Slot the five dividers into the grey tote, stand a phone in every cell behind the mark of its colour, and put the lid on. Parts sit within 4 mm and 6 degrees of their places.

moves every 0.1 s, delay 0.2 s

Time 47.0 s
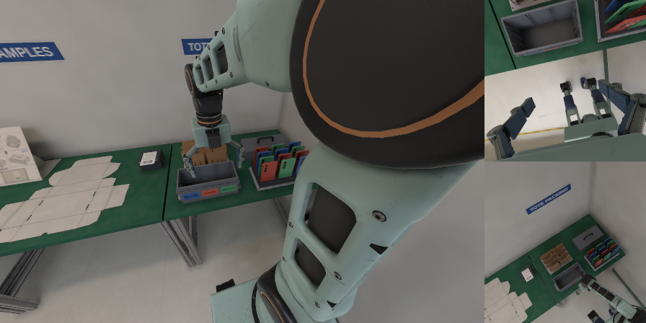C542 R481595347501600500596499529138e522502273

hold
B504501499
B515502498
B529504496
B543505494
B552506493
B559507492
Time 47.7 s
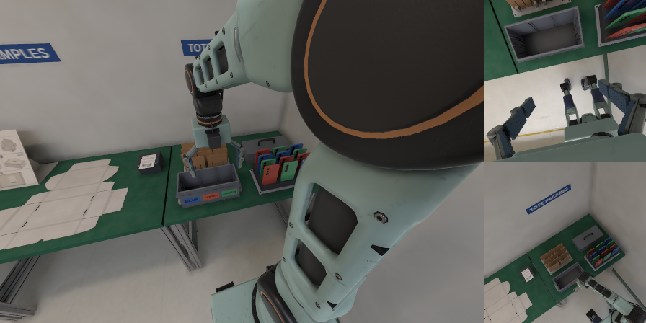C542 R481595347501600501596499529138e523502271

B559508491
B557508491
B551506493
B541505494
B528503496
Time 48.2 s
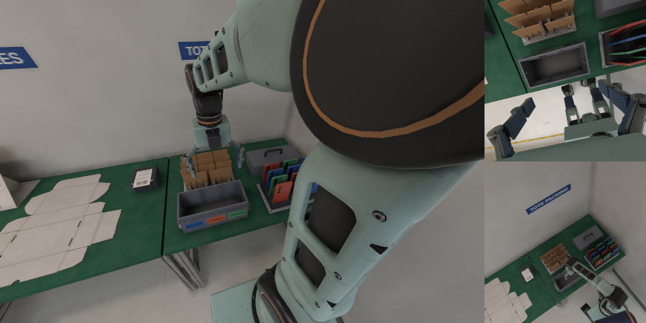C542 R481595347501600500596499529138e523502270

B513502498
hold
hold
hold
hold
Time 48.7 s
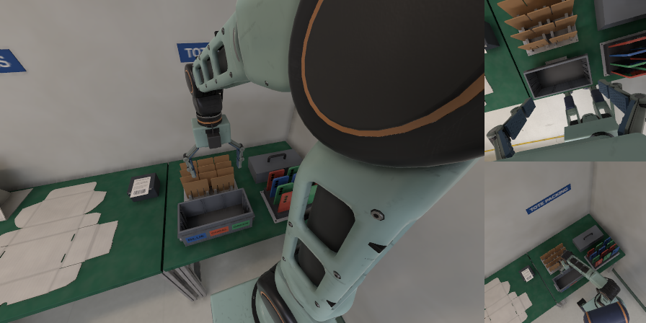C542 R481595347501600500596499529138e522502274

hold
hold
R500500501
R498499505500498500500
R495498510500495500500
R491497517500491500500
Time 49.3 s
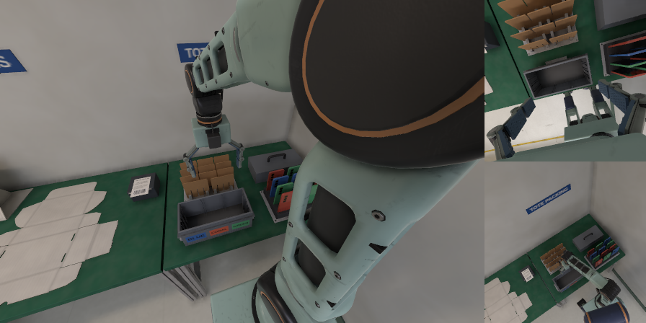C542 R481595348501600500596499530138e522502273

R488498523500488499500
R486498528500485499500
R483498533501483499500
R481500537501480500500
R480502541500478500500
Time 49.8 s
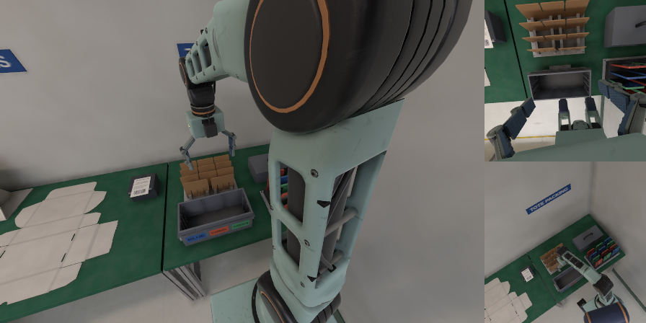C542 R475593360502600500587498550138e516504283

R479505544500476500500
R478508545501475500500
R478511545501474500500
R480515545501473500500e479528539
R481518543500473501500e480531538
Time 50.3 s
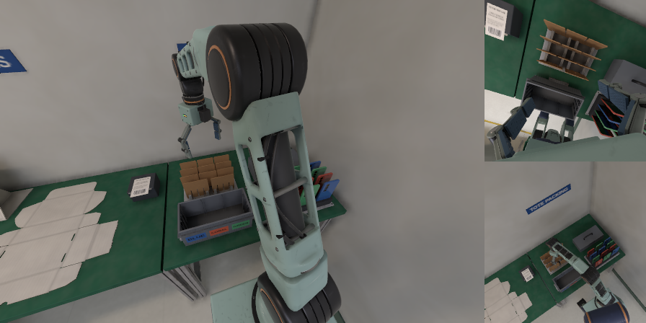C542 R464595382503600500557498582138e504512303

R482520540500474501500e483533535
R485522537501475501500e486533533
R488523533501476501500e489533529
R490523530501478501500e491533526
R493522526501480501500e493531522
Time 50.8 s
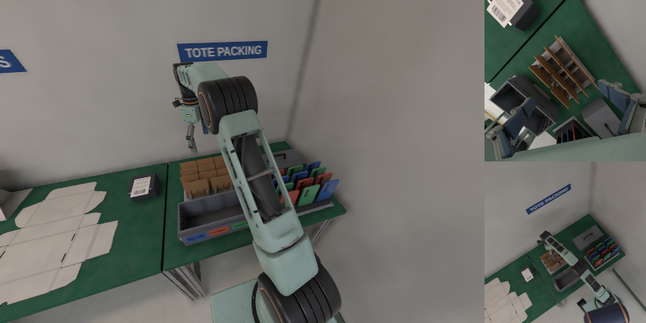C542 R455606404502600500512500599138e494531325

R494521521501483501500e495527518
R496518516501486501500e496522514
R497515513500488501500e497520510
R498511510500491501500e498516507
R499507506501495501500
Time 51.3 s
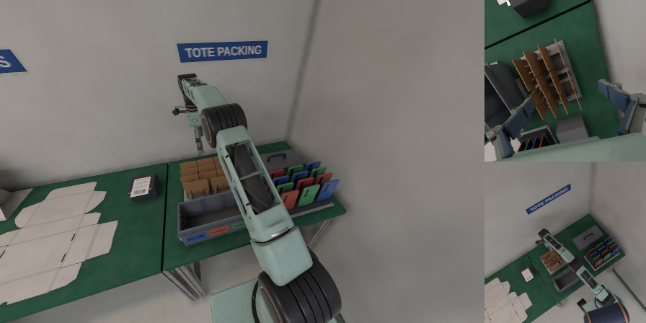C542 R451617416501600500478500598138e490548337

R500503503
R500500501500499500500
hold
R500501500500500500500
R500500499
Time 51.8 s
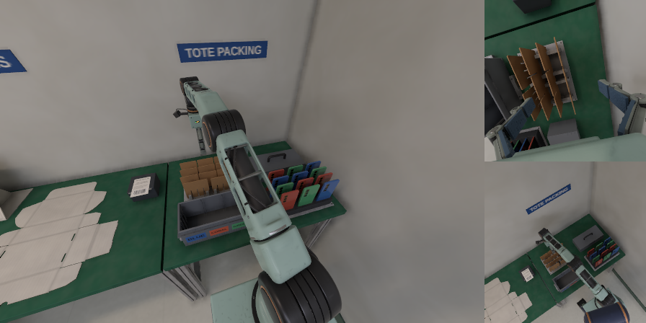C542 R451619418500600500471500596138e489553339

R500503500500500500460
R500509500500500500460
R500514500500500500460
R500514500500500500460
R500515500500500500460
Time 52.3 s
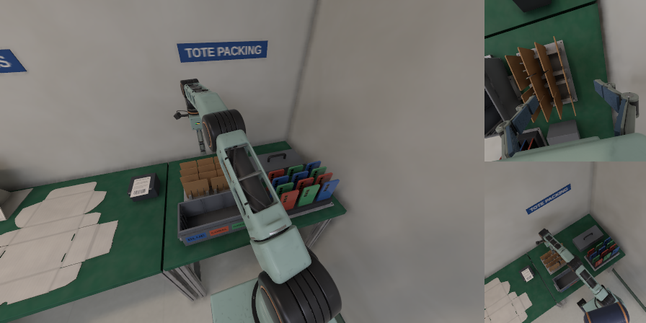C542 R451622418500600500471500596119e490553339

R500515501500500500460
R500514501501500500460
R500514500501500500460
R500514500500500500469
R500514500
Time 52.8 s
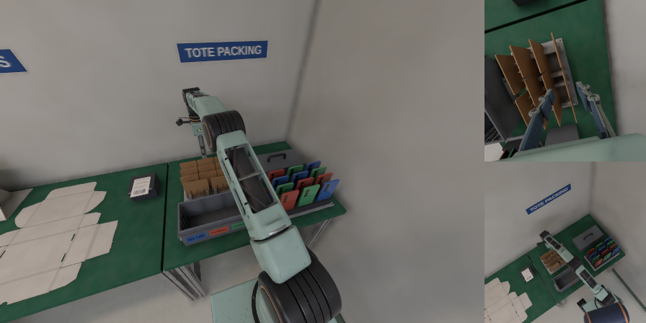C542 R451630418500600500471500596047e489553340

R500515501
R500515500
R501518499
R501523499501501500500
R501520499
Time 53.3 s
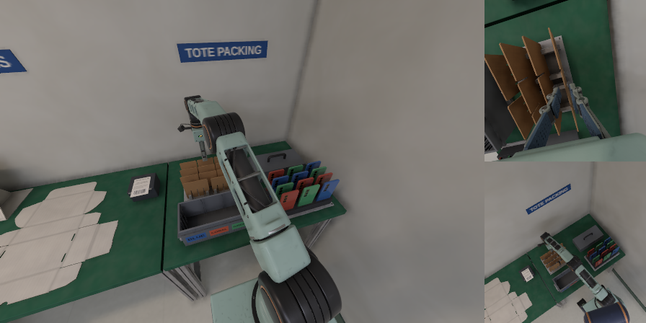C542 R451638418500600500471500596023e489555340

R500510499500500500500
hold
hold
hold
R500500500
R500500500500500500477
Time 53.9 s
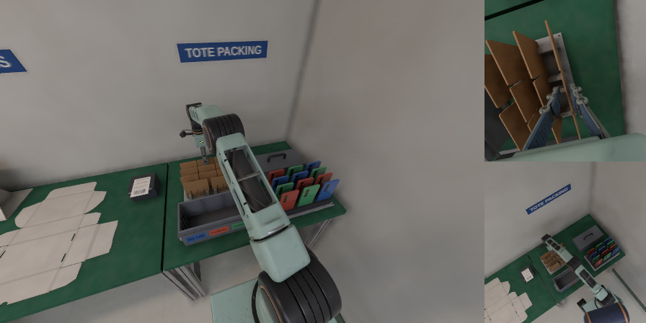C542 R451645418500600500471500596023e489556341

hold
hold
hold
R500498500
R500489500
R500476500
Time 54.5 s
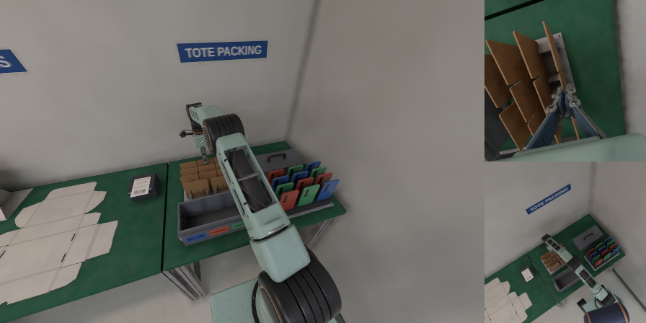C542 R451645418500600500471500596002e489556341

R500464498
R501457496
R502450490
R505450482
R509461471
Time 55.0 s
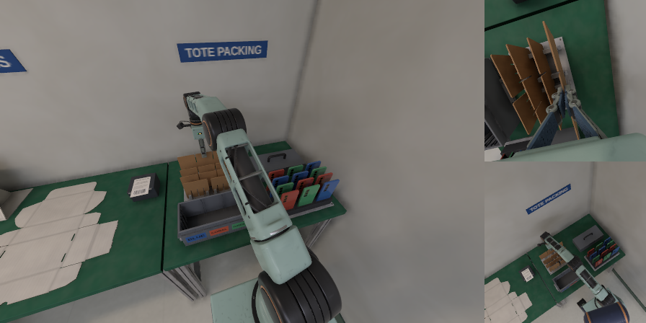C542 R451631417500600501471499596002e490551338

R512475461
R515487452
R517495447
R517499446
R517500446
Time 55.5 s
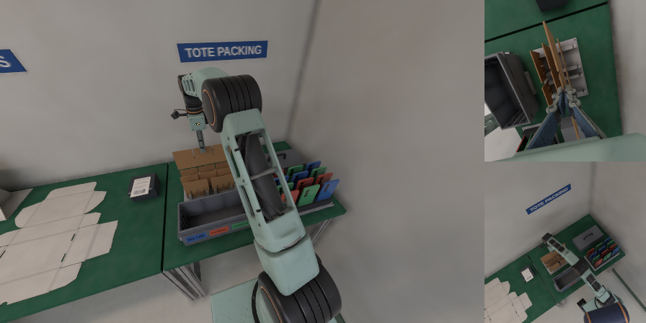C542 R456613400500600501471499596002e497527323

R517499445
R516499446
R516499446
R516500447
R514503455
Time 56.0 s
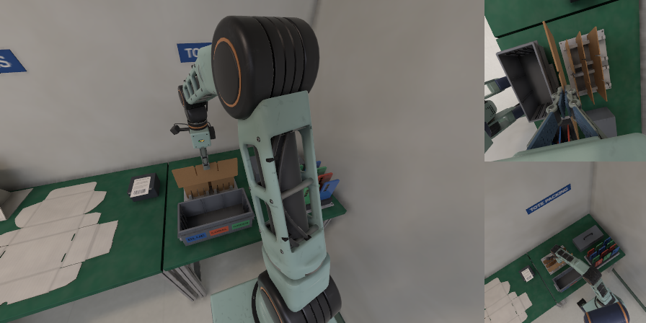C542 R466612371500600502471498596002e507510300

R510505468
R505504484
hold
R500500500
hold
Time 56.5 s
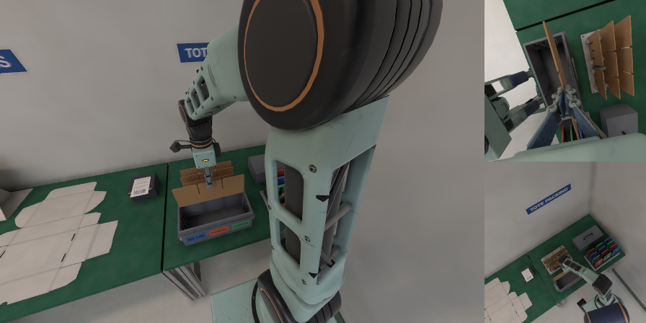C542 R472614350500600501471499596002e515504284

R500501500
R500506500
R499512500
R499518500
R500522500
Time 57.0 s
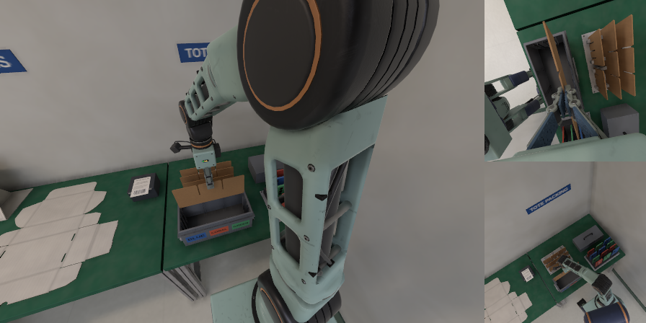C542 R472615350500600500471500596002e514504285

R501527500500500500500
R501531500
R500536500
R500537500
R500533500
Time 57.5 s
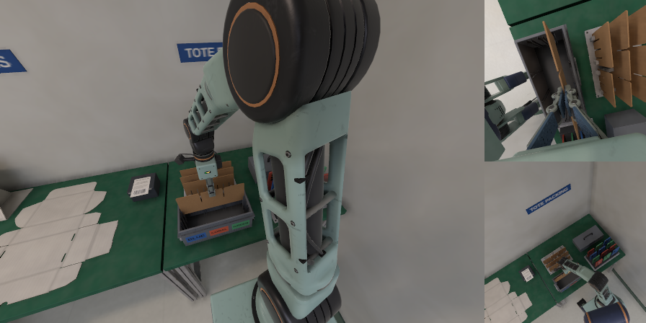C542 R472628350501600500471500596002e511507291

R500526500
R501518499
R501512500
R500506500
hold
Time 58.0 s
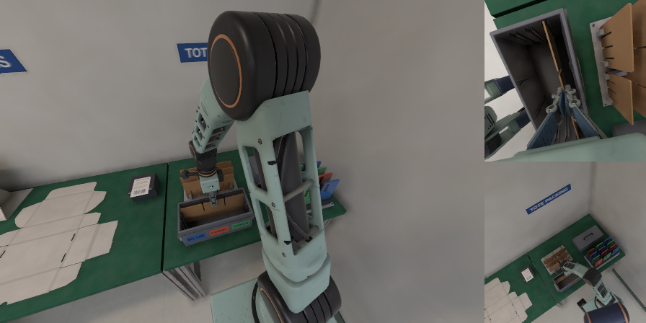C542 R472644350500600500471500596002e506511300

hold
R500501500500500500511
hold
hold
hold
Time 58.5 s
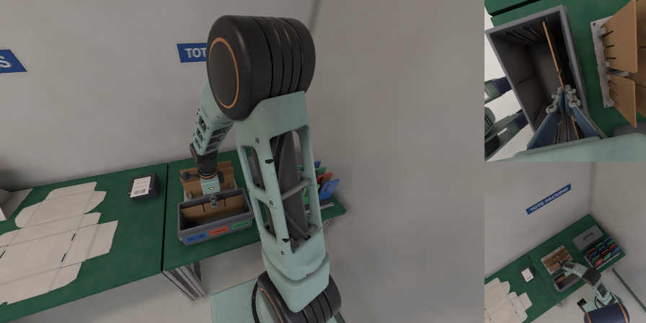C542 R472646350500600500471500596006e505511301

hold
hold
R500492500
R500477500
R498466505
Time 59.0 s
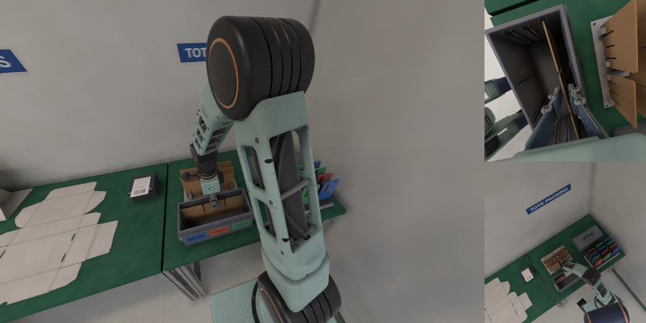C542 R472646350500600500471500596017e505511301

R495463516
R491474530e495503505
R487490543
R484501551
R484504554
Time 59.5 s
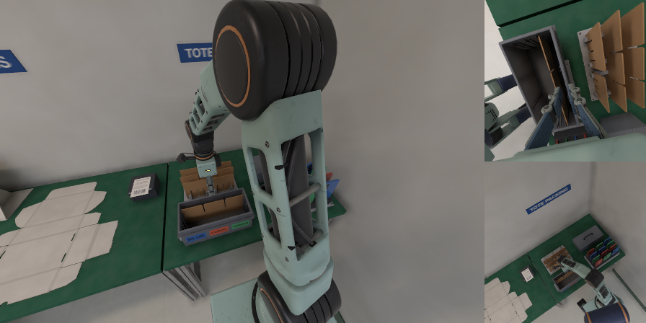C542 R469630359500600500471500596017e508509297

R484503553
R484503553
R484503553
R484503553
R486506546
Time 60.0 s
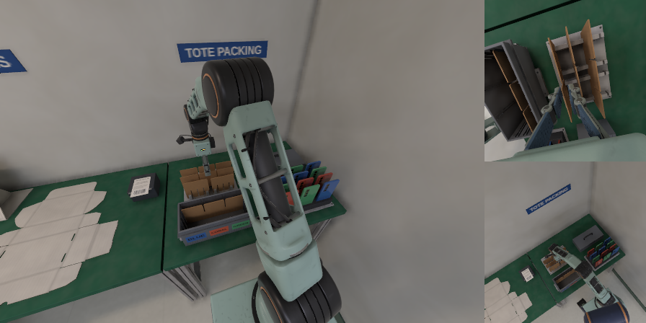C542 R460632388501600499471501596017e499522317

R490512534
R494512520
R497506508
hold
hold
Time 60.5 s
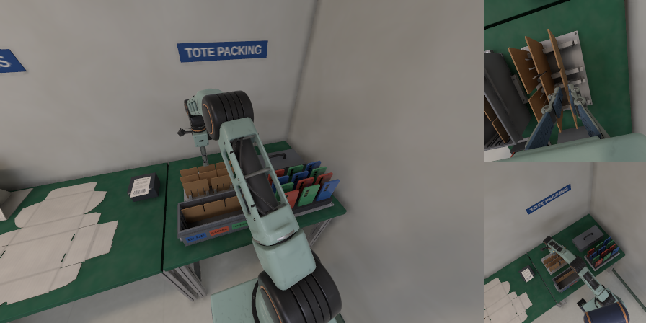C542 R455636406501600499471501596017e493539332

hold
hold
R500509499500500500506
R500518499
R500522500501499500500
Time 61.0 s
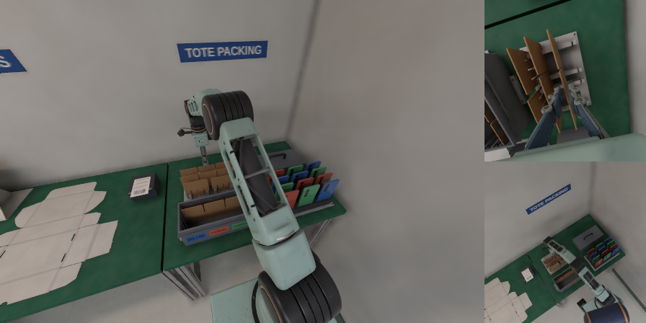C542 R455636406500600500471500596017e493539332

R500519501
R500511500500500500500
hold
R500500501
hold
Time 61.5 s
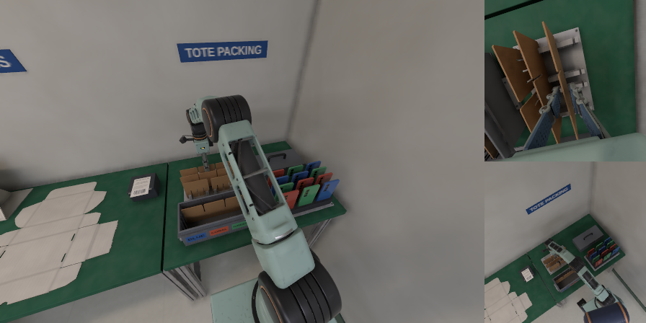C542 R455645406501600500470500596023e492542334

R500500500500500500477
hold
hold
hold
hold
hold
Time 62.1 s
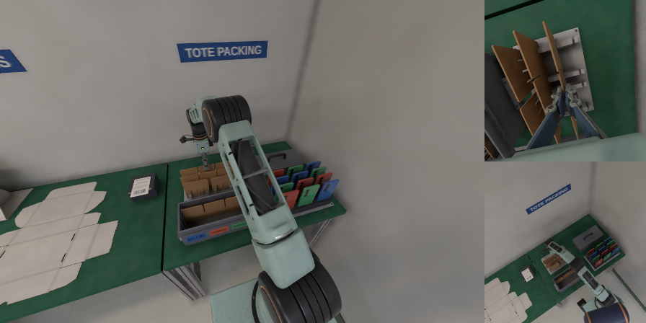C542 R455645406501600501471500596002e492542334

R500499500
R500489500
R500478500
R500467499
R501461497
R502455492
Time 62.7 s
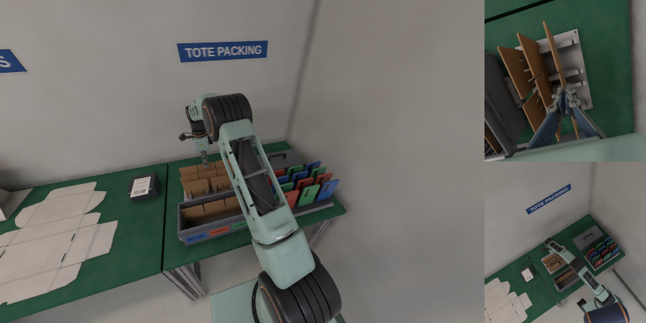C542 R455640406501600501471499596002e493540333

R504453484
R508458474
R511467465
R513482457
R515494451e513470461
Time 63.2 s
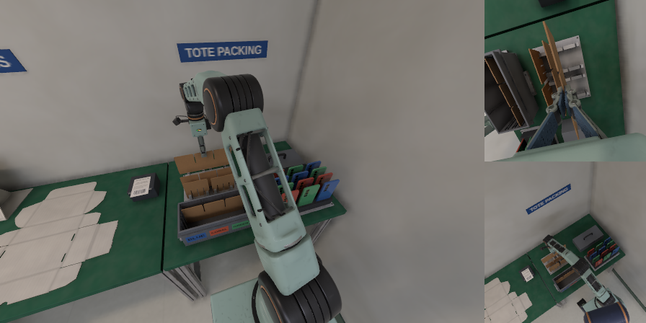C542 R457617399500600501471499596002e497528323

R516500449
R516500448
R516499448
R516499448
R516500448
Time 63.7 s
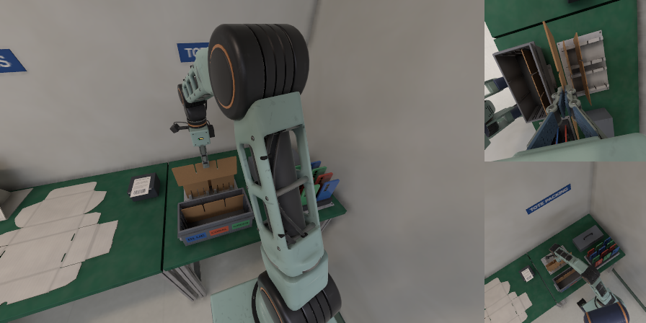C542 R465612373500600502470498596002e506511302

R515501450
R513503458
R510504469
R505504484
hold
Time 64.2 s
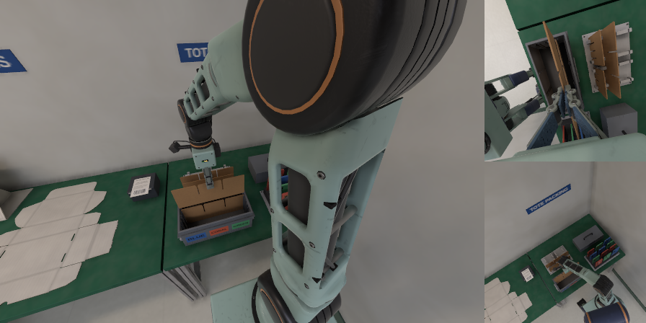C542 R473613347500600502470498595002e516503281

hold
hold
R499505501
R499512501
R499519500
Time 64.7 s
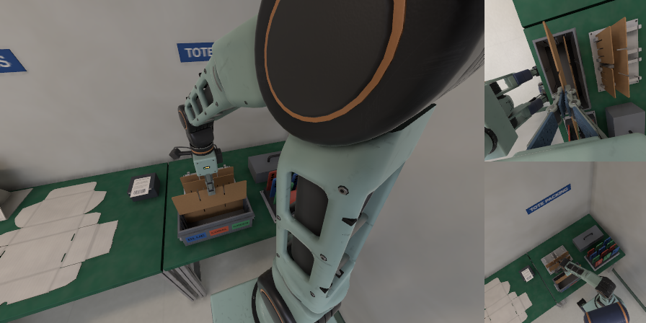C542 R474614343501600501470500596002e518503279

R500523500500501500500
R501527500
R501531500
R501535500
R500537500
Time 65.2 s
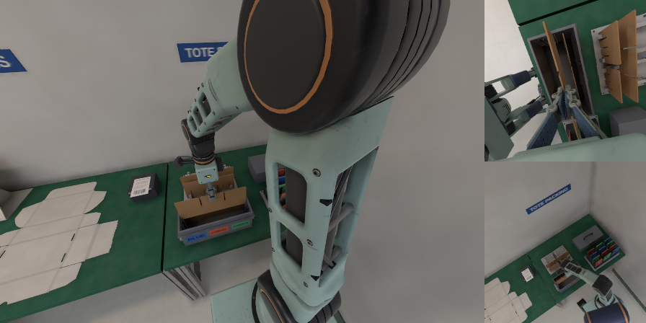C542 R474625343501600500471500596002e514504284

R500532500
R500524500
R501516500
R501512500
R500506500
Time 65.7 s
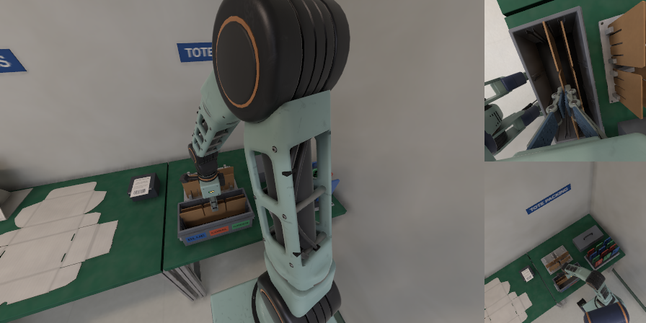C542 R474642343501600500471500596002e508508294

hold
hold
R500500500500500500511
hold
hold
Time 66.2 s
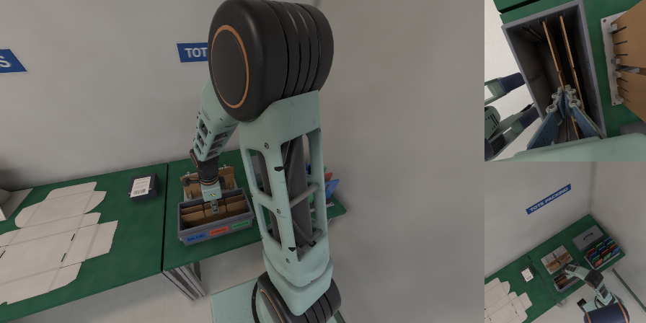C542 R474645343500600500471500596002e507509296

hold
R500493500
R500479500
R498468504
R496463511
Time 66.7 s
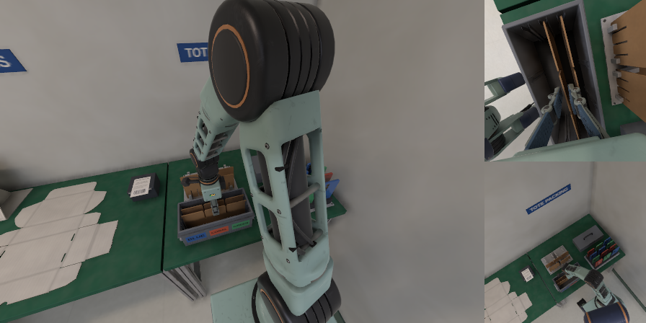C542 R474644343500600500471500596017e508509295

R492472524
R488488539
R485500548
R485504550
R486504550
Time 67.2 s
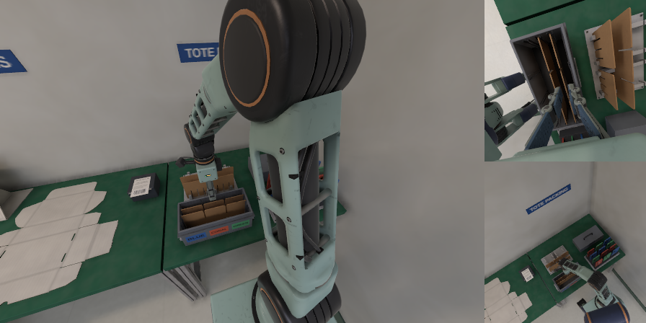C542 R471630353500600501471499596017e509508294

R486504549e482521533
R485504549
R484503549501499500500
R487506543
R491511531
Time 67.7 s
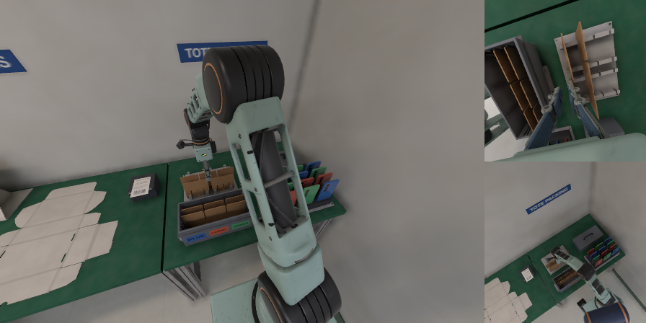C542 R463632380501600499471501596017e500519314

R495511517
R498506507
hold
hold
hold
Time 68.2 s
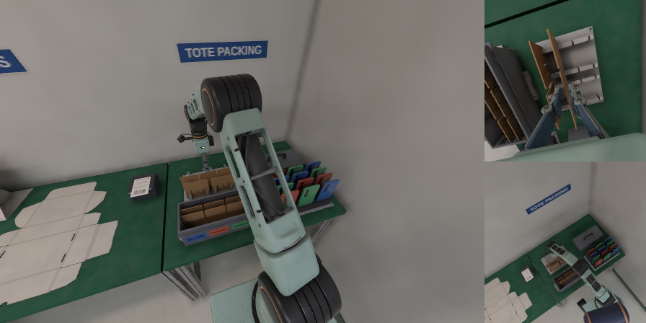C542 R458636394501600500471501596017e496529324

hold
R500509499500500501506
R500519499
R500523500
R500520501
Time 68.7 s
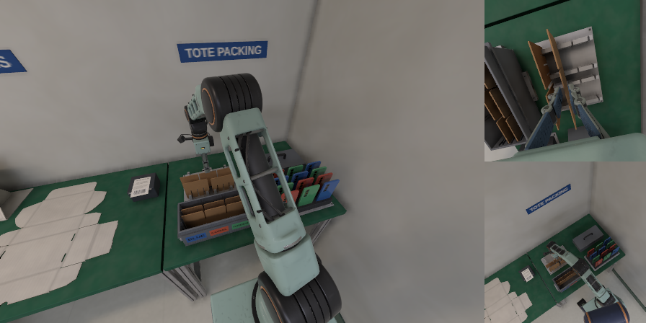C542 R458637394500600500471500596020e496529325

R500511500
R500504500
hold
hold
R500500500501500500477
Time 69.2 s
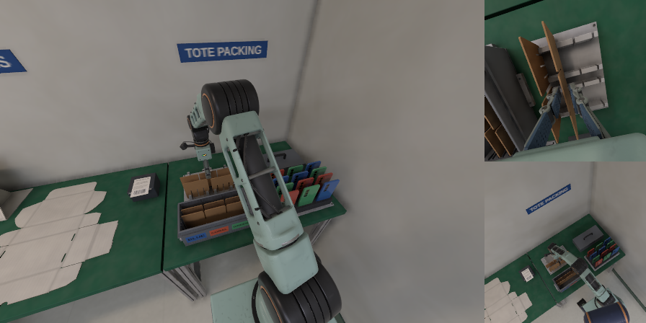C542 R458645394500600500471500596023e495532327

hold
R500499500500500500500
hold
hold
hold
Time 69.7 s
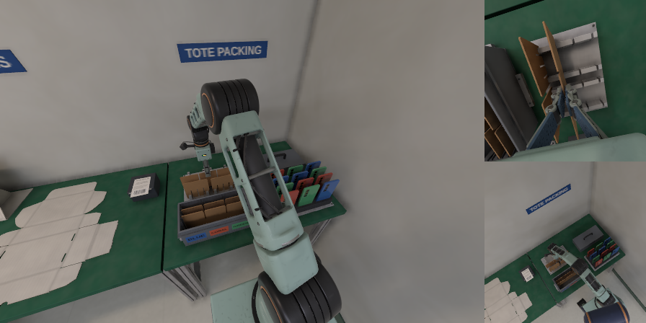C542 R458645394500600501471499596002e495532327

R500498500
R500490500
R499479500
R500469499
R500463498
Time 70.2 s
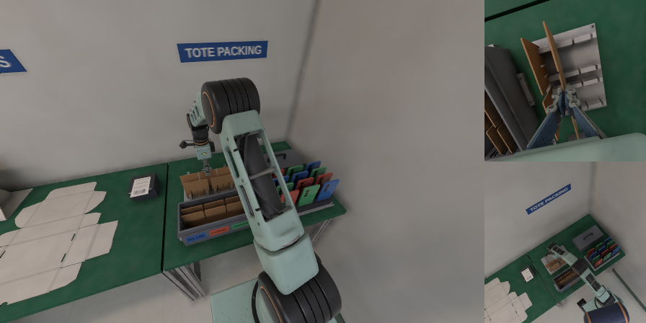C542 R458642394500600501471499596002e495531326

R502457493
R504454487
R507457479499500500500
R509466471
R512481462
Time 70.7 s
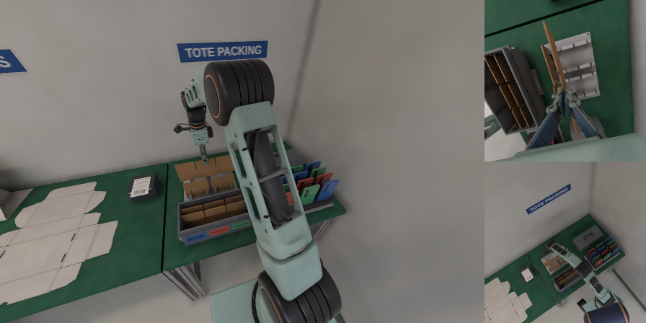C542 R459620390500600501471499596002e499523318

R514493454
R515499451
R515500451
R515500451
R514500451
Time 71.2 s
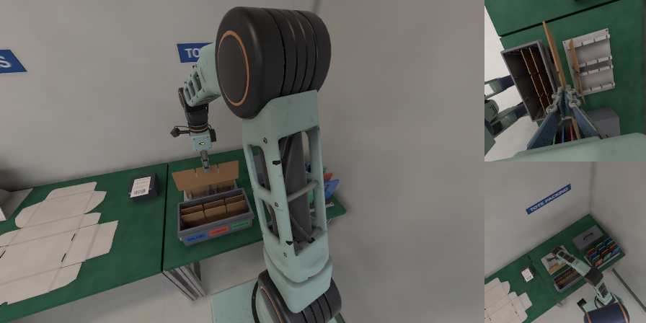C542 R467613367500600501471499596002e508510300

R514500451
R514500453
R512502461
R509504472
R505504485
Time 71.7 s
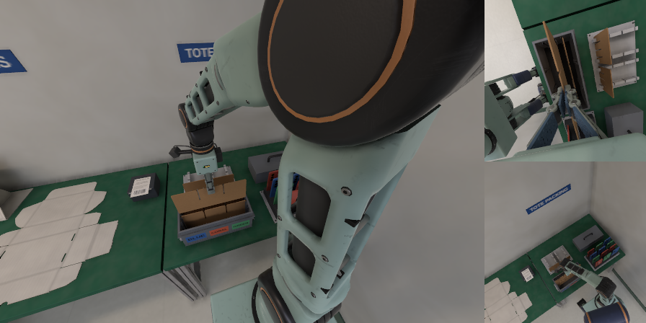C542 R474613341500600501471499596002e518503278

hold
hold
hold
R499506501
R499512501
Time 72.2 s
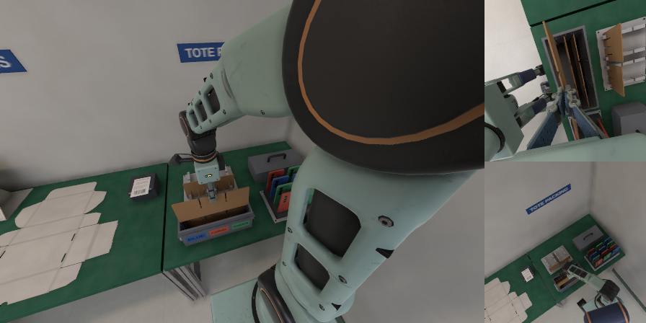C542 R476615336500600500471500596002e521502273

R499518501
R500522500
R500528500
R500532500
R501535500
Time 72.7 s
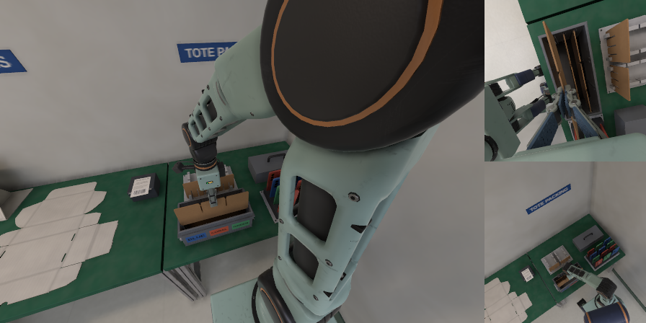C542 R476623336500600500470500596002e518503277

R501537500
R501532500
R500524500
R500517500
R500512500500501499500
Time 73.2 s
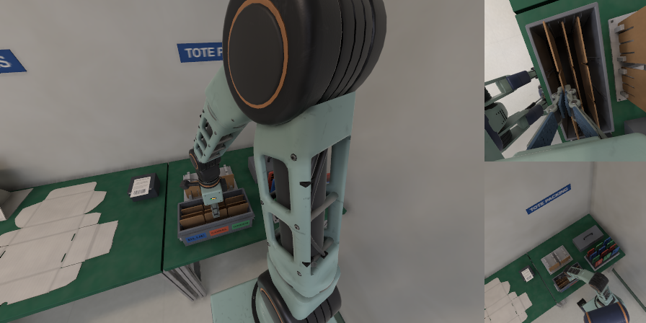C542 R476642336500600500470500595002e512506289

R501506500
R500501500500500500500
hold
R500501500
R500501500500500500511
hold
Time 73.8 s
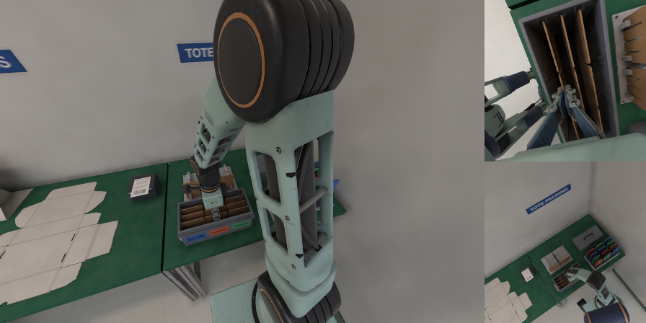C542 R476646336501600500471500596002e509507293

hold
hold
R500497500
R500487500
R499474501
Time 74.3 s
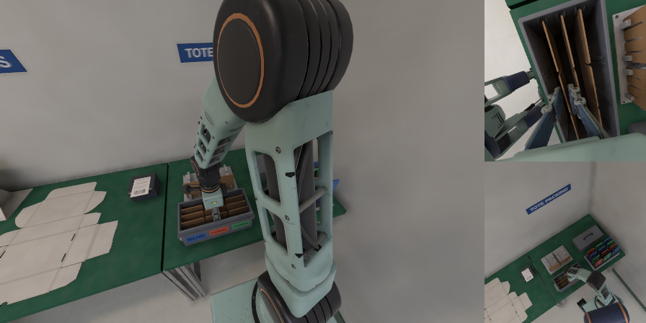C542 R476646336501600500471500596017e509507293

R497465504
R494464510
R485477524
R478494536
R474504542
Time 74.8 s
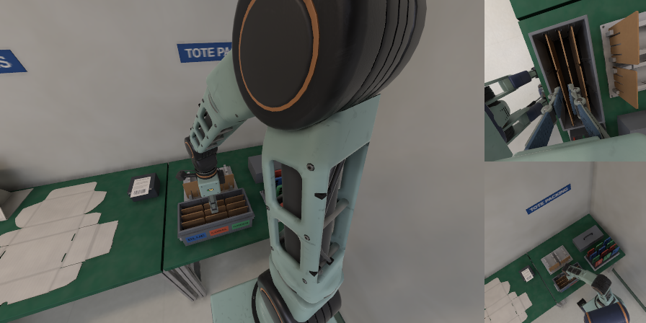C542 R474631339500600501471500596017e514505285

R474504543e477516532
R475503542
R474504542501499501500
R474505542
R475506540
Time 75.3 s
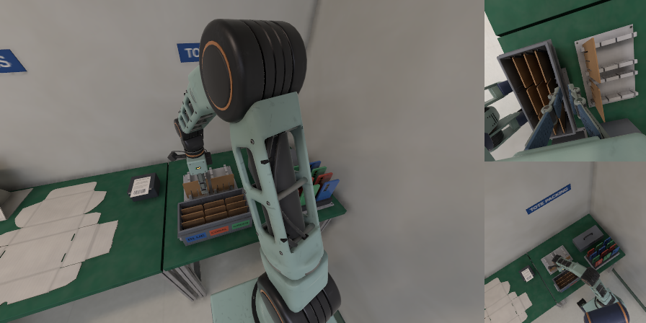C542 R460631362501600499471501596017e503512301

R480509532
R487511522
R494507510
R498502503
hold
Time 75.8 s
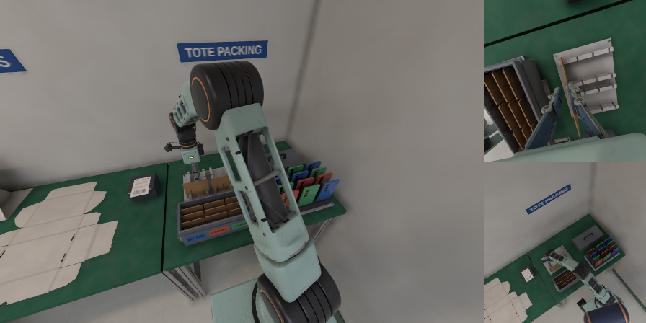C542 R450636378501600499470501596017e495523316

hold
hold
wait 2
R500500499
hold
hold
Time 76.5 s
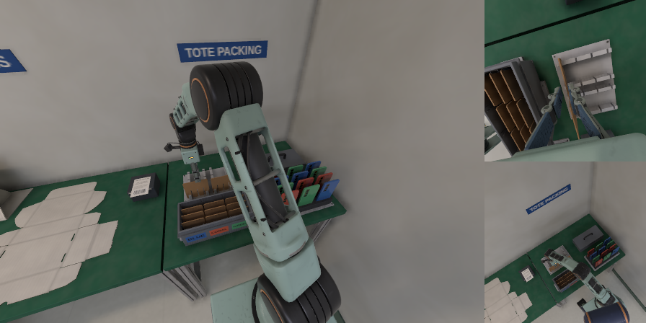C542 R450636379500600500470500596017e495523316

hold
R500508501500500499506
R499517502
R499520501
R500517500
R501510499
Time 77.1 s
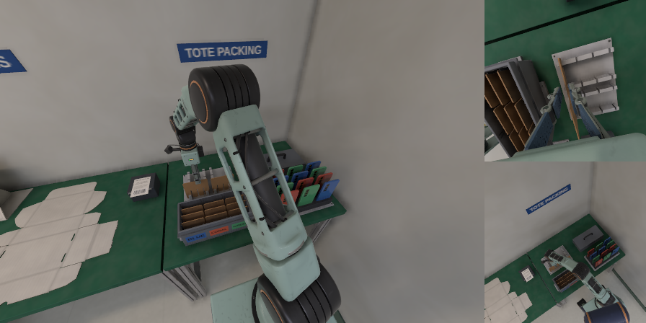C542 R450639379501600500470500596023e493525318

hold
hold
R500500500
hold
R500500500500500500477
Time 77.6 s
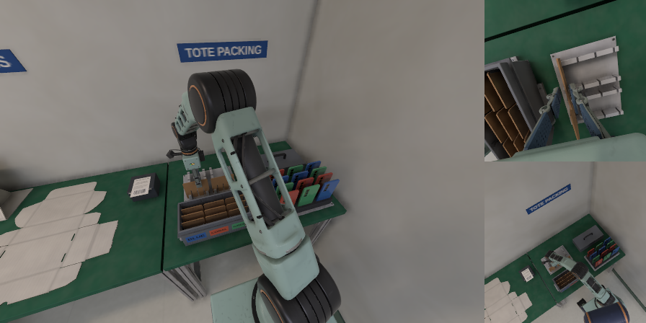C542 R450644379501600500470500596023e492526319

hold
hold
hold
hold
hold
R500494500
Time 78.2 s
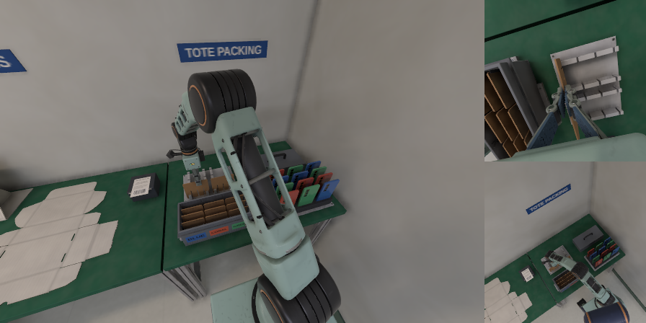C542 R450644379501600500470500596002e492526319

R500483500
R500471499500501500500
R499463499500503500500
R499461499500508500500
R500467498500514500500
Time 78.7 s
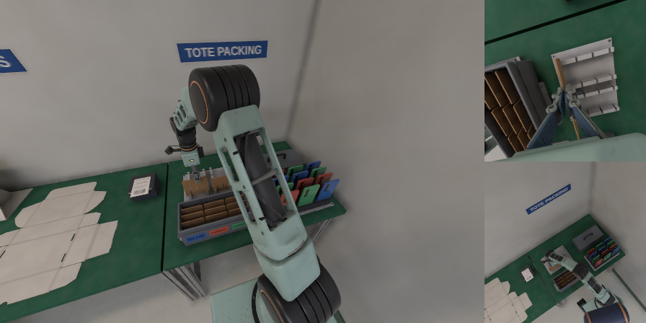C542 R450637379501600501471500596002e494524317

R500472497499518500500
R500475497499519500500
R500476497500519500500
R501477496500519500500
R504482491500519500500
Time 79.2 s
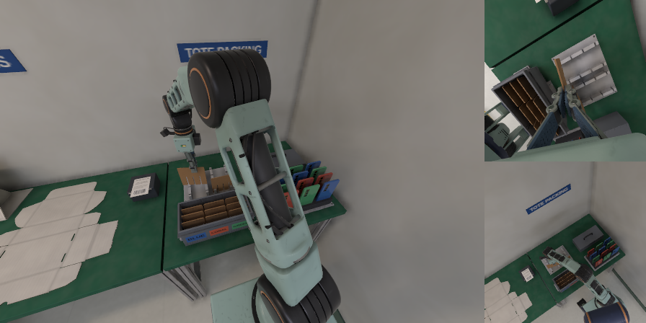C542 R450619377501600500497500600002e496518310

R506490483499519499500
R509496477499519499500
R509499476500519500500
R509500476500519500500
R508500475499519500500
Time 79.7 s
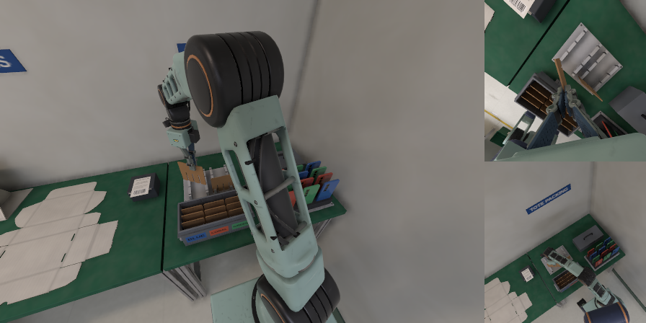C542 R452612370501600500532500595002e499513302

R508500475499519500500
R509500475500519499500
R508500475500519499500
R508500475499519500500
R508500475499519500500
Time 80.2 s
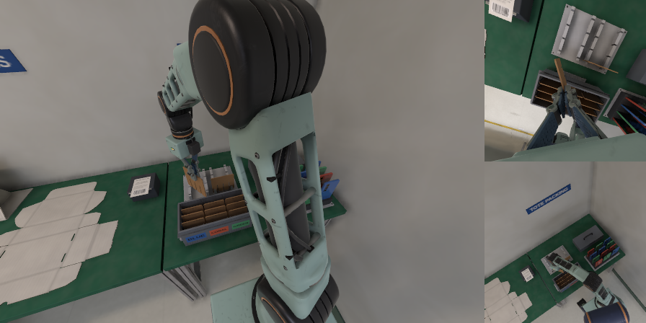C542 R457612357501600500564499577002e504508291

R509500475500519500500
R508500475500519500500
R508500475499519500500
R507501478499517500500
R506504483499514500500
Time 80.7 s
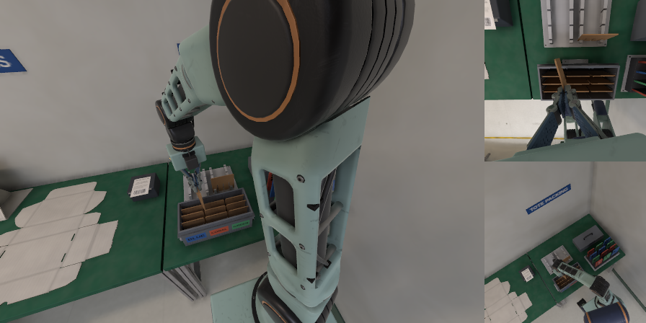C542 R461612343500600501587499549002e511504282

R504504489499509500500
hold
hold
R500500500
hold
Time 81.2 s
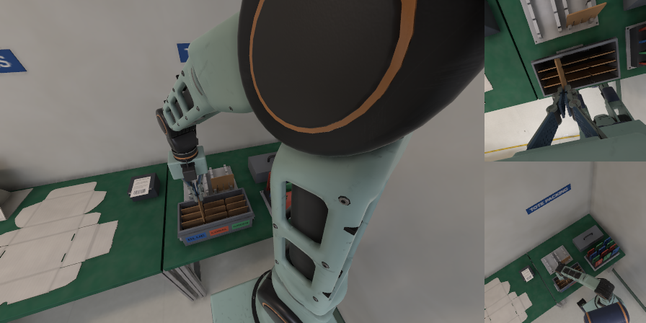C542 R464613335500600500596500529002e515503277

R500503500
R500509500501500499500
R500514501
R499515501
R500517500
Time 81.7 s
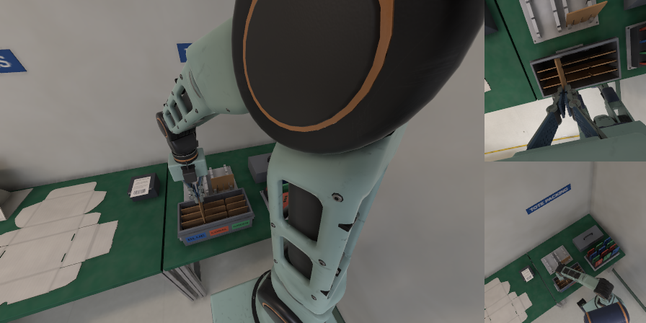C542 R464616335501600500596499529002e514503278

R501521499
R501527500
R500531500
R500533500
R501531500
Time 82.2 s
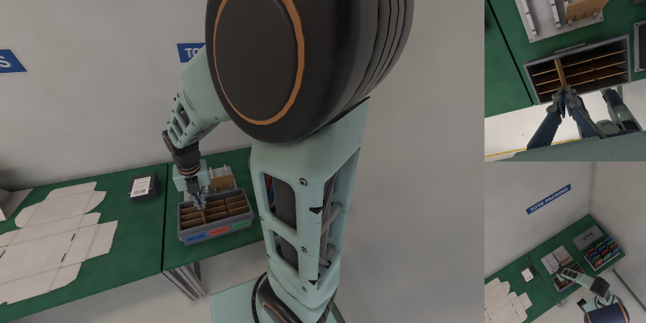C542 R464628336501600500596499529002e510504282

R501526500
R501519500
R501514500
R501513500
R501510500
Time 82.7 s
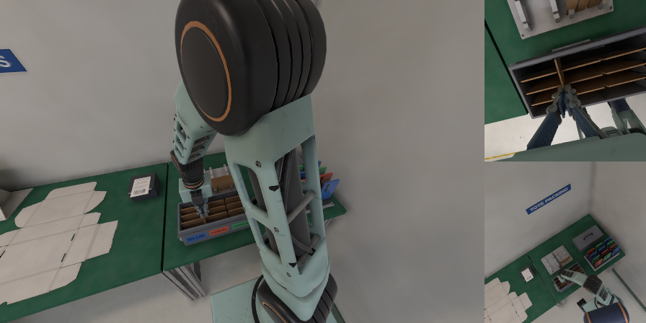C542 R464642336501600500596499530002e503508289

R501505500
hold
hold
R501501500501500500511
hold
hold
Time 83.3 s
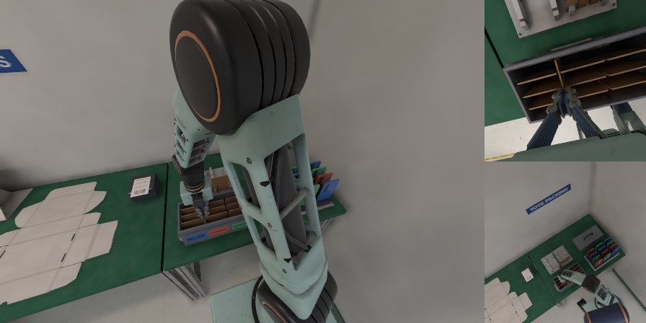C542 R464645336501600500596499530002e501509291

hold
R499492500
R499478500
R501471504500496500500
R503473511500490500500
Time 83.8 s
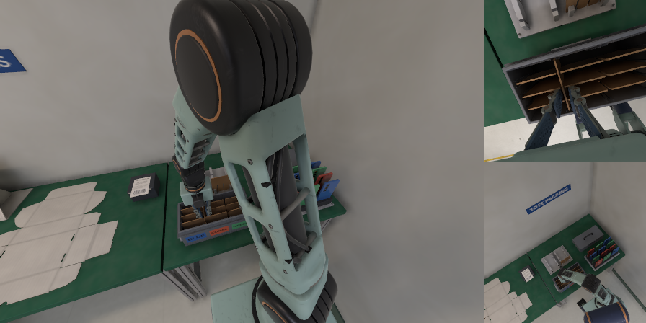C542 R464644336501600501596499530017e501508290

R505482518499485500500
R506493521499483500500
R507499522500482499500
R507501521500482499500e495503509
R507501521500482500500
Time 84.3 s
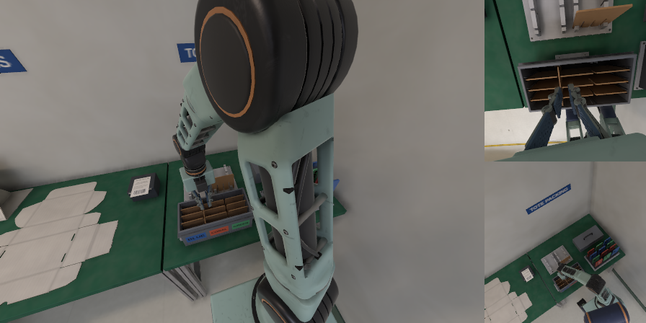C542 R466633342500600500588500548017e506507288

R506501521500482500500
R507501521501482500500
R507500521501482500500
R507500521500482500500
R506500522500482500500
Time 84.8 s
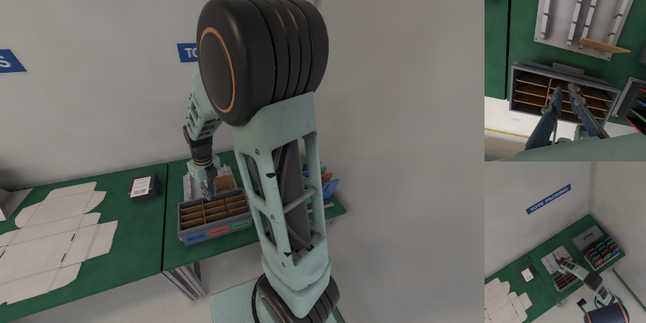C542 R470633354501600500567499575017e505509295

R507501521500482500500
R507501521501482500500
R507501521501482500500
R507500521500482500500
R507501521500482500500
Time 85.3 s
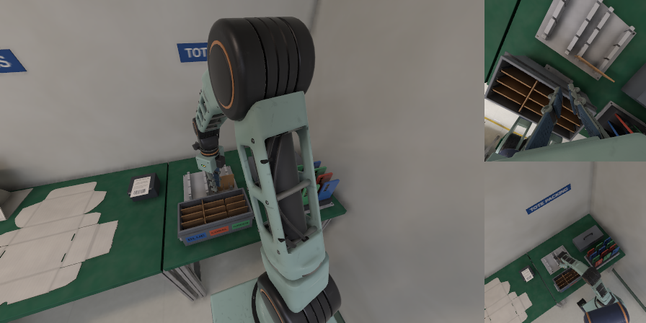C542 R474633365501600500538500593017e505512302

R506501521500482500500
R507501521500482500500
R507500521501482500500
R507501521501482500500
R506501521500482500500
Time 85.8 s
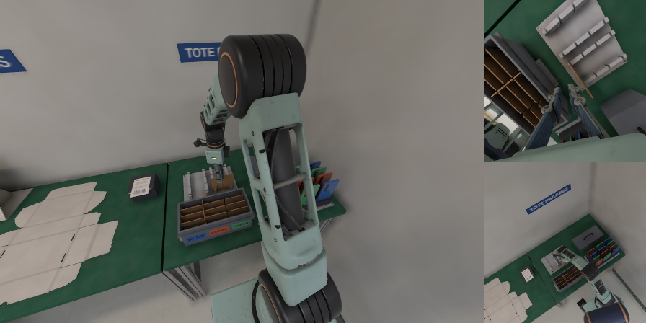C542 R477633377501600500504500600017e507515310

R506503519500484500500
R505505516501487500500
R503505509500492501500
hold
hold
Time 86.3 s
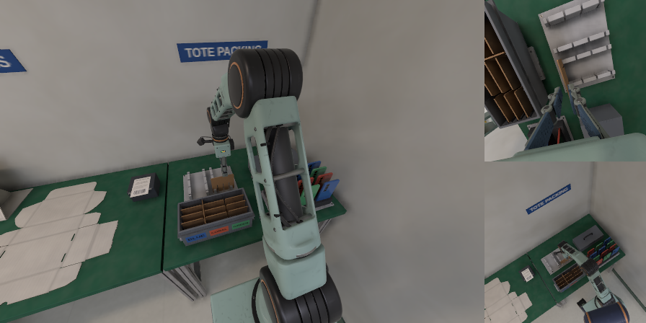C542 R481635387501600500473500596017e509520318

R499500500501500500500
hold
hold
R500509499500500499506
R500517498
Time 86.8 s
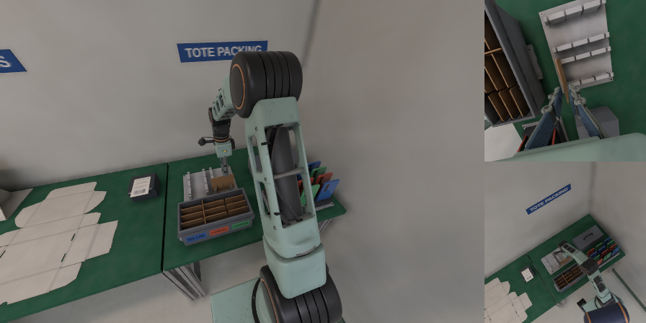C542 R481635388500600500470500596017e509520319

R500520499
R500517501
R500511501
hold
hold
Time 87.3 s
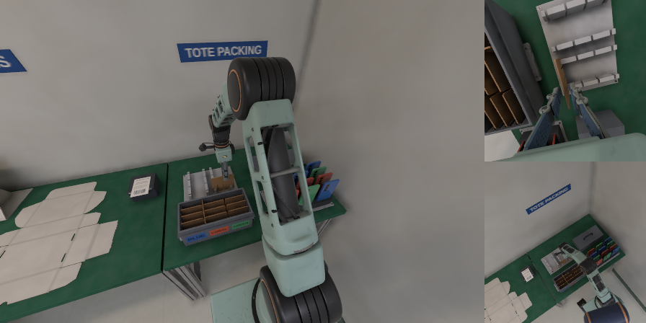C542 R481643388501600500470500596023e508523322

R501500500500500500477
R500500500
hold
hold
hold
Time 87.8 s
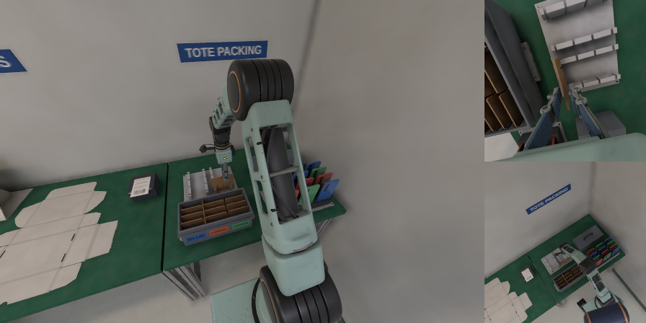C542 R481644388501600500470500596016e508523322

hold
R500498500
R500489500
R500477500
R500466499500502500500
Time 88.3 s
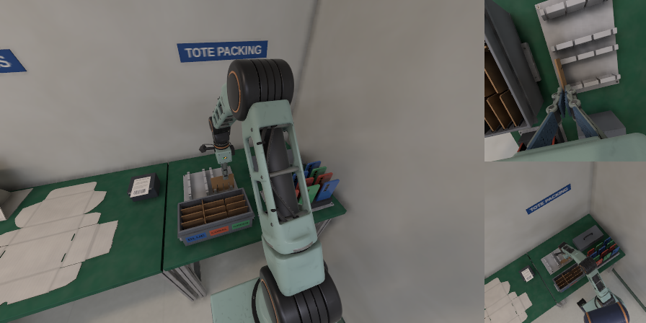C542 R481644388501600500470500596002e508523322

R500461497500505500500
R500465495500511500500
R500473493500516500500
R501477492499518500500
R501478491499519500500
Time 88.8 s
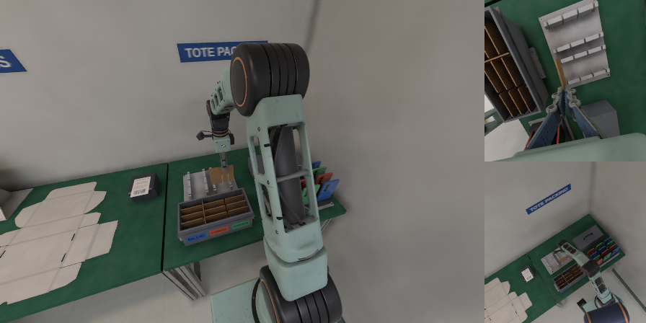C542 R481627387501600501479499598002e510517314

R501480490500519500500
R501483489500519500500
R502486486499519500500
R502489483499519500500
R502492481500519500500
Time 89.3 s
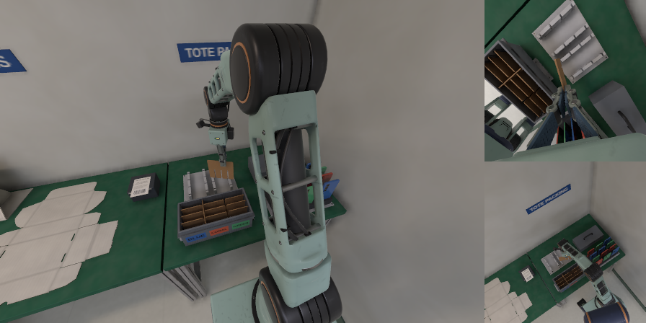C542 R482615382501600501514499599002e511512306

R502496478500520500500
R502498477500519500500
R502500476499519500500
R503500475499519500500
R503500475499519500500
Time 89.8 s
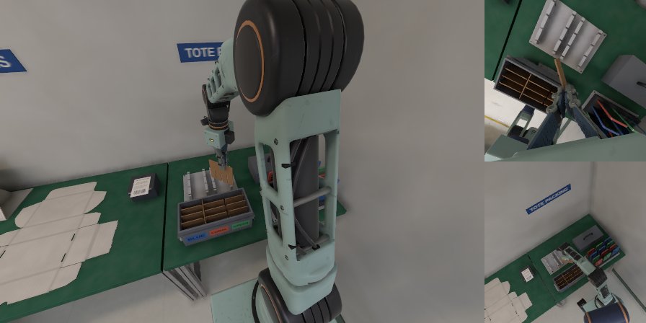C542 R483612371501600501549499587002e513508295

R502500475500519500500
R502500475500519500500
R503500475499519500500
R503500475499519500500
R502500475499520500500
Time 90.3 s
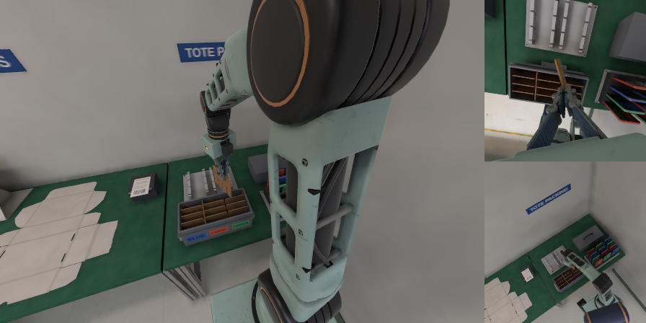C542 R484612357501600501577499564002e516504285

R502501476500518500500
R502503480500515500500
R502504485499512500500
R501503492499507500500
hold
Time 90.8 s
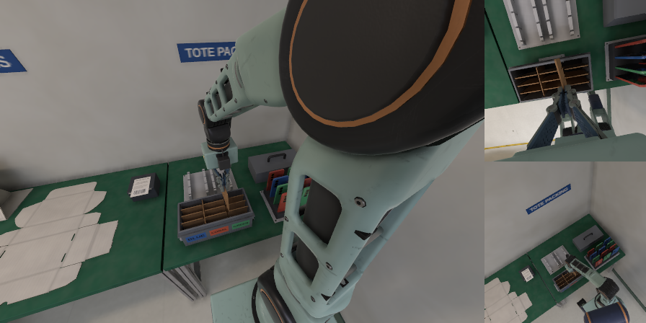C542 R485612345501600501594499535002e521502275

hold
hold
R500506500
R501511499500499501500
R501515499
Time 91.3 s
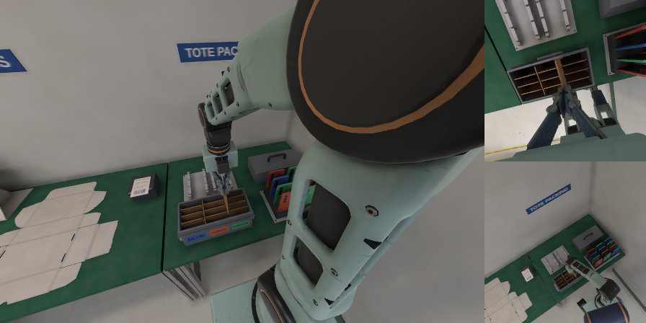C542 R486613343501600500596499529002e521502274

R501516500
R501520500
R501524500
R500528500
R500532500
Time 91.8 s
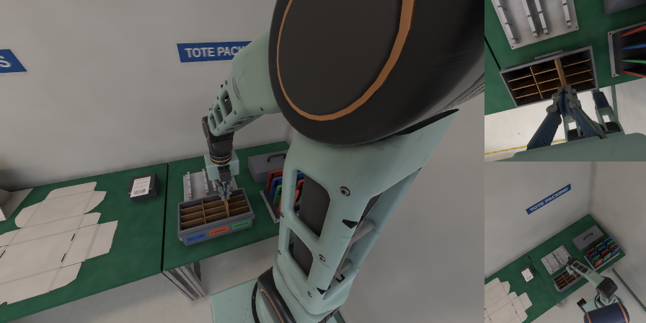C542 R486623342500600500595500530002e519503278

R501533500
R501530500
R501522500
R501516500
R501513500
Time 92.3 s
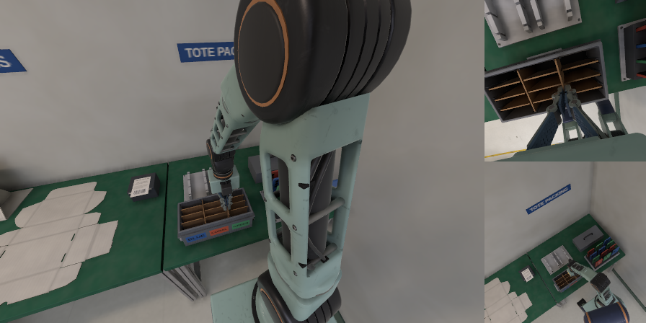C542 R486639342500600499595501530002e514505288

R501512500
R501507500
hold
R501502500
hold
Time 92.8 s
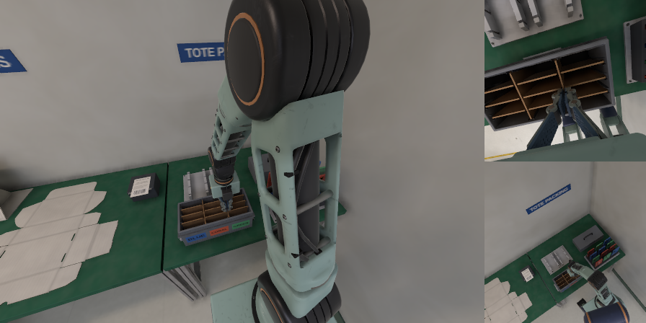C542 R486645343499600500595501530002e511507293

R501502500500500499511
hold
hold
hold
R500497500
R500485500
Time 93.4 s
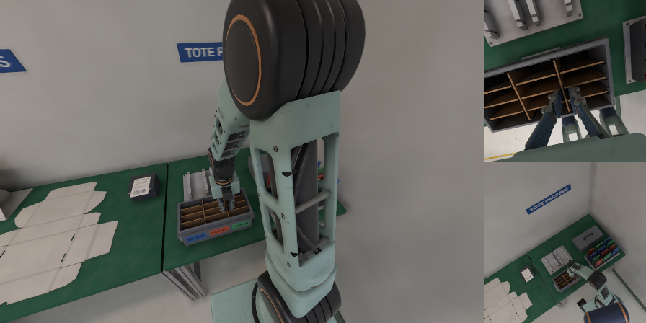C542 R486645342500600499595500530017e510507293

R501472501500501500500
R507465509500505500500
R515467519500510500500
R522477527500515500500
R526487530500518500500
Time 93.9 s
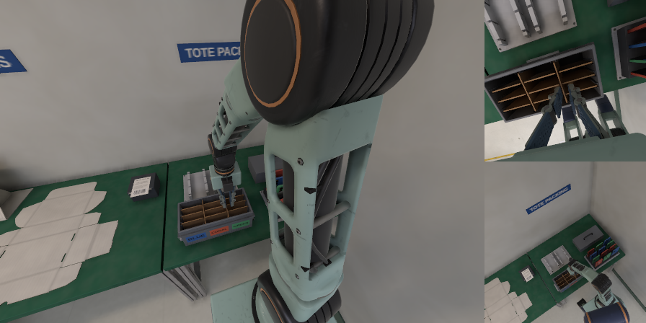C542 R488633345500600500597500525017e515505287

R527491532500519500500
R527491532500518500500
R527491532500518499500
R527491531500518499500
R527491532501518499500
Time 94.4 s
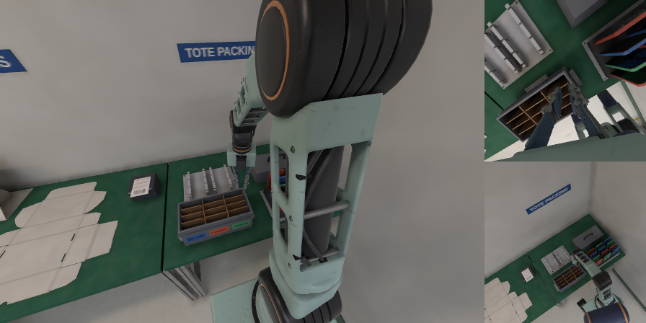C542 R502626361500600500600500492017e517505290

R527491532501518500500
R527493532501518500500e496508520
R528494532500519500500
R526495532500518499500
R528496532501518499500
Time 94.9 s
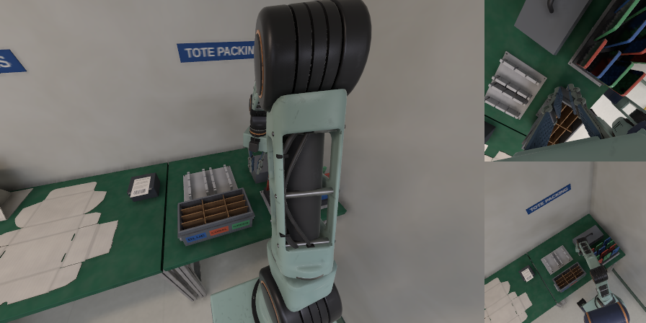C542 R517621379500600500591500459017e516509300

R528498533501518500500
R528498532501518500500
R527499532501518500500
R527499532501518499500
R528499532501518499500
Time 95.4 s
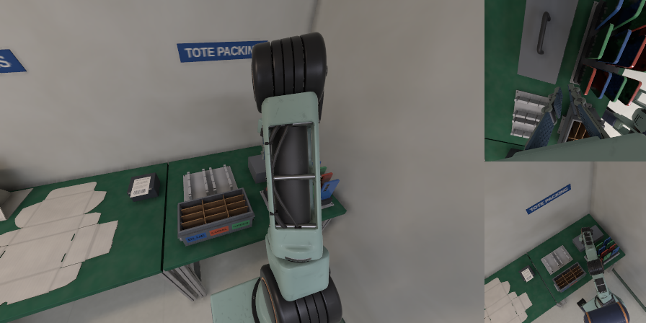C542 R532619396500600500571500430017e516516314

R528499532501518500500
R527499532501518500500
R526500531501517500500
R523500527501515500500
R518500520501512500500
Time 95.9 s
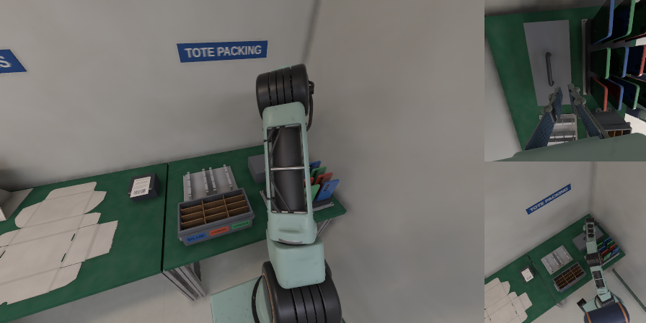C542 R547618413501600500544500410017e520528330

R510500511
hold
hold
R499499500500500500500
hold
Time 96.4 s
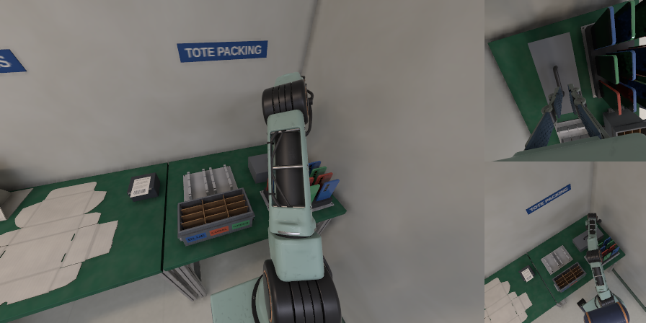C542 R554618420501600500531500405017e525536338

hold
B499499500
B495496500
B487489500
R501500500 B478482499
B471475499
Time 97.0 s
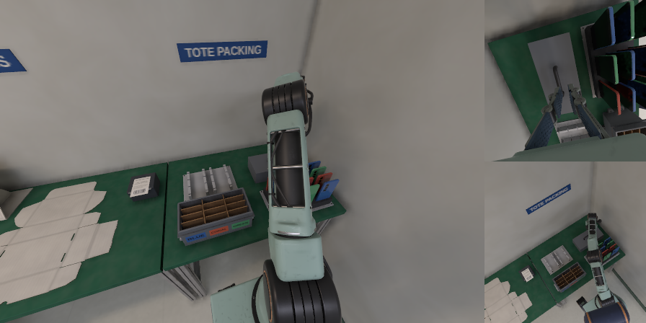C542 R553618420501600500531500405017e525536337

B466471499
B463468499
B462468499
B465470499
B469474499
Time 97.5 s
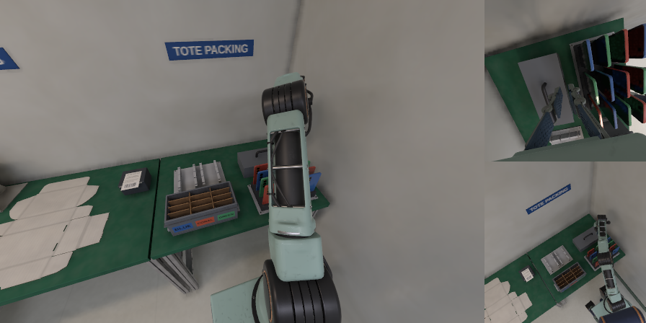C542 R553618420501600500531500405017e525537338

B476479499
B484486499
B493493499
hold
hold
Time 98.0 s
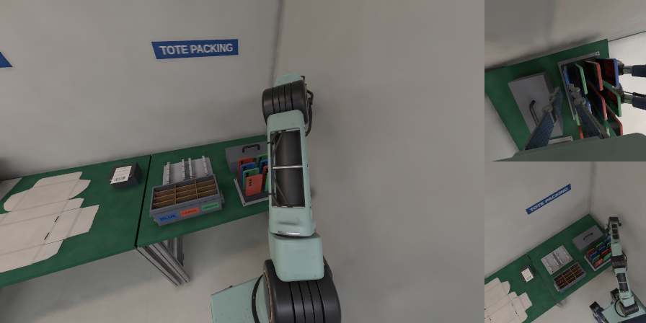C542 R553618421500600500531500405017e525537338

hold
hold
hold
R501511498
R502523496
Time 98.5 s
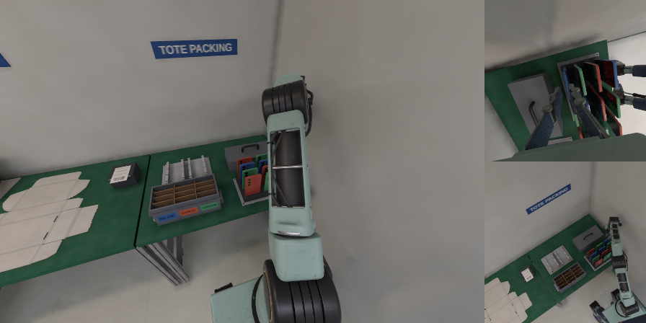C542 R553618420501600500531500405017e525537338

R501528496499501501500
R500524498
R500515500500500500500
R500505500
hold
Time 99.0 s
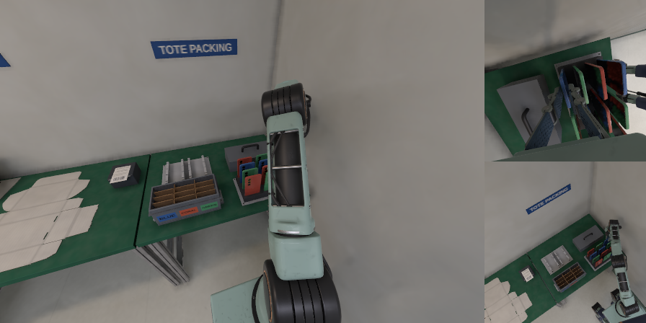C542 R554630419500600499530499405017e525538339

hold
hold
hold
R500499501
hold
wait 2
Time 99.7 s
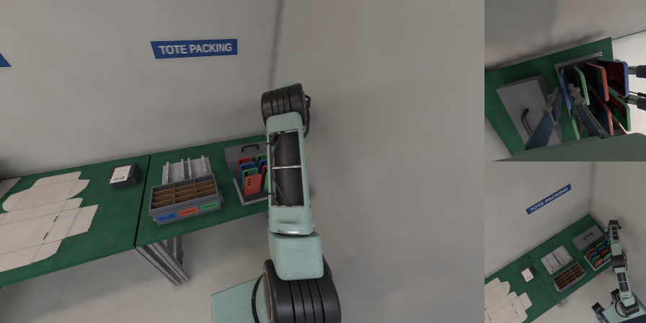C542 R554630420500600500530500405017e525539339

R500500500500500500483
hold
hold
hold
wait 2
R500494500
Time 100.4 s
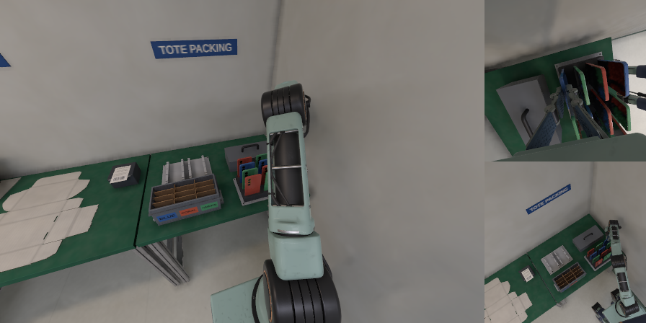C542 R554630420500600500530500405008e525539339

R499483500
R499470501
R500459501
R500453500
R500447500
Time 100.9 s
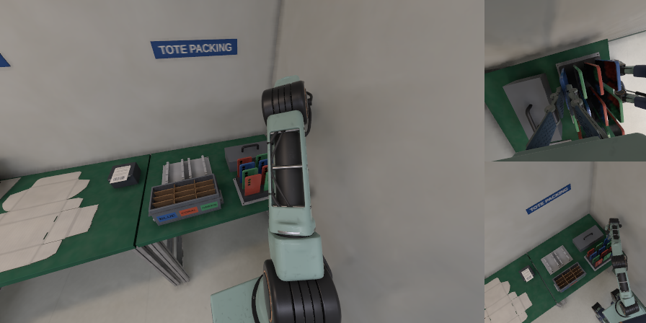C542 R553621420500600500530500405008e525537338

R499443501
R499445501
R491452497
R477465491
R462479486
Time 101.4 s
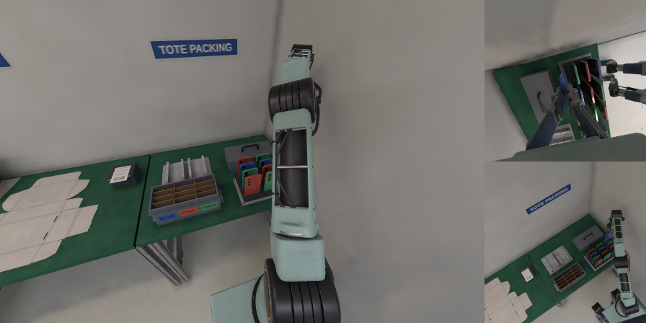C542 R553592420500600500530500405008e528535336

R452490482
R448497481
R448499480
R447499480
R447499480
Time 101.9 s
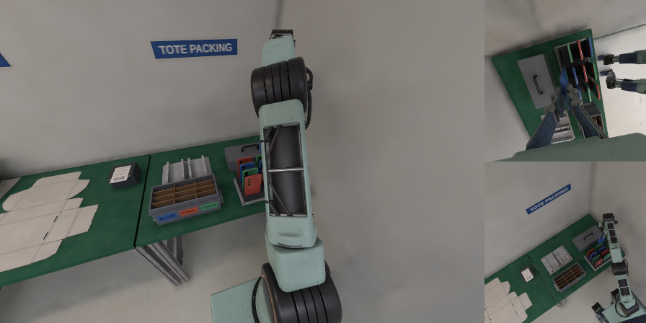C542 R530584411501600500530500405008e518525326

R447499480
R447499480
R446500480
R447502480
R448503480
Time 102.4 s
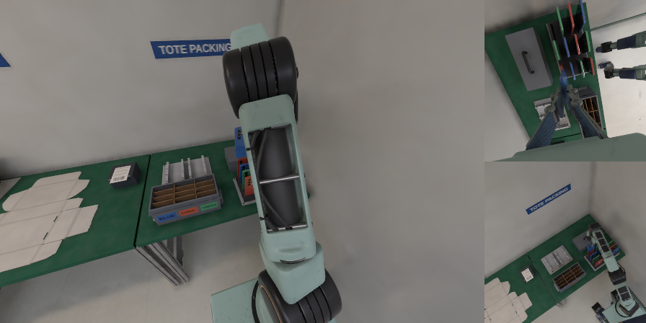C542 R501584401501600500530500405008e507517314

R448504480
R447505480499500501500
R448506481
R449507481
R447508480
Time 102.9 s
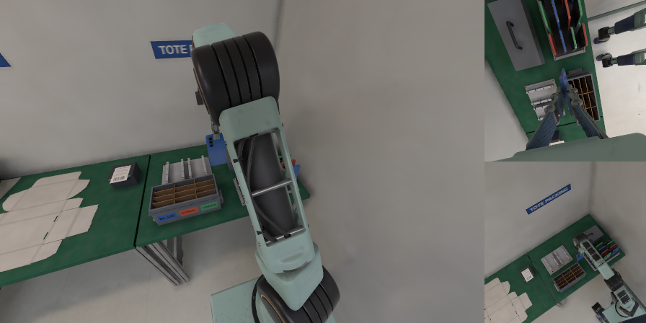C542 R473587390500600500530500405008e499516307

R447509480
R448509480e477508495
R448509480
R448509480
R449510481
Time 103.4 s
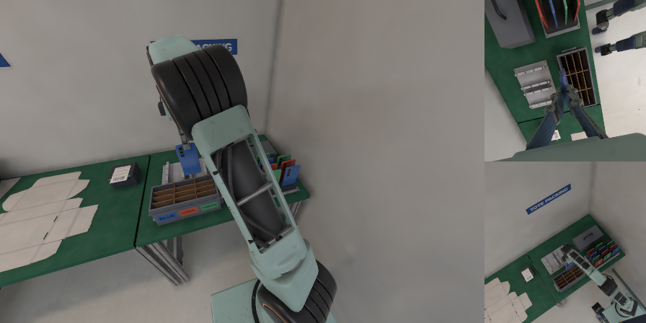C542 R444592380500600500530500405008e489518303

R449510481
R453510482
R463510486
R477508491
R490503496
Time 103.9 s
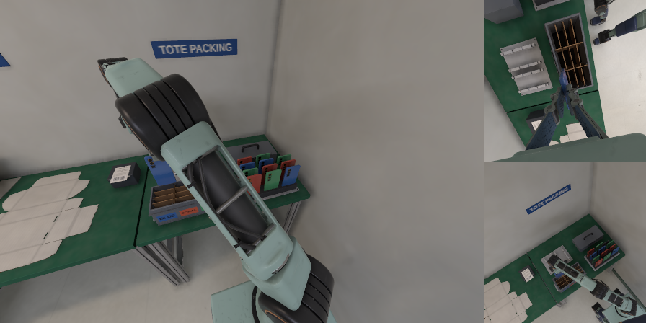C542 R418597370500600500530500405008e476526303

hold
R501499500
hold
R501506502
R501516504
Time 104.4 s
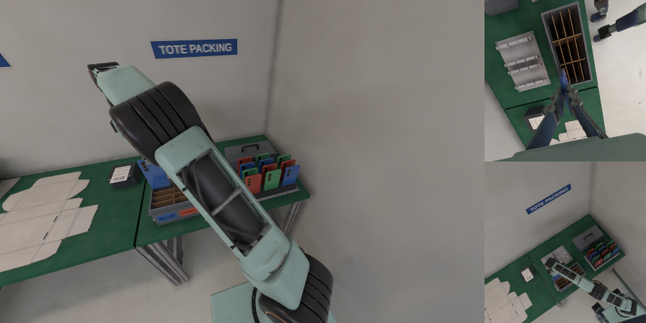C542 R414599368500600500530500405008e473529303

R501529504500500499500
R501540502
R501546500
R501546500
R500538500
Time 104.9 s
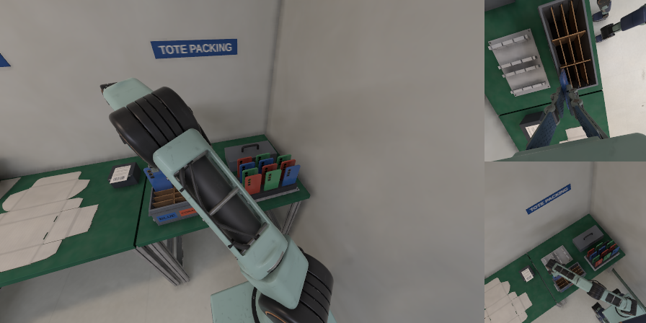C542 R414613369501600500530500405008e471531304

R500524500
R500514499
R500510499
R500507500
hold
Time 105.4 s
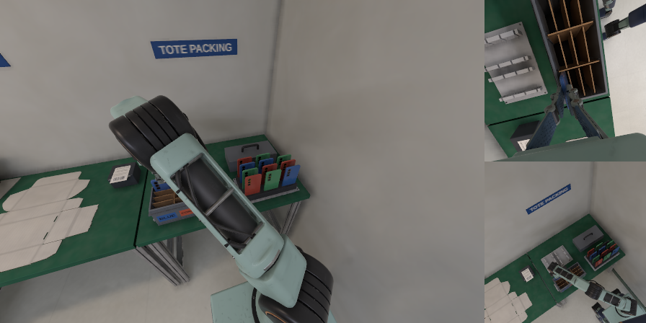C542 R414629369501600500530500405008e468534305

hold
R500501500501500500500
hold
hold
R500498500
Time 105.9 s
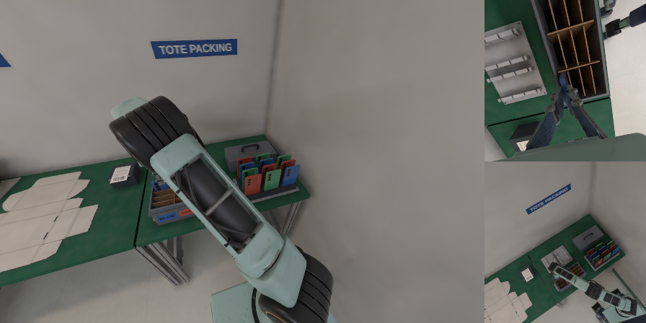C542 R414630369500600500530500405008e468534306

R500495500
R499493500
R498495500
R498500501
R498503500
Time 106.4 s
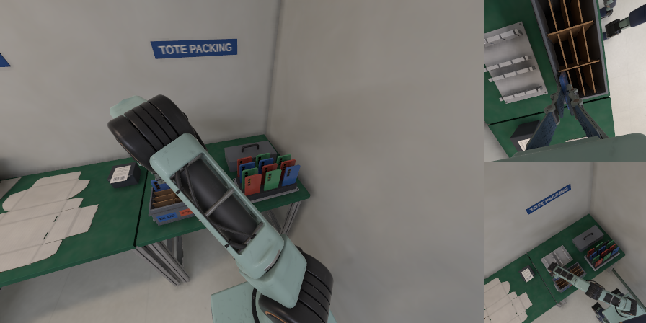C542 R414628369500600501530501405008e468534305

R499504500
R500504500
R500503500
hold
hold
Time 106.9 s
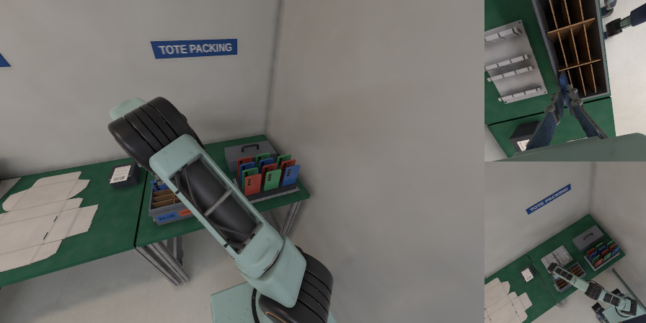C542 R413630370500600501530500405008e467535305

R500502500500500500510
R500502500500500500505
hold
hold
R500496500
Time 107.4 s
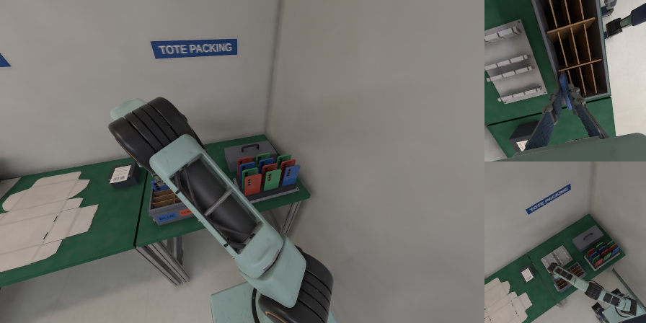C542 R413631370500600500530500405013e468535305

R500490500
R500483500
R500480500
R509479502
R524479506
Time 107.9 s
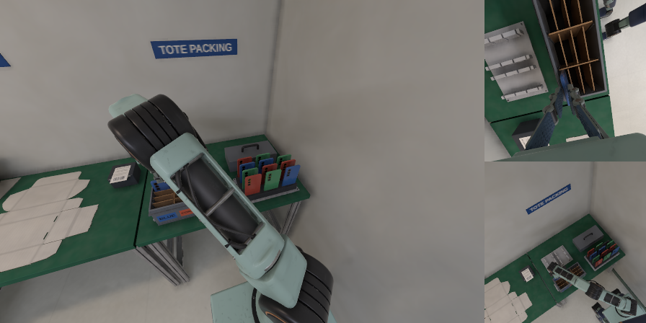C542 R413625370500600501530501405013e468534305

R539482511
R548492513
R553499514
R553501515
R553500515
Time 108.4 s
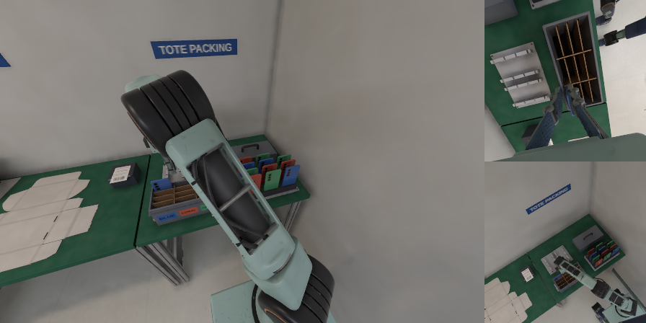C542 R431618374500600501530501405013e477525304

R553501514
R554501514
R555501514
R553500514
R554501514
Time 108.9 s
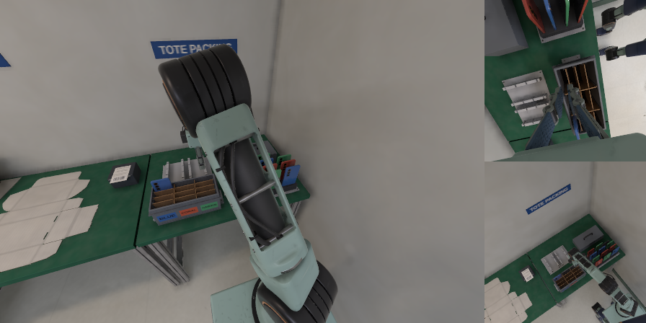C542 R460618382500600500530500405013e490519305

R553501514
R553501515
R554501515
R554502514
R547505512
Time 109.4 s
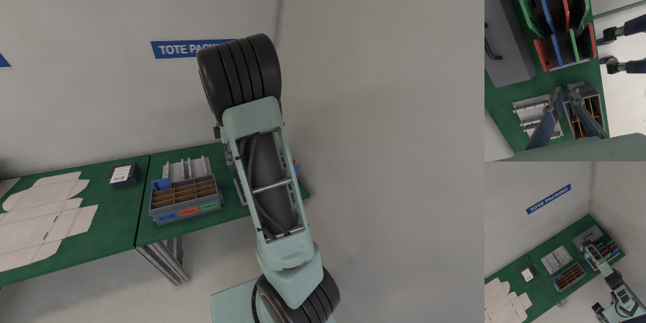C542 R490619390500600500530500405013e500516308

R536509510
R522509506500500499500
R509505503
hold
hold
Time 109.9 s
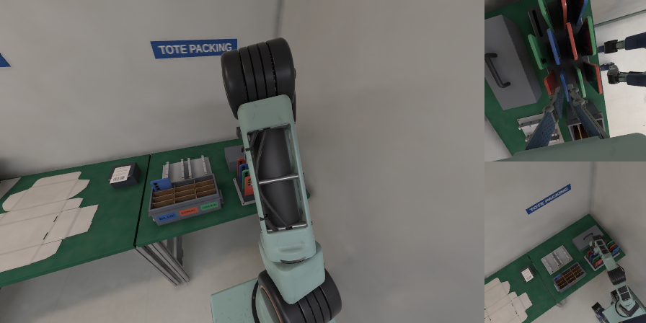C542 R509622395500600500530500405013e506518314

hold
R500508499500500500504
R500516499
R499519500
R499515500
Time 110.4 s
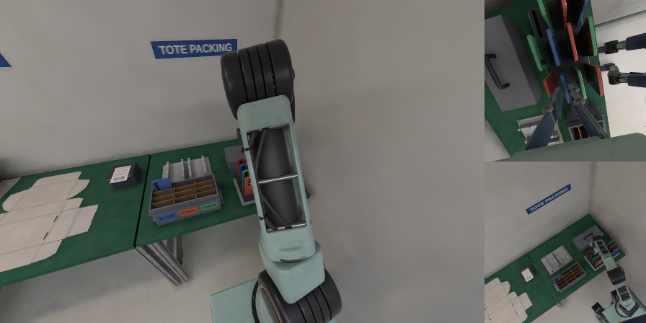C542 R509624395500600500530500405017e506518315

R500509500
hold
R500500500
hold
R500500500500500499483
hold
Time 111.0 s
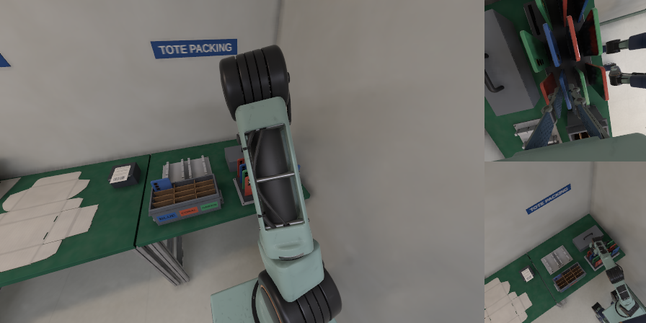C542 R509630395500600500530500405017e506520317

R500500500500500500500
hold
hold
hold
R500498500
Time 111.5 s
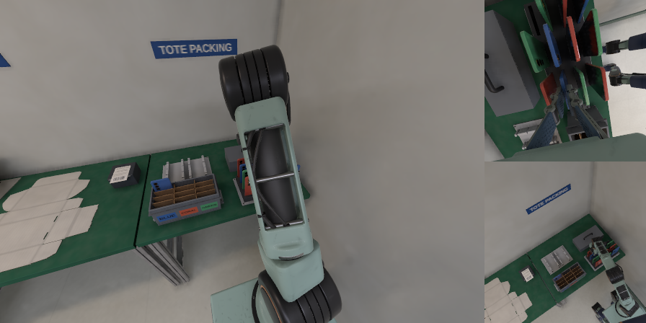C542 R509630395501600500530500405008e505520317

R500489500
R500476500
R499465500
R499456500
R499449500
R499445500
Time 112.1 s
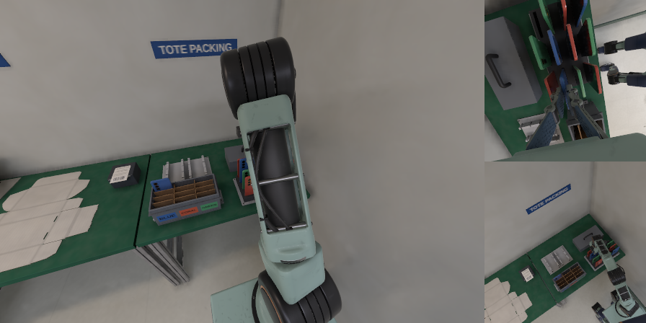C542 R509619395501600500530500405008e506517314

R493446498
R484451495
R468464490
R455476485
R449485482
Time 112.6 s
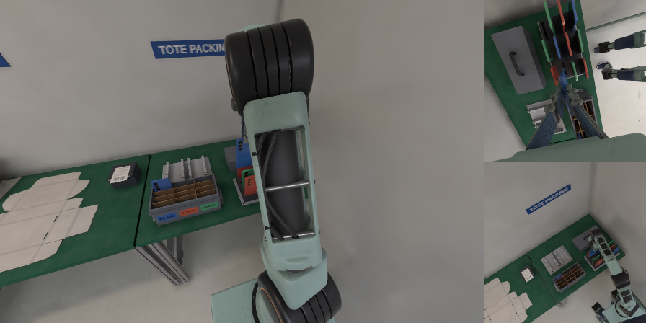C542 R504591393501600500530500405008e508513306

R448492481
R447496481
R447498481
R447498481500500501500
R447498481
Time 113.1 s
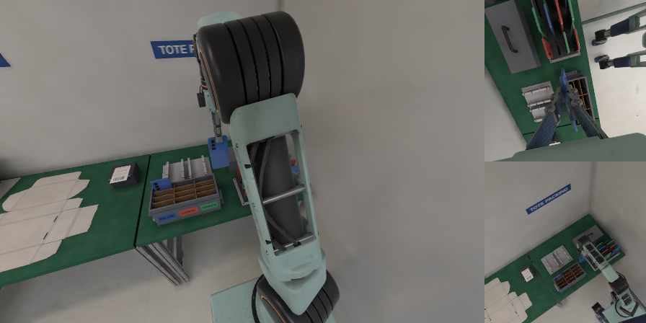C542 R476585383501600500530500405008e503511300

R447499481
R447500482e478507498
R447499481e476509498
R447499481
R447499481
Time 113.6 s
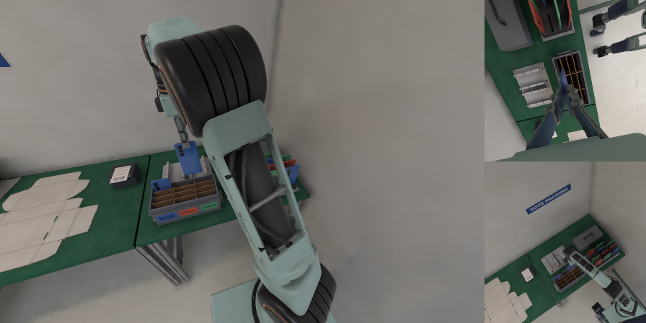C542 R447585373501600500530500405008e493514298

R448502481
R453513482
R461524486
R476531492
R491530497
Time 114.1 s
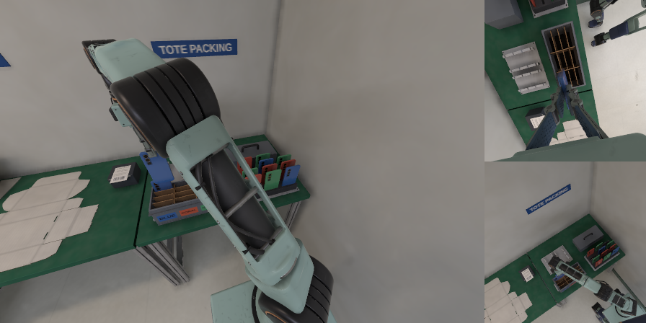C542 R420588364501600501530500405008e480521298

R500518499
hold
R500499500
hold
R500502500
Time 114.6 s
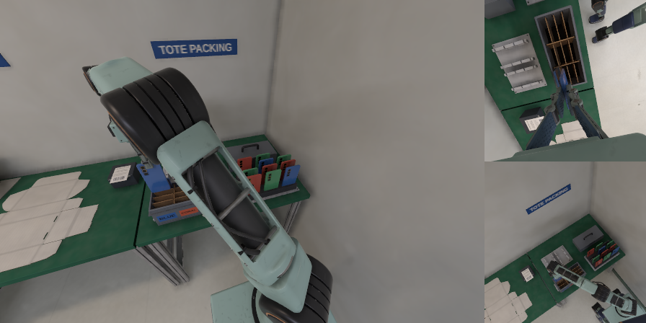C542 R416599362500600501530500405008e476523298

R500511500499501500500
R500523500
R500537501
R501545500
R501546500
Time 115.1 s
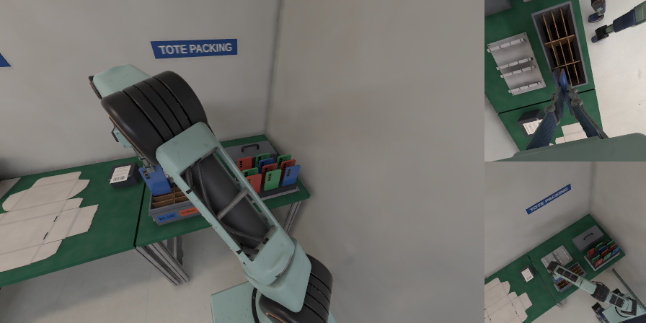C542 R416606362500600499529499404008e475524299

R500542500
R500530500
R501519500
R501511500
R500510500
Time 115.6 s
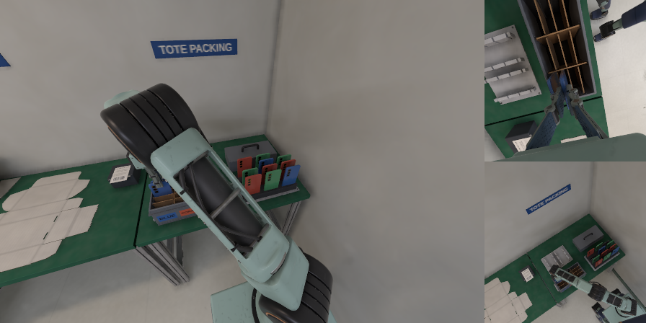C542 R416627362500600500529499404008e471529301

hold
hold
R501501500
hold
R500502500500500499510
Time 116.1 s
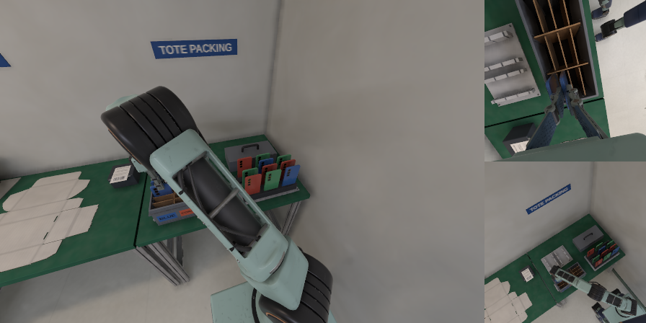C542 R416630362500600500529500404008e470530302

R500502500500500499505
hold
hold
R500498500
R500493500
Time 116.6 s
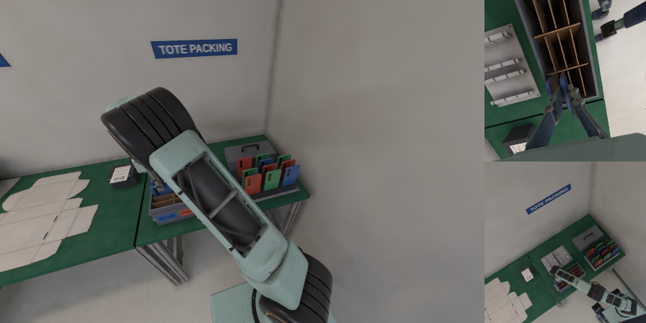C542 R416631362501600500529499404013e470530302

R500486500
R500481499
R502480500
R515479505
R531479512
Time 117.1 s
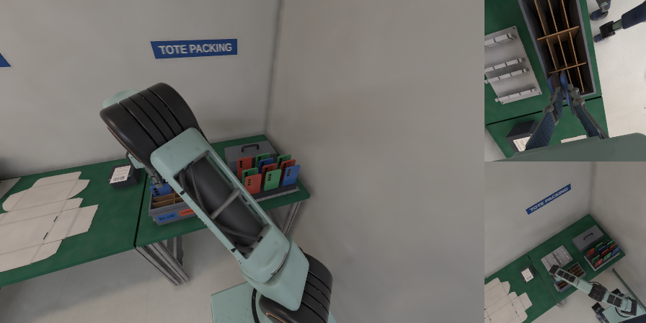C542 R416624362501600500529500404013e471528301

R545487516
R551496518
R552501518
R552501518
R553500518
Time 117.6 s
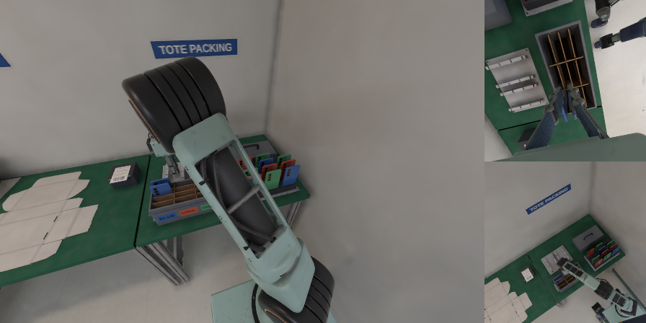C542 R436618369501600500529500404013e481521300

R553500518
R553501518500500500500
R553501519
R552501518
R552500518
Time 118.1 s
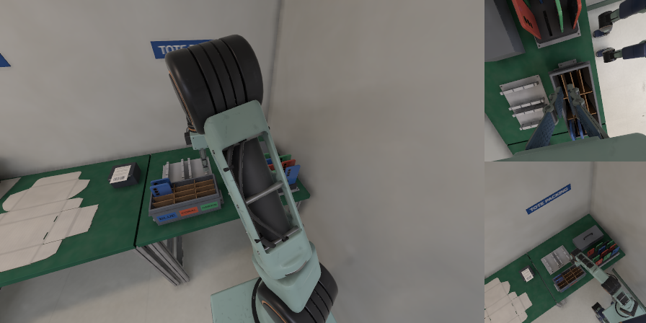C542 R465618379500600500530500404013e493516303

R553500518
R553501518
R553501518
R552501518
R553501519
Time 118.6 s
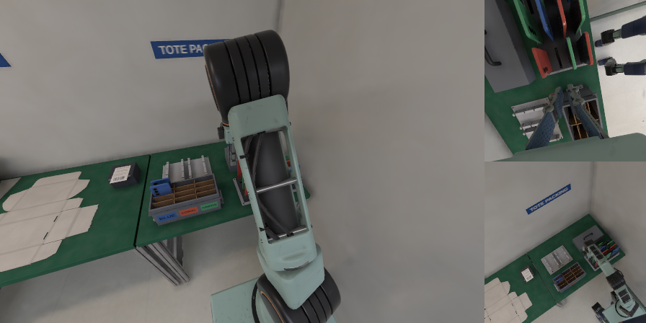C542 R494619389500600499530499404013e502515308

R552501519
R553502518
R551503517501499500500
R541507514
R529510510
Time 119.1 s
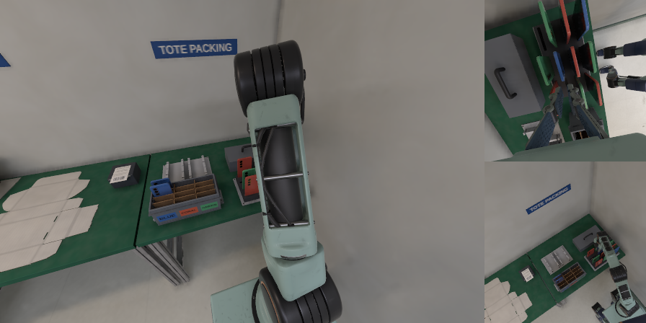C542 R522619399500600499530499405013e511518317

R514507505
R505502502
hold
R500500500
R499502500500500499504
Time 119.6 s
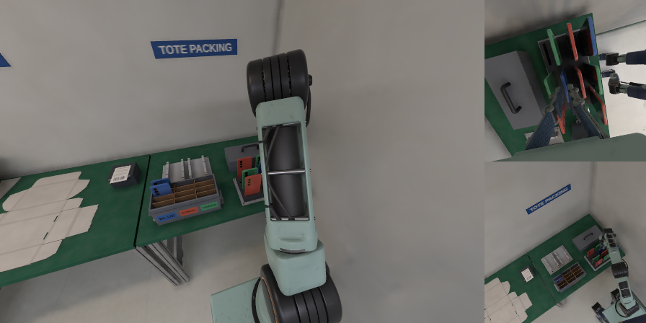C542 R533622402500600500530500405013e516522322

R500508500
R500515500
R500518500
R500516500
R500509500
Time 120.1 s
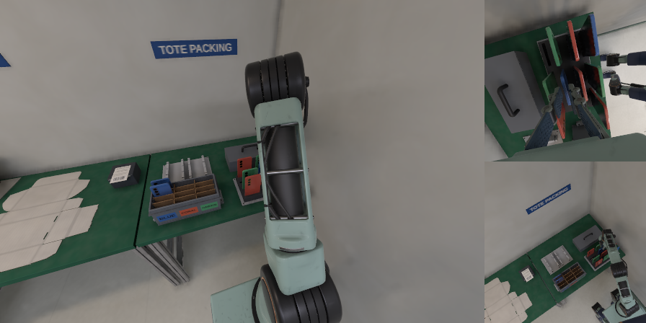C542 R533627402501600499531499405017e515523323

hold
hold
R500500500500500500483
hold
hold
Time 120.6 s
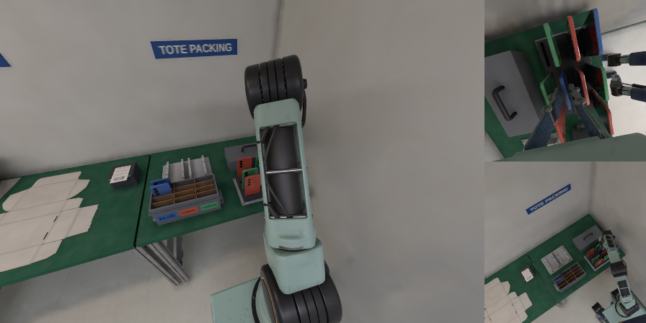C542 R533630402501600499530499405017e515524325

hold
R500498500
R500488500
R500475500
R500463500
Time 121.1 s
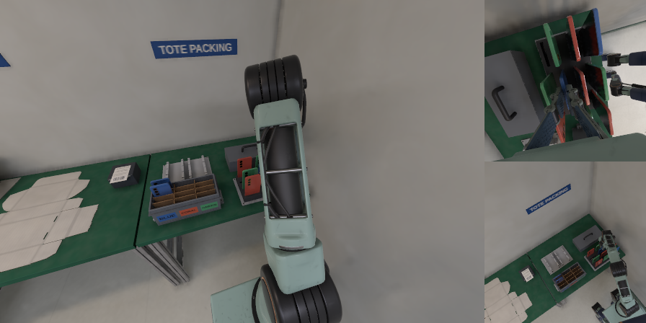C542 R533630402501600499530499405008e515524324

R500456500
R499449500
R498446500
R494444498
R488447495
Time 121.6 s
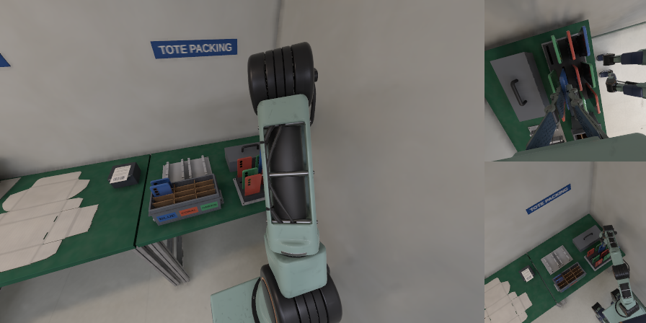C542 R533607402501600499530499405008e516519319

R473459489
R459475483
R450487480
R448494478
R448498478
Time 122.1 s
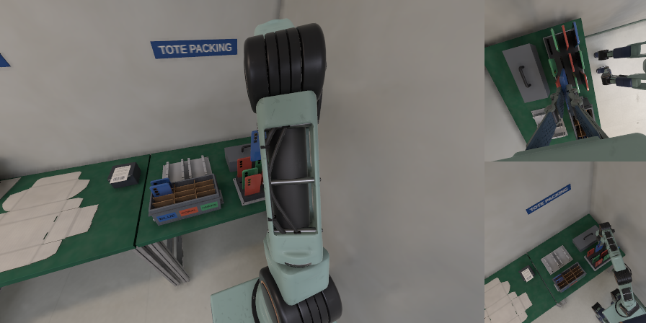C542 R519586396501600500530500405008e514514310

R446499478
R448499478
R447500478
R448500478
R448500478
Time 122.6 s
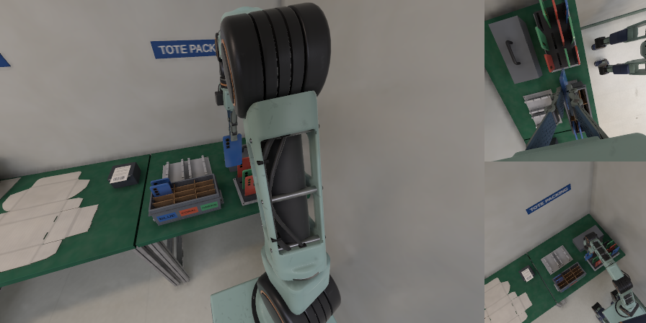C542 R490585385502600500530500405008e508510300

R447499478
R448499478
R447500478
R448500479
R448500479
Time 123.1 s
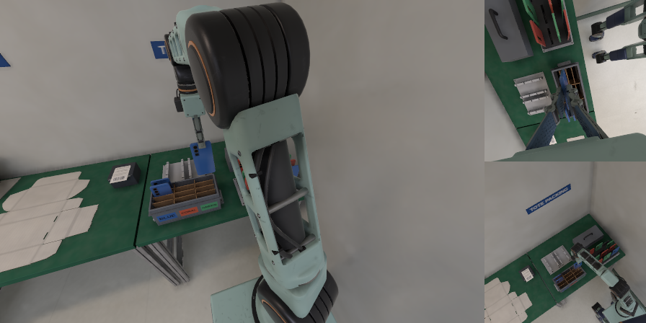C542 R462585373502600500530500405008e502510295

R448500478
R448501478e475509498
R449504479
R452514480
R458523482
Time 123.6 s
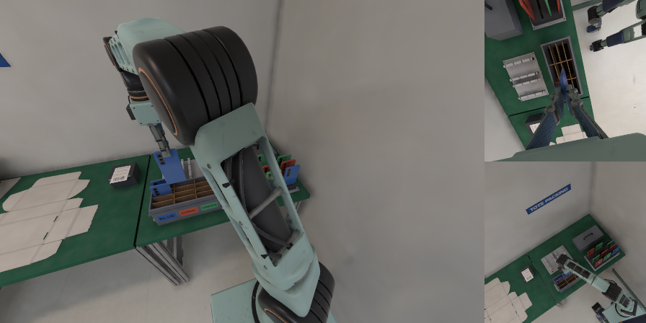C542 R433585361501600500530500405008e490514294

R473529488
R488529495
R498518500
hold
R501499500
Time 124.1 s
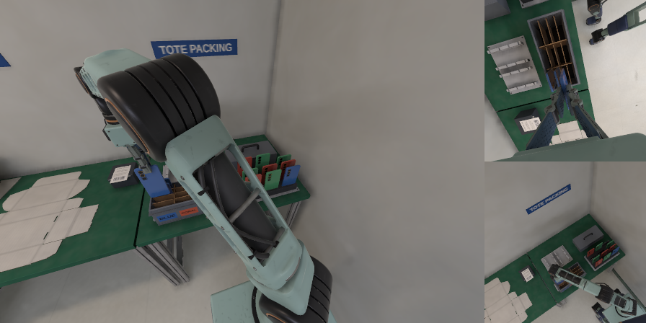C542 R418599355501600500530500405008e480519295

hold
R500502500
R501512499
R501524498500501500500
R501536499
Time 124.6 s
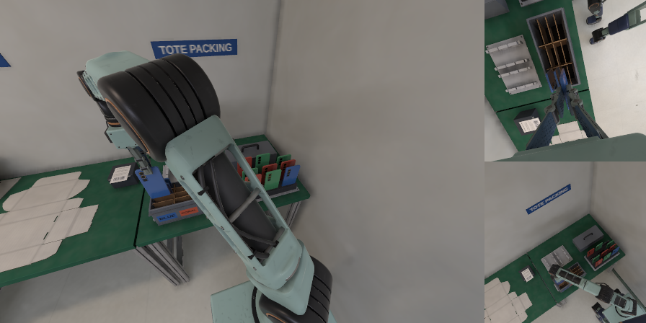C542 R418600355501600500530500405008e480519295

R501544500
R501547501
R501543500
R500531500
R500518500
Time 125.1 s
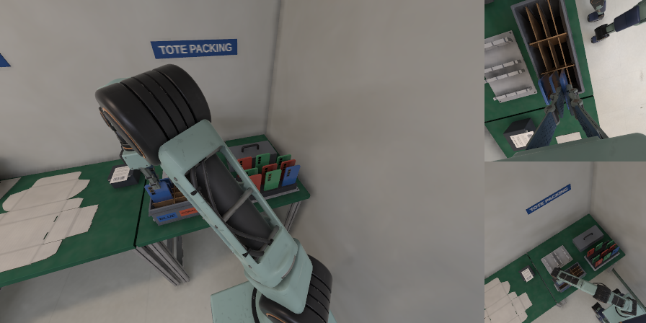C542 R418622355501600500530500404008e477522296

R500512500
R500509500
R500505499
hold
hold
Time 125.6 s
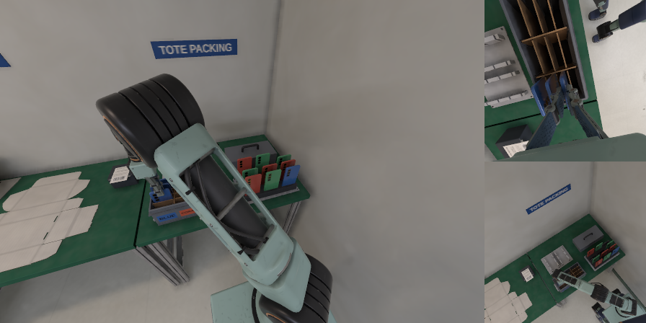C542 R418631355501600500530500404008e474525298

R500503500
R500503500500500499510
R500503500500500499505
hold
hold
R500499500
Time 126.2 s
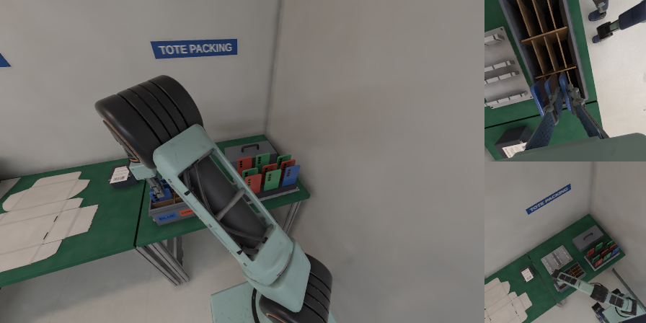C542 R418632355501600500530500404013e474525298

R500493500
R500486500
R500481500
R502479500
R515478503
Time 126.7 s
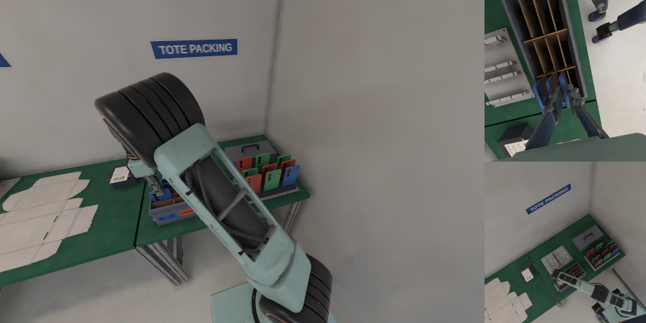C542 R418628355501600500530500404013e474524298

R531479508
R545486512
R552495512
R554500513
R555501514
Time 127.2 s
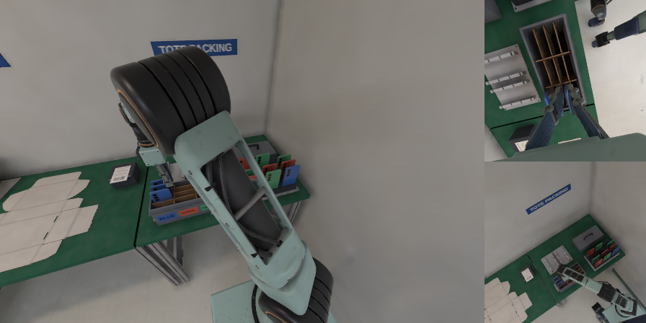C542 R433618358501600500529500404013e483518296

R555501514500500500500
R555500513
R555499513
R554500513
R555501514
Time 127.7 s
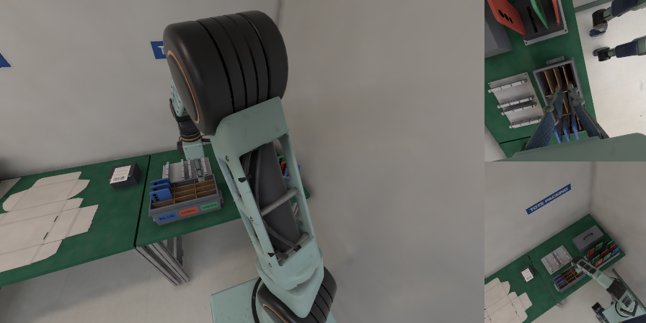C542 R463618365500600500530500405013e497511295

R554500514
R555500513
R554500513
R554500513
R554500514
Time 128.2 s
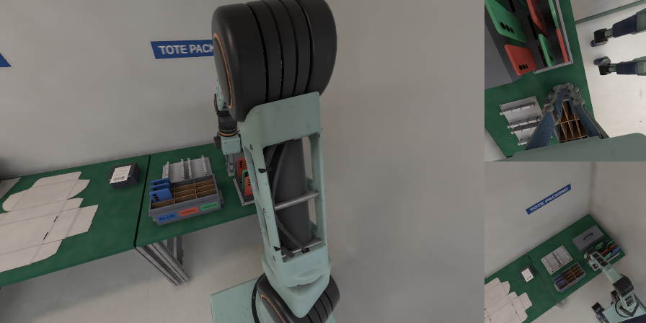C542 R493619372500600500530500405013e507509296

R555501514
R555501514
R555500513
R555500513
R555500513
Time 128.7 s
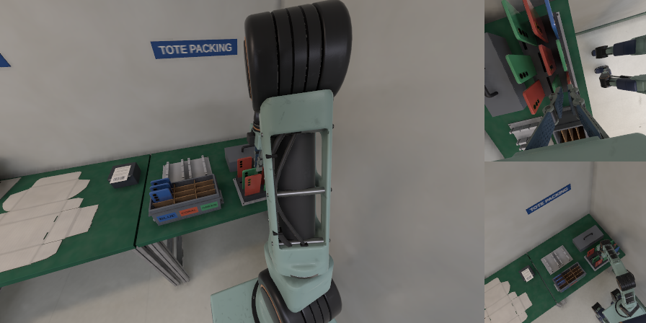C542 R522619380500600500530499405013e514509301

R555500514
R555501514
R553503513
R542508510
R531510507
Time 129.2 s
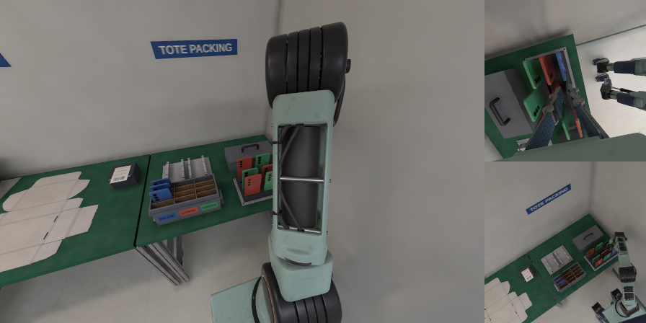C542 R552619387500600499530499404013e521514311

R516507505
R505502502
hold
hold
R499508499500499500504
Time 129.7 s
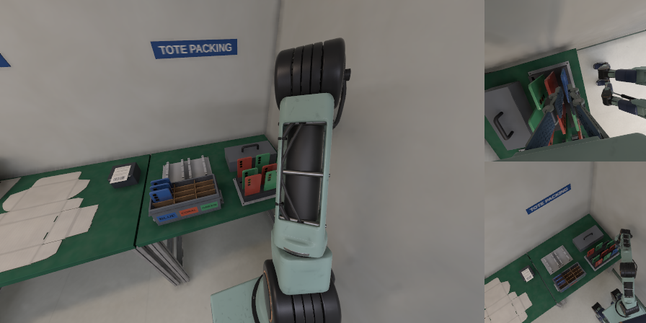C542 R563622390500600499530499405013e526518318

R498516499
R499519499
R500517500
R500510500
hold
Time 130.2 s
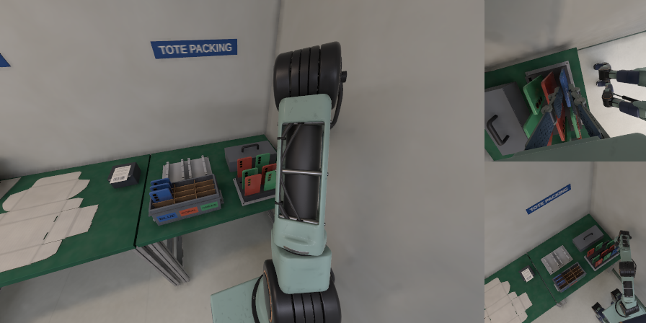C542 R563628389501600499531499405017e526519320

hold
hold
R500500500500500500483
hold
hold
hold
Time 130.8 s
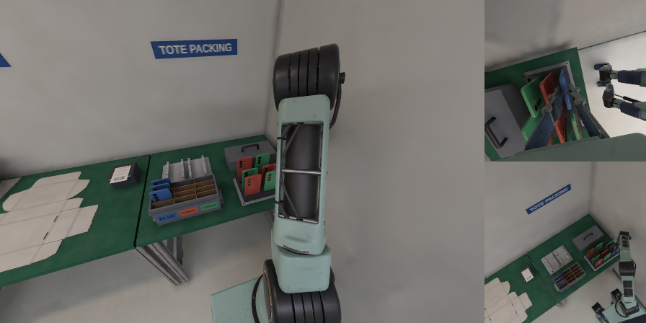C542 R563630389501600500531499405017e526520321

hold
hold
R500498500
R500489500
R500477500
R500466500
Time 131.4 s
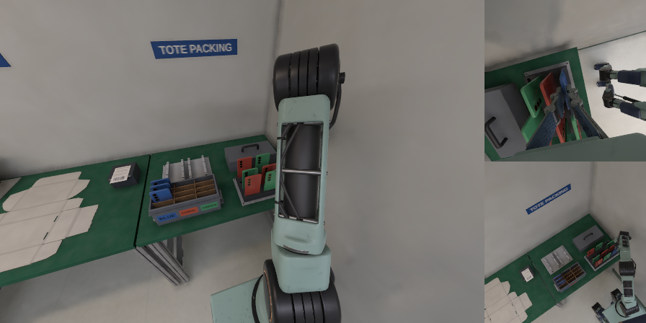C542 R563630389501600499531499405008e526520320

R500458500
R499451500
R498446501
R498444501
R496446500
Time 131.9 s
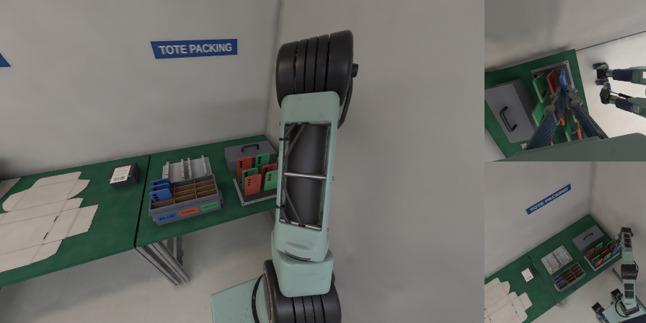C542 R563611389501600500530499405008e526515314

R488454497
R477465493
R462480489
R452493485
R446499484
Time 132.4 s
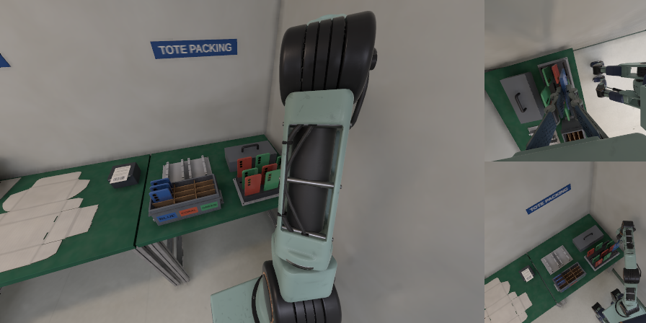C542 R557585388501600500530499405008e525511306

R447500484
R447500484
R447499484
R447499484
R447499484
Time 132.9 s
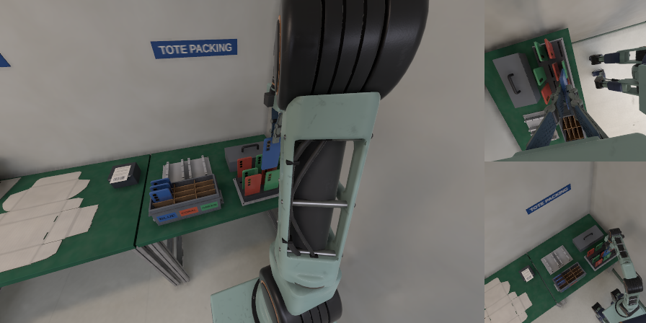C542 R530584380502600500530500405008e520506293

R447500484
R447500484
R447500483
R447499484
R447499484
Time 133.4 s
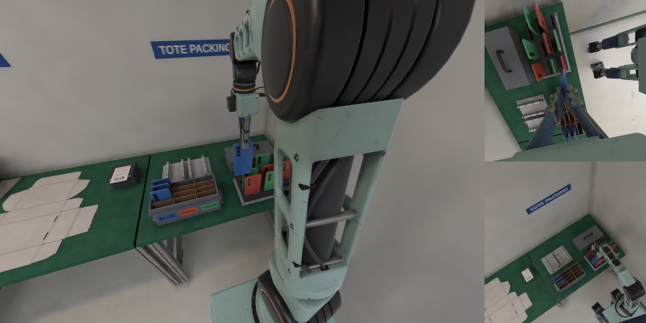C542 R501584371502600500530500405008e517504286

R447500484
R447500484
R447500484
R446500484
R447500484
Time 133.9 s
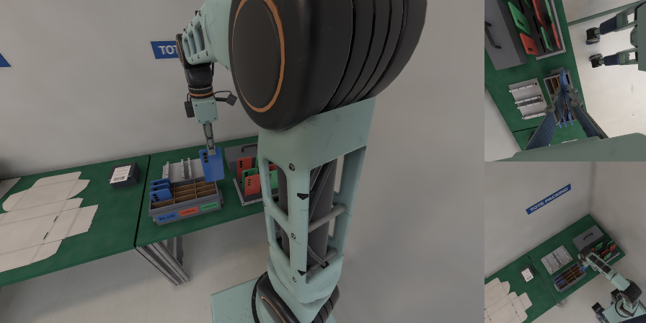C542 R472584363502600500530500405008e512505285

R447500484
R448500484
R447502484
R448506484
R453516486
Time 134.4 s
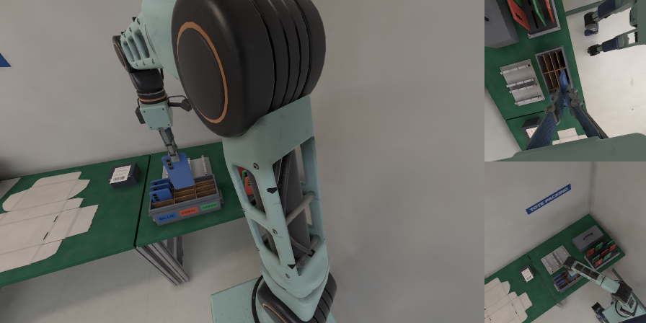C542 R443584354501600500530500405008e501508289

R460525489
R476530493e481509501
R490529497e490505499
R499518499
hold
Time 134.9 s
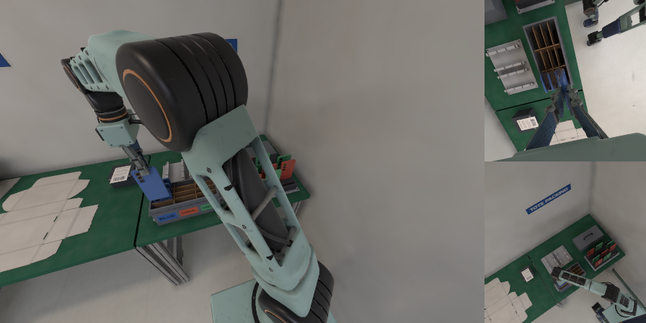C542 R420594347502600500530500405008e487515292

hold
R501499500
R501501501
R501511501
R501524501500501499500
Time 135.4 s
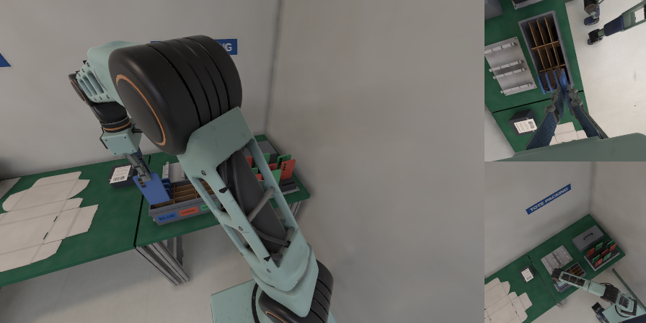C542 R420599347501600500530500405008e486515292

R501537500
R500545500
R500546500
R501542500
R501529500
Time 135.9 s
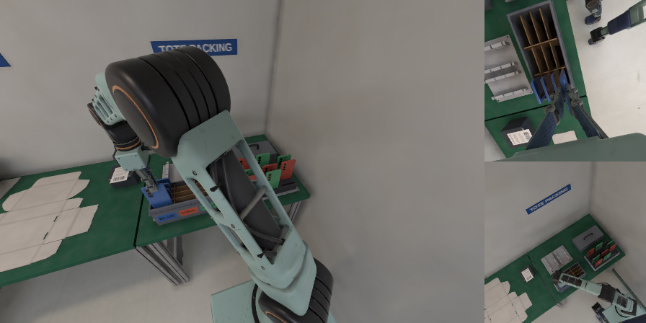C542 R420617348502600500530500404008e483517294

R500517500
R500511500
R501510500
R500505500
hold
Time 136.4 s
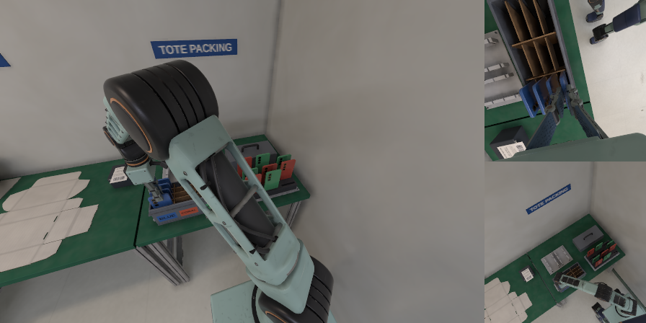C542 R420630348502600500530500405008e479521297

R500501499
hold
R500500500
R500497500
R500494500
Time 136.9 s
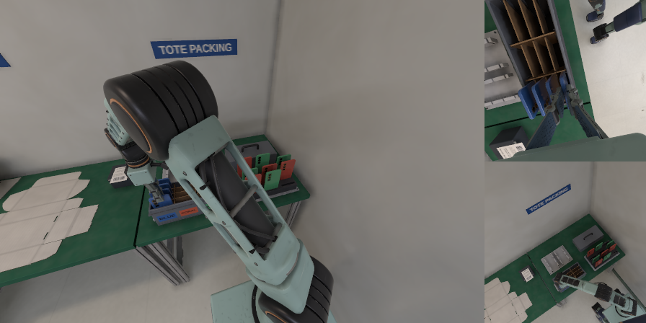C542 R420630348501600501530500405008e479521297

R499493499
R498496499
R498499499
R498502499
R499504499
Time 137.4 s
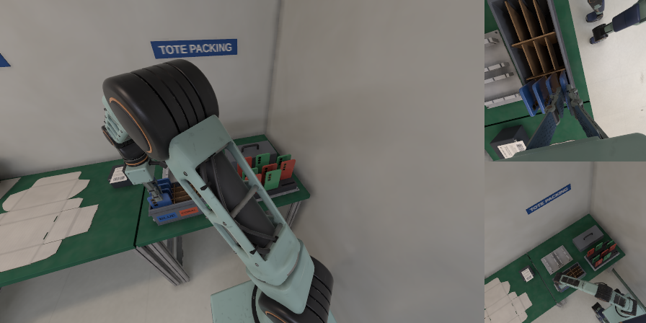C542 R420629347502600500530500405008e479520296

R500506500
hold
R500501500
hold
hold
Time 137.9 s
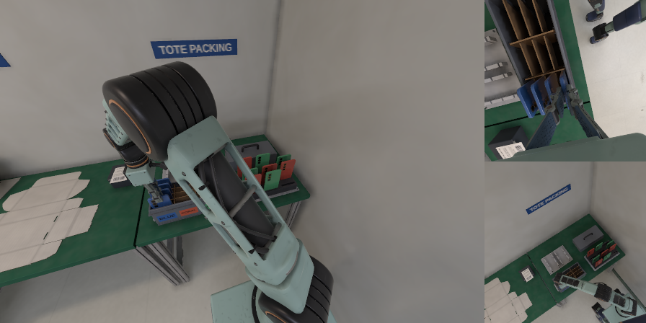C542 R419630347501600500530500405008e479521297

R500501500500500500510
R500501500499500500505
hold
hold
R500497500
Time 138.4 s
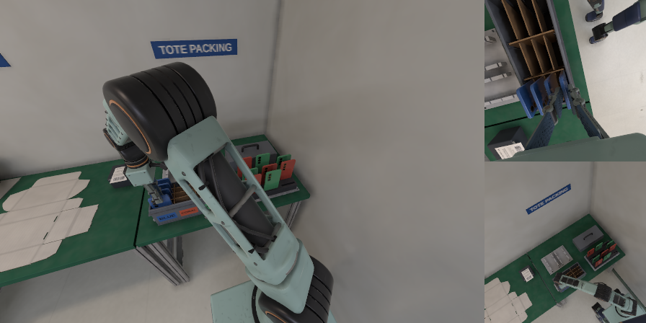C542 R420631347501600500530499405013e479521297

R500490500
R500483500
R500479500
R509480506
R525482517
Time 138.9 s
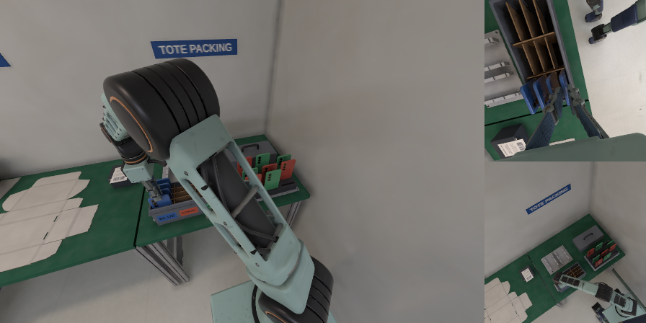C542 R419626347501600500530499405013e480520296

R539487526500500500500
R545494530
R547499532
R547501532
R547501532
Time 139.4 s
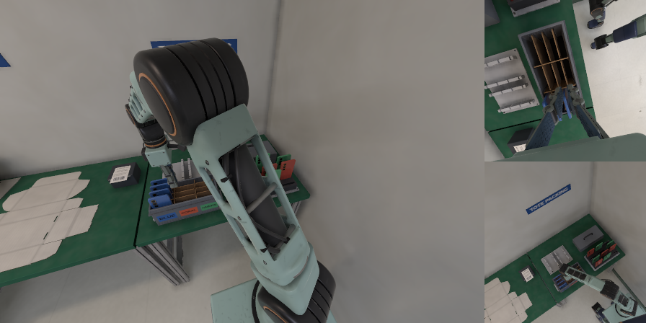C542 R437619359501600500530499405013e488516297

R547501532501500500500
R547501531
R547500531
R547500532
R546501532
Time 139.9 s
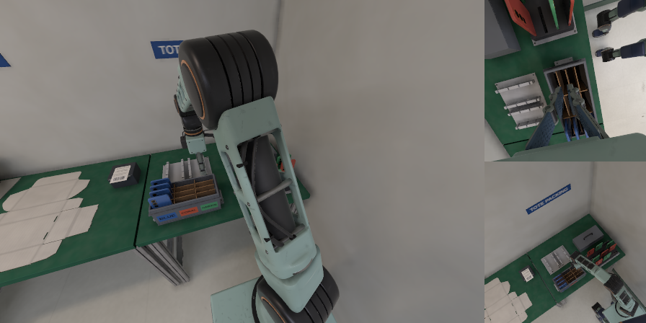C542 R463619376501600500530500405013e497514303

R547501532
R548500532
R547501531
R547502531
R542504528
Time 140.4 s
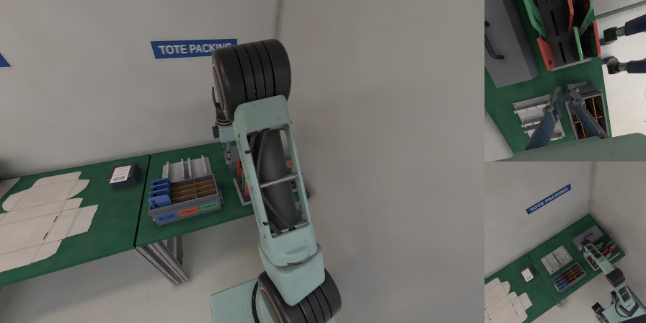C542 R488619393501600500530499405013e504517312

R534507523
R521507514501499500500
R509504506
hold
hold
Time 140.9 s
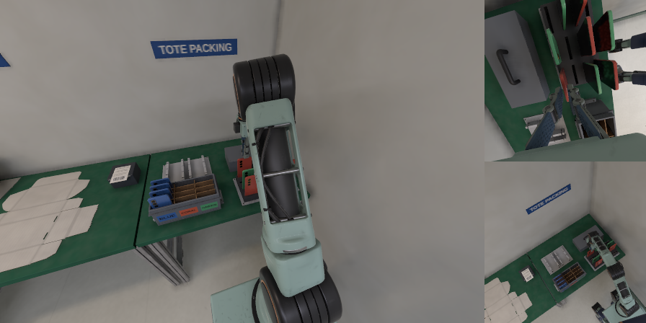C542 R506622404501600500531500405013e509523322

hold
R499508500500501500504
R499516500
R500519500500500500500
R501516500
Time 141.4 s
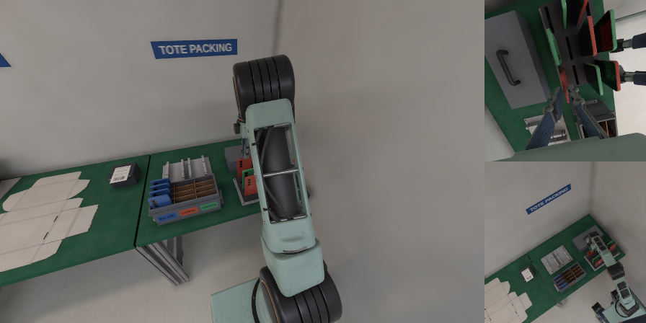C542 R506624405501600500530500405016e509523322

R500509500
hold
hold
hold
R500500500500500500483
hold
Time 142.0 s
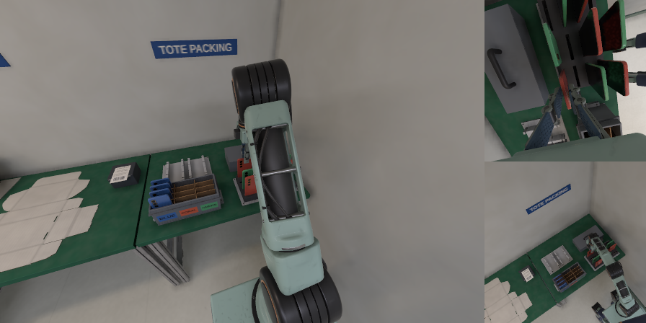C542 R506630405501600500530500405017e509525324

hold
hold
hold
hold
R500498500
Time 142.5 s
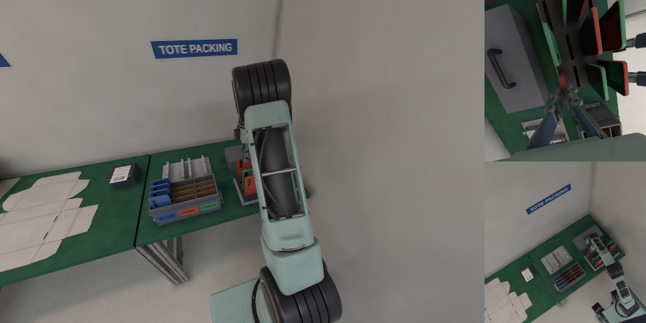C542 R506630405501600500530500405008e509525324

R500489500
R500478500
R500467500
R500459500
R499452500
R499447500
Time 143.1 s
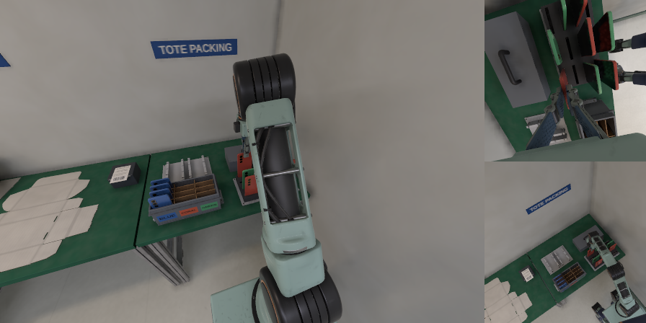C542 R506619404501600500530500405008e509522322

R495448499
R489451496
R475460490
R462472484
R452483481
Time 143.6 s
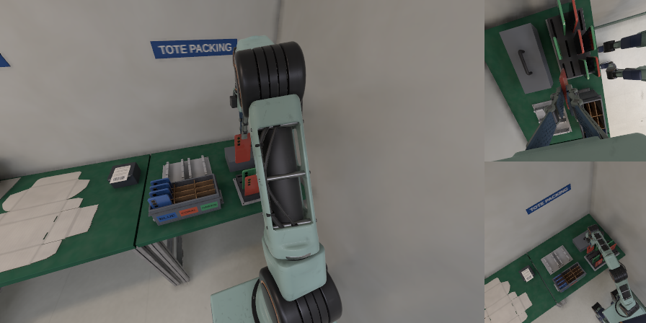C542 R502592403501600500530500405008e510518316

R450489480
R451495480
R451497480
R450498479
R450498479
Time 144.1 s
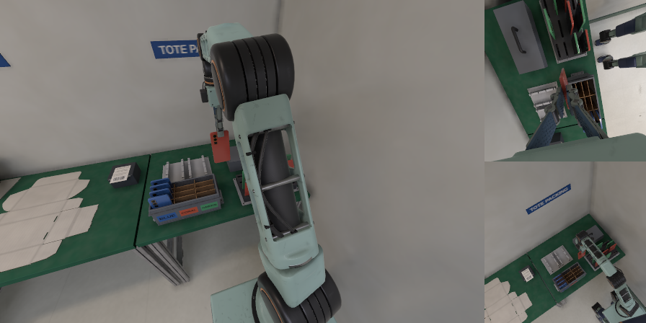C542 R477585393501600501530500405008e504516309

R450499479
R450499479
R450498480
R452501480
R463513484
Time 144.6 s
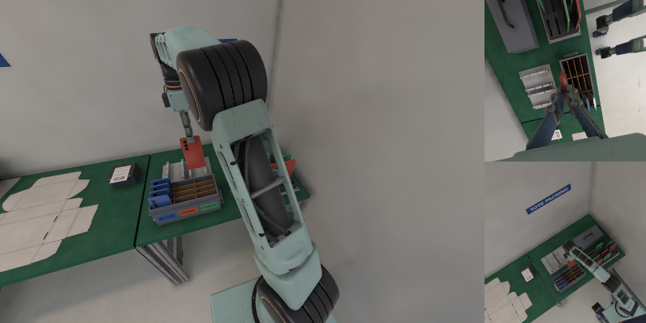C542 R449585382501600501530500405008e495517306

R475525489
R489531496
R497529499
R500517500
hold
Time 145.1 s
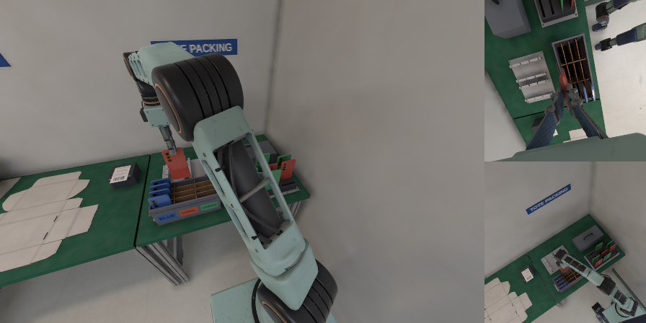C542 R435595376501600501530500405008e487520305

R501499499500501500500
hold
R500499500
R500501501
R500512501499499500500
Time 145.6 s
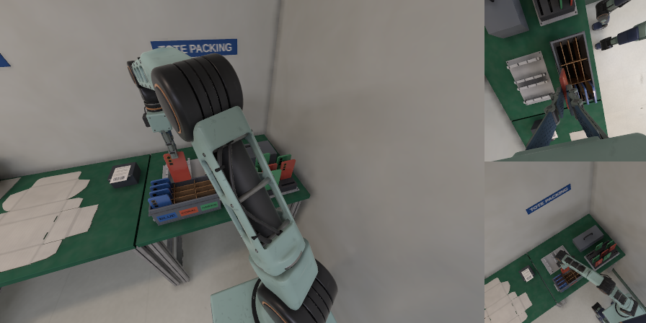C542 R435598376501600501529500404008e487520305

R501524501
R501537501
R500545499
R500548499
R500544499
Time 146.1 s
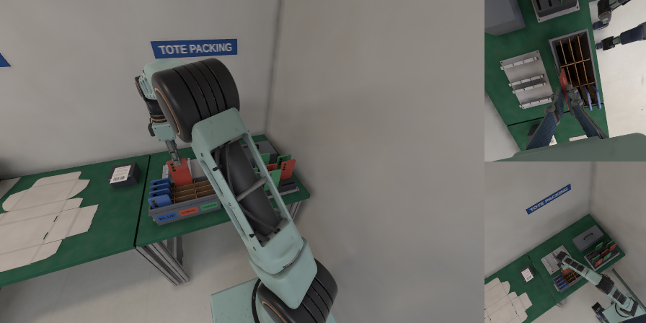C542 R435611376501600500530499405008e486522307

R501530500
R501518500
R500512500
R500510500
R500505500
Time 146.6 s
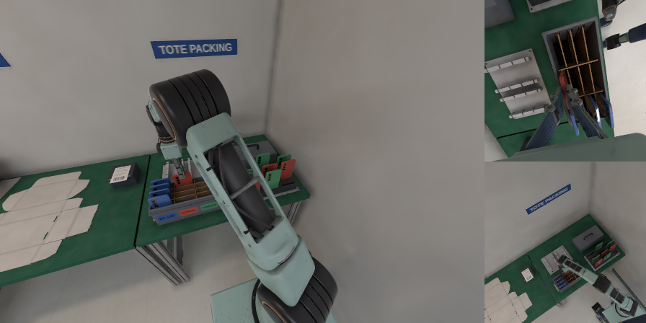C542 R435629376501600500530499405008e482526310

hold
hold
R500502500500500500510
R500502500500500500505
hold
hold
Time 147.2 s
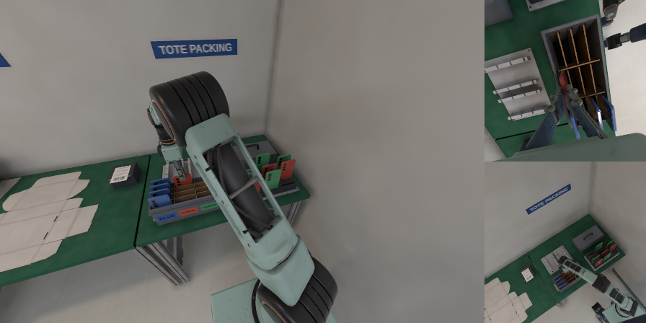C542 R435630376501600500530500405008e482527311

R501496500
R500489500
R500483500
R500479500
R509478502
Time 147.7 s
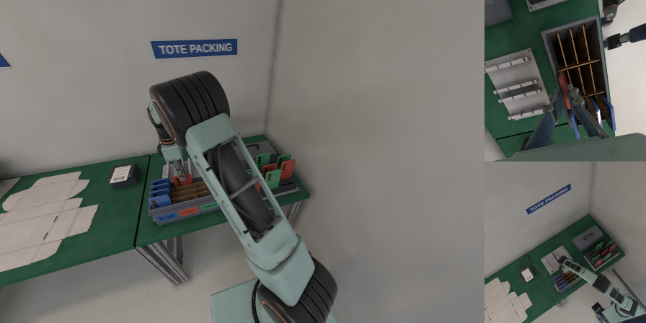C542 R435629376501600500530500405013e482526310

R526478504
R542484507
R551492508
R555499509
R556501509
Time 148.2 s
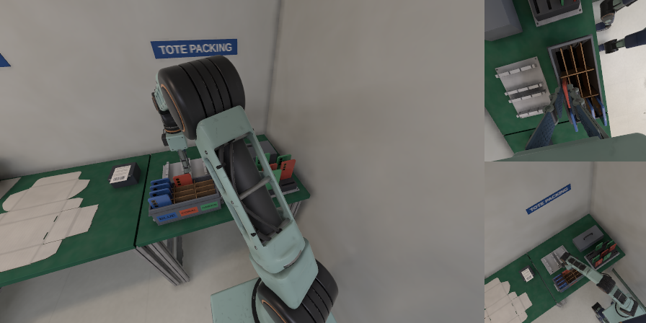C542 R445618378501600500530500405013e489520307

R556501509
R557501509
R556501509
R557501510
R556500510500500500500
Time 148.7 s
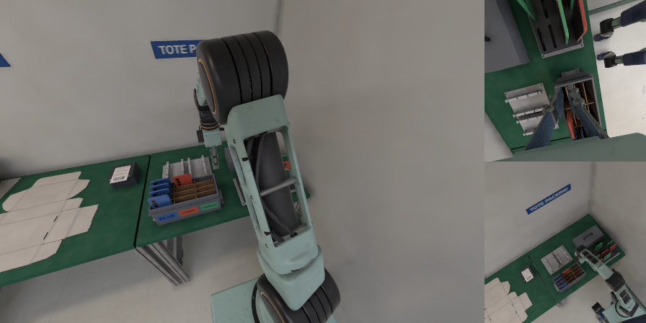C542 R475618382500600500530500405013e502514306

R556501509
R556501509
R557501509
R556501509
R556501510
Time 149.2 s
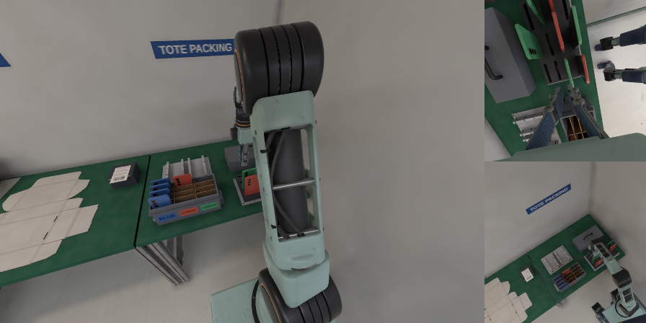C542 R506619387500600500530500405013e512513308

R549505509
R538510506
R524510504
hold
hold
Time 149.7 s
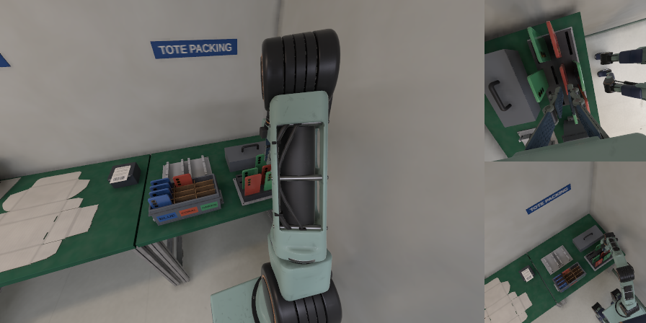C542 R533621392500600499530499405013e520515313

R500499500
hold
R501504500501500500504
R500512499501500499500
R500517499
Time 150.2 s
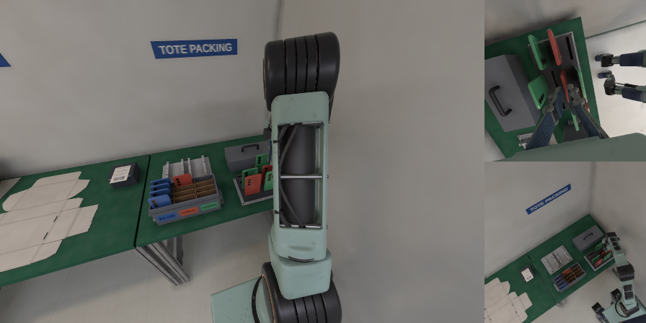C542 R536622392500600499530499405013e520516314

R500518500
R501513500
hold
hold
hold
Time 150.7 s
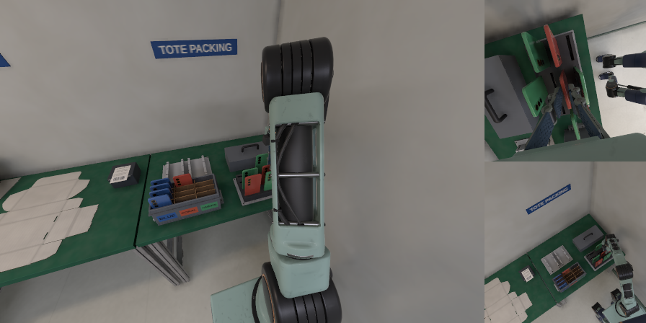C542 R536630392501600500530500405017e520517317

R500500500500500500483
hold
hold
hold
hold
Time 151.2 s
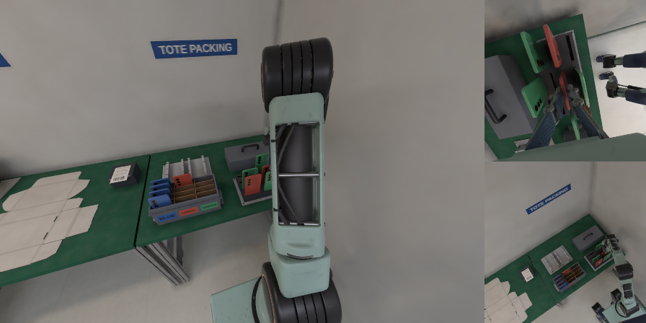C542 R536630392501600500530500405008e520517317

hold
R499494500
R499484500
R500471500
R500462500
R500454501
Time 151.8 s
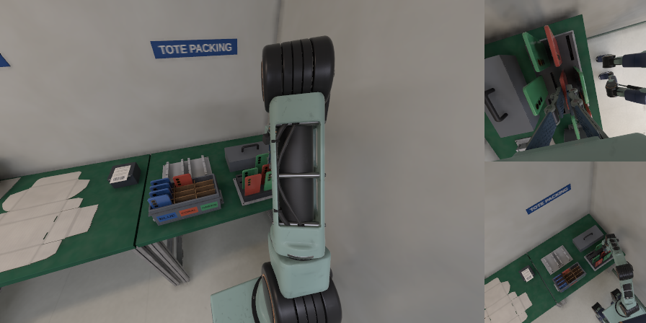C542 R536627392501600500530500405008e520516315

R499449501
R499446500
R500445500
R493451499
R481461496
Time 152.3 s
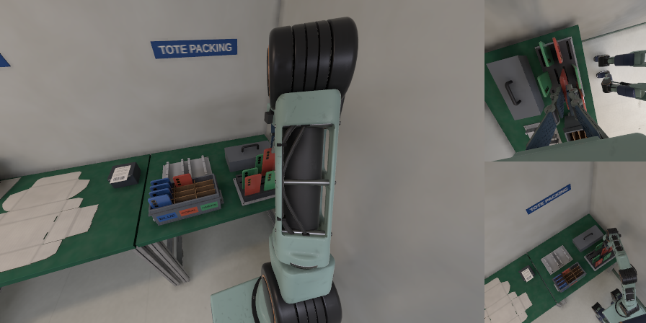C542 R536602392501600500530500405008e521512308

R466476492
R454490489
R447498487
R446500487
R447500487
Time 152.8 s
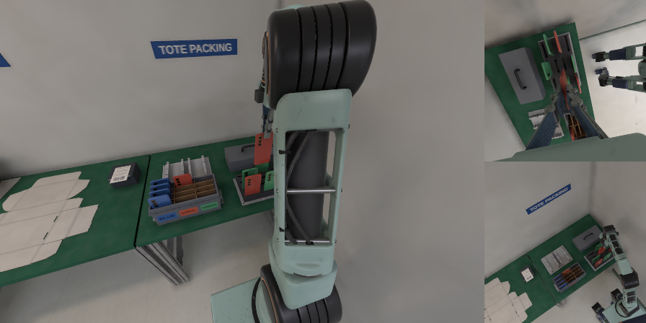C542 R523584389502600500530500405008e518509301

R447499487
R446499487
R446500486
R447500487
R446500487
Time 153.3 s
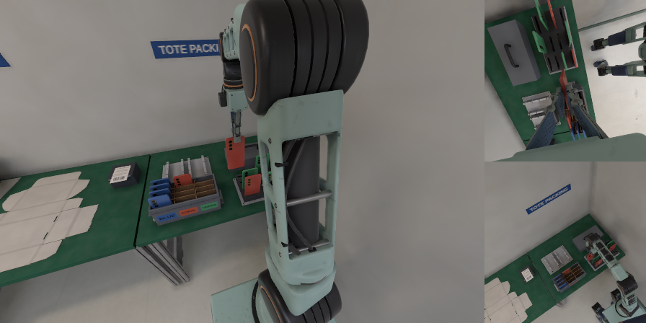C542 R493584382502600501530500405008e512508296

R447500487
R447500487
R447500487
R447502487
R449509488
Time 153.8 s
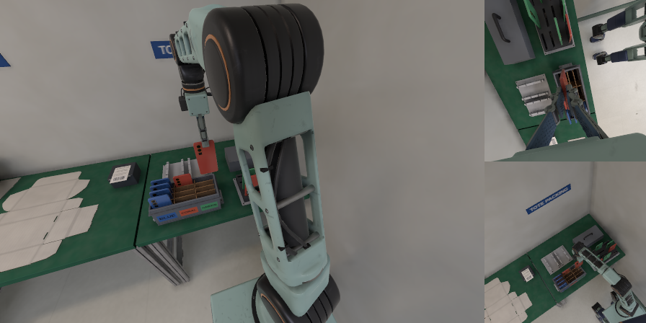C542 R464584375502600501530500405008e504510297

R454520489
R466528492
R482530496
R495523499
R500510500
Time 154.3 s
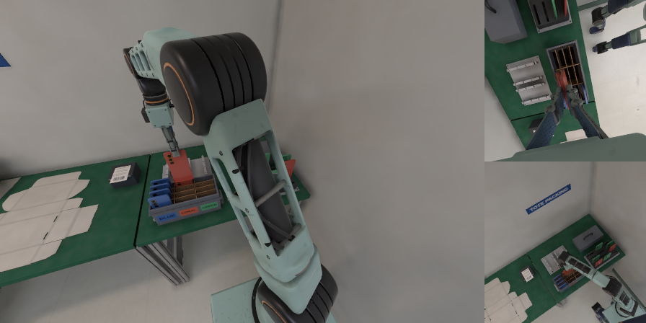C542 R439592369502600501530500405008e493515300

hold
R501499499
hold
hold
R500511500499500500500
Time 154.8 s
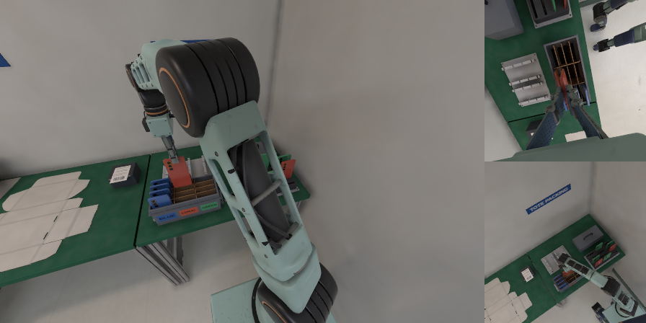C542 R438599369501600501530500405008e492516301

R500525501
R500539501e497506509
R500546499
R501546500
R500543499
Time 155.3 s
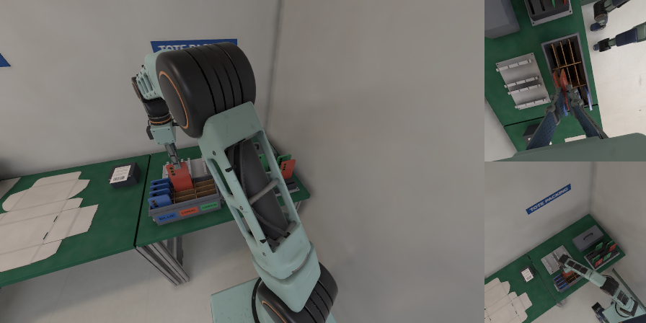C542 R438609369501600500530499405008e491517303

R500530500
R501518499
R501510500
R500509500
R500506500
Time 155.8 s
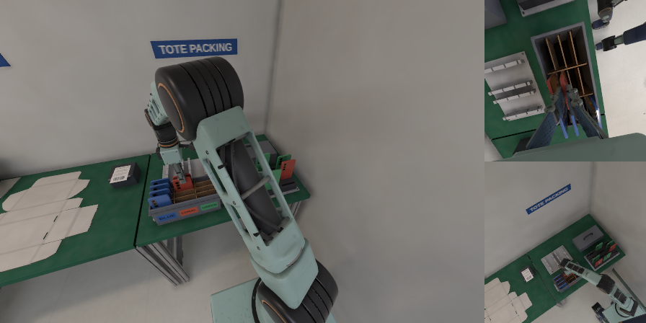C542 R438628369501600500530499405008e487521307

hold
hold
R501503500500500500510
R501503500500500500505
hold
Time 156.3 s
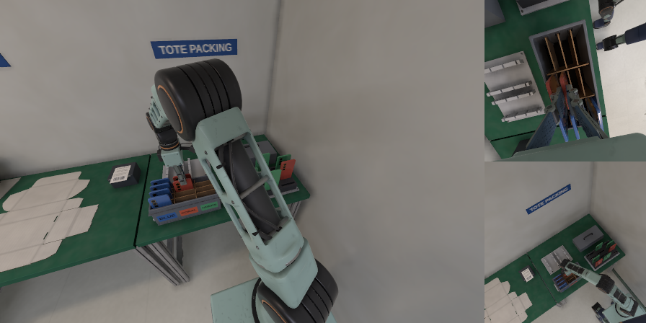C542 R438630369501600500530500405008e486522308

R500501500
R500496499
R499490500
R499483500
R500479500
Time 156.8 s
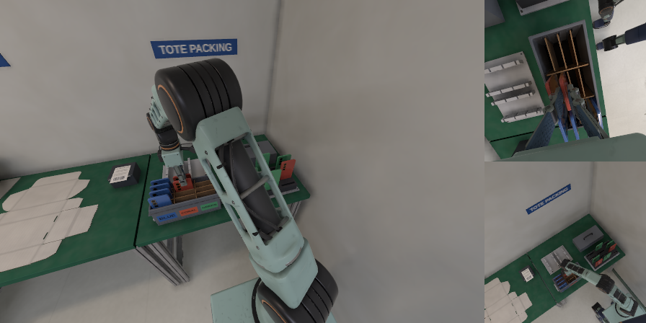C542 R438630369501600500530500405013e487522307

R509478502
R526478507
R542483511
R551492513
R554499514
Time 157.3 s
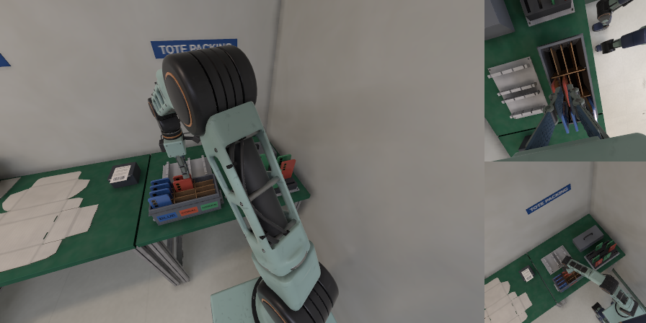C542 R445619371501600501530500405013e491518305

R554501514
R555500514
R555501514
R556501515
R555501514
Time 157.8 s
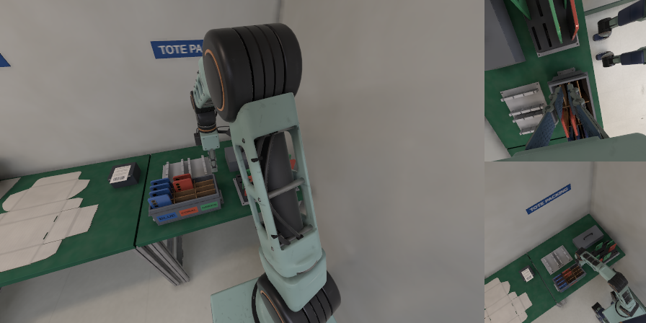C542 R474618378501600500530500405013e503513304

R555500514
R555500514
R555501514
R555501514
R554501514500500500500
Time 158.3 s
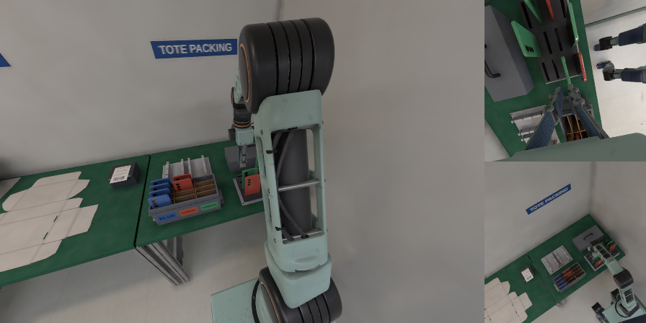C542 R505618386501600500530500405013e512512306

R554501514
R556501515
R555501514
R555500514
R555500514
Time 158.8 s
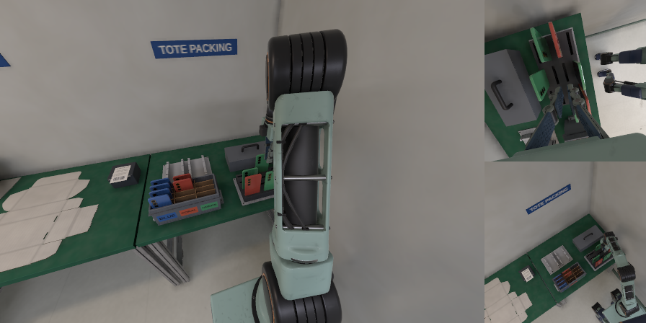C542 R535619393500600499530499405013e521515313

R548504512
R534511509501500500500
R519511505
R508505502
hold
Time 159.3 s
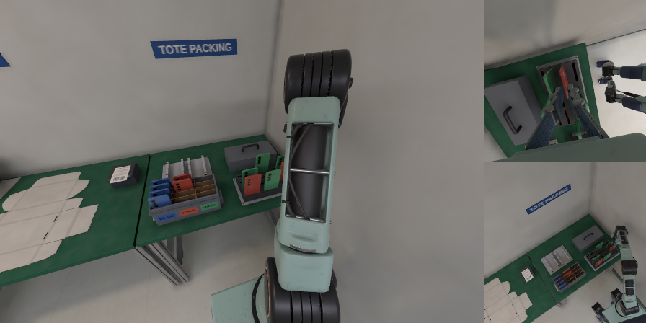C542 R559622399500600499530499405013e530521322

hold
hold
R500508500500500499504
R500515500
R500518500
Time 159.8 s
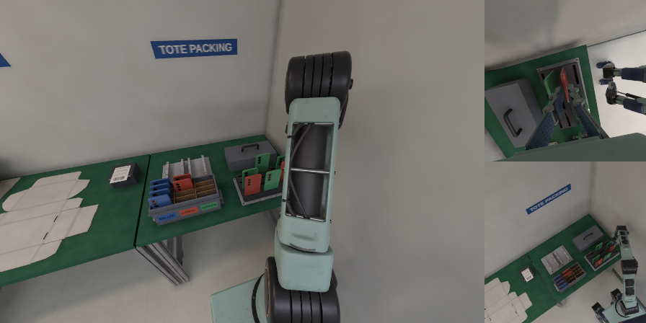C542 R560622399500600500530500405013e531521323

R500515500
R500509500
hold
hold
hold
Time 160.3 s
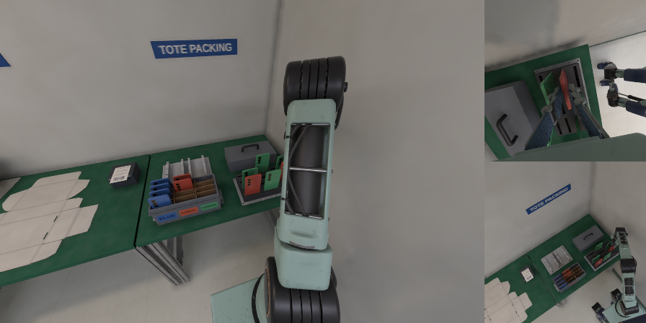C542 R560630399501600500530499405017e531523325

R500500500500500500483
hold
hold
hold
hold
hold
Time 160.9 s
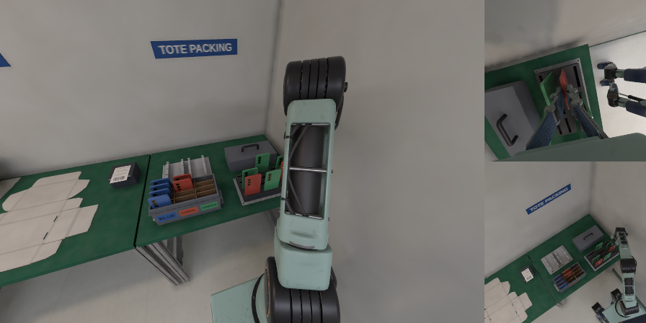C542 R560630400501600500530500405008e531523325

R500494500
R500484500
R499471500
R498461499
R491457497
R479456494
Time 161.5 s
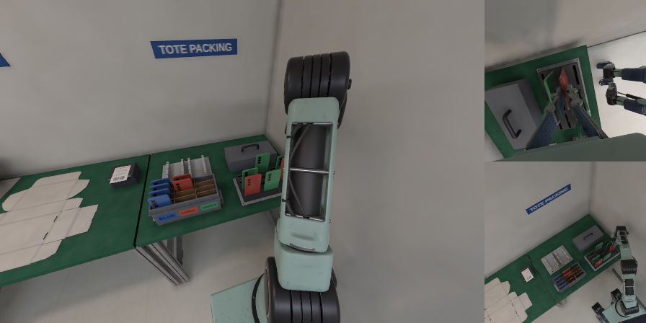C542 R560621399501600500530500405008e531522323

R470456491
R466458489
R465460489
R464459489
R461465488
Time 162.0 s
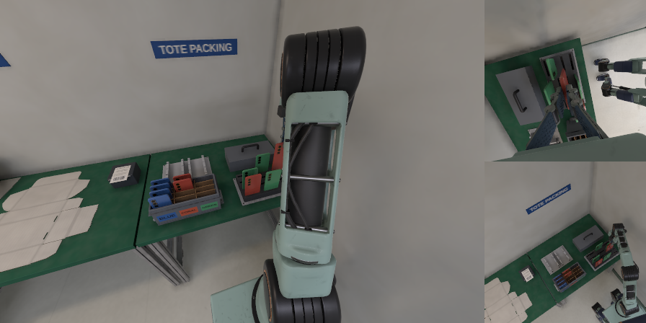C542 R546598395501600500530500405008e526514312

R456475486
R451486484
R449494483
R448499483
R448500484
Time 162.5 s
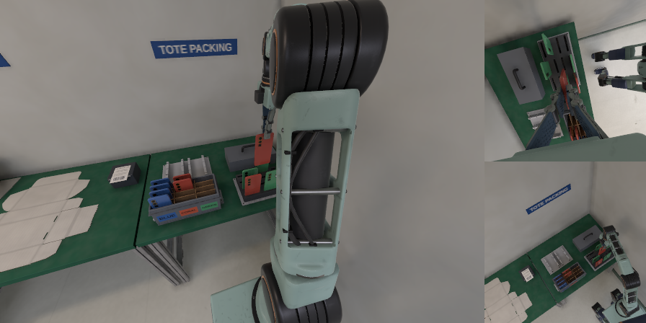C542 R523584388502600500530500405008e520509301

R448500483
R448499483
R447499483
R447500483
R448500483
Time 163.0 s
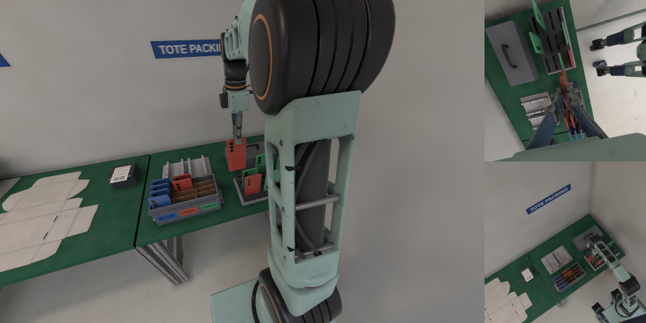C542 R494584379502600500530500405008e515507294

R448500483
R448500483
R448500483
R449500484
R448500484
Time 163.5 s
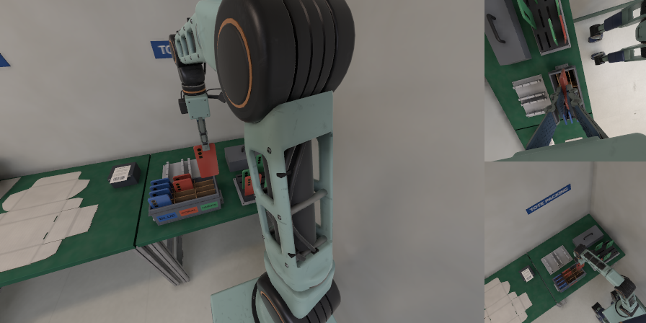C542 R466584370502600500530500405008e509507293

R452507485
R460520487
R474529491
R489532496
R498524499
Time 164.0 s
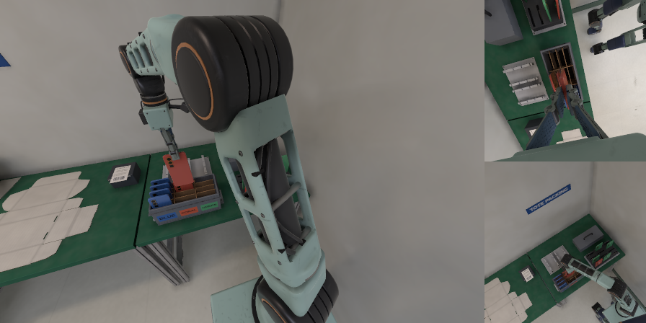C542 R441590362501600501530500405008e499511296

R501511500
hold
hold
R501511500
R501525500e499503507
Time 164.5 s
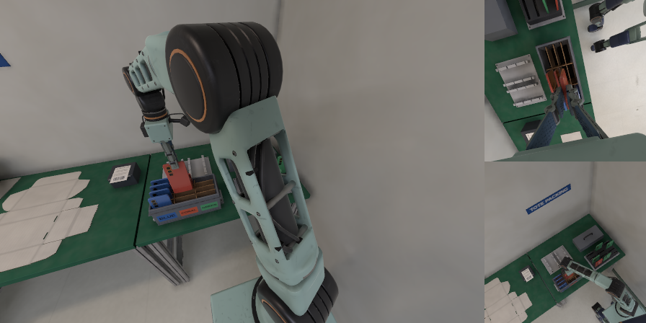C542 R440599362501600501530500405008e497512297

R500538500
R500544500
R500547499
R501544500
R501531500
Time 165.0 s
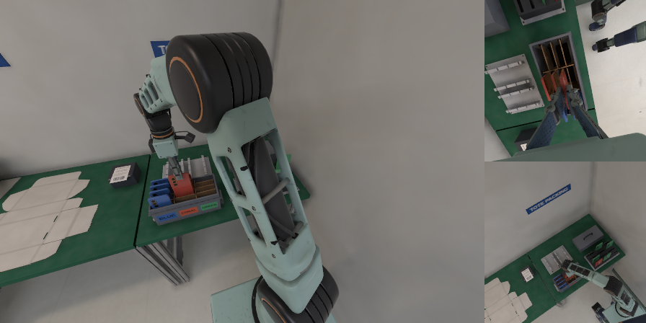C542 R440616362501600500530500405008e495514300

R500517500
R500511499
R500510500
R500505500
hold
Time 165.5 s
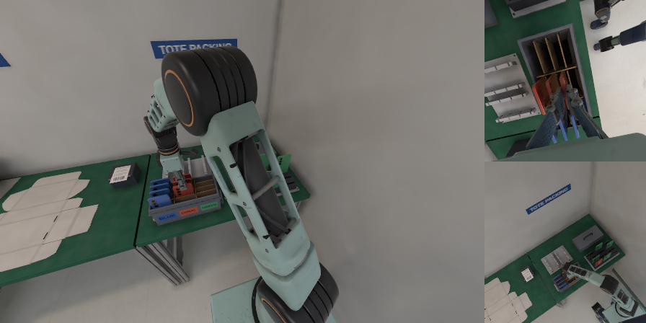C542 R440630361501600501530500405008e491518304

hold
R501503500500500499510
R501503500500500499505
hold
hold
R500496499
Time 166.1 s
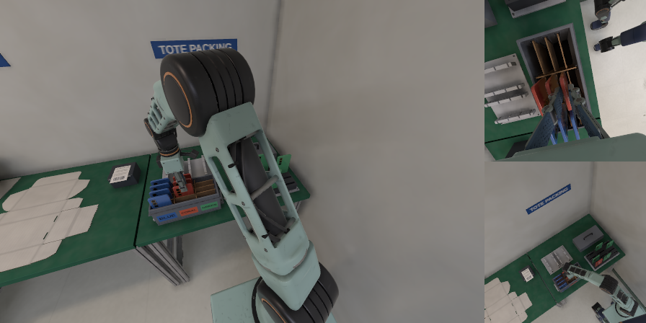C542 R440631362502600501530500405018e491518305

R500490500
R500485500
R500483500
R506481501
R518477503
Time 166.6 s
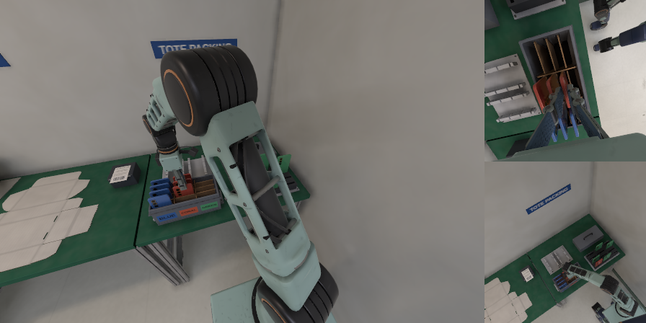C542 R440627361502600501530500405013e491517304

R532479506
R542490508
R548499509499500500500
R550501509
R550501509
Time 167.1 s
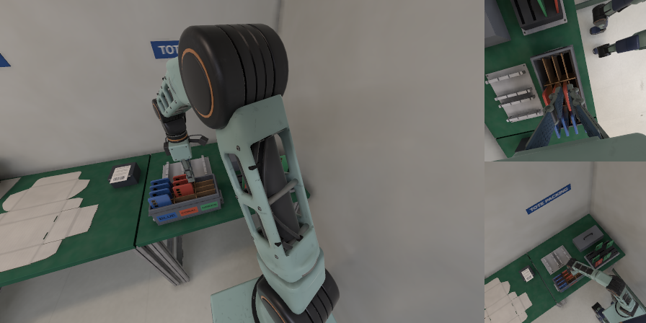C542 R452618364501600501530500405013e500512299

R550501509500500500500
R550501509
R550500509
R549501509
R549501509
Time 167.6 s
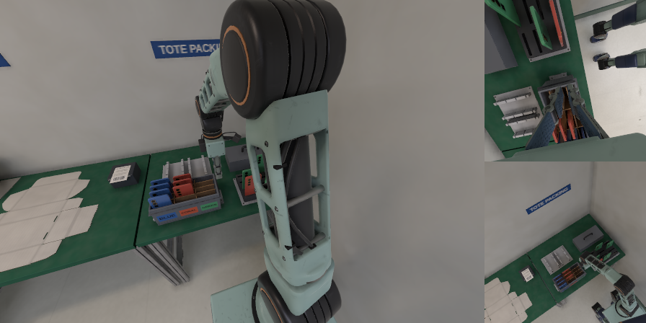C542 R480618368500600500531500405013e510508297

R550501509
R550501509
R543504508
R530509505
R516510503
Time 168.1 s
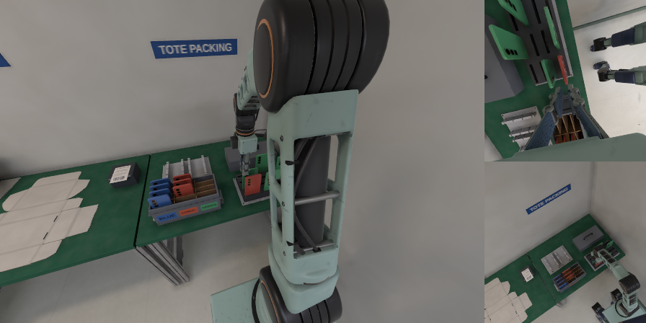C542 R507619373500600500531500405013e517507297

R506506501
hold
hold
hold
R499507500500500500504
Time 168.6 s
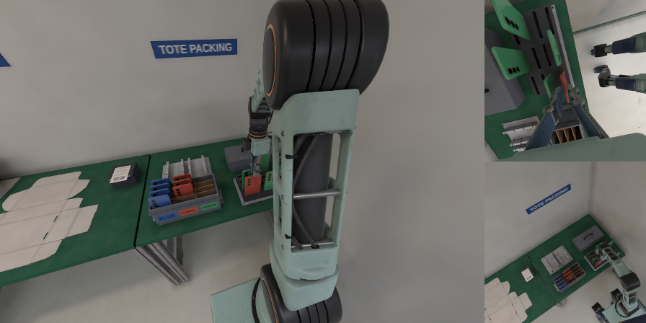C542 R516622375501600500531500405013e519508299

R499515501500500501500
R500518501
R500516500
R500509500
hold
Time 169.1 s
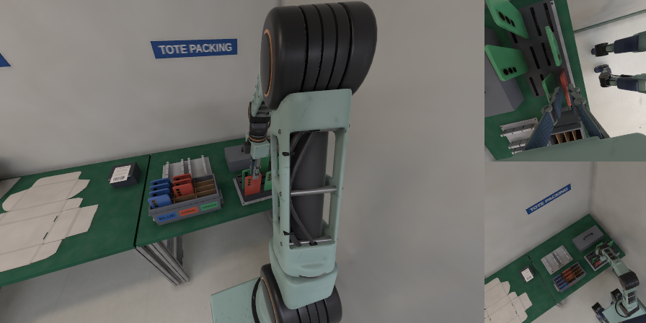C542 R515627375500600500530500405017e518509302

hold
hold
R500500500500500500483
hold
hold
hold
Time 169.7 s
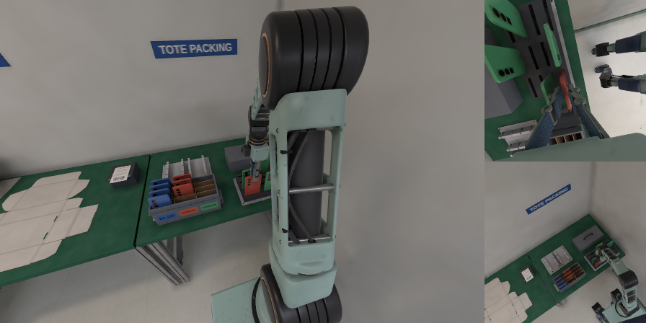C542 R515630375500600500531500405016e518510303

hold
hold
R500494500
R500484500
R500473500
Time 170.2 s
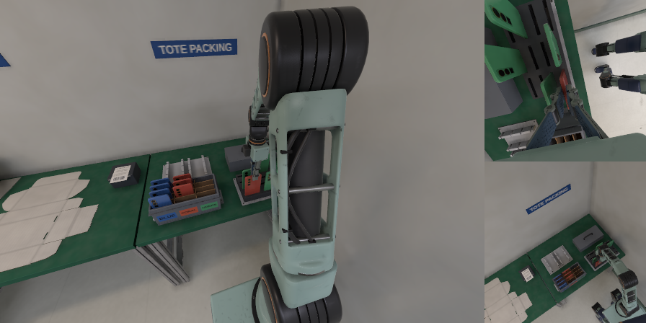C542 R515630375500600500531500405008e518510303

R500464500
R499457500
R499452500
R498449500
R495448499
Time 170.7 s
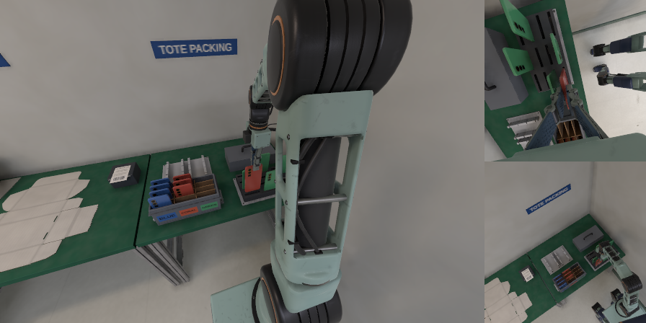C542 R515612375500600500531500405008e519507296

R484455496
R469465492
R457476488
R452485486
R451491486
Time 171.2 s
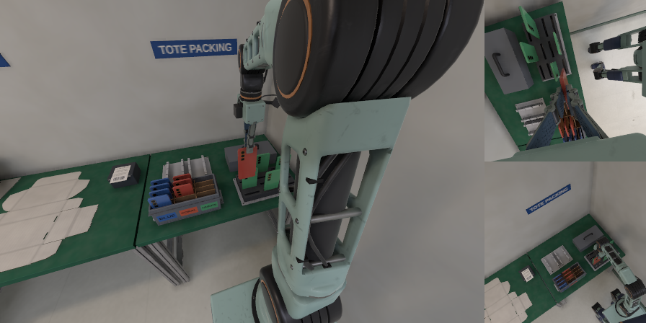C542 R506588372500600500530500405008e520504287

R449495486
R449497486
R450498486
R450499486
R449499485
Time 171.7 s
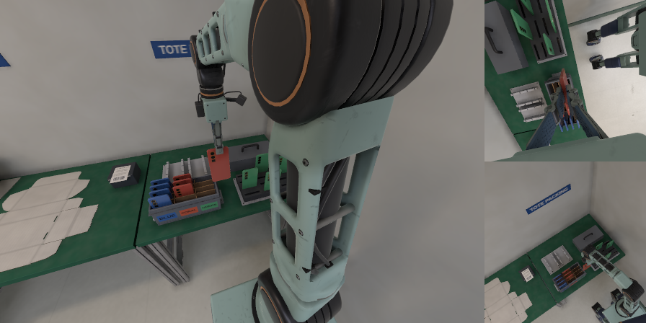C542 R479585365501600500530500405008e516504286

R449499485
R449499485
R454508487
R462521489
R474530492
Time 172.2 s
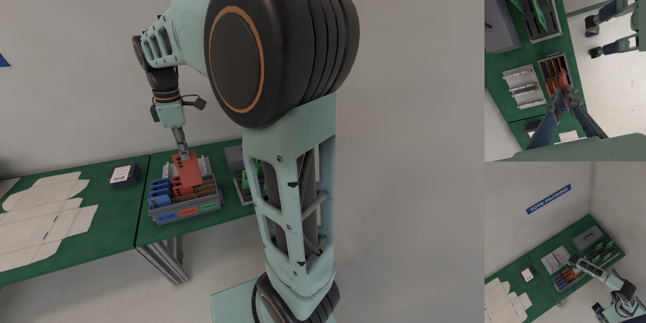C542 R451584357501600500530500405008e508507289

R489531497
R498523500
R501511500
hold
hold
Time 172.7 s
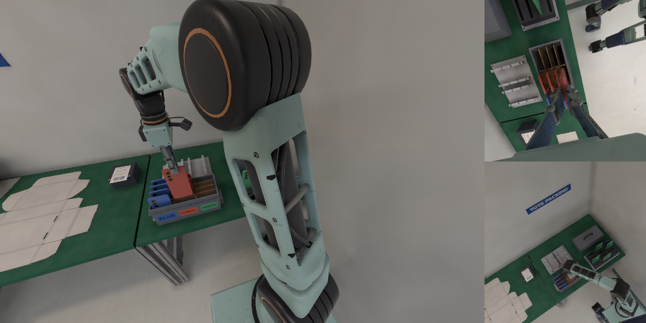C542 R442599354500600500530500405008e502509293

hold
R501511500
R501524500
R501537500
R501544500
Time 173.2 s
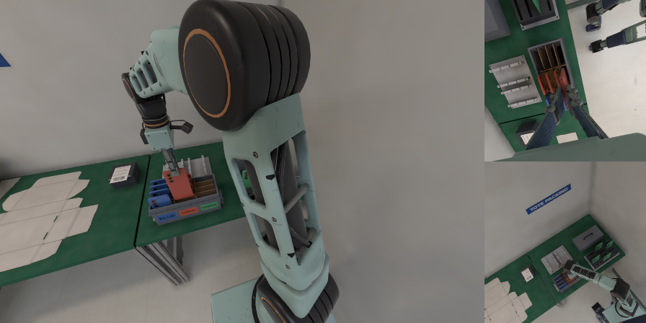C542 R442602354500600500530500405008e501509293

R501547499
R500542500e491508514
R500530500e494506512
R500518499
R500511499
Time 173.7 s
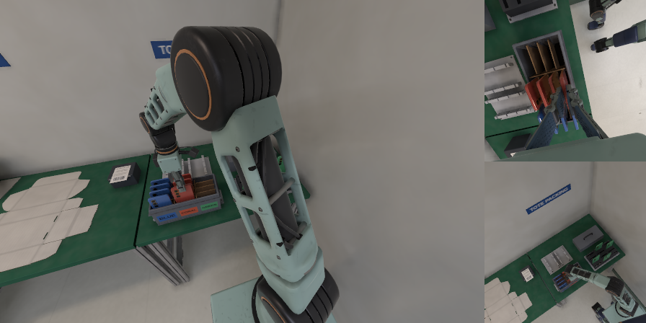C542 R442625354500600500531500405008e497513299

R501509500
R501505500
R500501500
hold
hold
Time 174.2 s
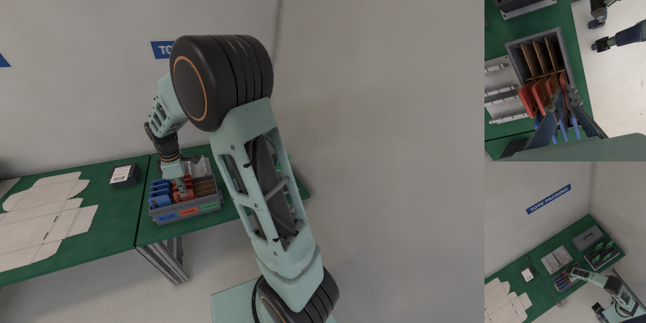C542 R442630354500600500531500405008e495515302

R500501500500501500510
R500501500500501499505
hold
hold
R500499500
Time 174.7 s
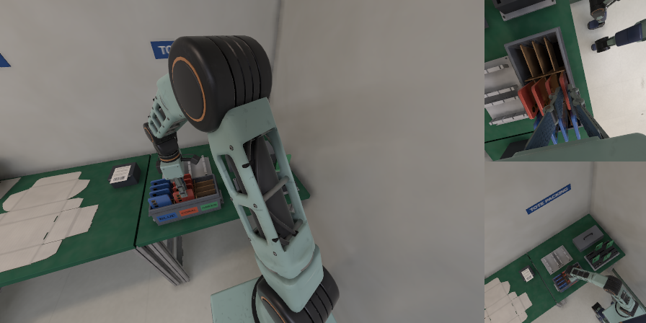C542 R442631354501600500530500404013e495515302

R500493500
R500487500
R500483500
R502482501
R513481509
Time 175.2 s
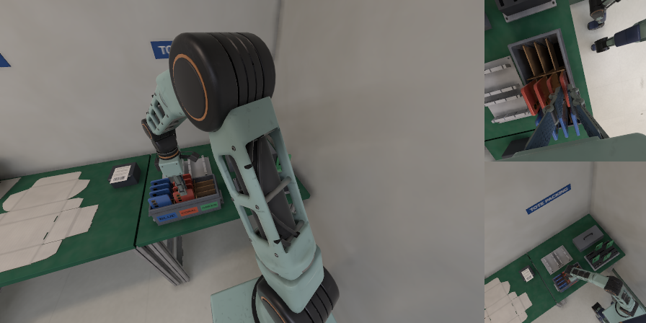C542 R442627354501600500530500405013e496514301

R526481518
R537488525
R541497528
R543501529
R544501529500499500500
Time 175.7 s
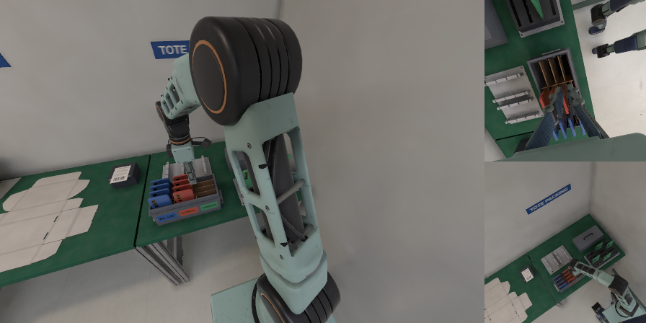C542 R454619363501600500530500405013e502511299

R544501529
R543501529
R543500529
R544500529
R544501529
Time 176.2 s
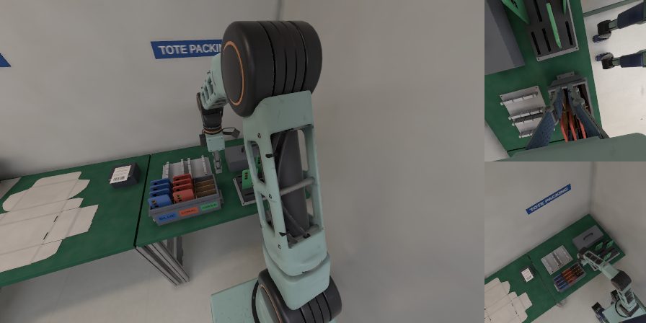C542 R478619378500600500531500405013e508512304

R544501530
R543501529
R543501529
R544501529
R543501529
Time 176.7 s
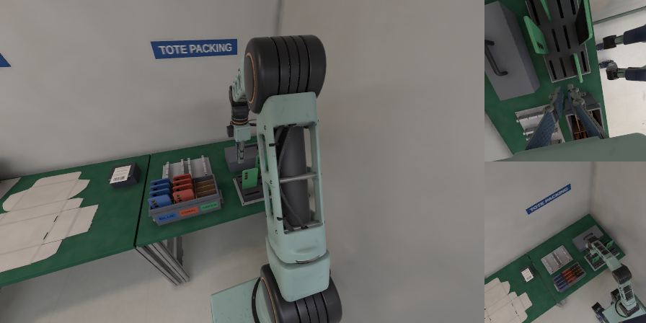C542 R502619394500600499531499405013e514516313

R544501529e518515521
R542503528
R534506523
R523508516
R512505508
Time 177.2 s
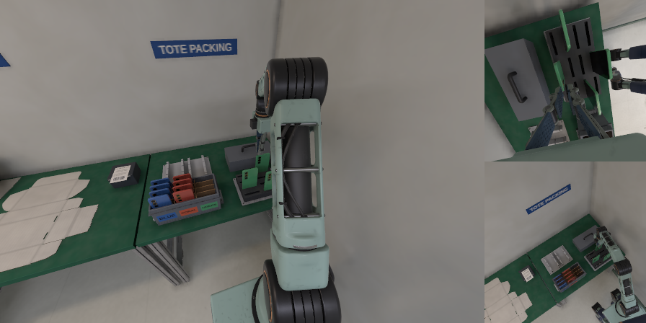C542 R525620409500600499530499405013e522523325

hold
hold
hold
R500508501501500500504
R500516501
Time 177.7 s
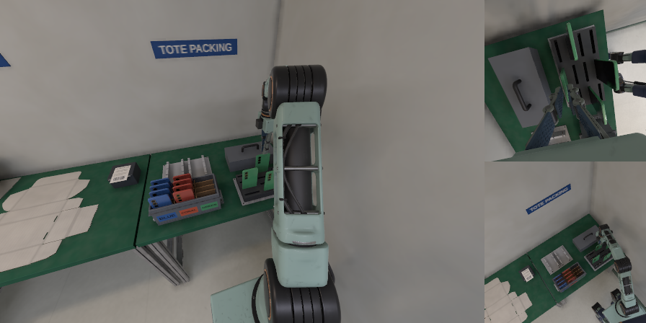C542 R530622412500600500530500405013e525526329

R500519500
R500516500
R500510500
R500503500
hold
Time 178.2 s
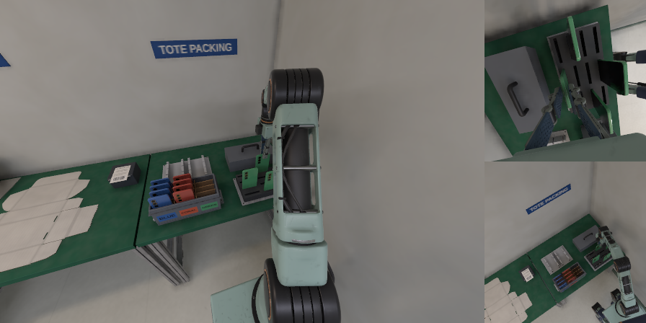C542 R530629412500600500530500405017e525528330

hold
R500500500500500500483
hold
hold
hold
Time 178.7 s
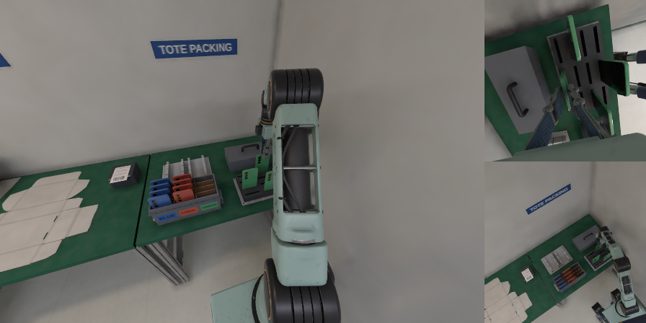C542 R530630412500600500530500405009e525528330

R500498500
R500489500
R500477500
R500468500
R497463499
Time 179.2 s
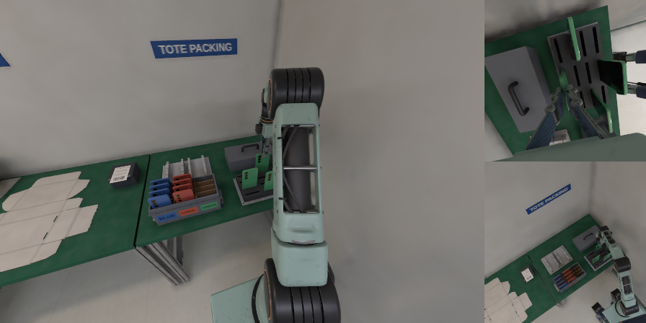C542 R530627412500600500530500405008e525528330

R484464494
R469468488
R458474483
R454479481
R454481481
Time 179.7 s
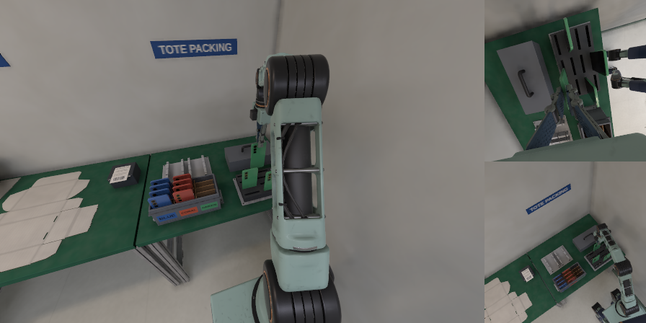C542 R521609409501600501530501405008e522522323

R453481480
R453481480
R453481481
R454481481
R454481481
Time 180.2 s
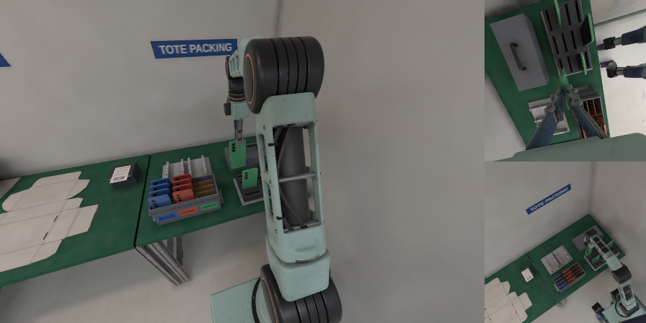C542 R495599398501600501530501405008e514516314

R453481481
R454481481
R453481481
R454485482
R466503486
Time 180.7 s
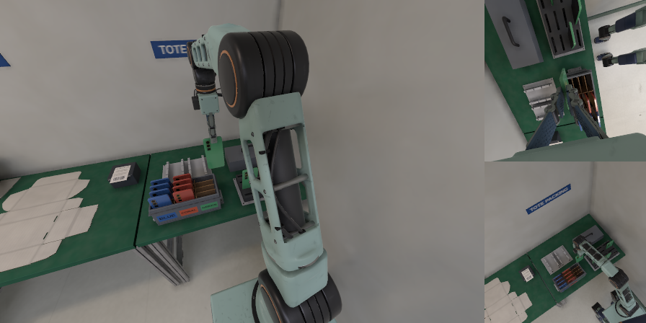C542 R470588388501600501530501405008e507514308

R479521491
R491530496
R498529499
R501518500
hold
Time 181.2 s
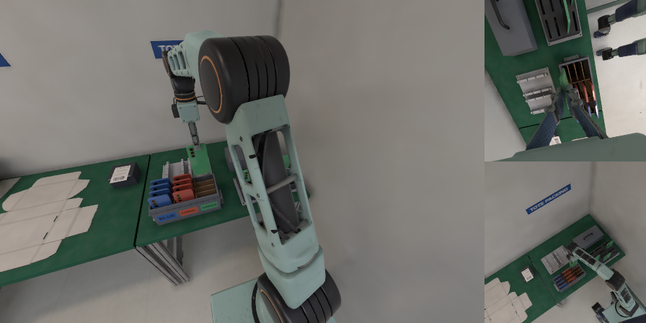C542 R457595383501600501530501405008e501515307

R500499499
hold
hold
hold
R501511500
R502525500e502502505
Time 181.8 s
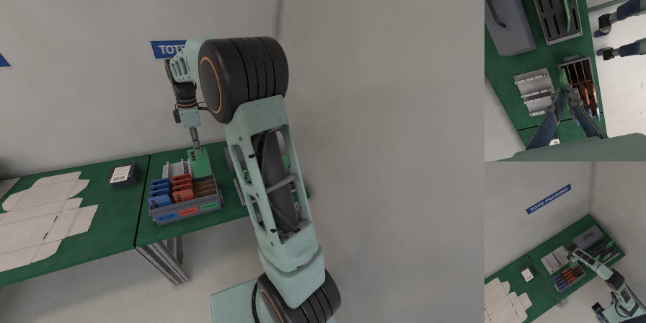C542 R457598383500600501530501405008e501515307

R501538501
R500544501
R500547499
R500544499
R500531499
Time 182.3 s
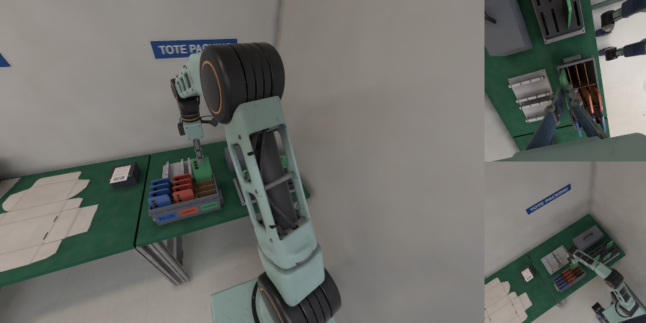C542 R457613383500600501530501405008e500518311

R500517500
R501511500
R501510500
R500506500500501500500
hold
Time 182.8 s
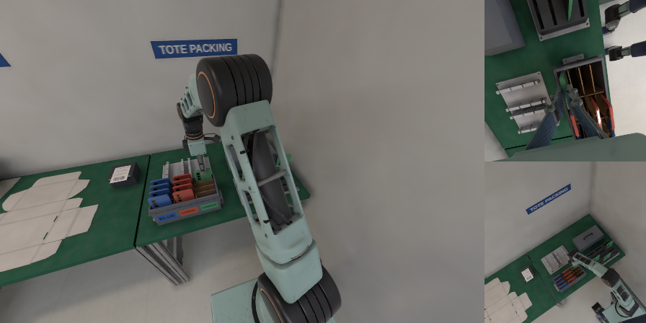C542 R457629383500600501531501405008e498521315

hold
R500502500500500500510
R500502500500500500505
hold
hold
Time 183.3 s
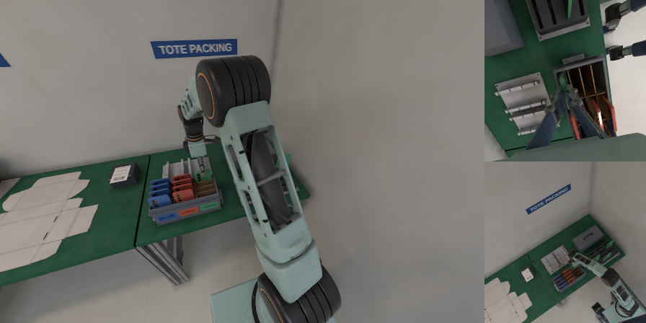C542 R457630383500600501530501405008e497521315

R500498500
R500493500
R500487500
R500481500
R503478501
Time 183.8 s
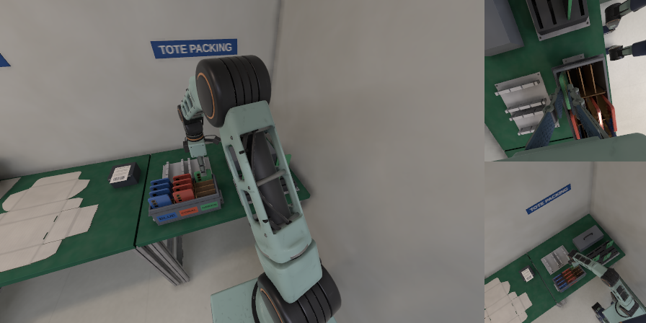C542 R457630383500600501530501405013e497521315

R519480505
R538484510
R550491514
R553498514
R554501515
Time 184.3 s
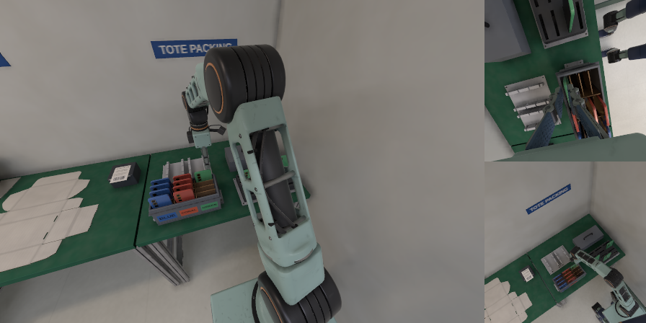C542 R465619385500600501530501405013e503517312

R555501515
R555500515
R554500515
R555501515
R555501515e521504510
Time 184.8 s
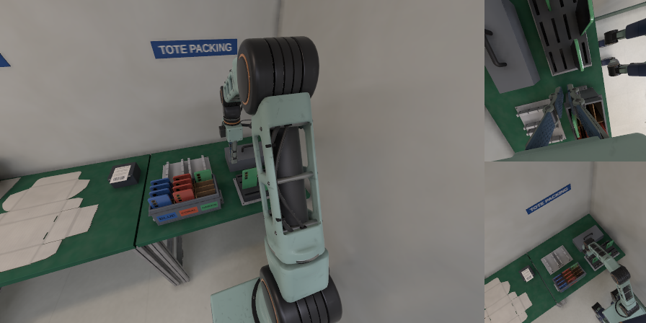C542 R495619393500600501530501405013e513516313

R555501515
R555501516
R555500515
R554500515
R556501516
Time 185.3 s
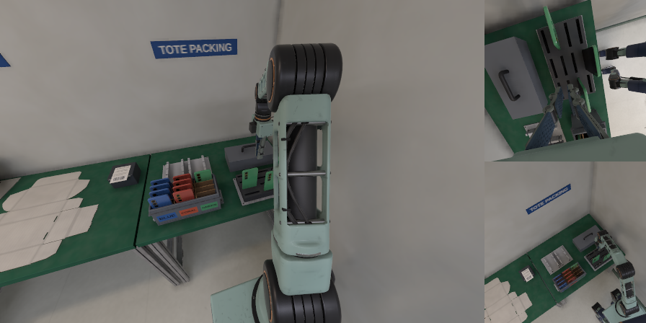C542 R525619401500600500530500405013e524518319

R553502515
R543506512
R530509508
R515507504
hold
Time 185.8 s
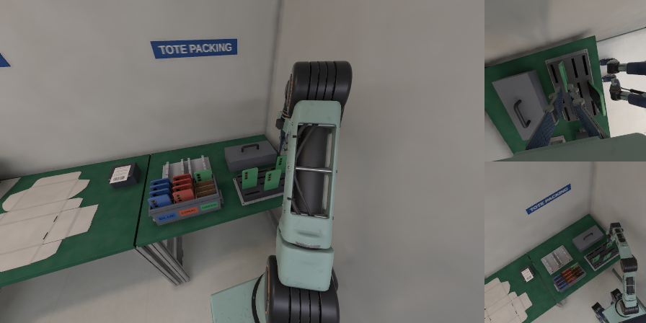C542 R553621408500600500530500405013e534525327

R500499500
hold
R500501500500499500504
R500507500499499500500
R500514501
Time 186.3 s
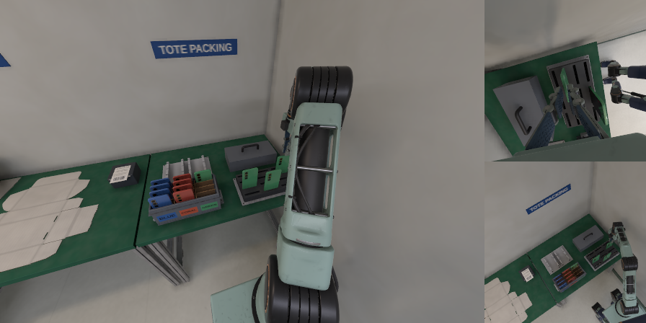C542 R557622409500600500530500405013e536527328

R500517501
R500516500
R500509500
hold
hold
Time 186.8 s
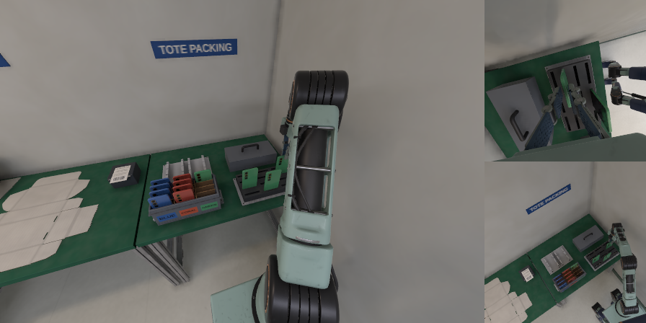C542 R557629410500600499531499405017e536529330

hold
R500500500500500499483
hold
hold
hold
hold
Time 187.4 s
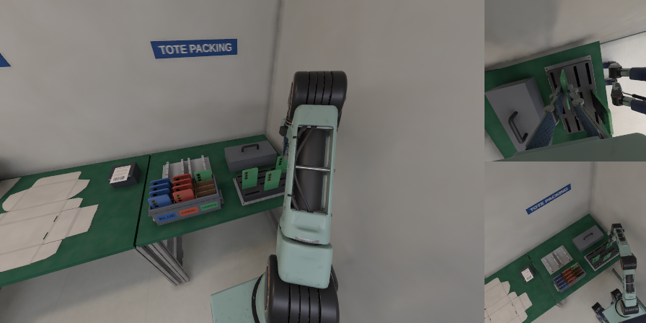C542 R557629410501600499531499405008e536529330

hold
R500494500
R500484500
R500473500
R500464500
R491462498
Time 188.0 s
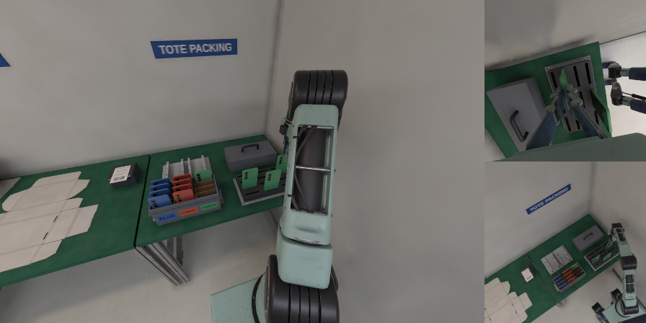C542 R557627410501600499531499405008e536528329

R477465492
R464469487
R457474484
R455478484500500501500
R455479484
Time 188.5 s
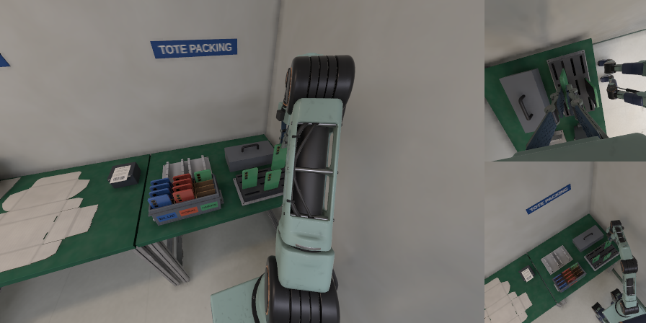C542 R548608407501600500530500405008e531521322

R455479484
R454479484
R454479484
R454478483
R454479483
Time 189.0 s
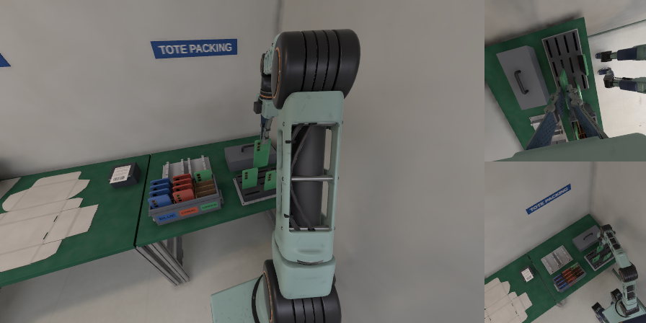C542 R523597398501600500530500405008e523514311

R455480484
R454482484
R453485483
R452489483
R452495483e492499497
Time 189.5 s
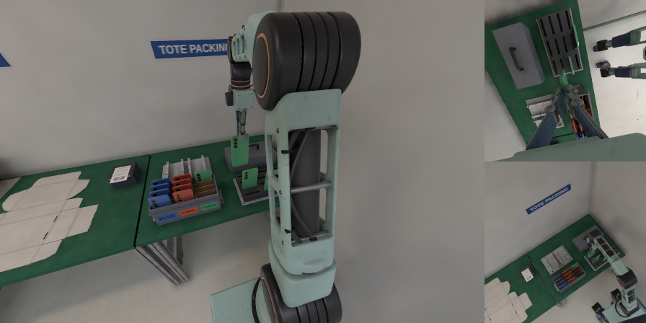C542 R498586389501600500530500405008e516510303

R451500483
R451503483
R454510483
R460523485
R473531490
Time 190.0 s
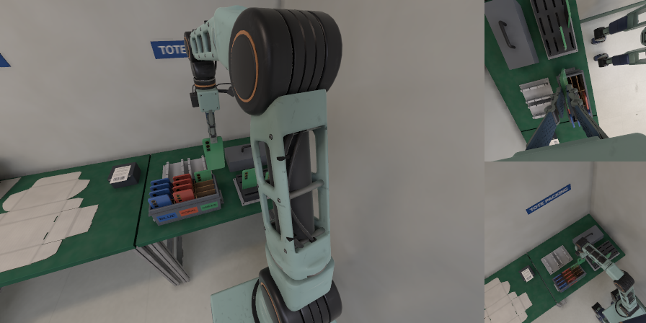C542 R472584380501600501530500405008e510510301

R487532496499500501500
R498523499
R501510500
hold
hold
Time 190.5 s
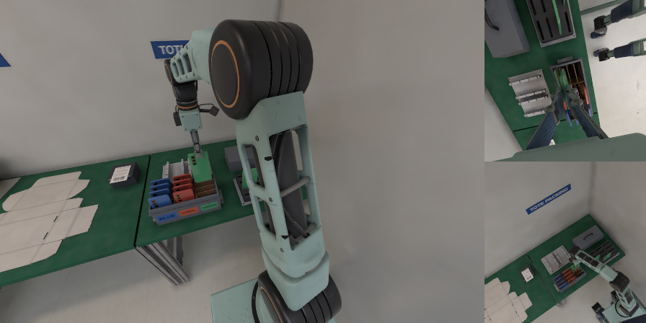C542 R459598375500600500530500405008e506512303

R501511499
R501524499
R500538500
R500545500
R500547499
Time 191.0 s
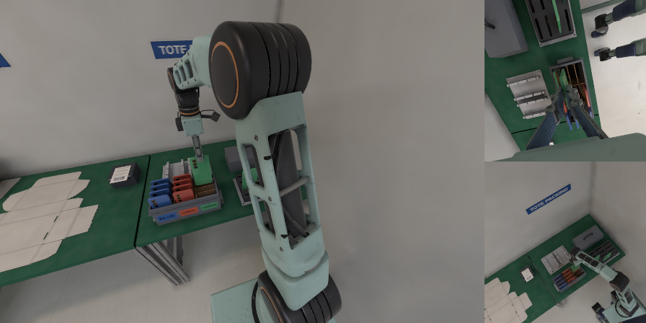C542 R460604375500600500530500405008e505512304

R500543499
R500530500
R500518500
R500511500
R500510499
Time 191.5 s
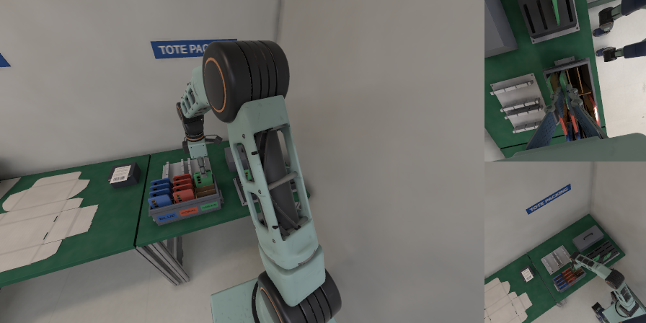C542 R459627375500600500531500405008e502517310

hold
R501502500
hold
hold
R500503500500500500510
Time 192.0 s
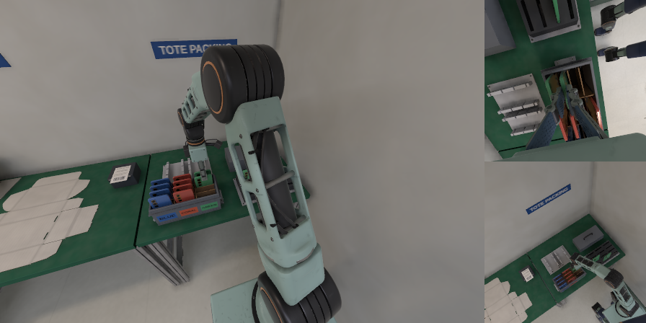C542 R459630376500600500531500405008e501518311

R500503500500500500505
hold
hold
R500498500
R500493500
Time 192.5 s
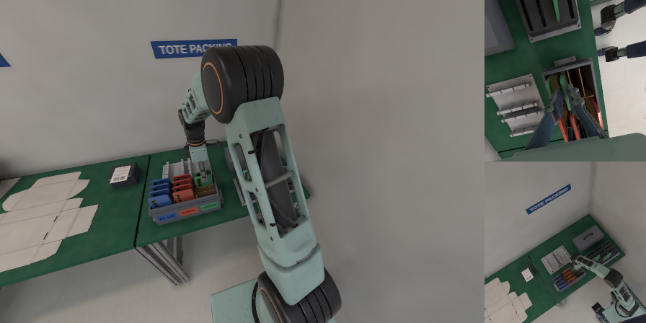C542 R459631375500600500531500405013e501518311

R500487500
R500484500
R502483500
R511479502
R523476504
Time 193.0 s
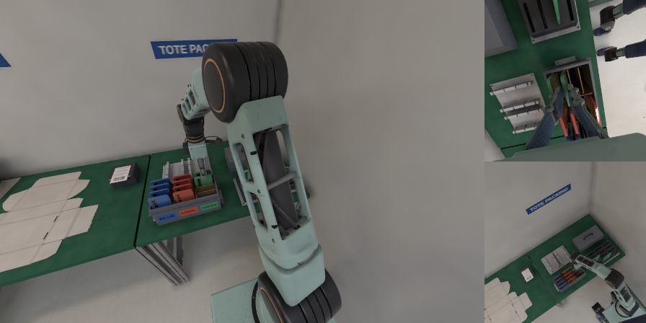C542 R459626376500600500531500405013e502516310

R537484507
R546496509
R549502509
R549502509
R548502508
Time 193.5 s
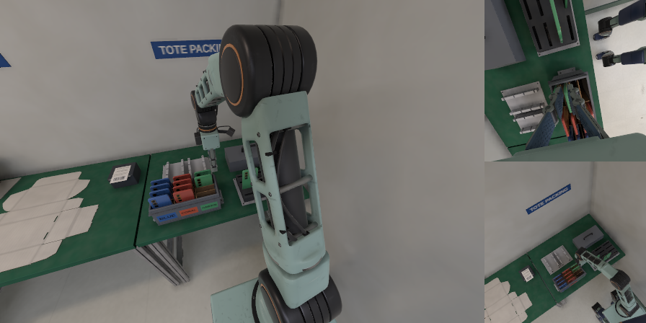C542 R474618378500600500531500405013e509512306

R549501509
R549501509
R547503509
R537508507
R524512504
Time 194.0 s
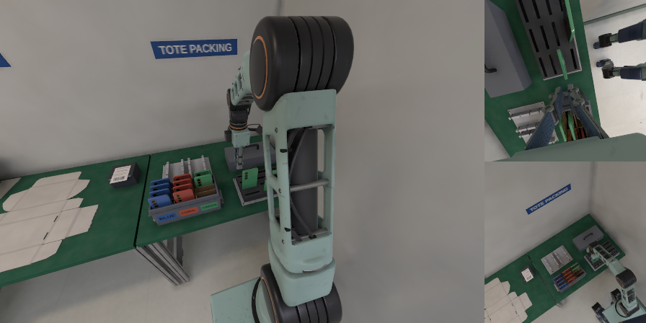C542 R500619383499600500531500405013e517511305

R511509502501500499500
hold
hold
hold
R500507500500500499504e503502504
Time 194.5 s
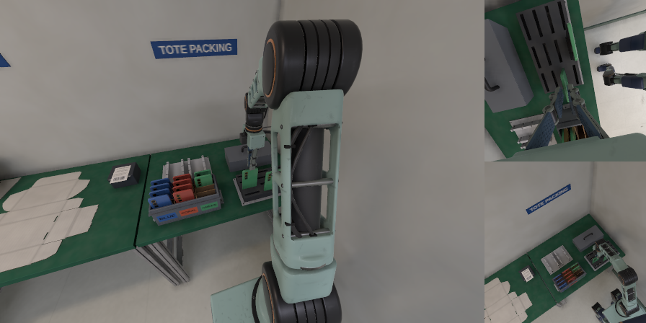C542 R512623385500600500531500405013e520512307

R501515500
R500518501
R500516501
R500509500
hold
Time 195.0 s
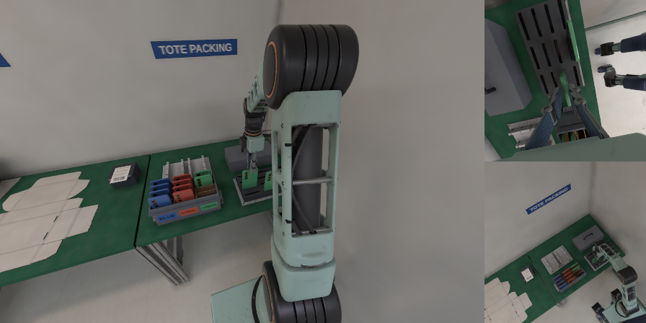C542 R512628385501600500531500405017e520513310

hold
R500500500500500500483
hold
hold
hold
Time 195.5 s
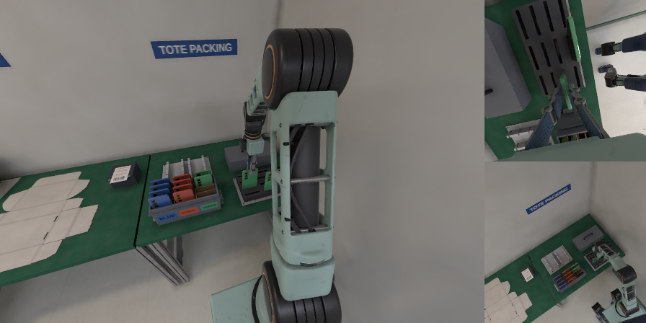C542 R512630385501600500531500405015e520514311

hold
hold
R500498500
R500489500
R499477500
R499467500
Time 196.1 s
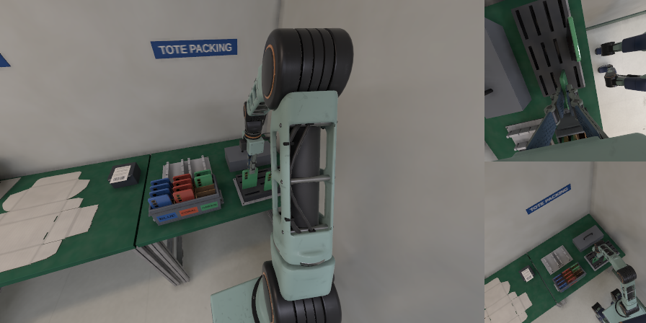C542 R512629385501600500531500405008e520514311

R497461500
R487459496
R475460491
R466461489
R464463489
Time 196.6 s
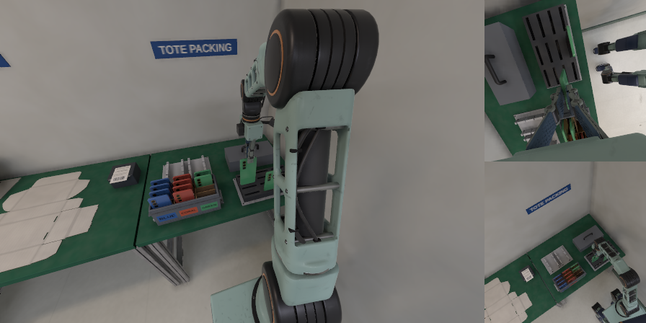C542 R508610384501600500531500405008e520510303

R464464488
R464464488
R462468487
R459473486
R455485485
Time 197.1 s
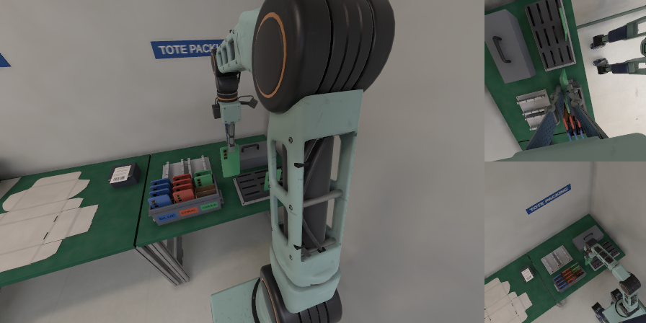C542 R489590377501600501530500405008e517507296

R453498485
R457514486
R465526488
R480532493
R492529497500500501500
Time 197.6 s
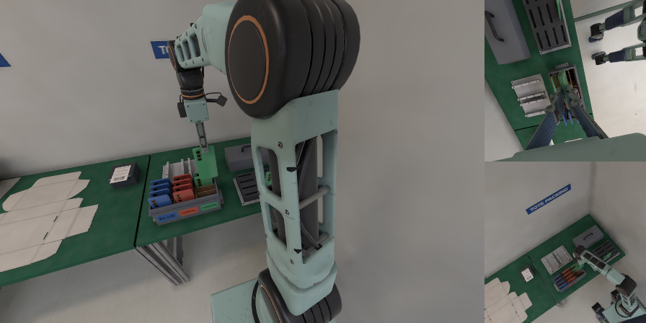C542 R465589370502600501530500405008e511508295

R500517500
hold
hold
R500499500
R500501500
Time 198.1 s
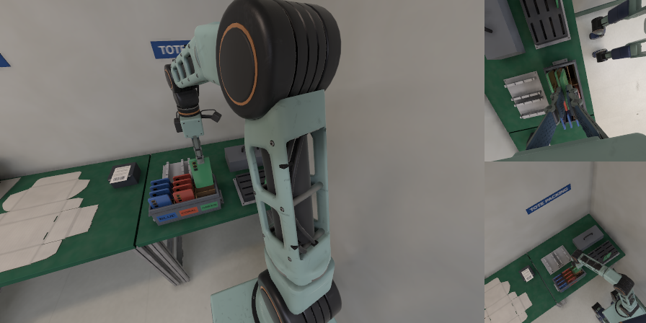C542 R462599368501600501530500405008e509509297

R500511499
R501524499
R501536499
R500544500
R500547499
R500543499
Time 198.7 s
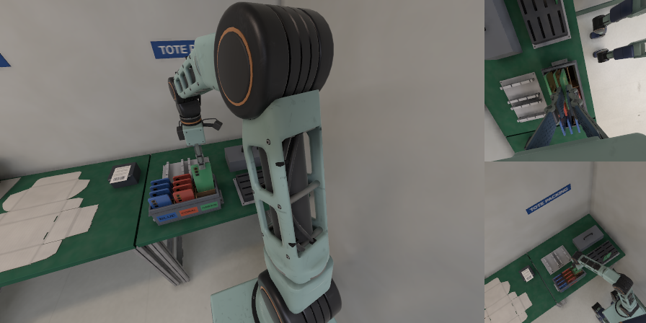C542 R462608368501600501531501405008e508510299

R500531499
R500519500
R500511500
R500510499
hold
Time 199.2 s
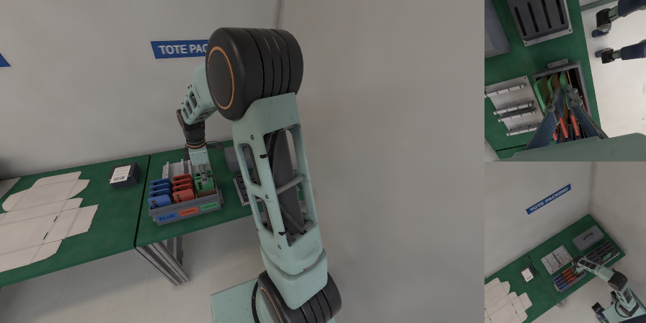C542 R462628368501600501531500405008e504514305

R500502500
hold
hold
R500503499500500500510
R500503499500500500505
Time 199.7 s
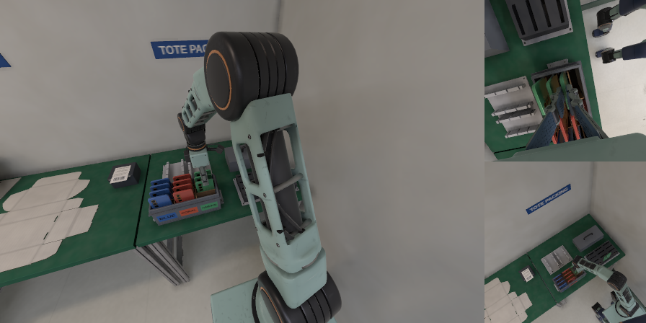C542 R462630368501600501531500405008e503514307

hold
hold
R501498500
R500492500
R500486500
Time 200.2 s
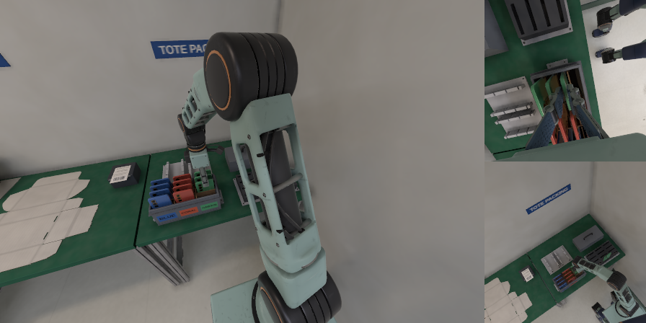C542 R462631368501600501531500405013e503514307

R500484500
R502483501
R512479503
R526476505
R539485507
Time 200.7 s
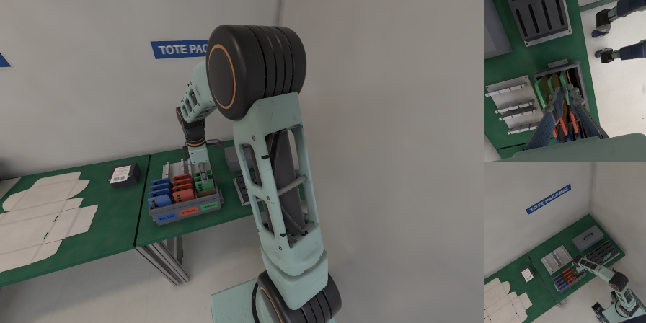C542 R462625368501600501531501405013e505513304

R547496509
R550501510
R551501509
R551500509
R550501510
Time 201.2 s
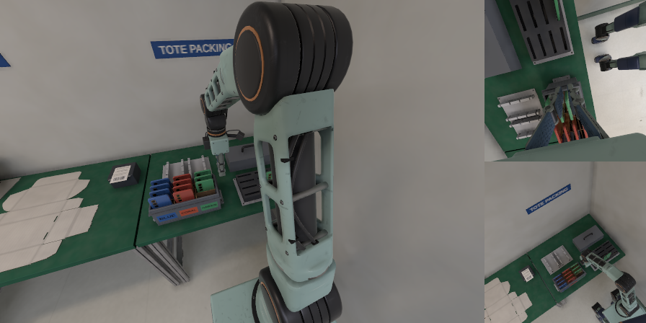C542 R483618372500600501531501405013e513509299

R551501510e516500503
R550501509
R551501509
R550501510500500500500
R549502510
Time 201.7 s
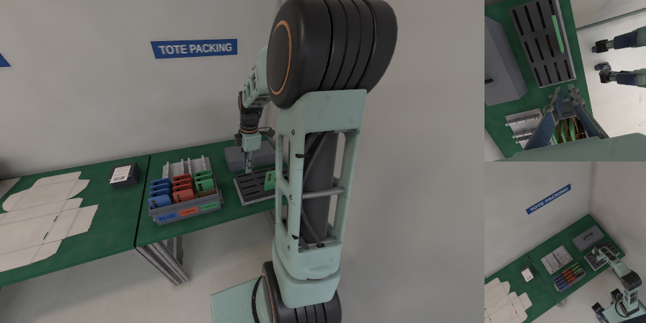C542 R510619377500600500531500405013e521508300

R549503509
R539507507
R526510504
R513508502
hold
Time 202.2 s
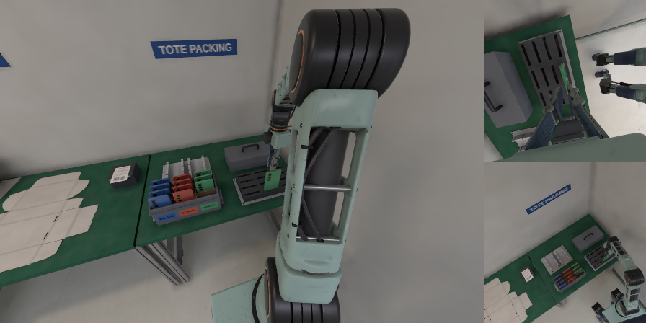C542 R536620382500600500531500405013e528510304

hold
hold
R499507500500501499504
R499515500
R500518500
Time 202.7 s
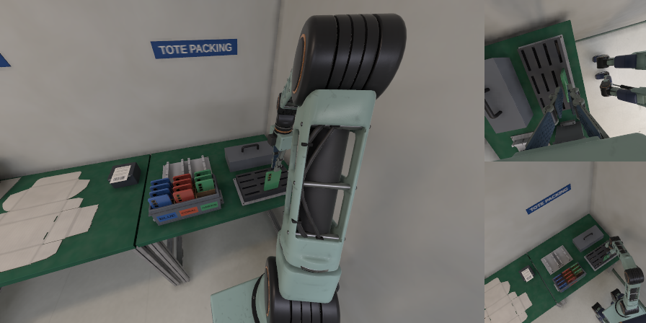C542 R539622382500600500531500405013e529511306

R500515500
R500508500
hold
R500500500
hold
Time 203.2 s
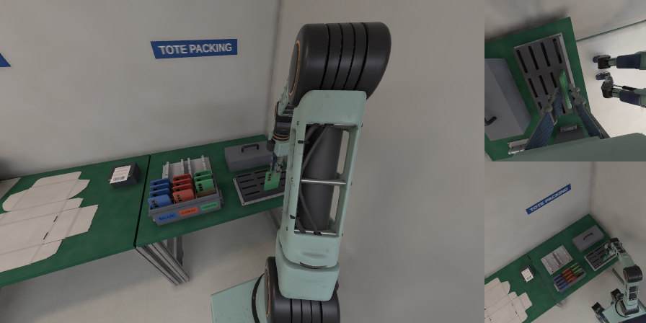C542 R539630382501600500530500405017e528512309

R500500500500500500483
hold
hold
hold
hold
hold
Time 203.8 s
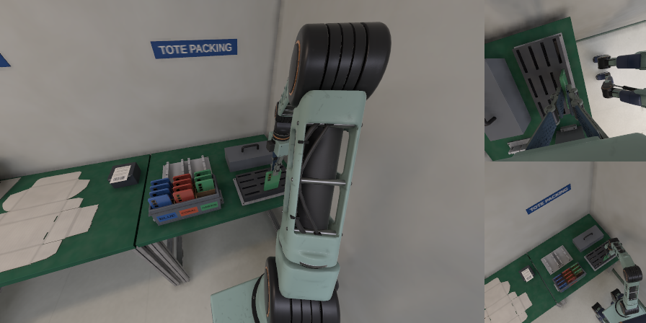C542 R539630382501600500530500405008e529512309

R500498500
R500489500
R500476501
R498464500
R494458499
R478461494
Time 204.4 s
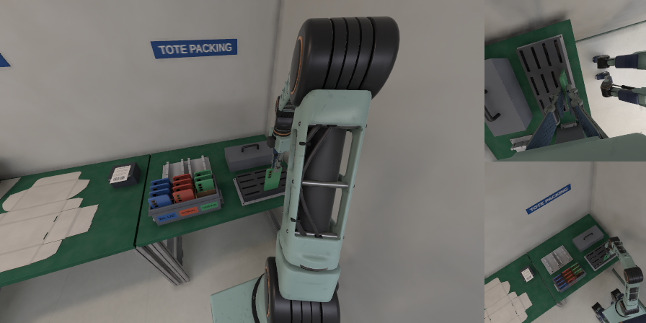C542 R539623382501600500530500405008e528511307

R461470489
R451474486
R450475486
R451475486
R450475486
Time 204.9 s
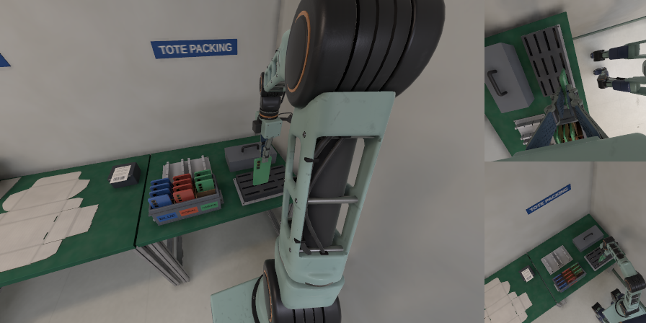C542 R522605377502600501530500405008e524507295

R451476486
R450476486
R450477486
R449478486
R447482485
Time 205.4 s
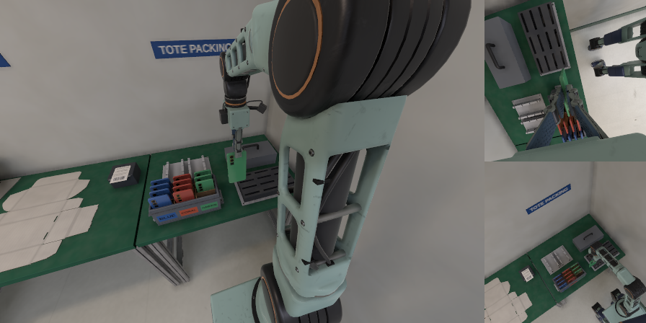C542 R495592370502600500530500404008e520505288

R447489485
R453506487
R461522489
R477531493
R492530497
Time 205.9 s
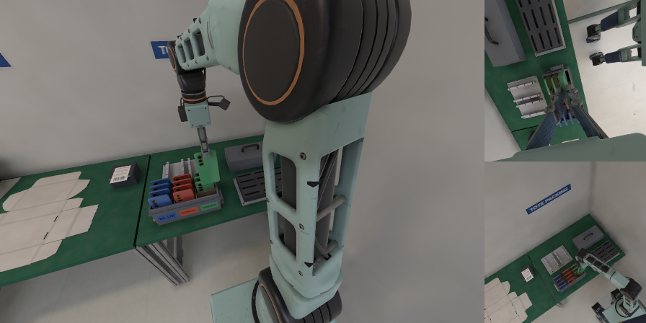C542 R468588362502600501530500405008e515505289

R500519499
R501506500500500501500
hold
hold
R500511500499500500500
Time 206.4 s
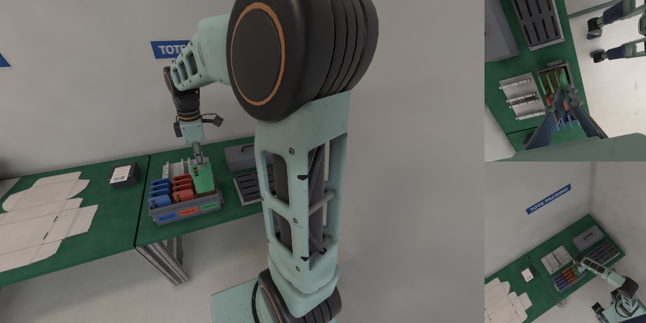C542 R464599361501600501530500405008e512506291

R501525499
R501538500
R500544499
R500547499e495507518
R500544499
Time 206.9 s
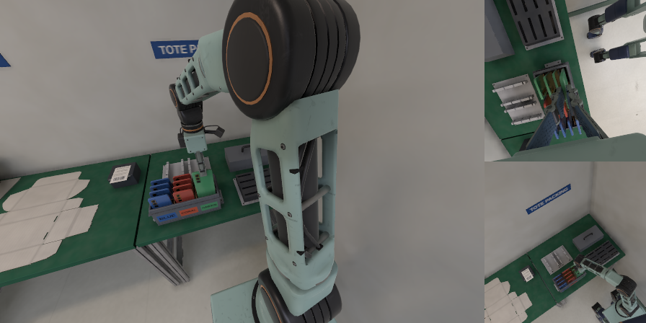C542 R464611361501600500530500405008e511507294

R500531500
R500518499
R500511500
R500509500
R500506500
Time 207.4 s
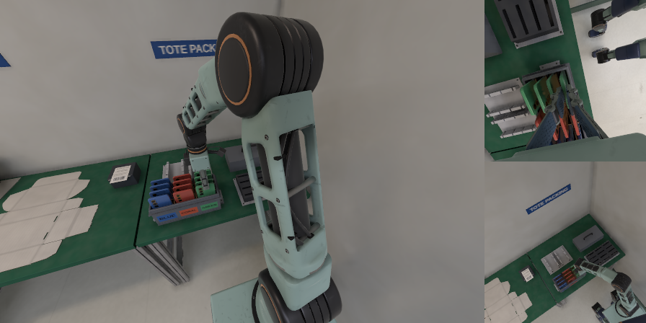C542 R464629361500600500530500405008e508511302

hold
hold
hold
R501504500500500500510
R501504500500500500505
hold
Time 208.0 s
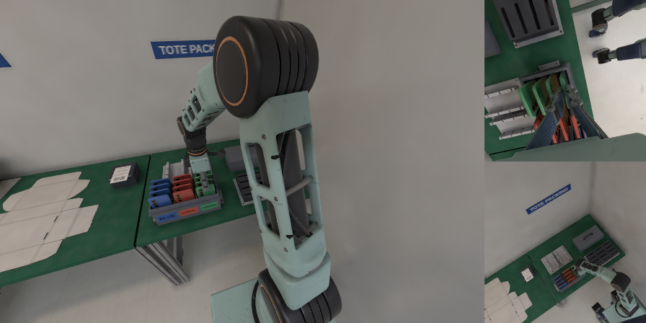C542 R463630361501600500530500405008e507512303

hold
R500495500
R500489500
R500483500
R500481500
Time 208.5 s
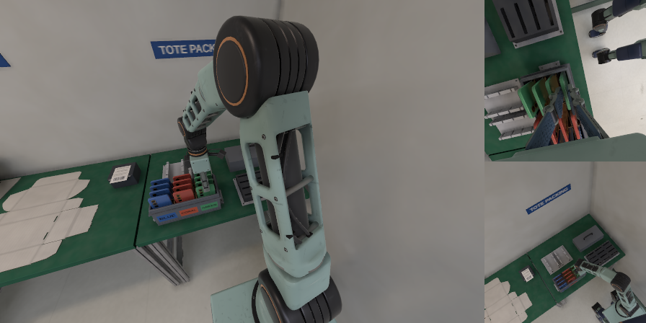C542 R464630361501600500530500405013e507512303

R504480507500500501500
R512480521502500501500
R521486534503500501500
R526496542504500501500
R528504546505500501500
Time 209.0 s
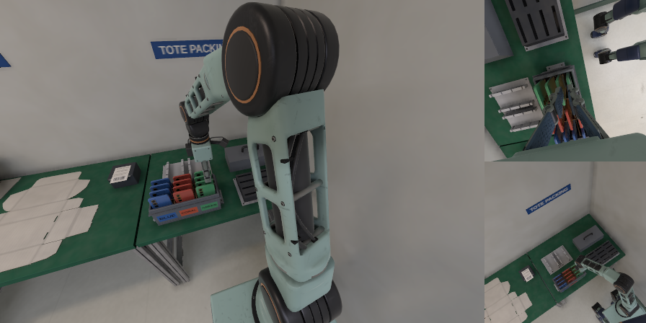C542 R467619367500600502530502405013e510510300

R529507547505500501500
R528507546505500502500
R528507547506500502500
R529507547506500501500
R529507547506501501500
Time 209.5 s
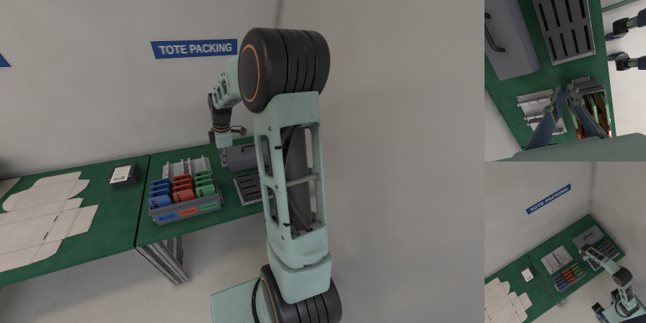C542 R483622391497599510530510405013e513514310

R528508546506501502500
R529508546506500502500e515518525
R528507546505500501500e515519525
R528507547506500501500
R528507546506500501500
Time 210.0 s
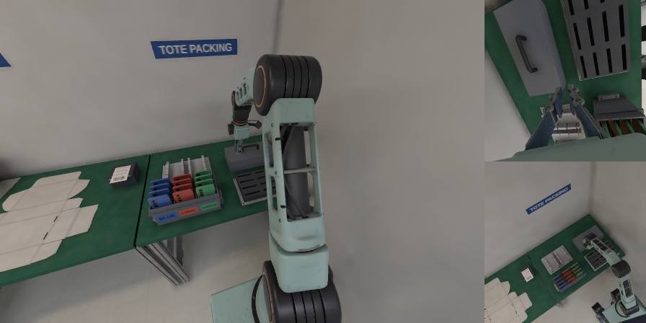C542 R498625417494598519529520406013e519522323

R529508547506500501500
R526507543505500502500
R520506534504500501500
R513503523504500501500
R505501510
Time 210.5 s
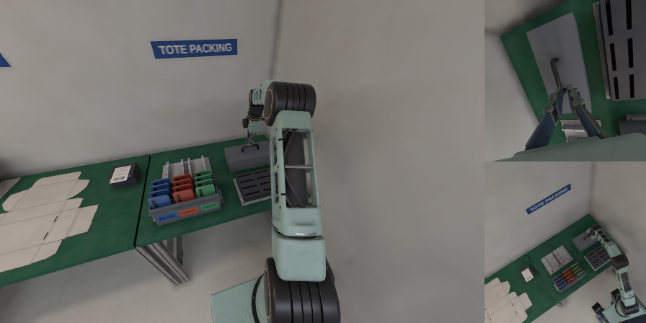C542 R513630441492596527528528408013e526536337

hold
hold
hold
hold
R500500500500500500537
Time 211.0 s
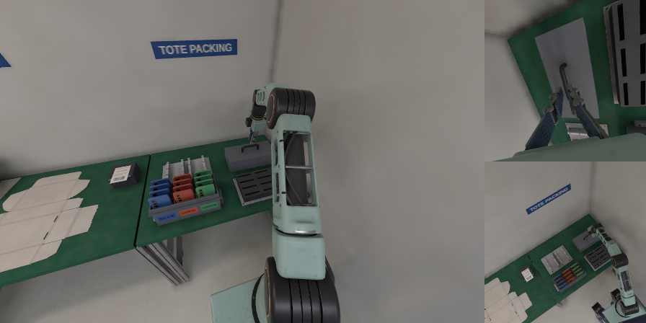C542 R516630445491595529528531409013e528540340

hold
hold
hold
hold
hold
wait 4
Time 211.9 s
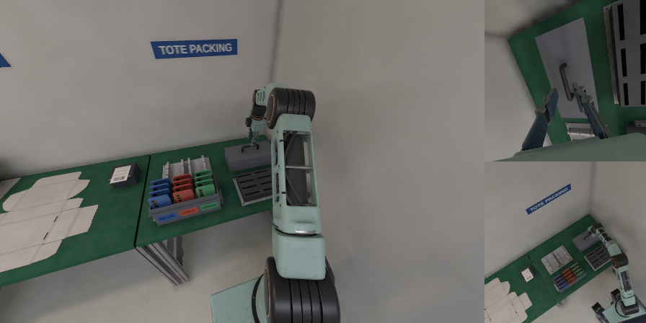C542 R516630445491595529528531409044e528540340

R500502501
R499514504500501499500
R498527507
R497531508
R498525507501501500500
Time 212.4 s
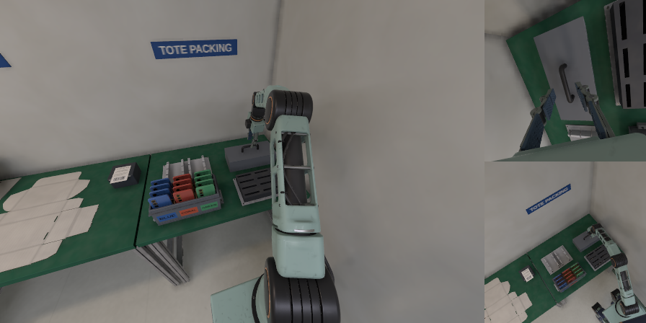C542 R515634446492595529528530409050e527541341

R499513504
R499504501
hold
hold
R500500500500500500460
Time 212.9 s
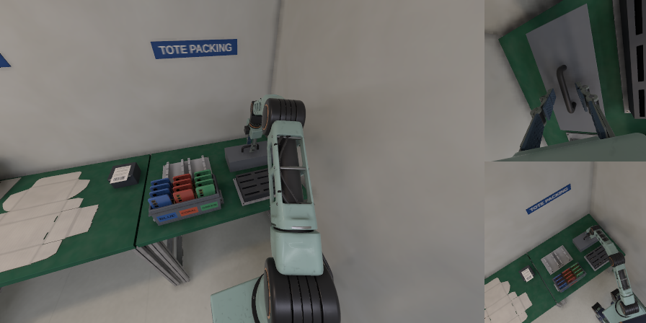C542 R514643448492595530527531409050e526547345

R500500500500500500460
R500500500500500500460
R500500500500500500460
hold
hold
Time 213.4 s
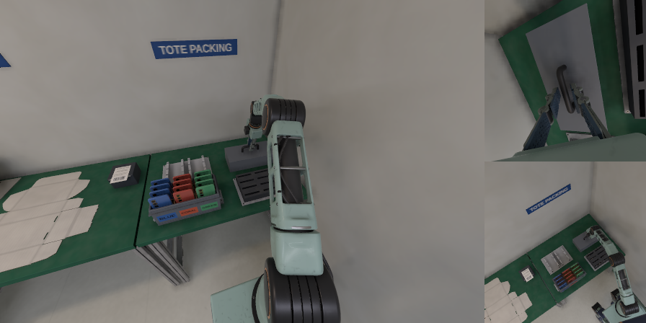C542 R514643448492595530527531409020e526547345

R500498500
R500490500
R499479498
R491467490
R481461480
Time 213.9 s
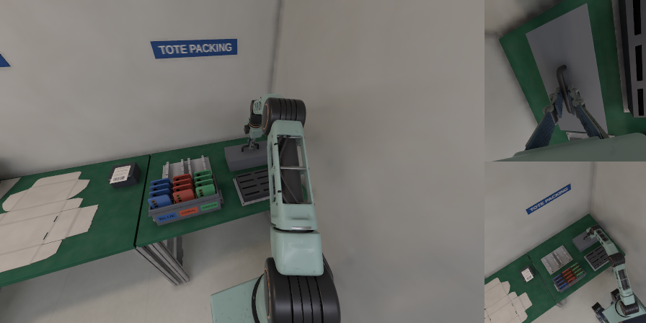C542 R514641448492595530527531409012e526547344

R474460473
R473462470499499500500
R473463469
R473462469e494473472
R472463469
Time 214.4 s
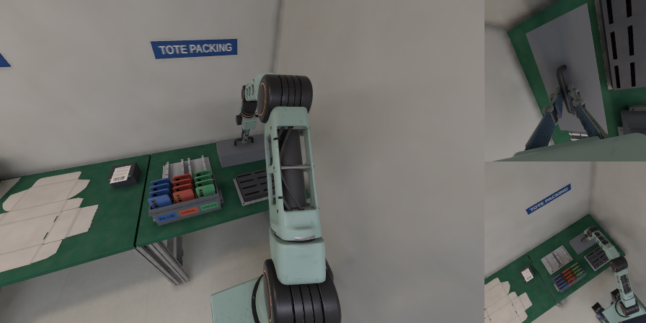C542 R503621436492595530528531409012e521531333

R471464469
R469468467
R468474464
R465481462
R464486460
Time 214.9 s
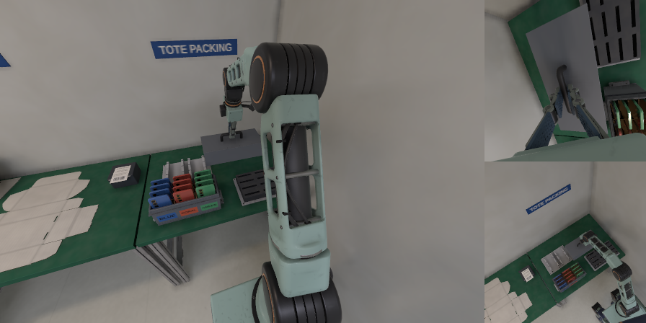C542 R487603419492595530528531409012e517518317

R464492459
R464495459
R463498460
R463499459
R463499458
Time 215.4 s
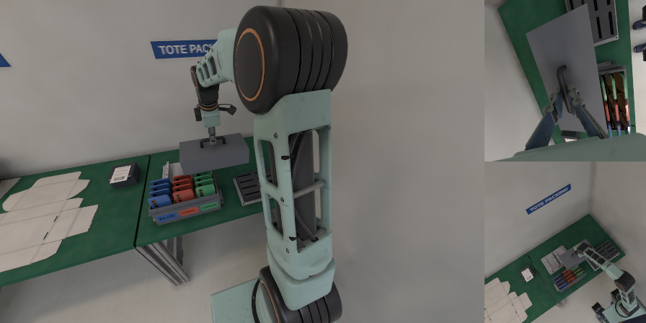C542 R468598397492595531527531409012e512510301

R464499459
R463499460
R463501460499499500500
R467508463
R473517469
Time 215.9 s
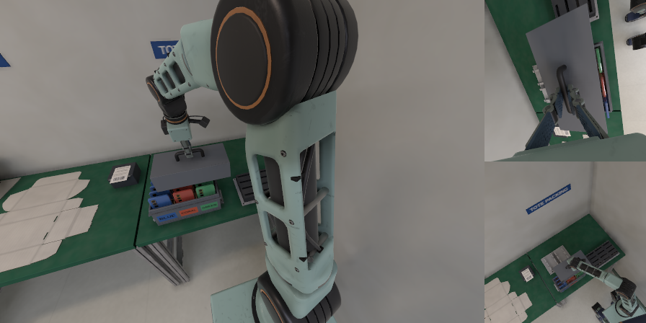C542 R447598375492595530527531409012e509507291

R485525482
R495527494
R501517500
R501505500
hold
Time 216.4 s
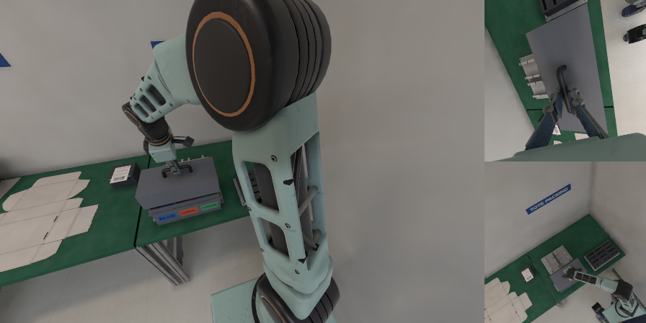C542 R438609364492595530528531409012e505508290

hold
R500507501501499500500
R499515501
R499518500
R500516500
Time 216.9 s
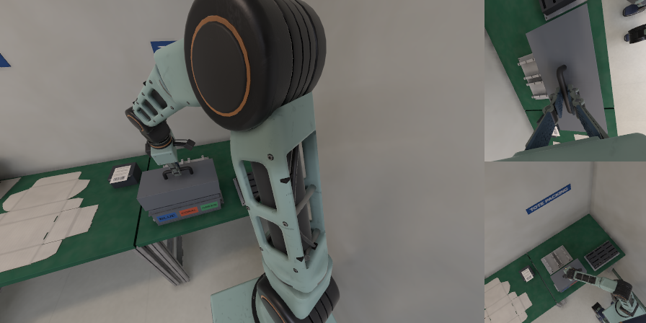C542 R438612365492595530529532410012e504508291

R501514500
R501511500
hold
R501504499
hold
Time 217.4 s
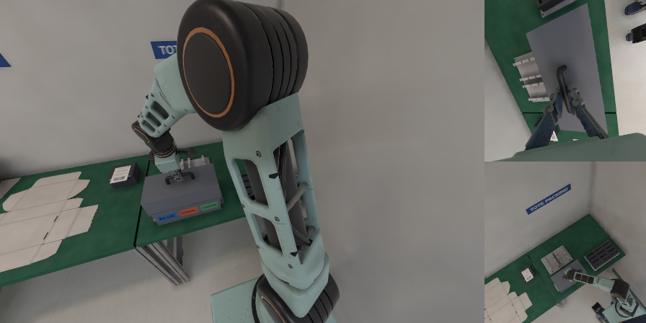C542 R437619365491595531529532410012e501509294

hold
R501504499499500500537
hold
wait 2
R500500500
hold
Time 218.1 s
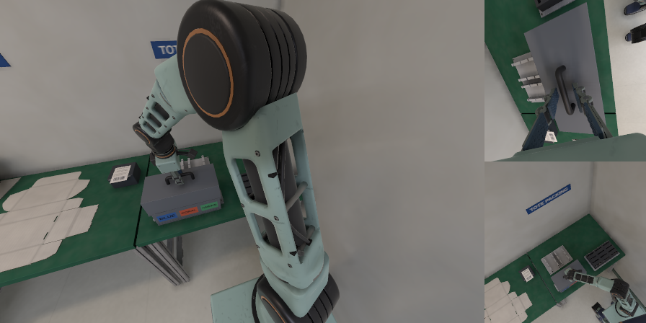C542 R438620365491595530529531410042e501510294

R500493498
R501481495
R502468493
R502458493
R501457496500500500500
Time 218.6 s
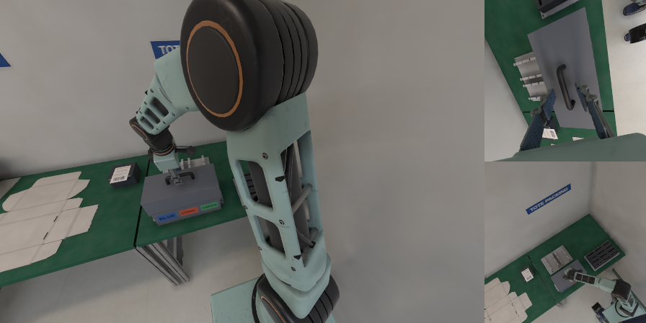C542 R438614363491595530529531410050e503508292

R500465498
R500478500
hold
hold
R500500500
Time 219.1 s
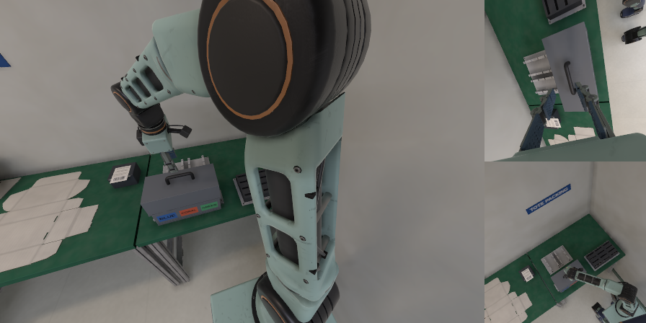C542 R438596362491595530529532410050e508505285

hold
R500500500
hold
hold
hold
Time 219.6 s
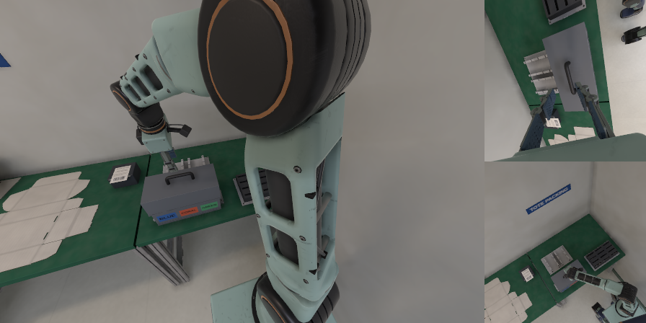C542 R438596362491595530529531410050e508505285

hold
hold
hold
hold
hold
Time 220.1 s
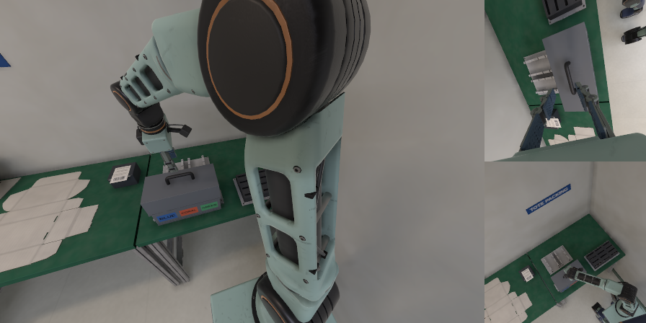C542 R438596362491595530529531410050e508505285

done
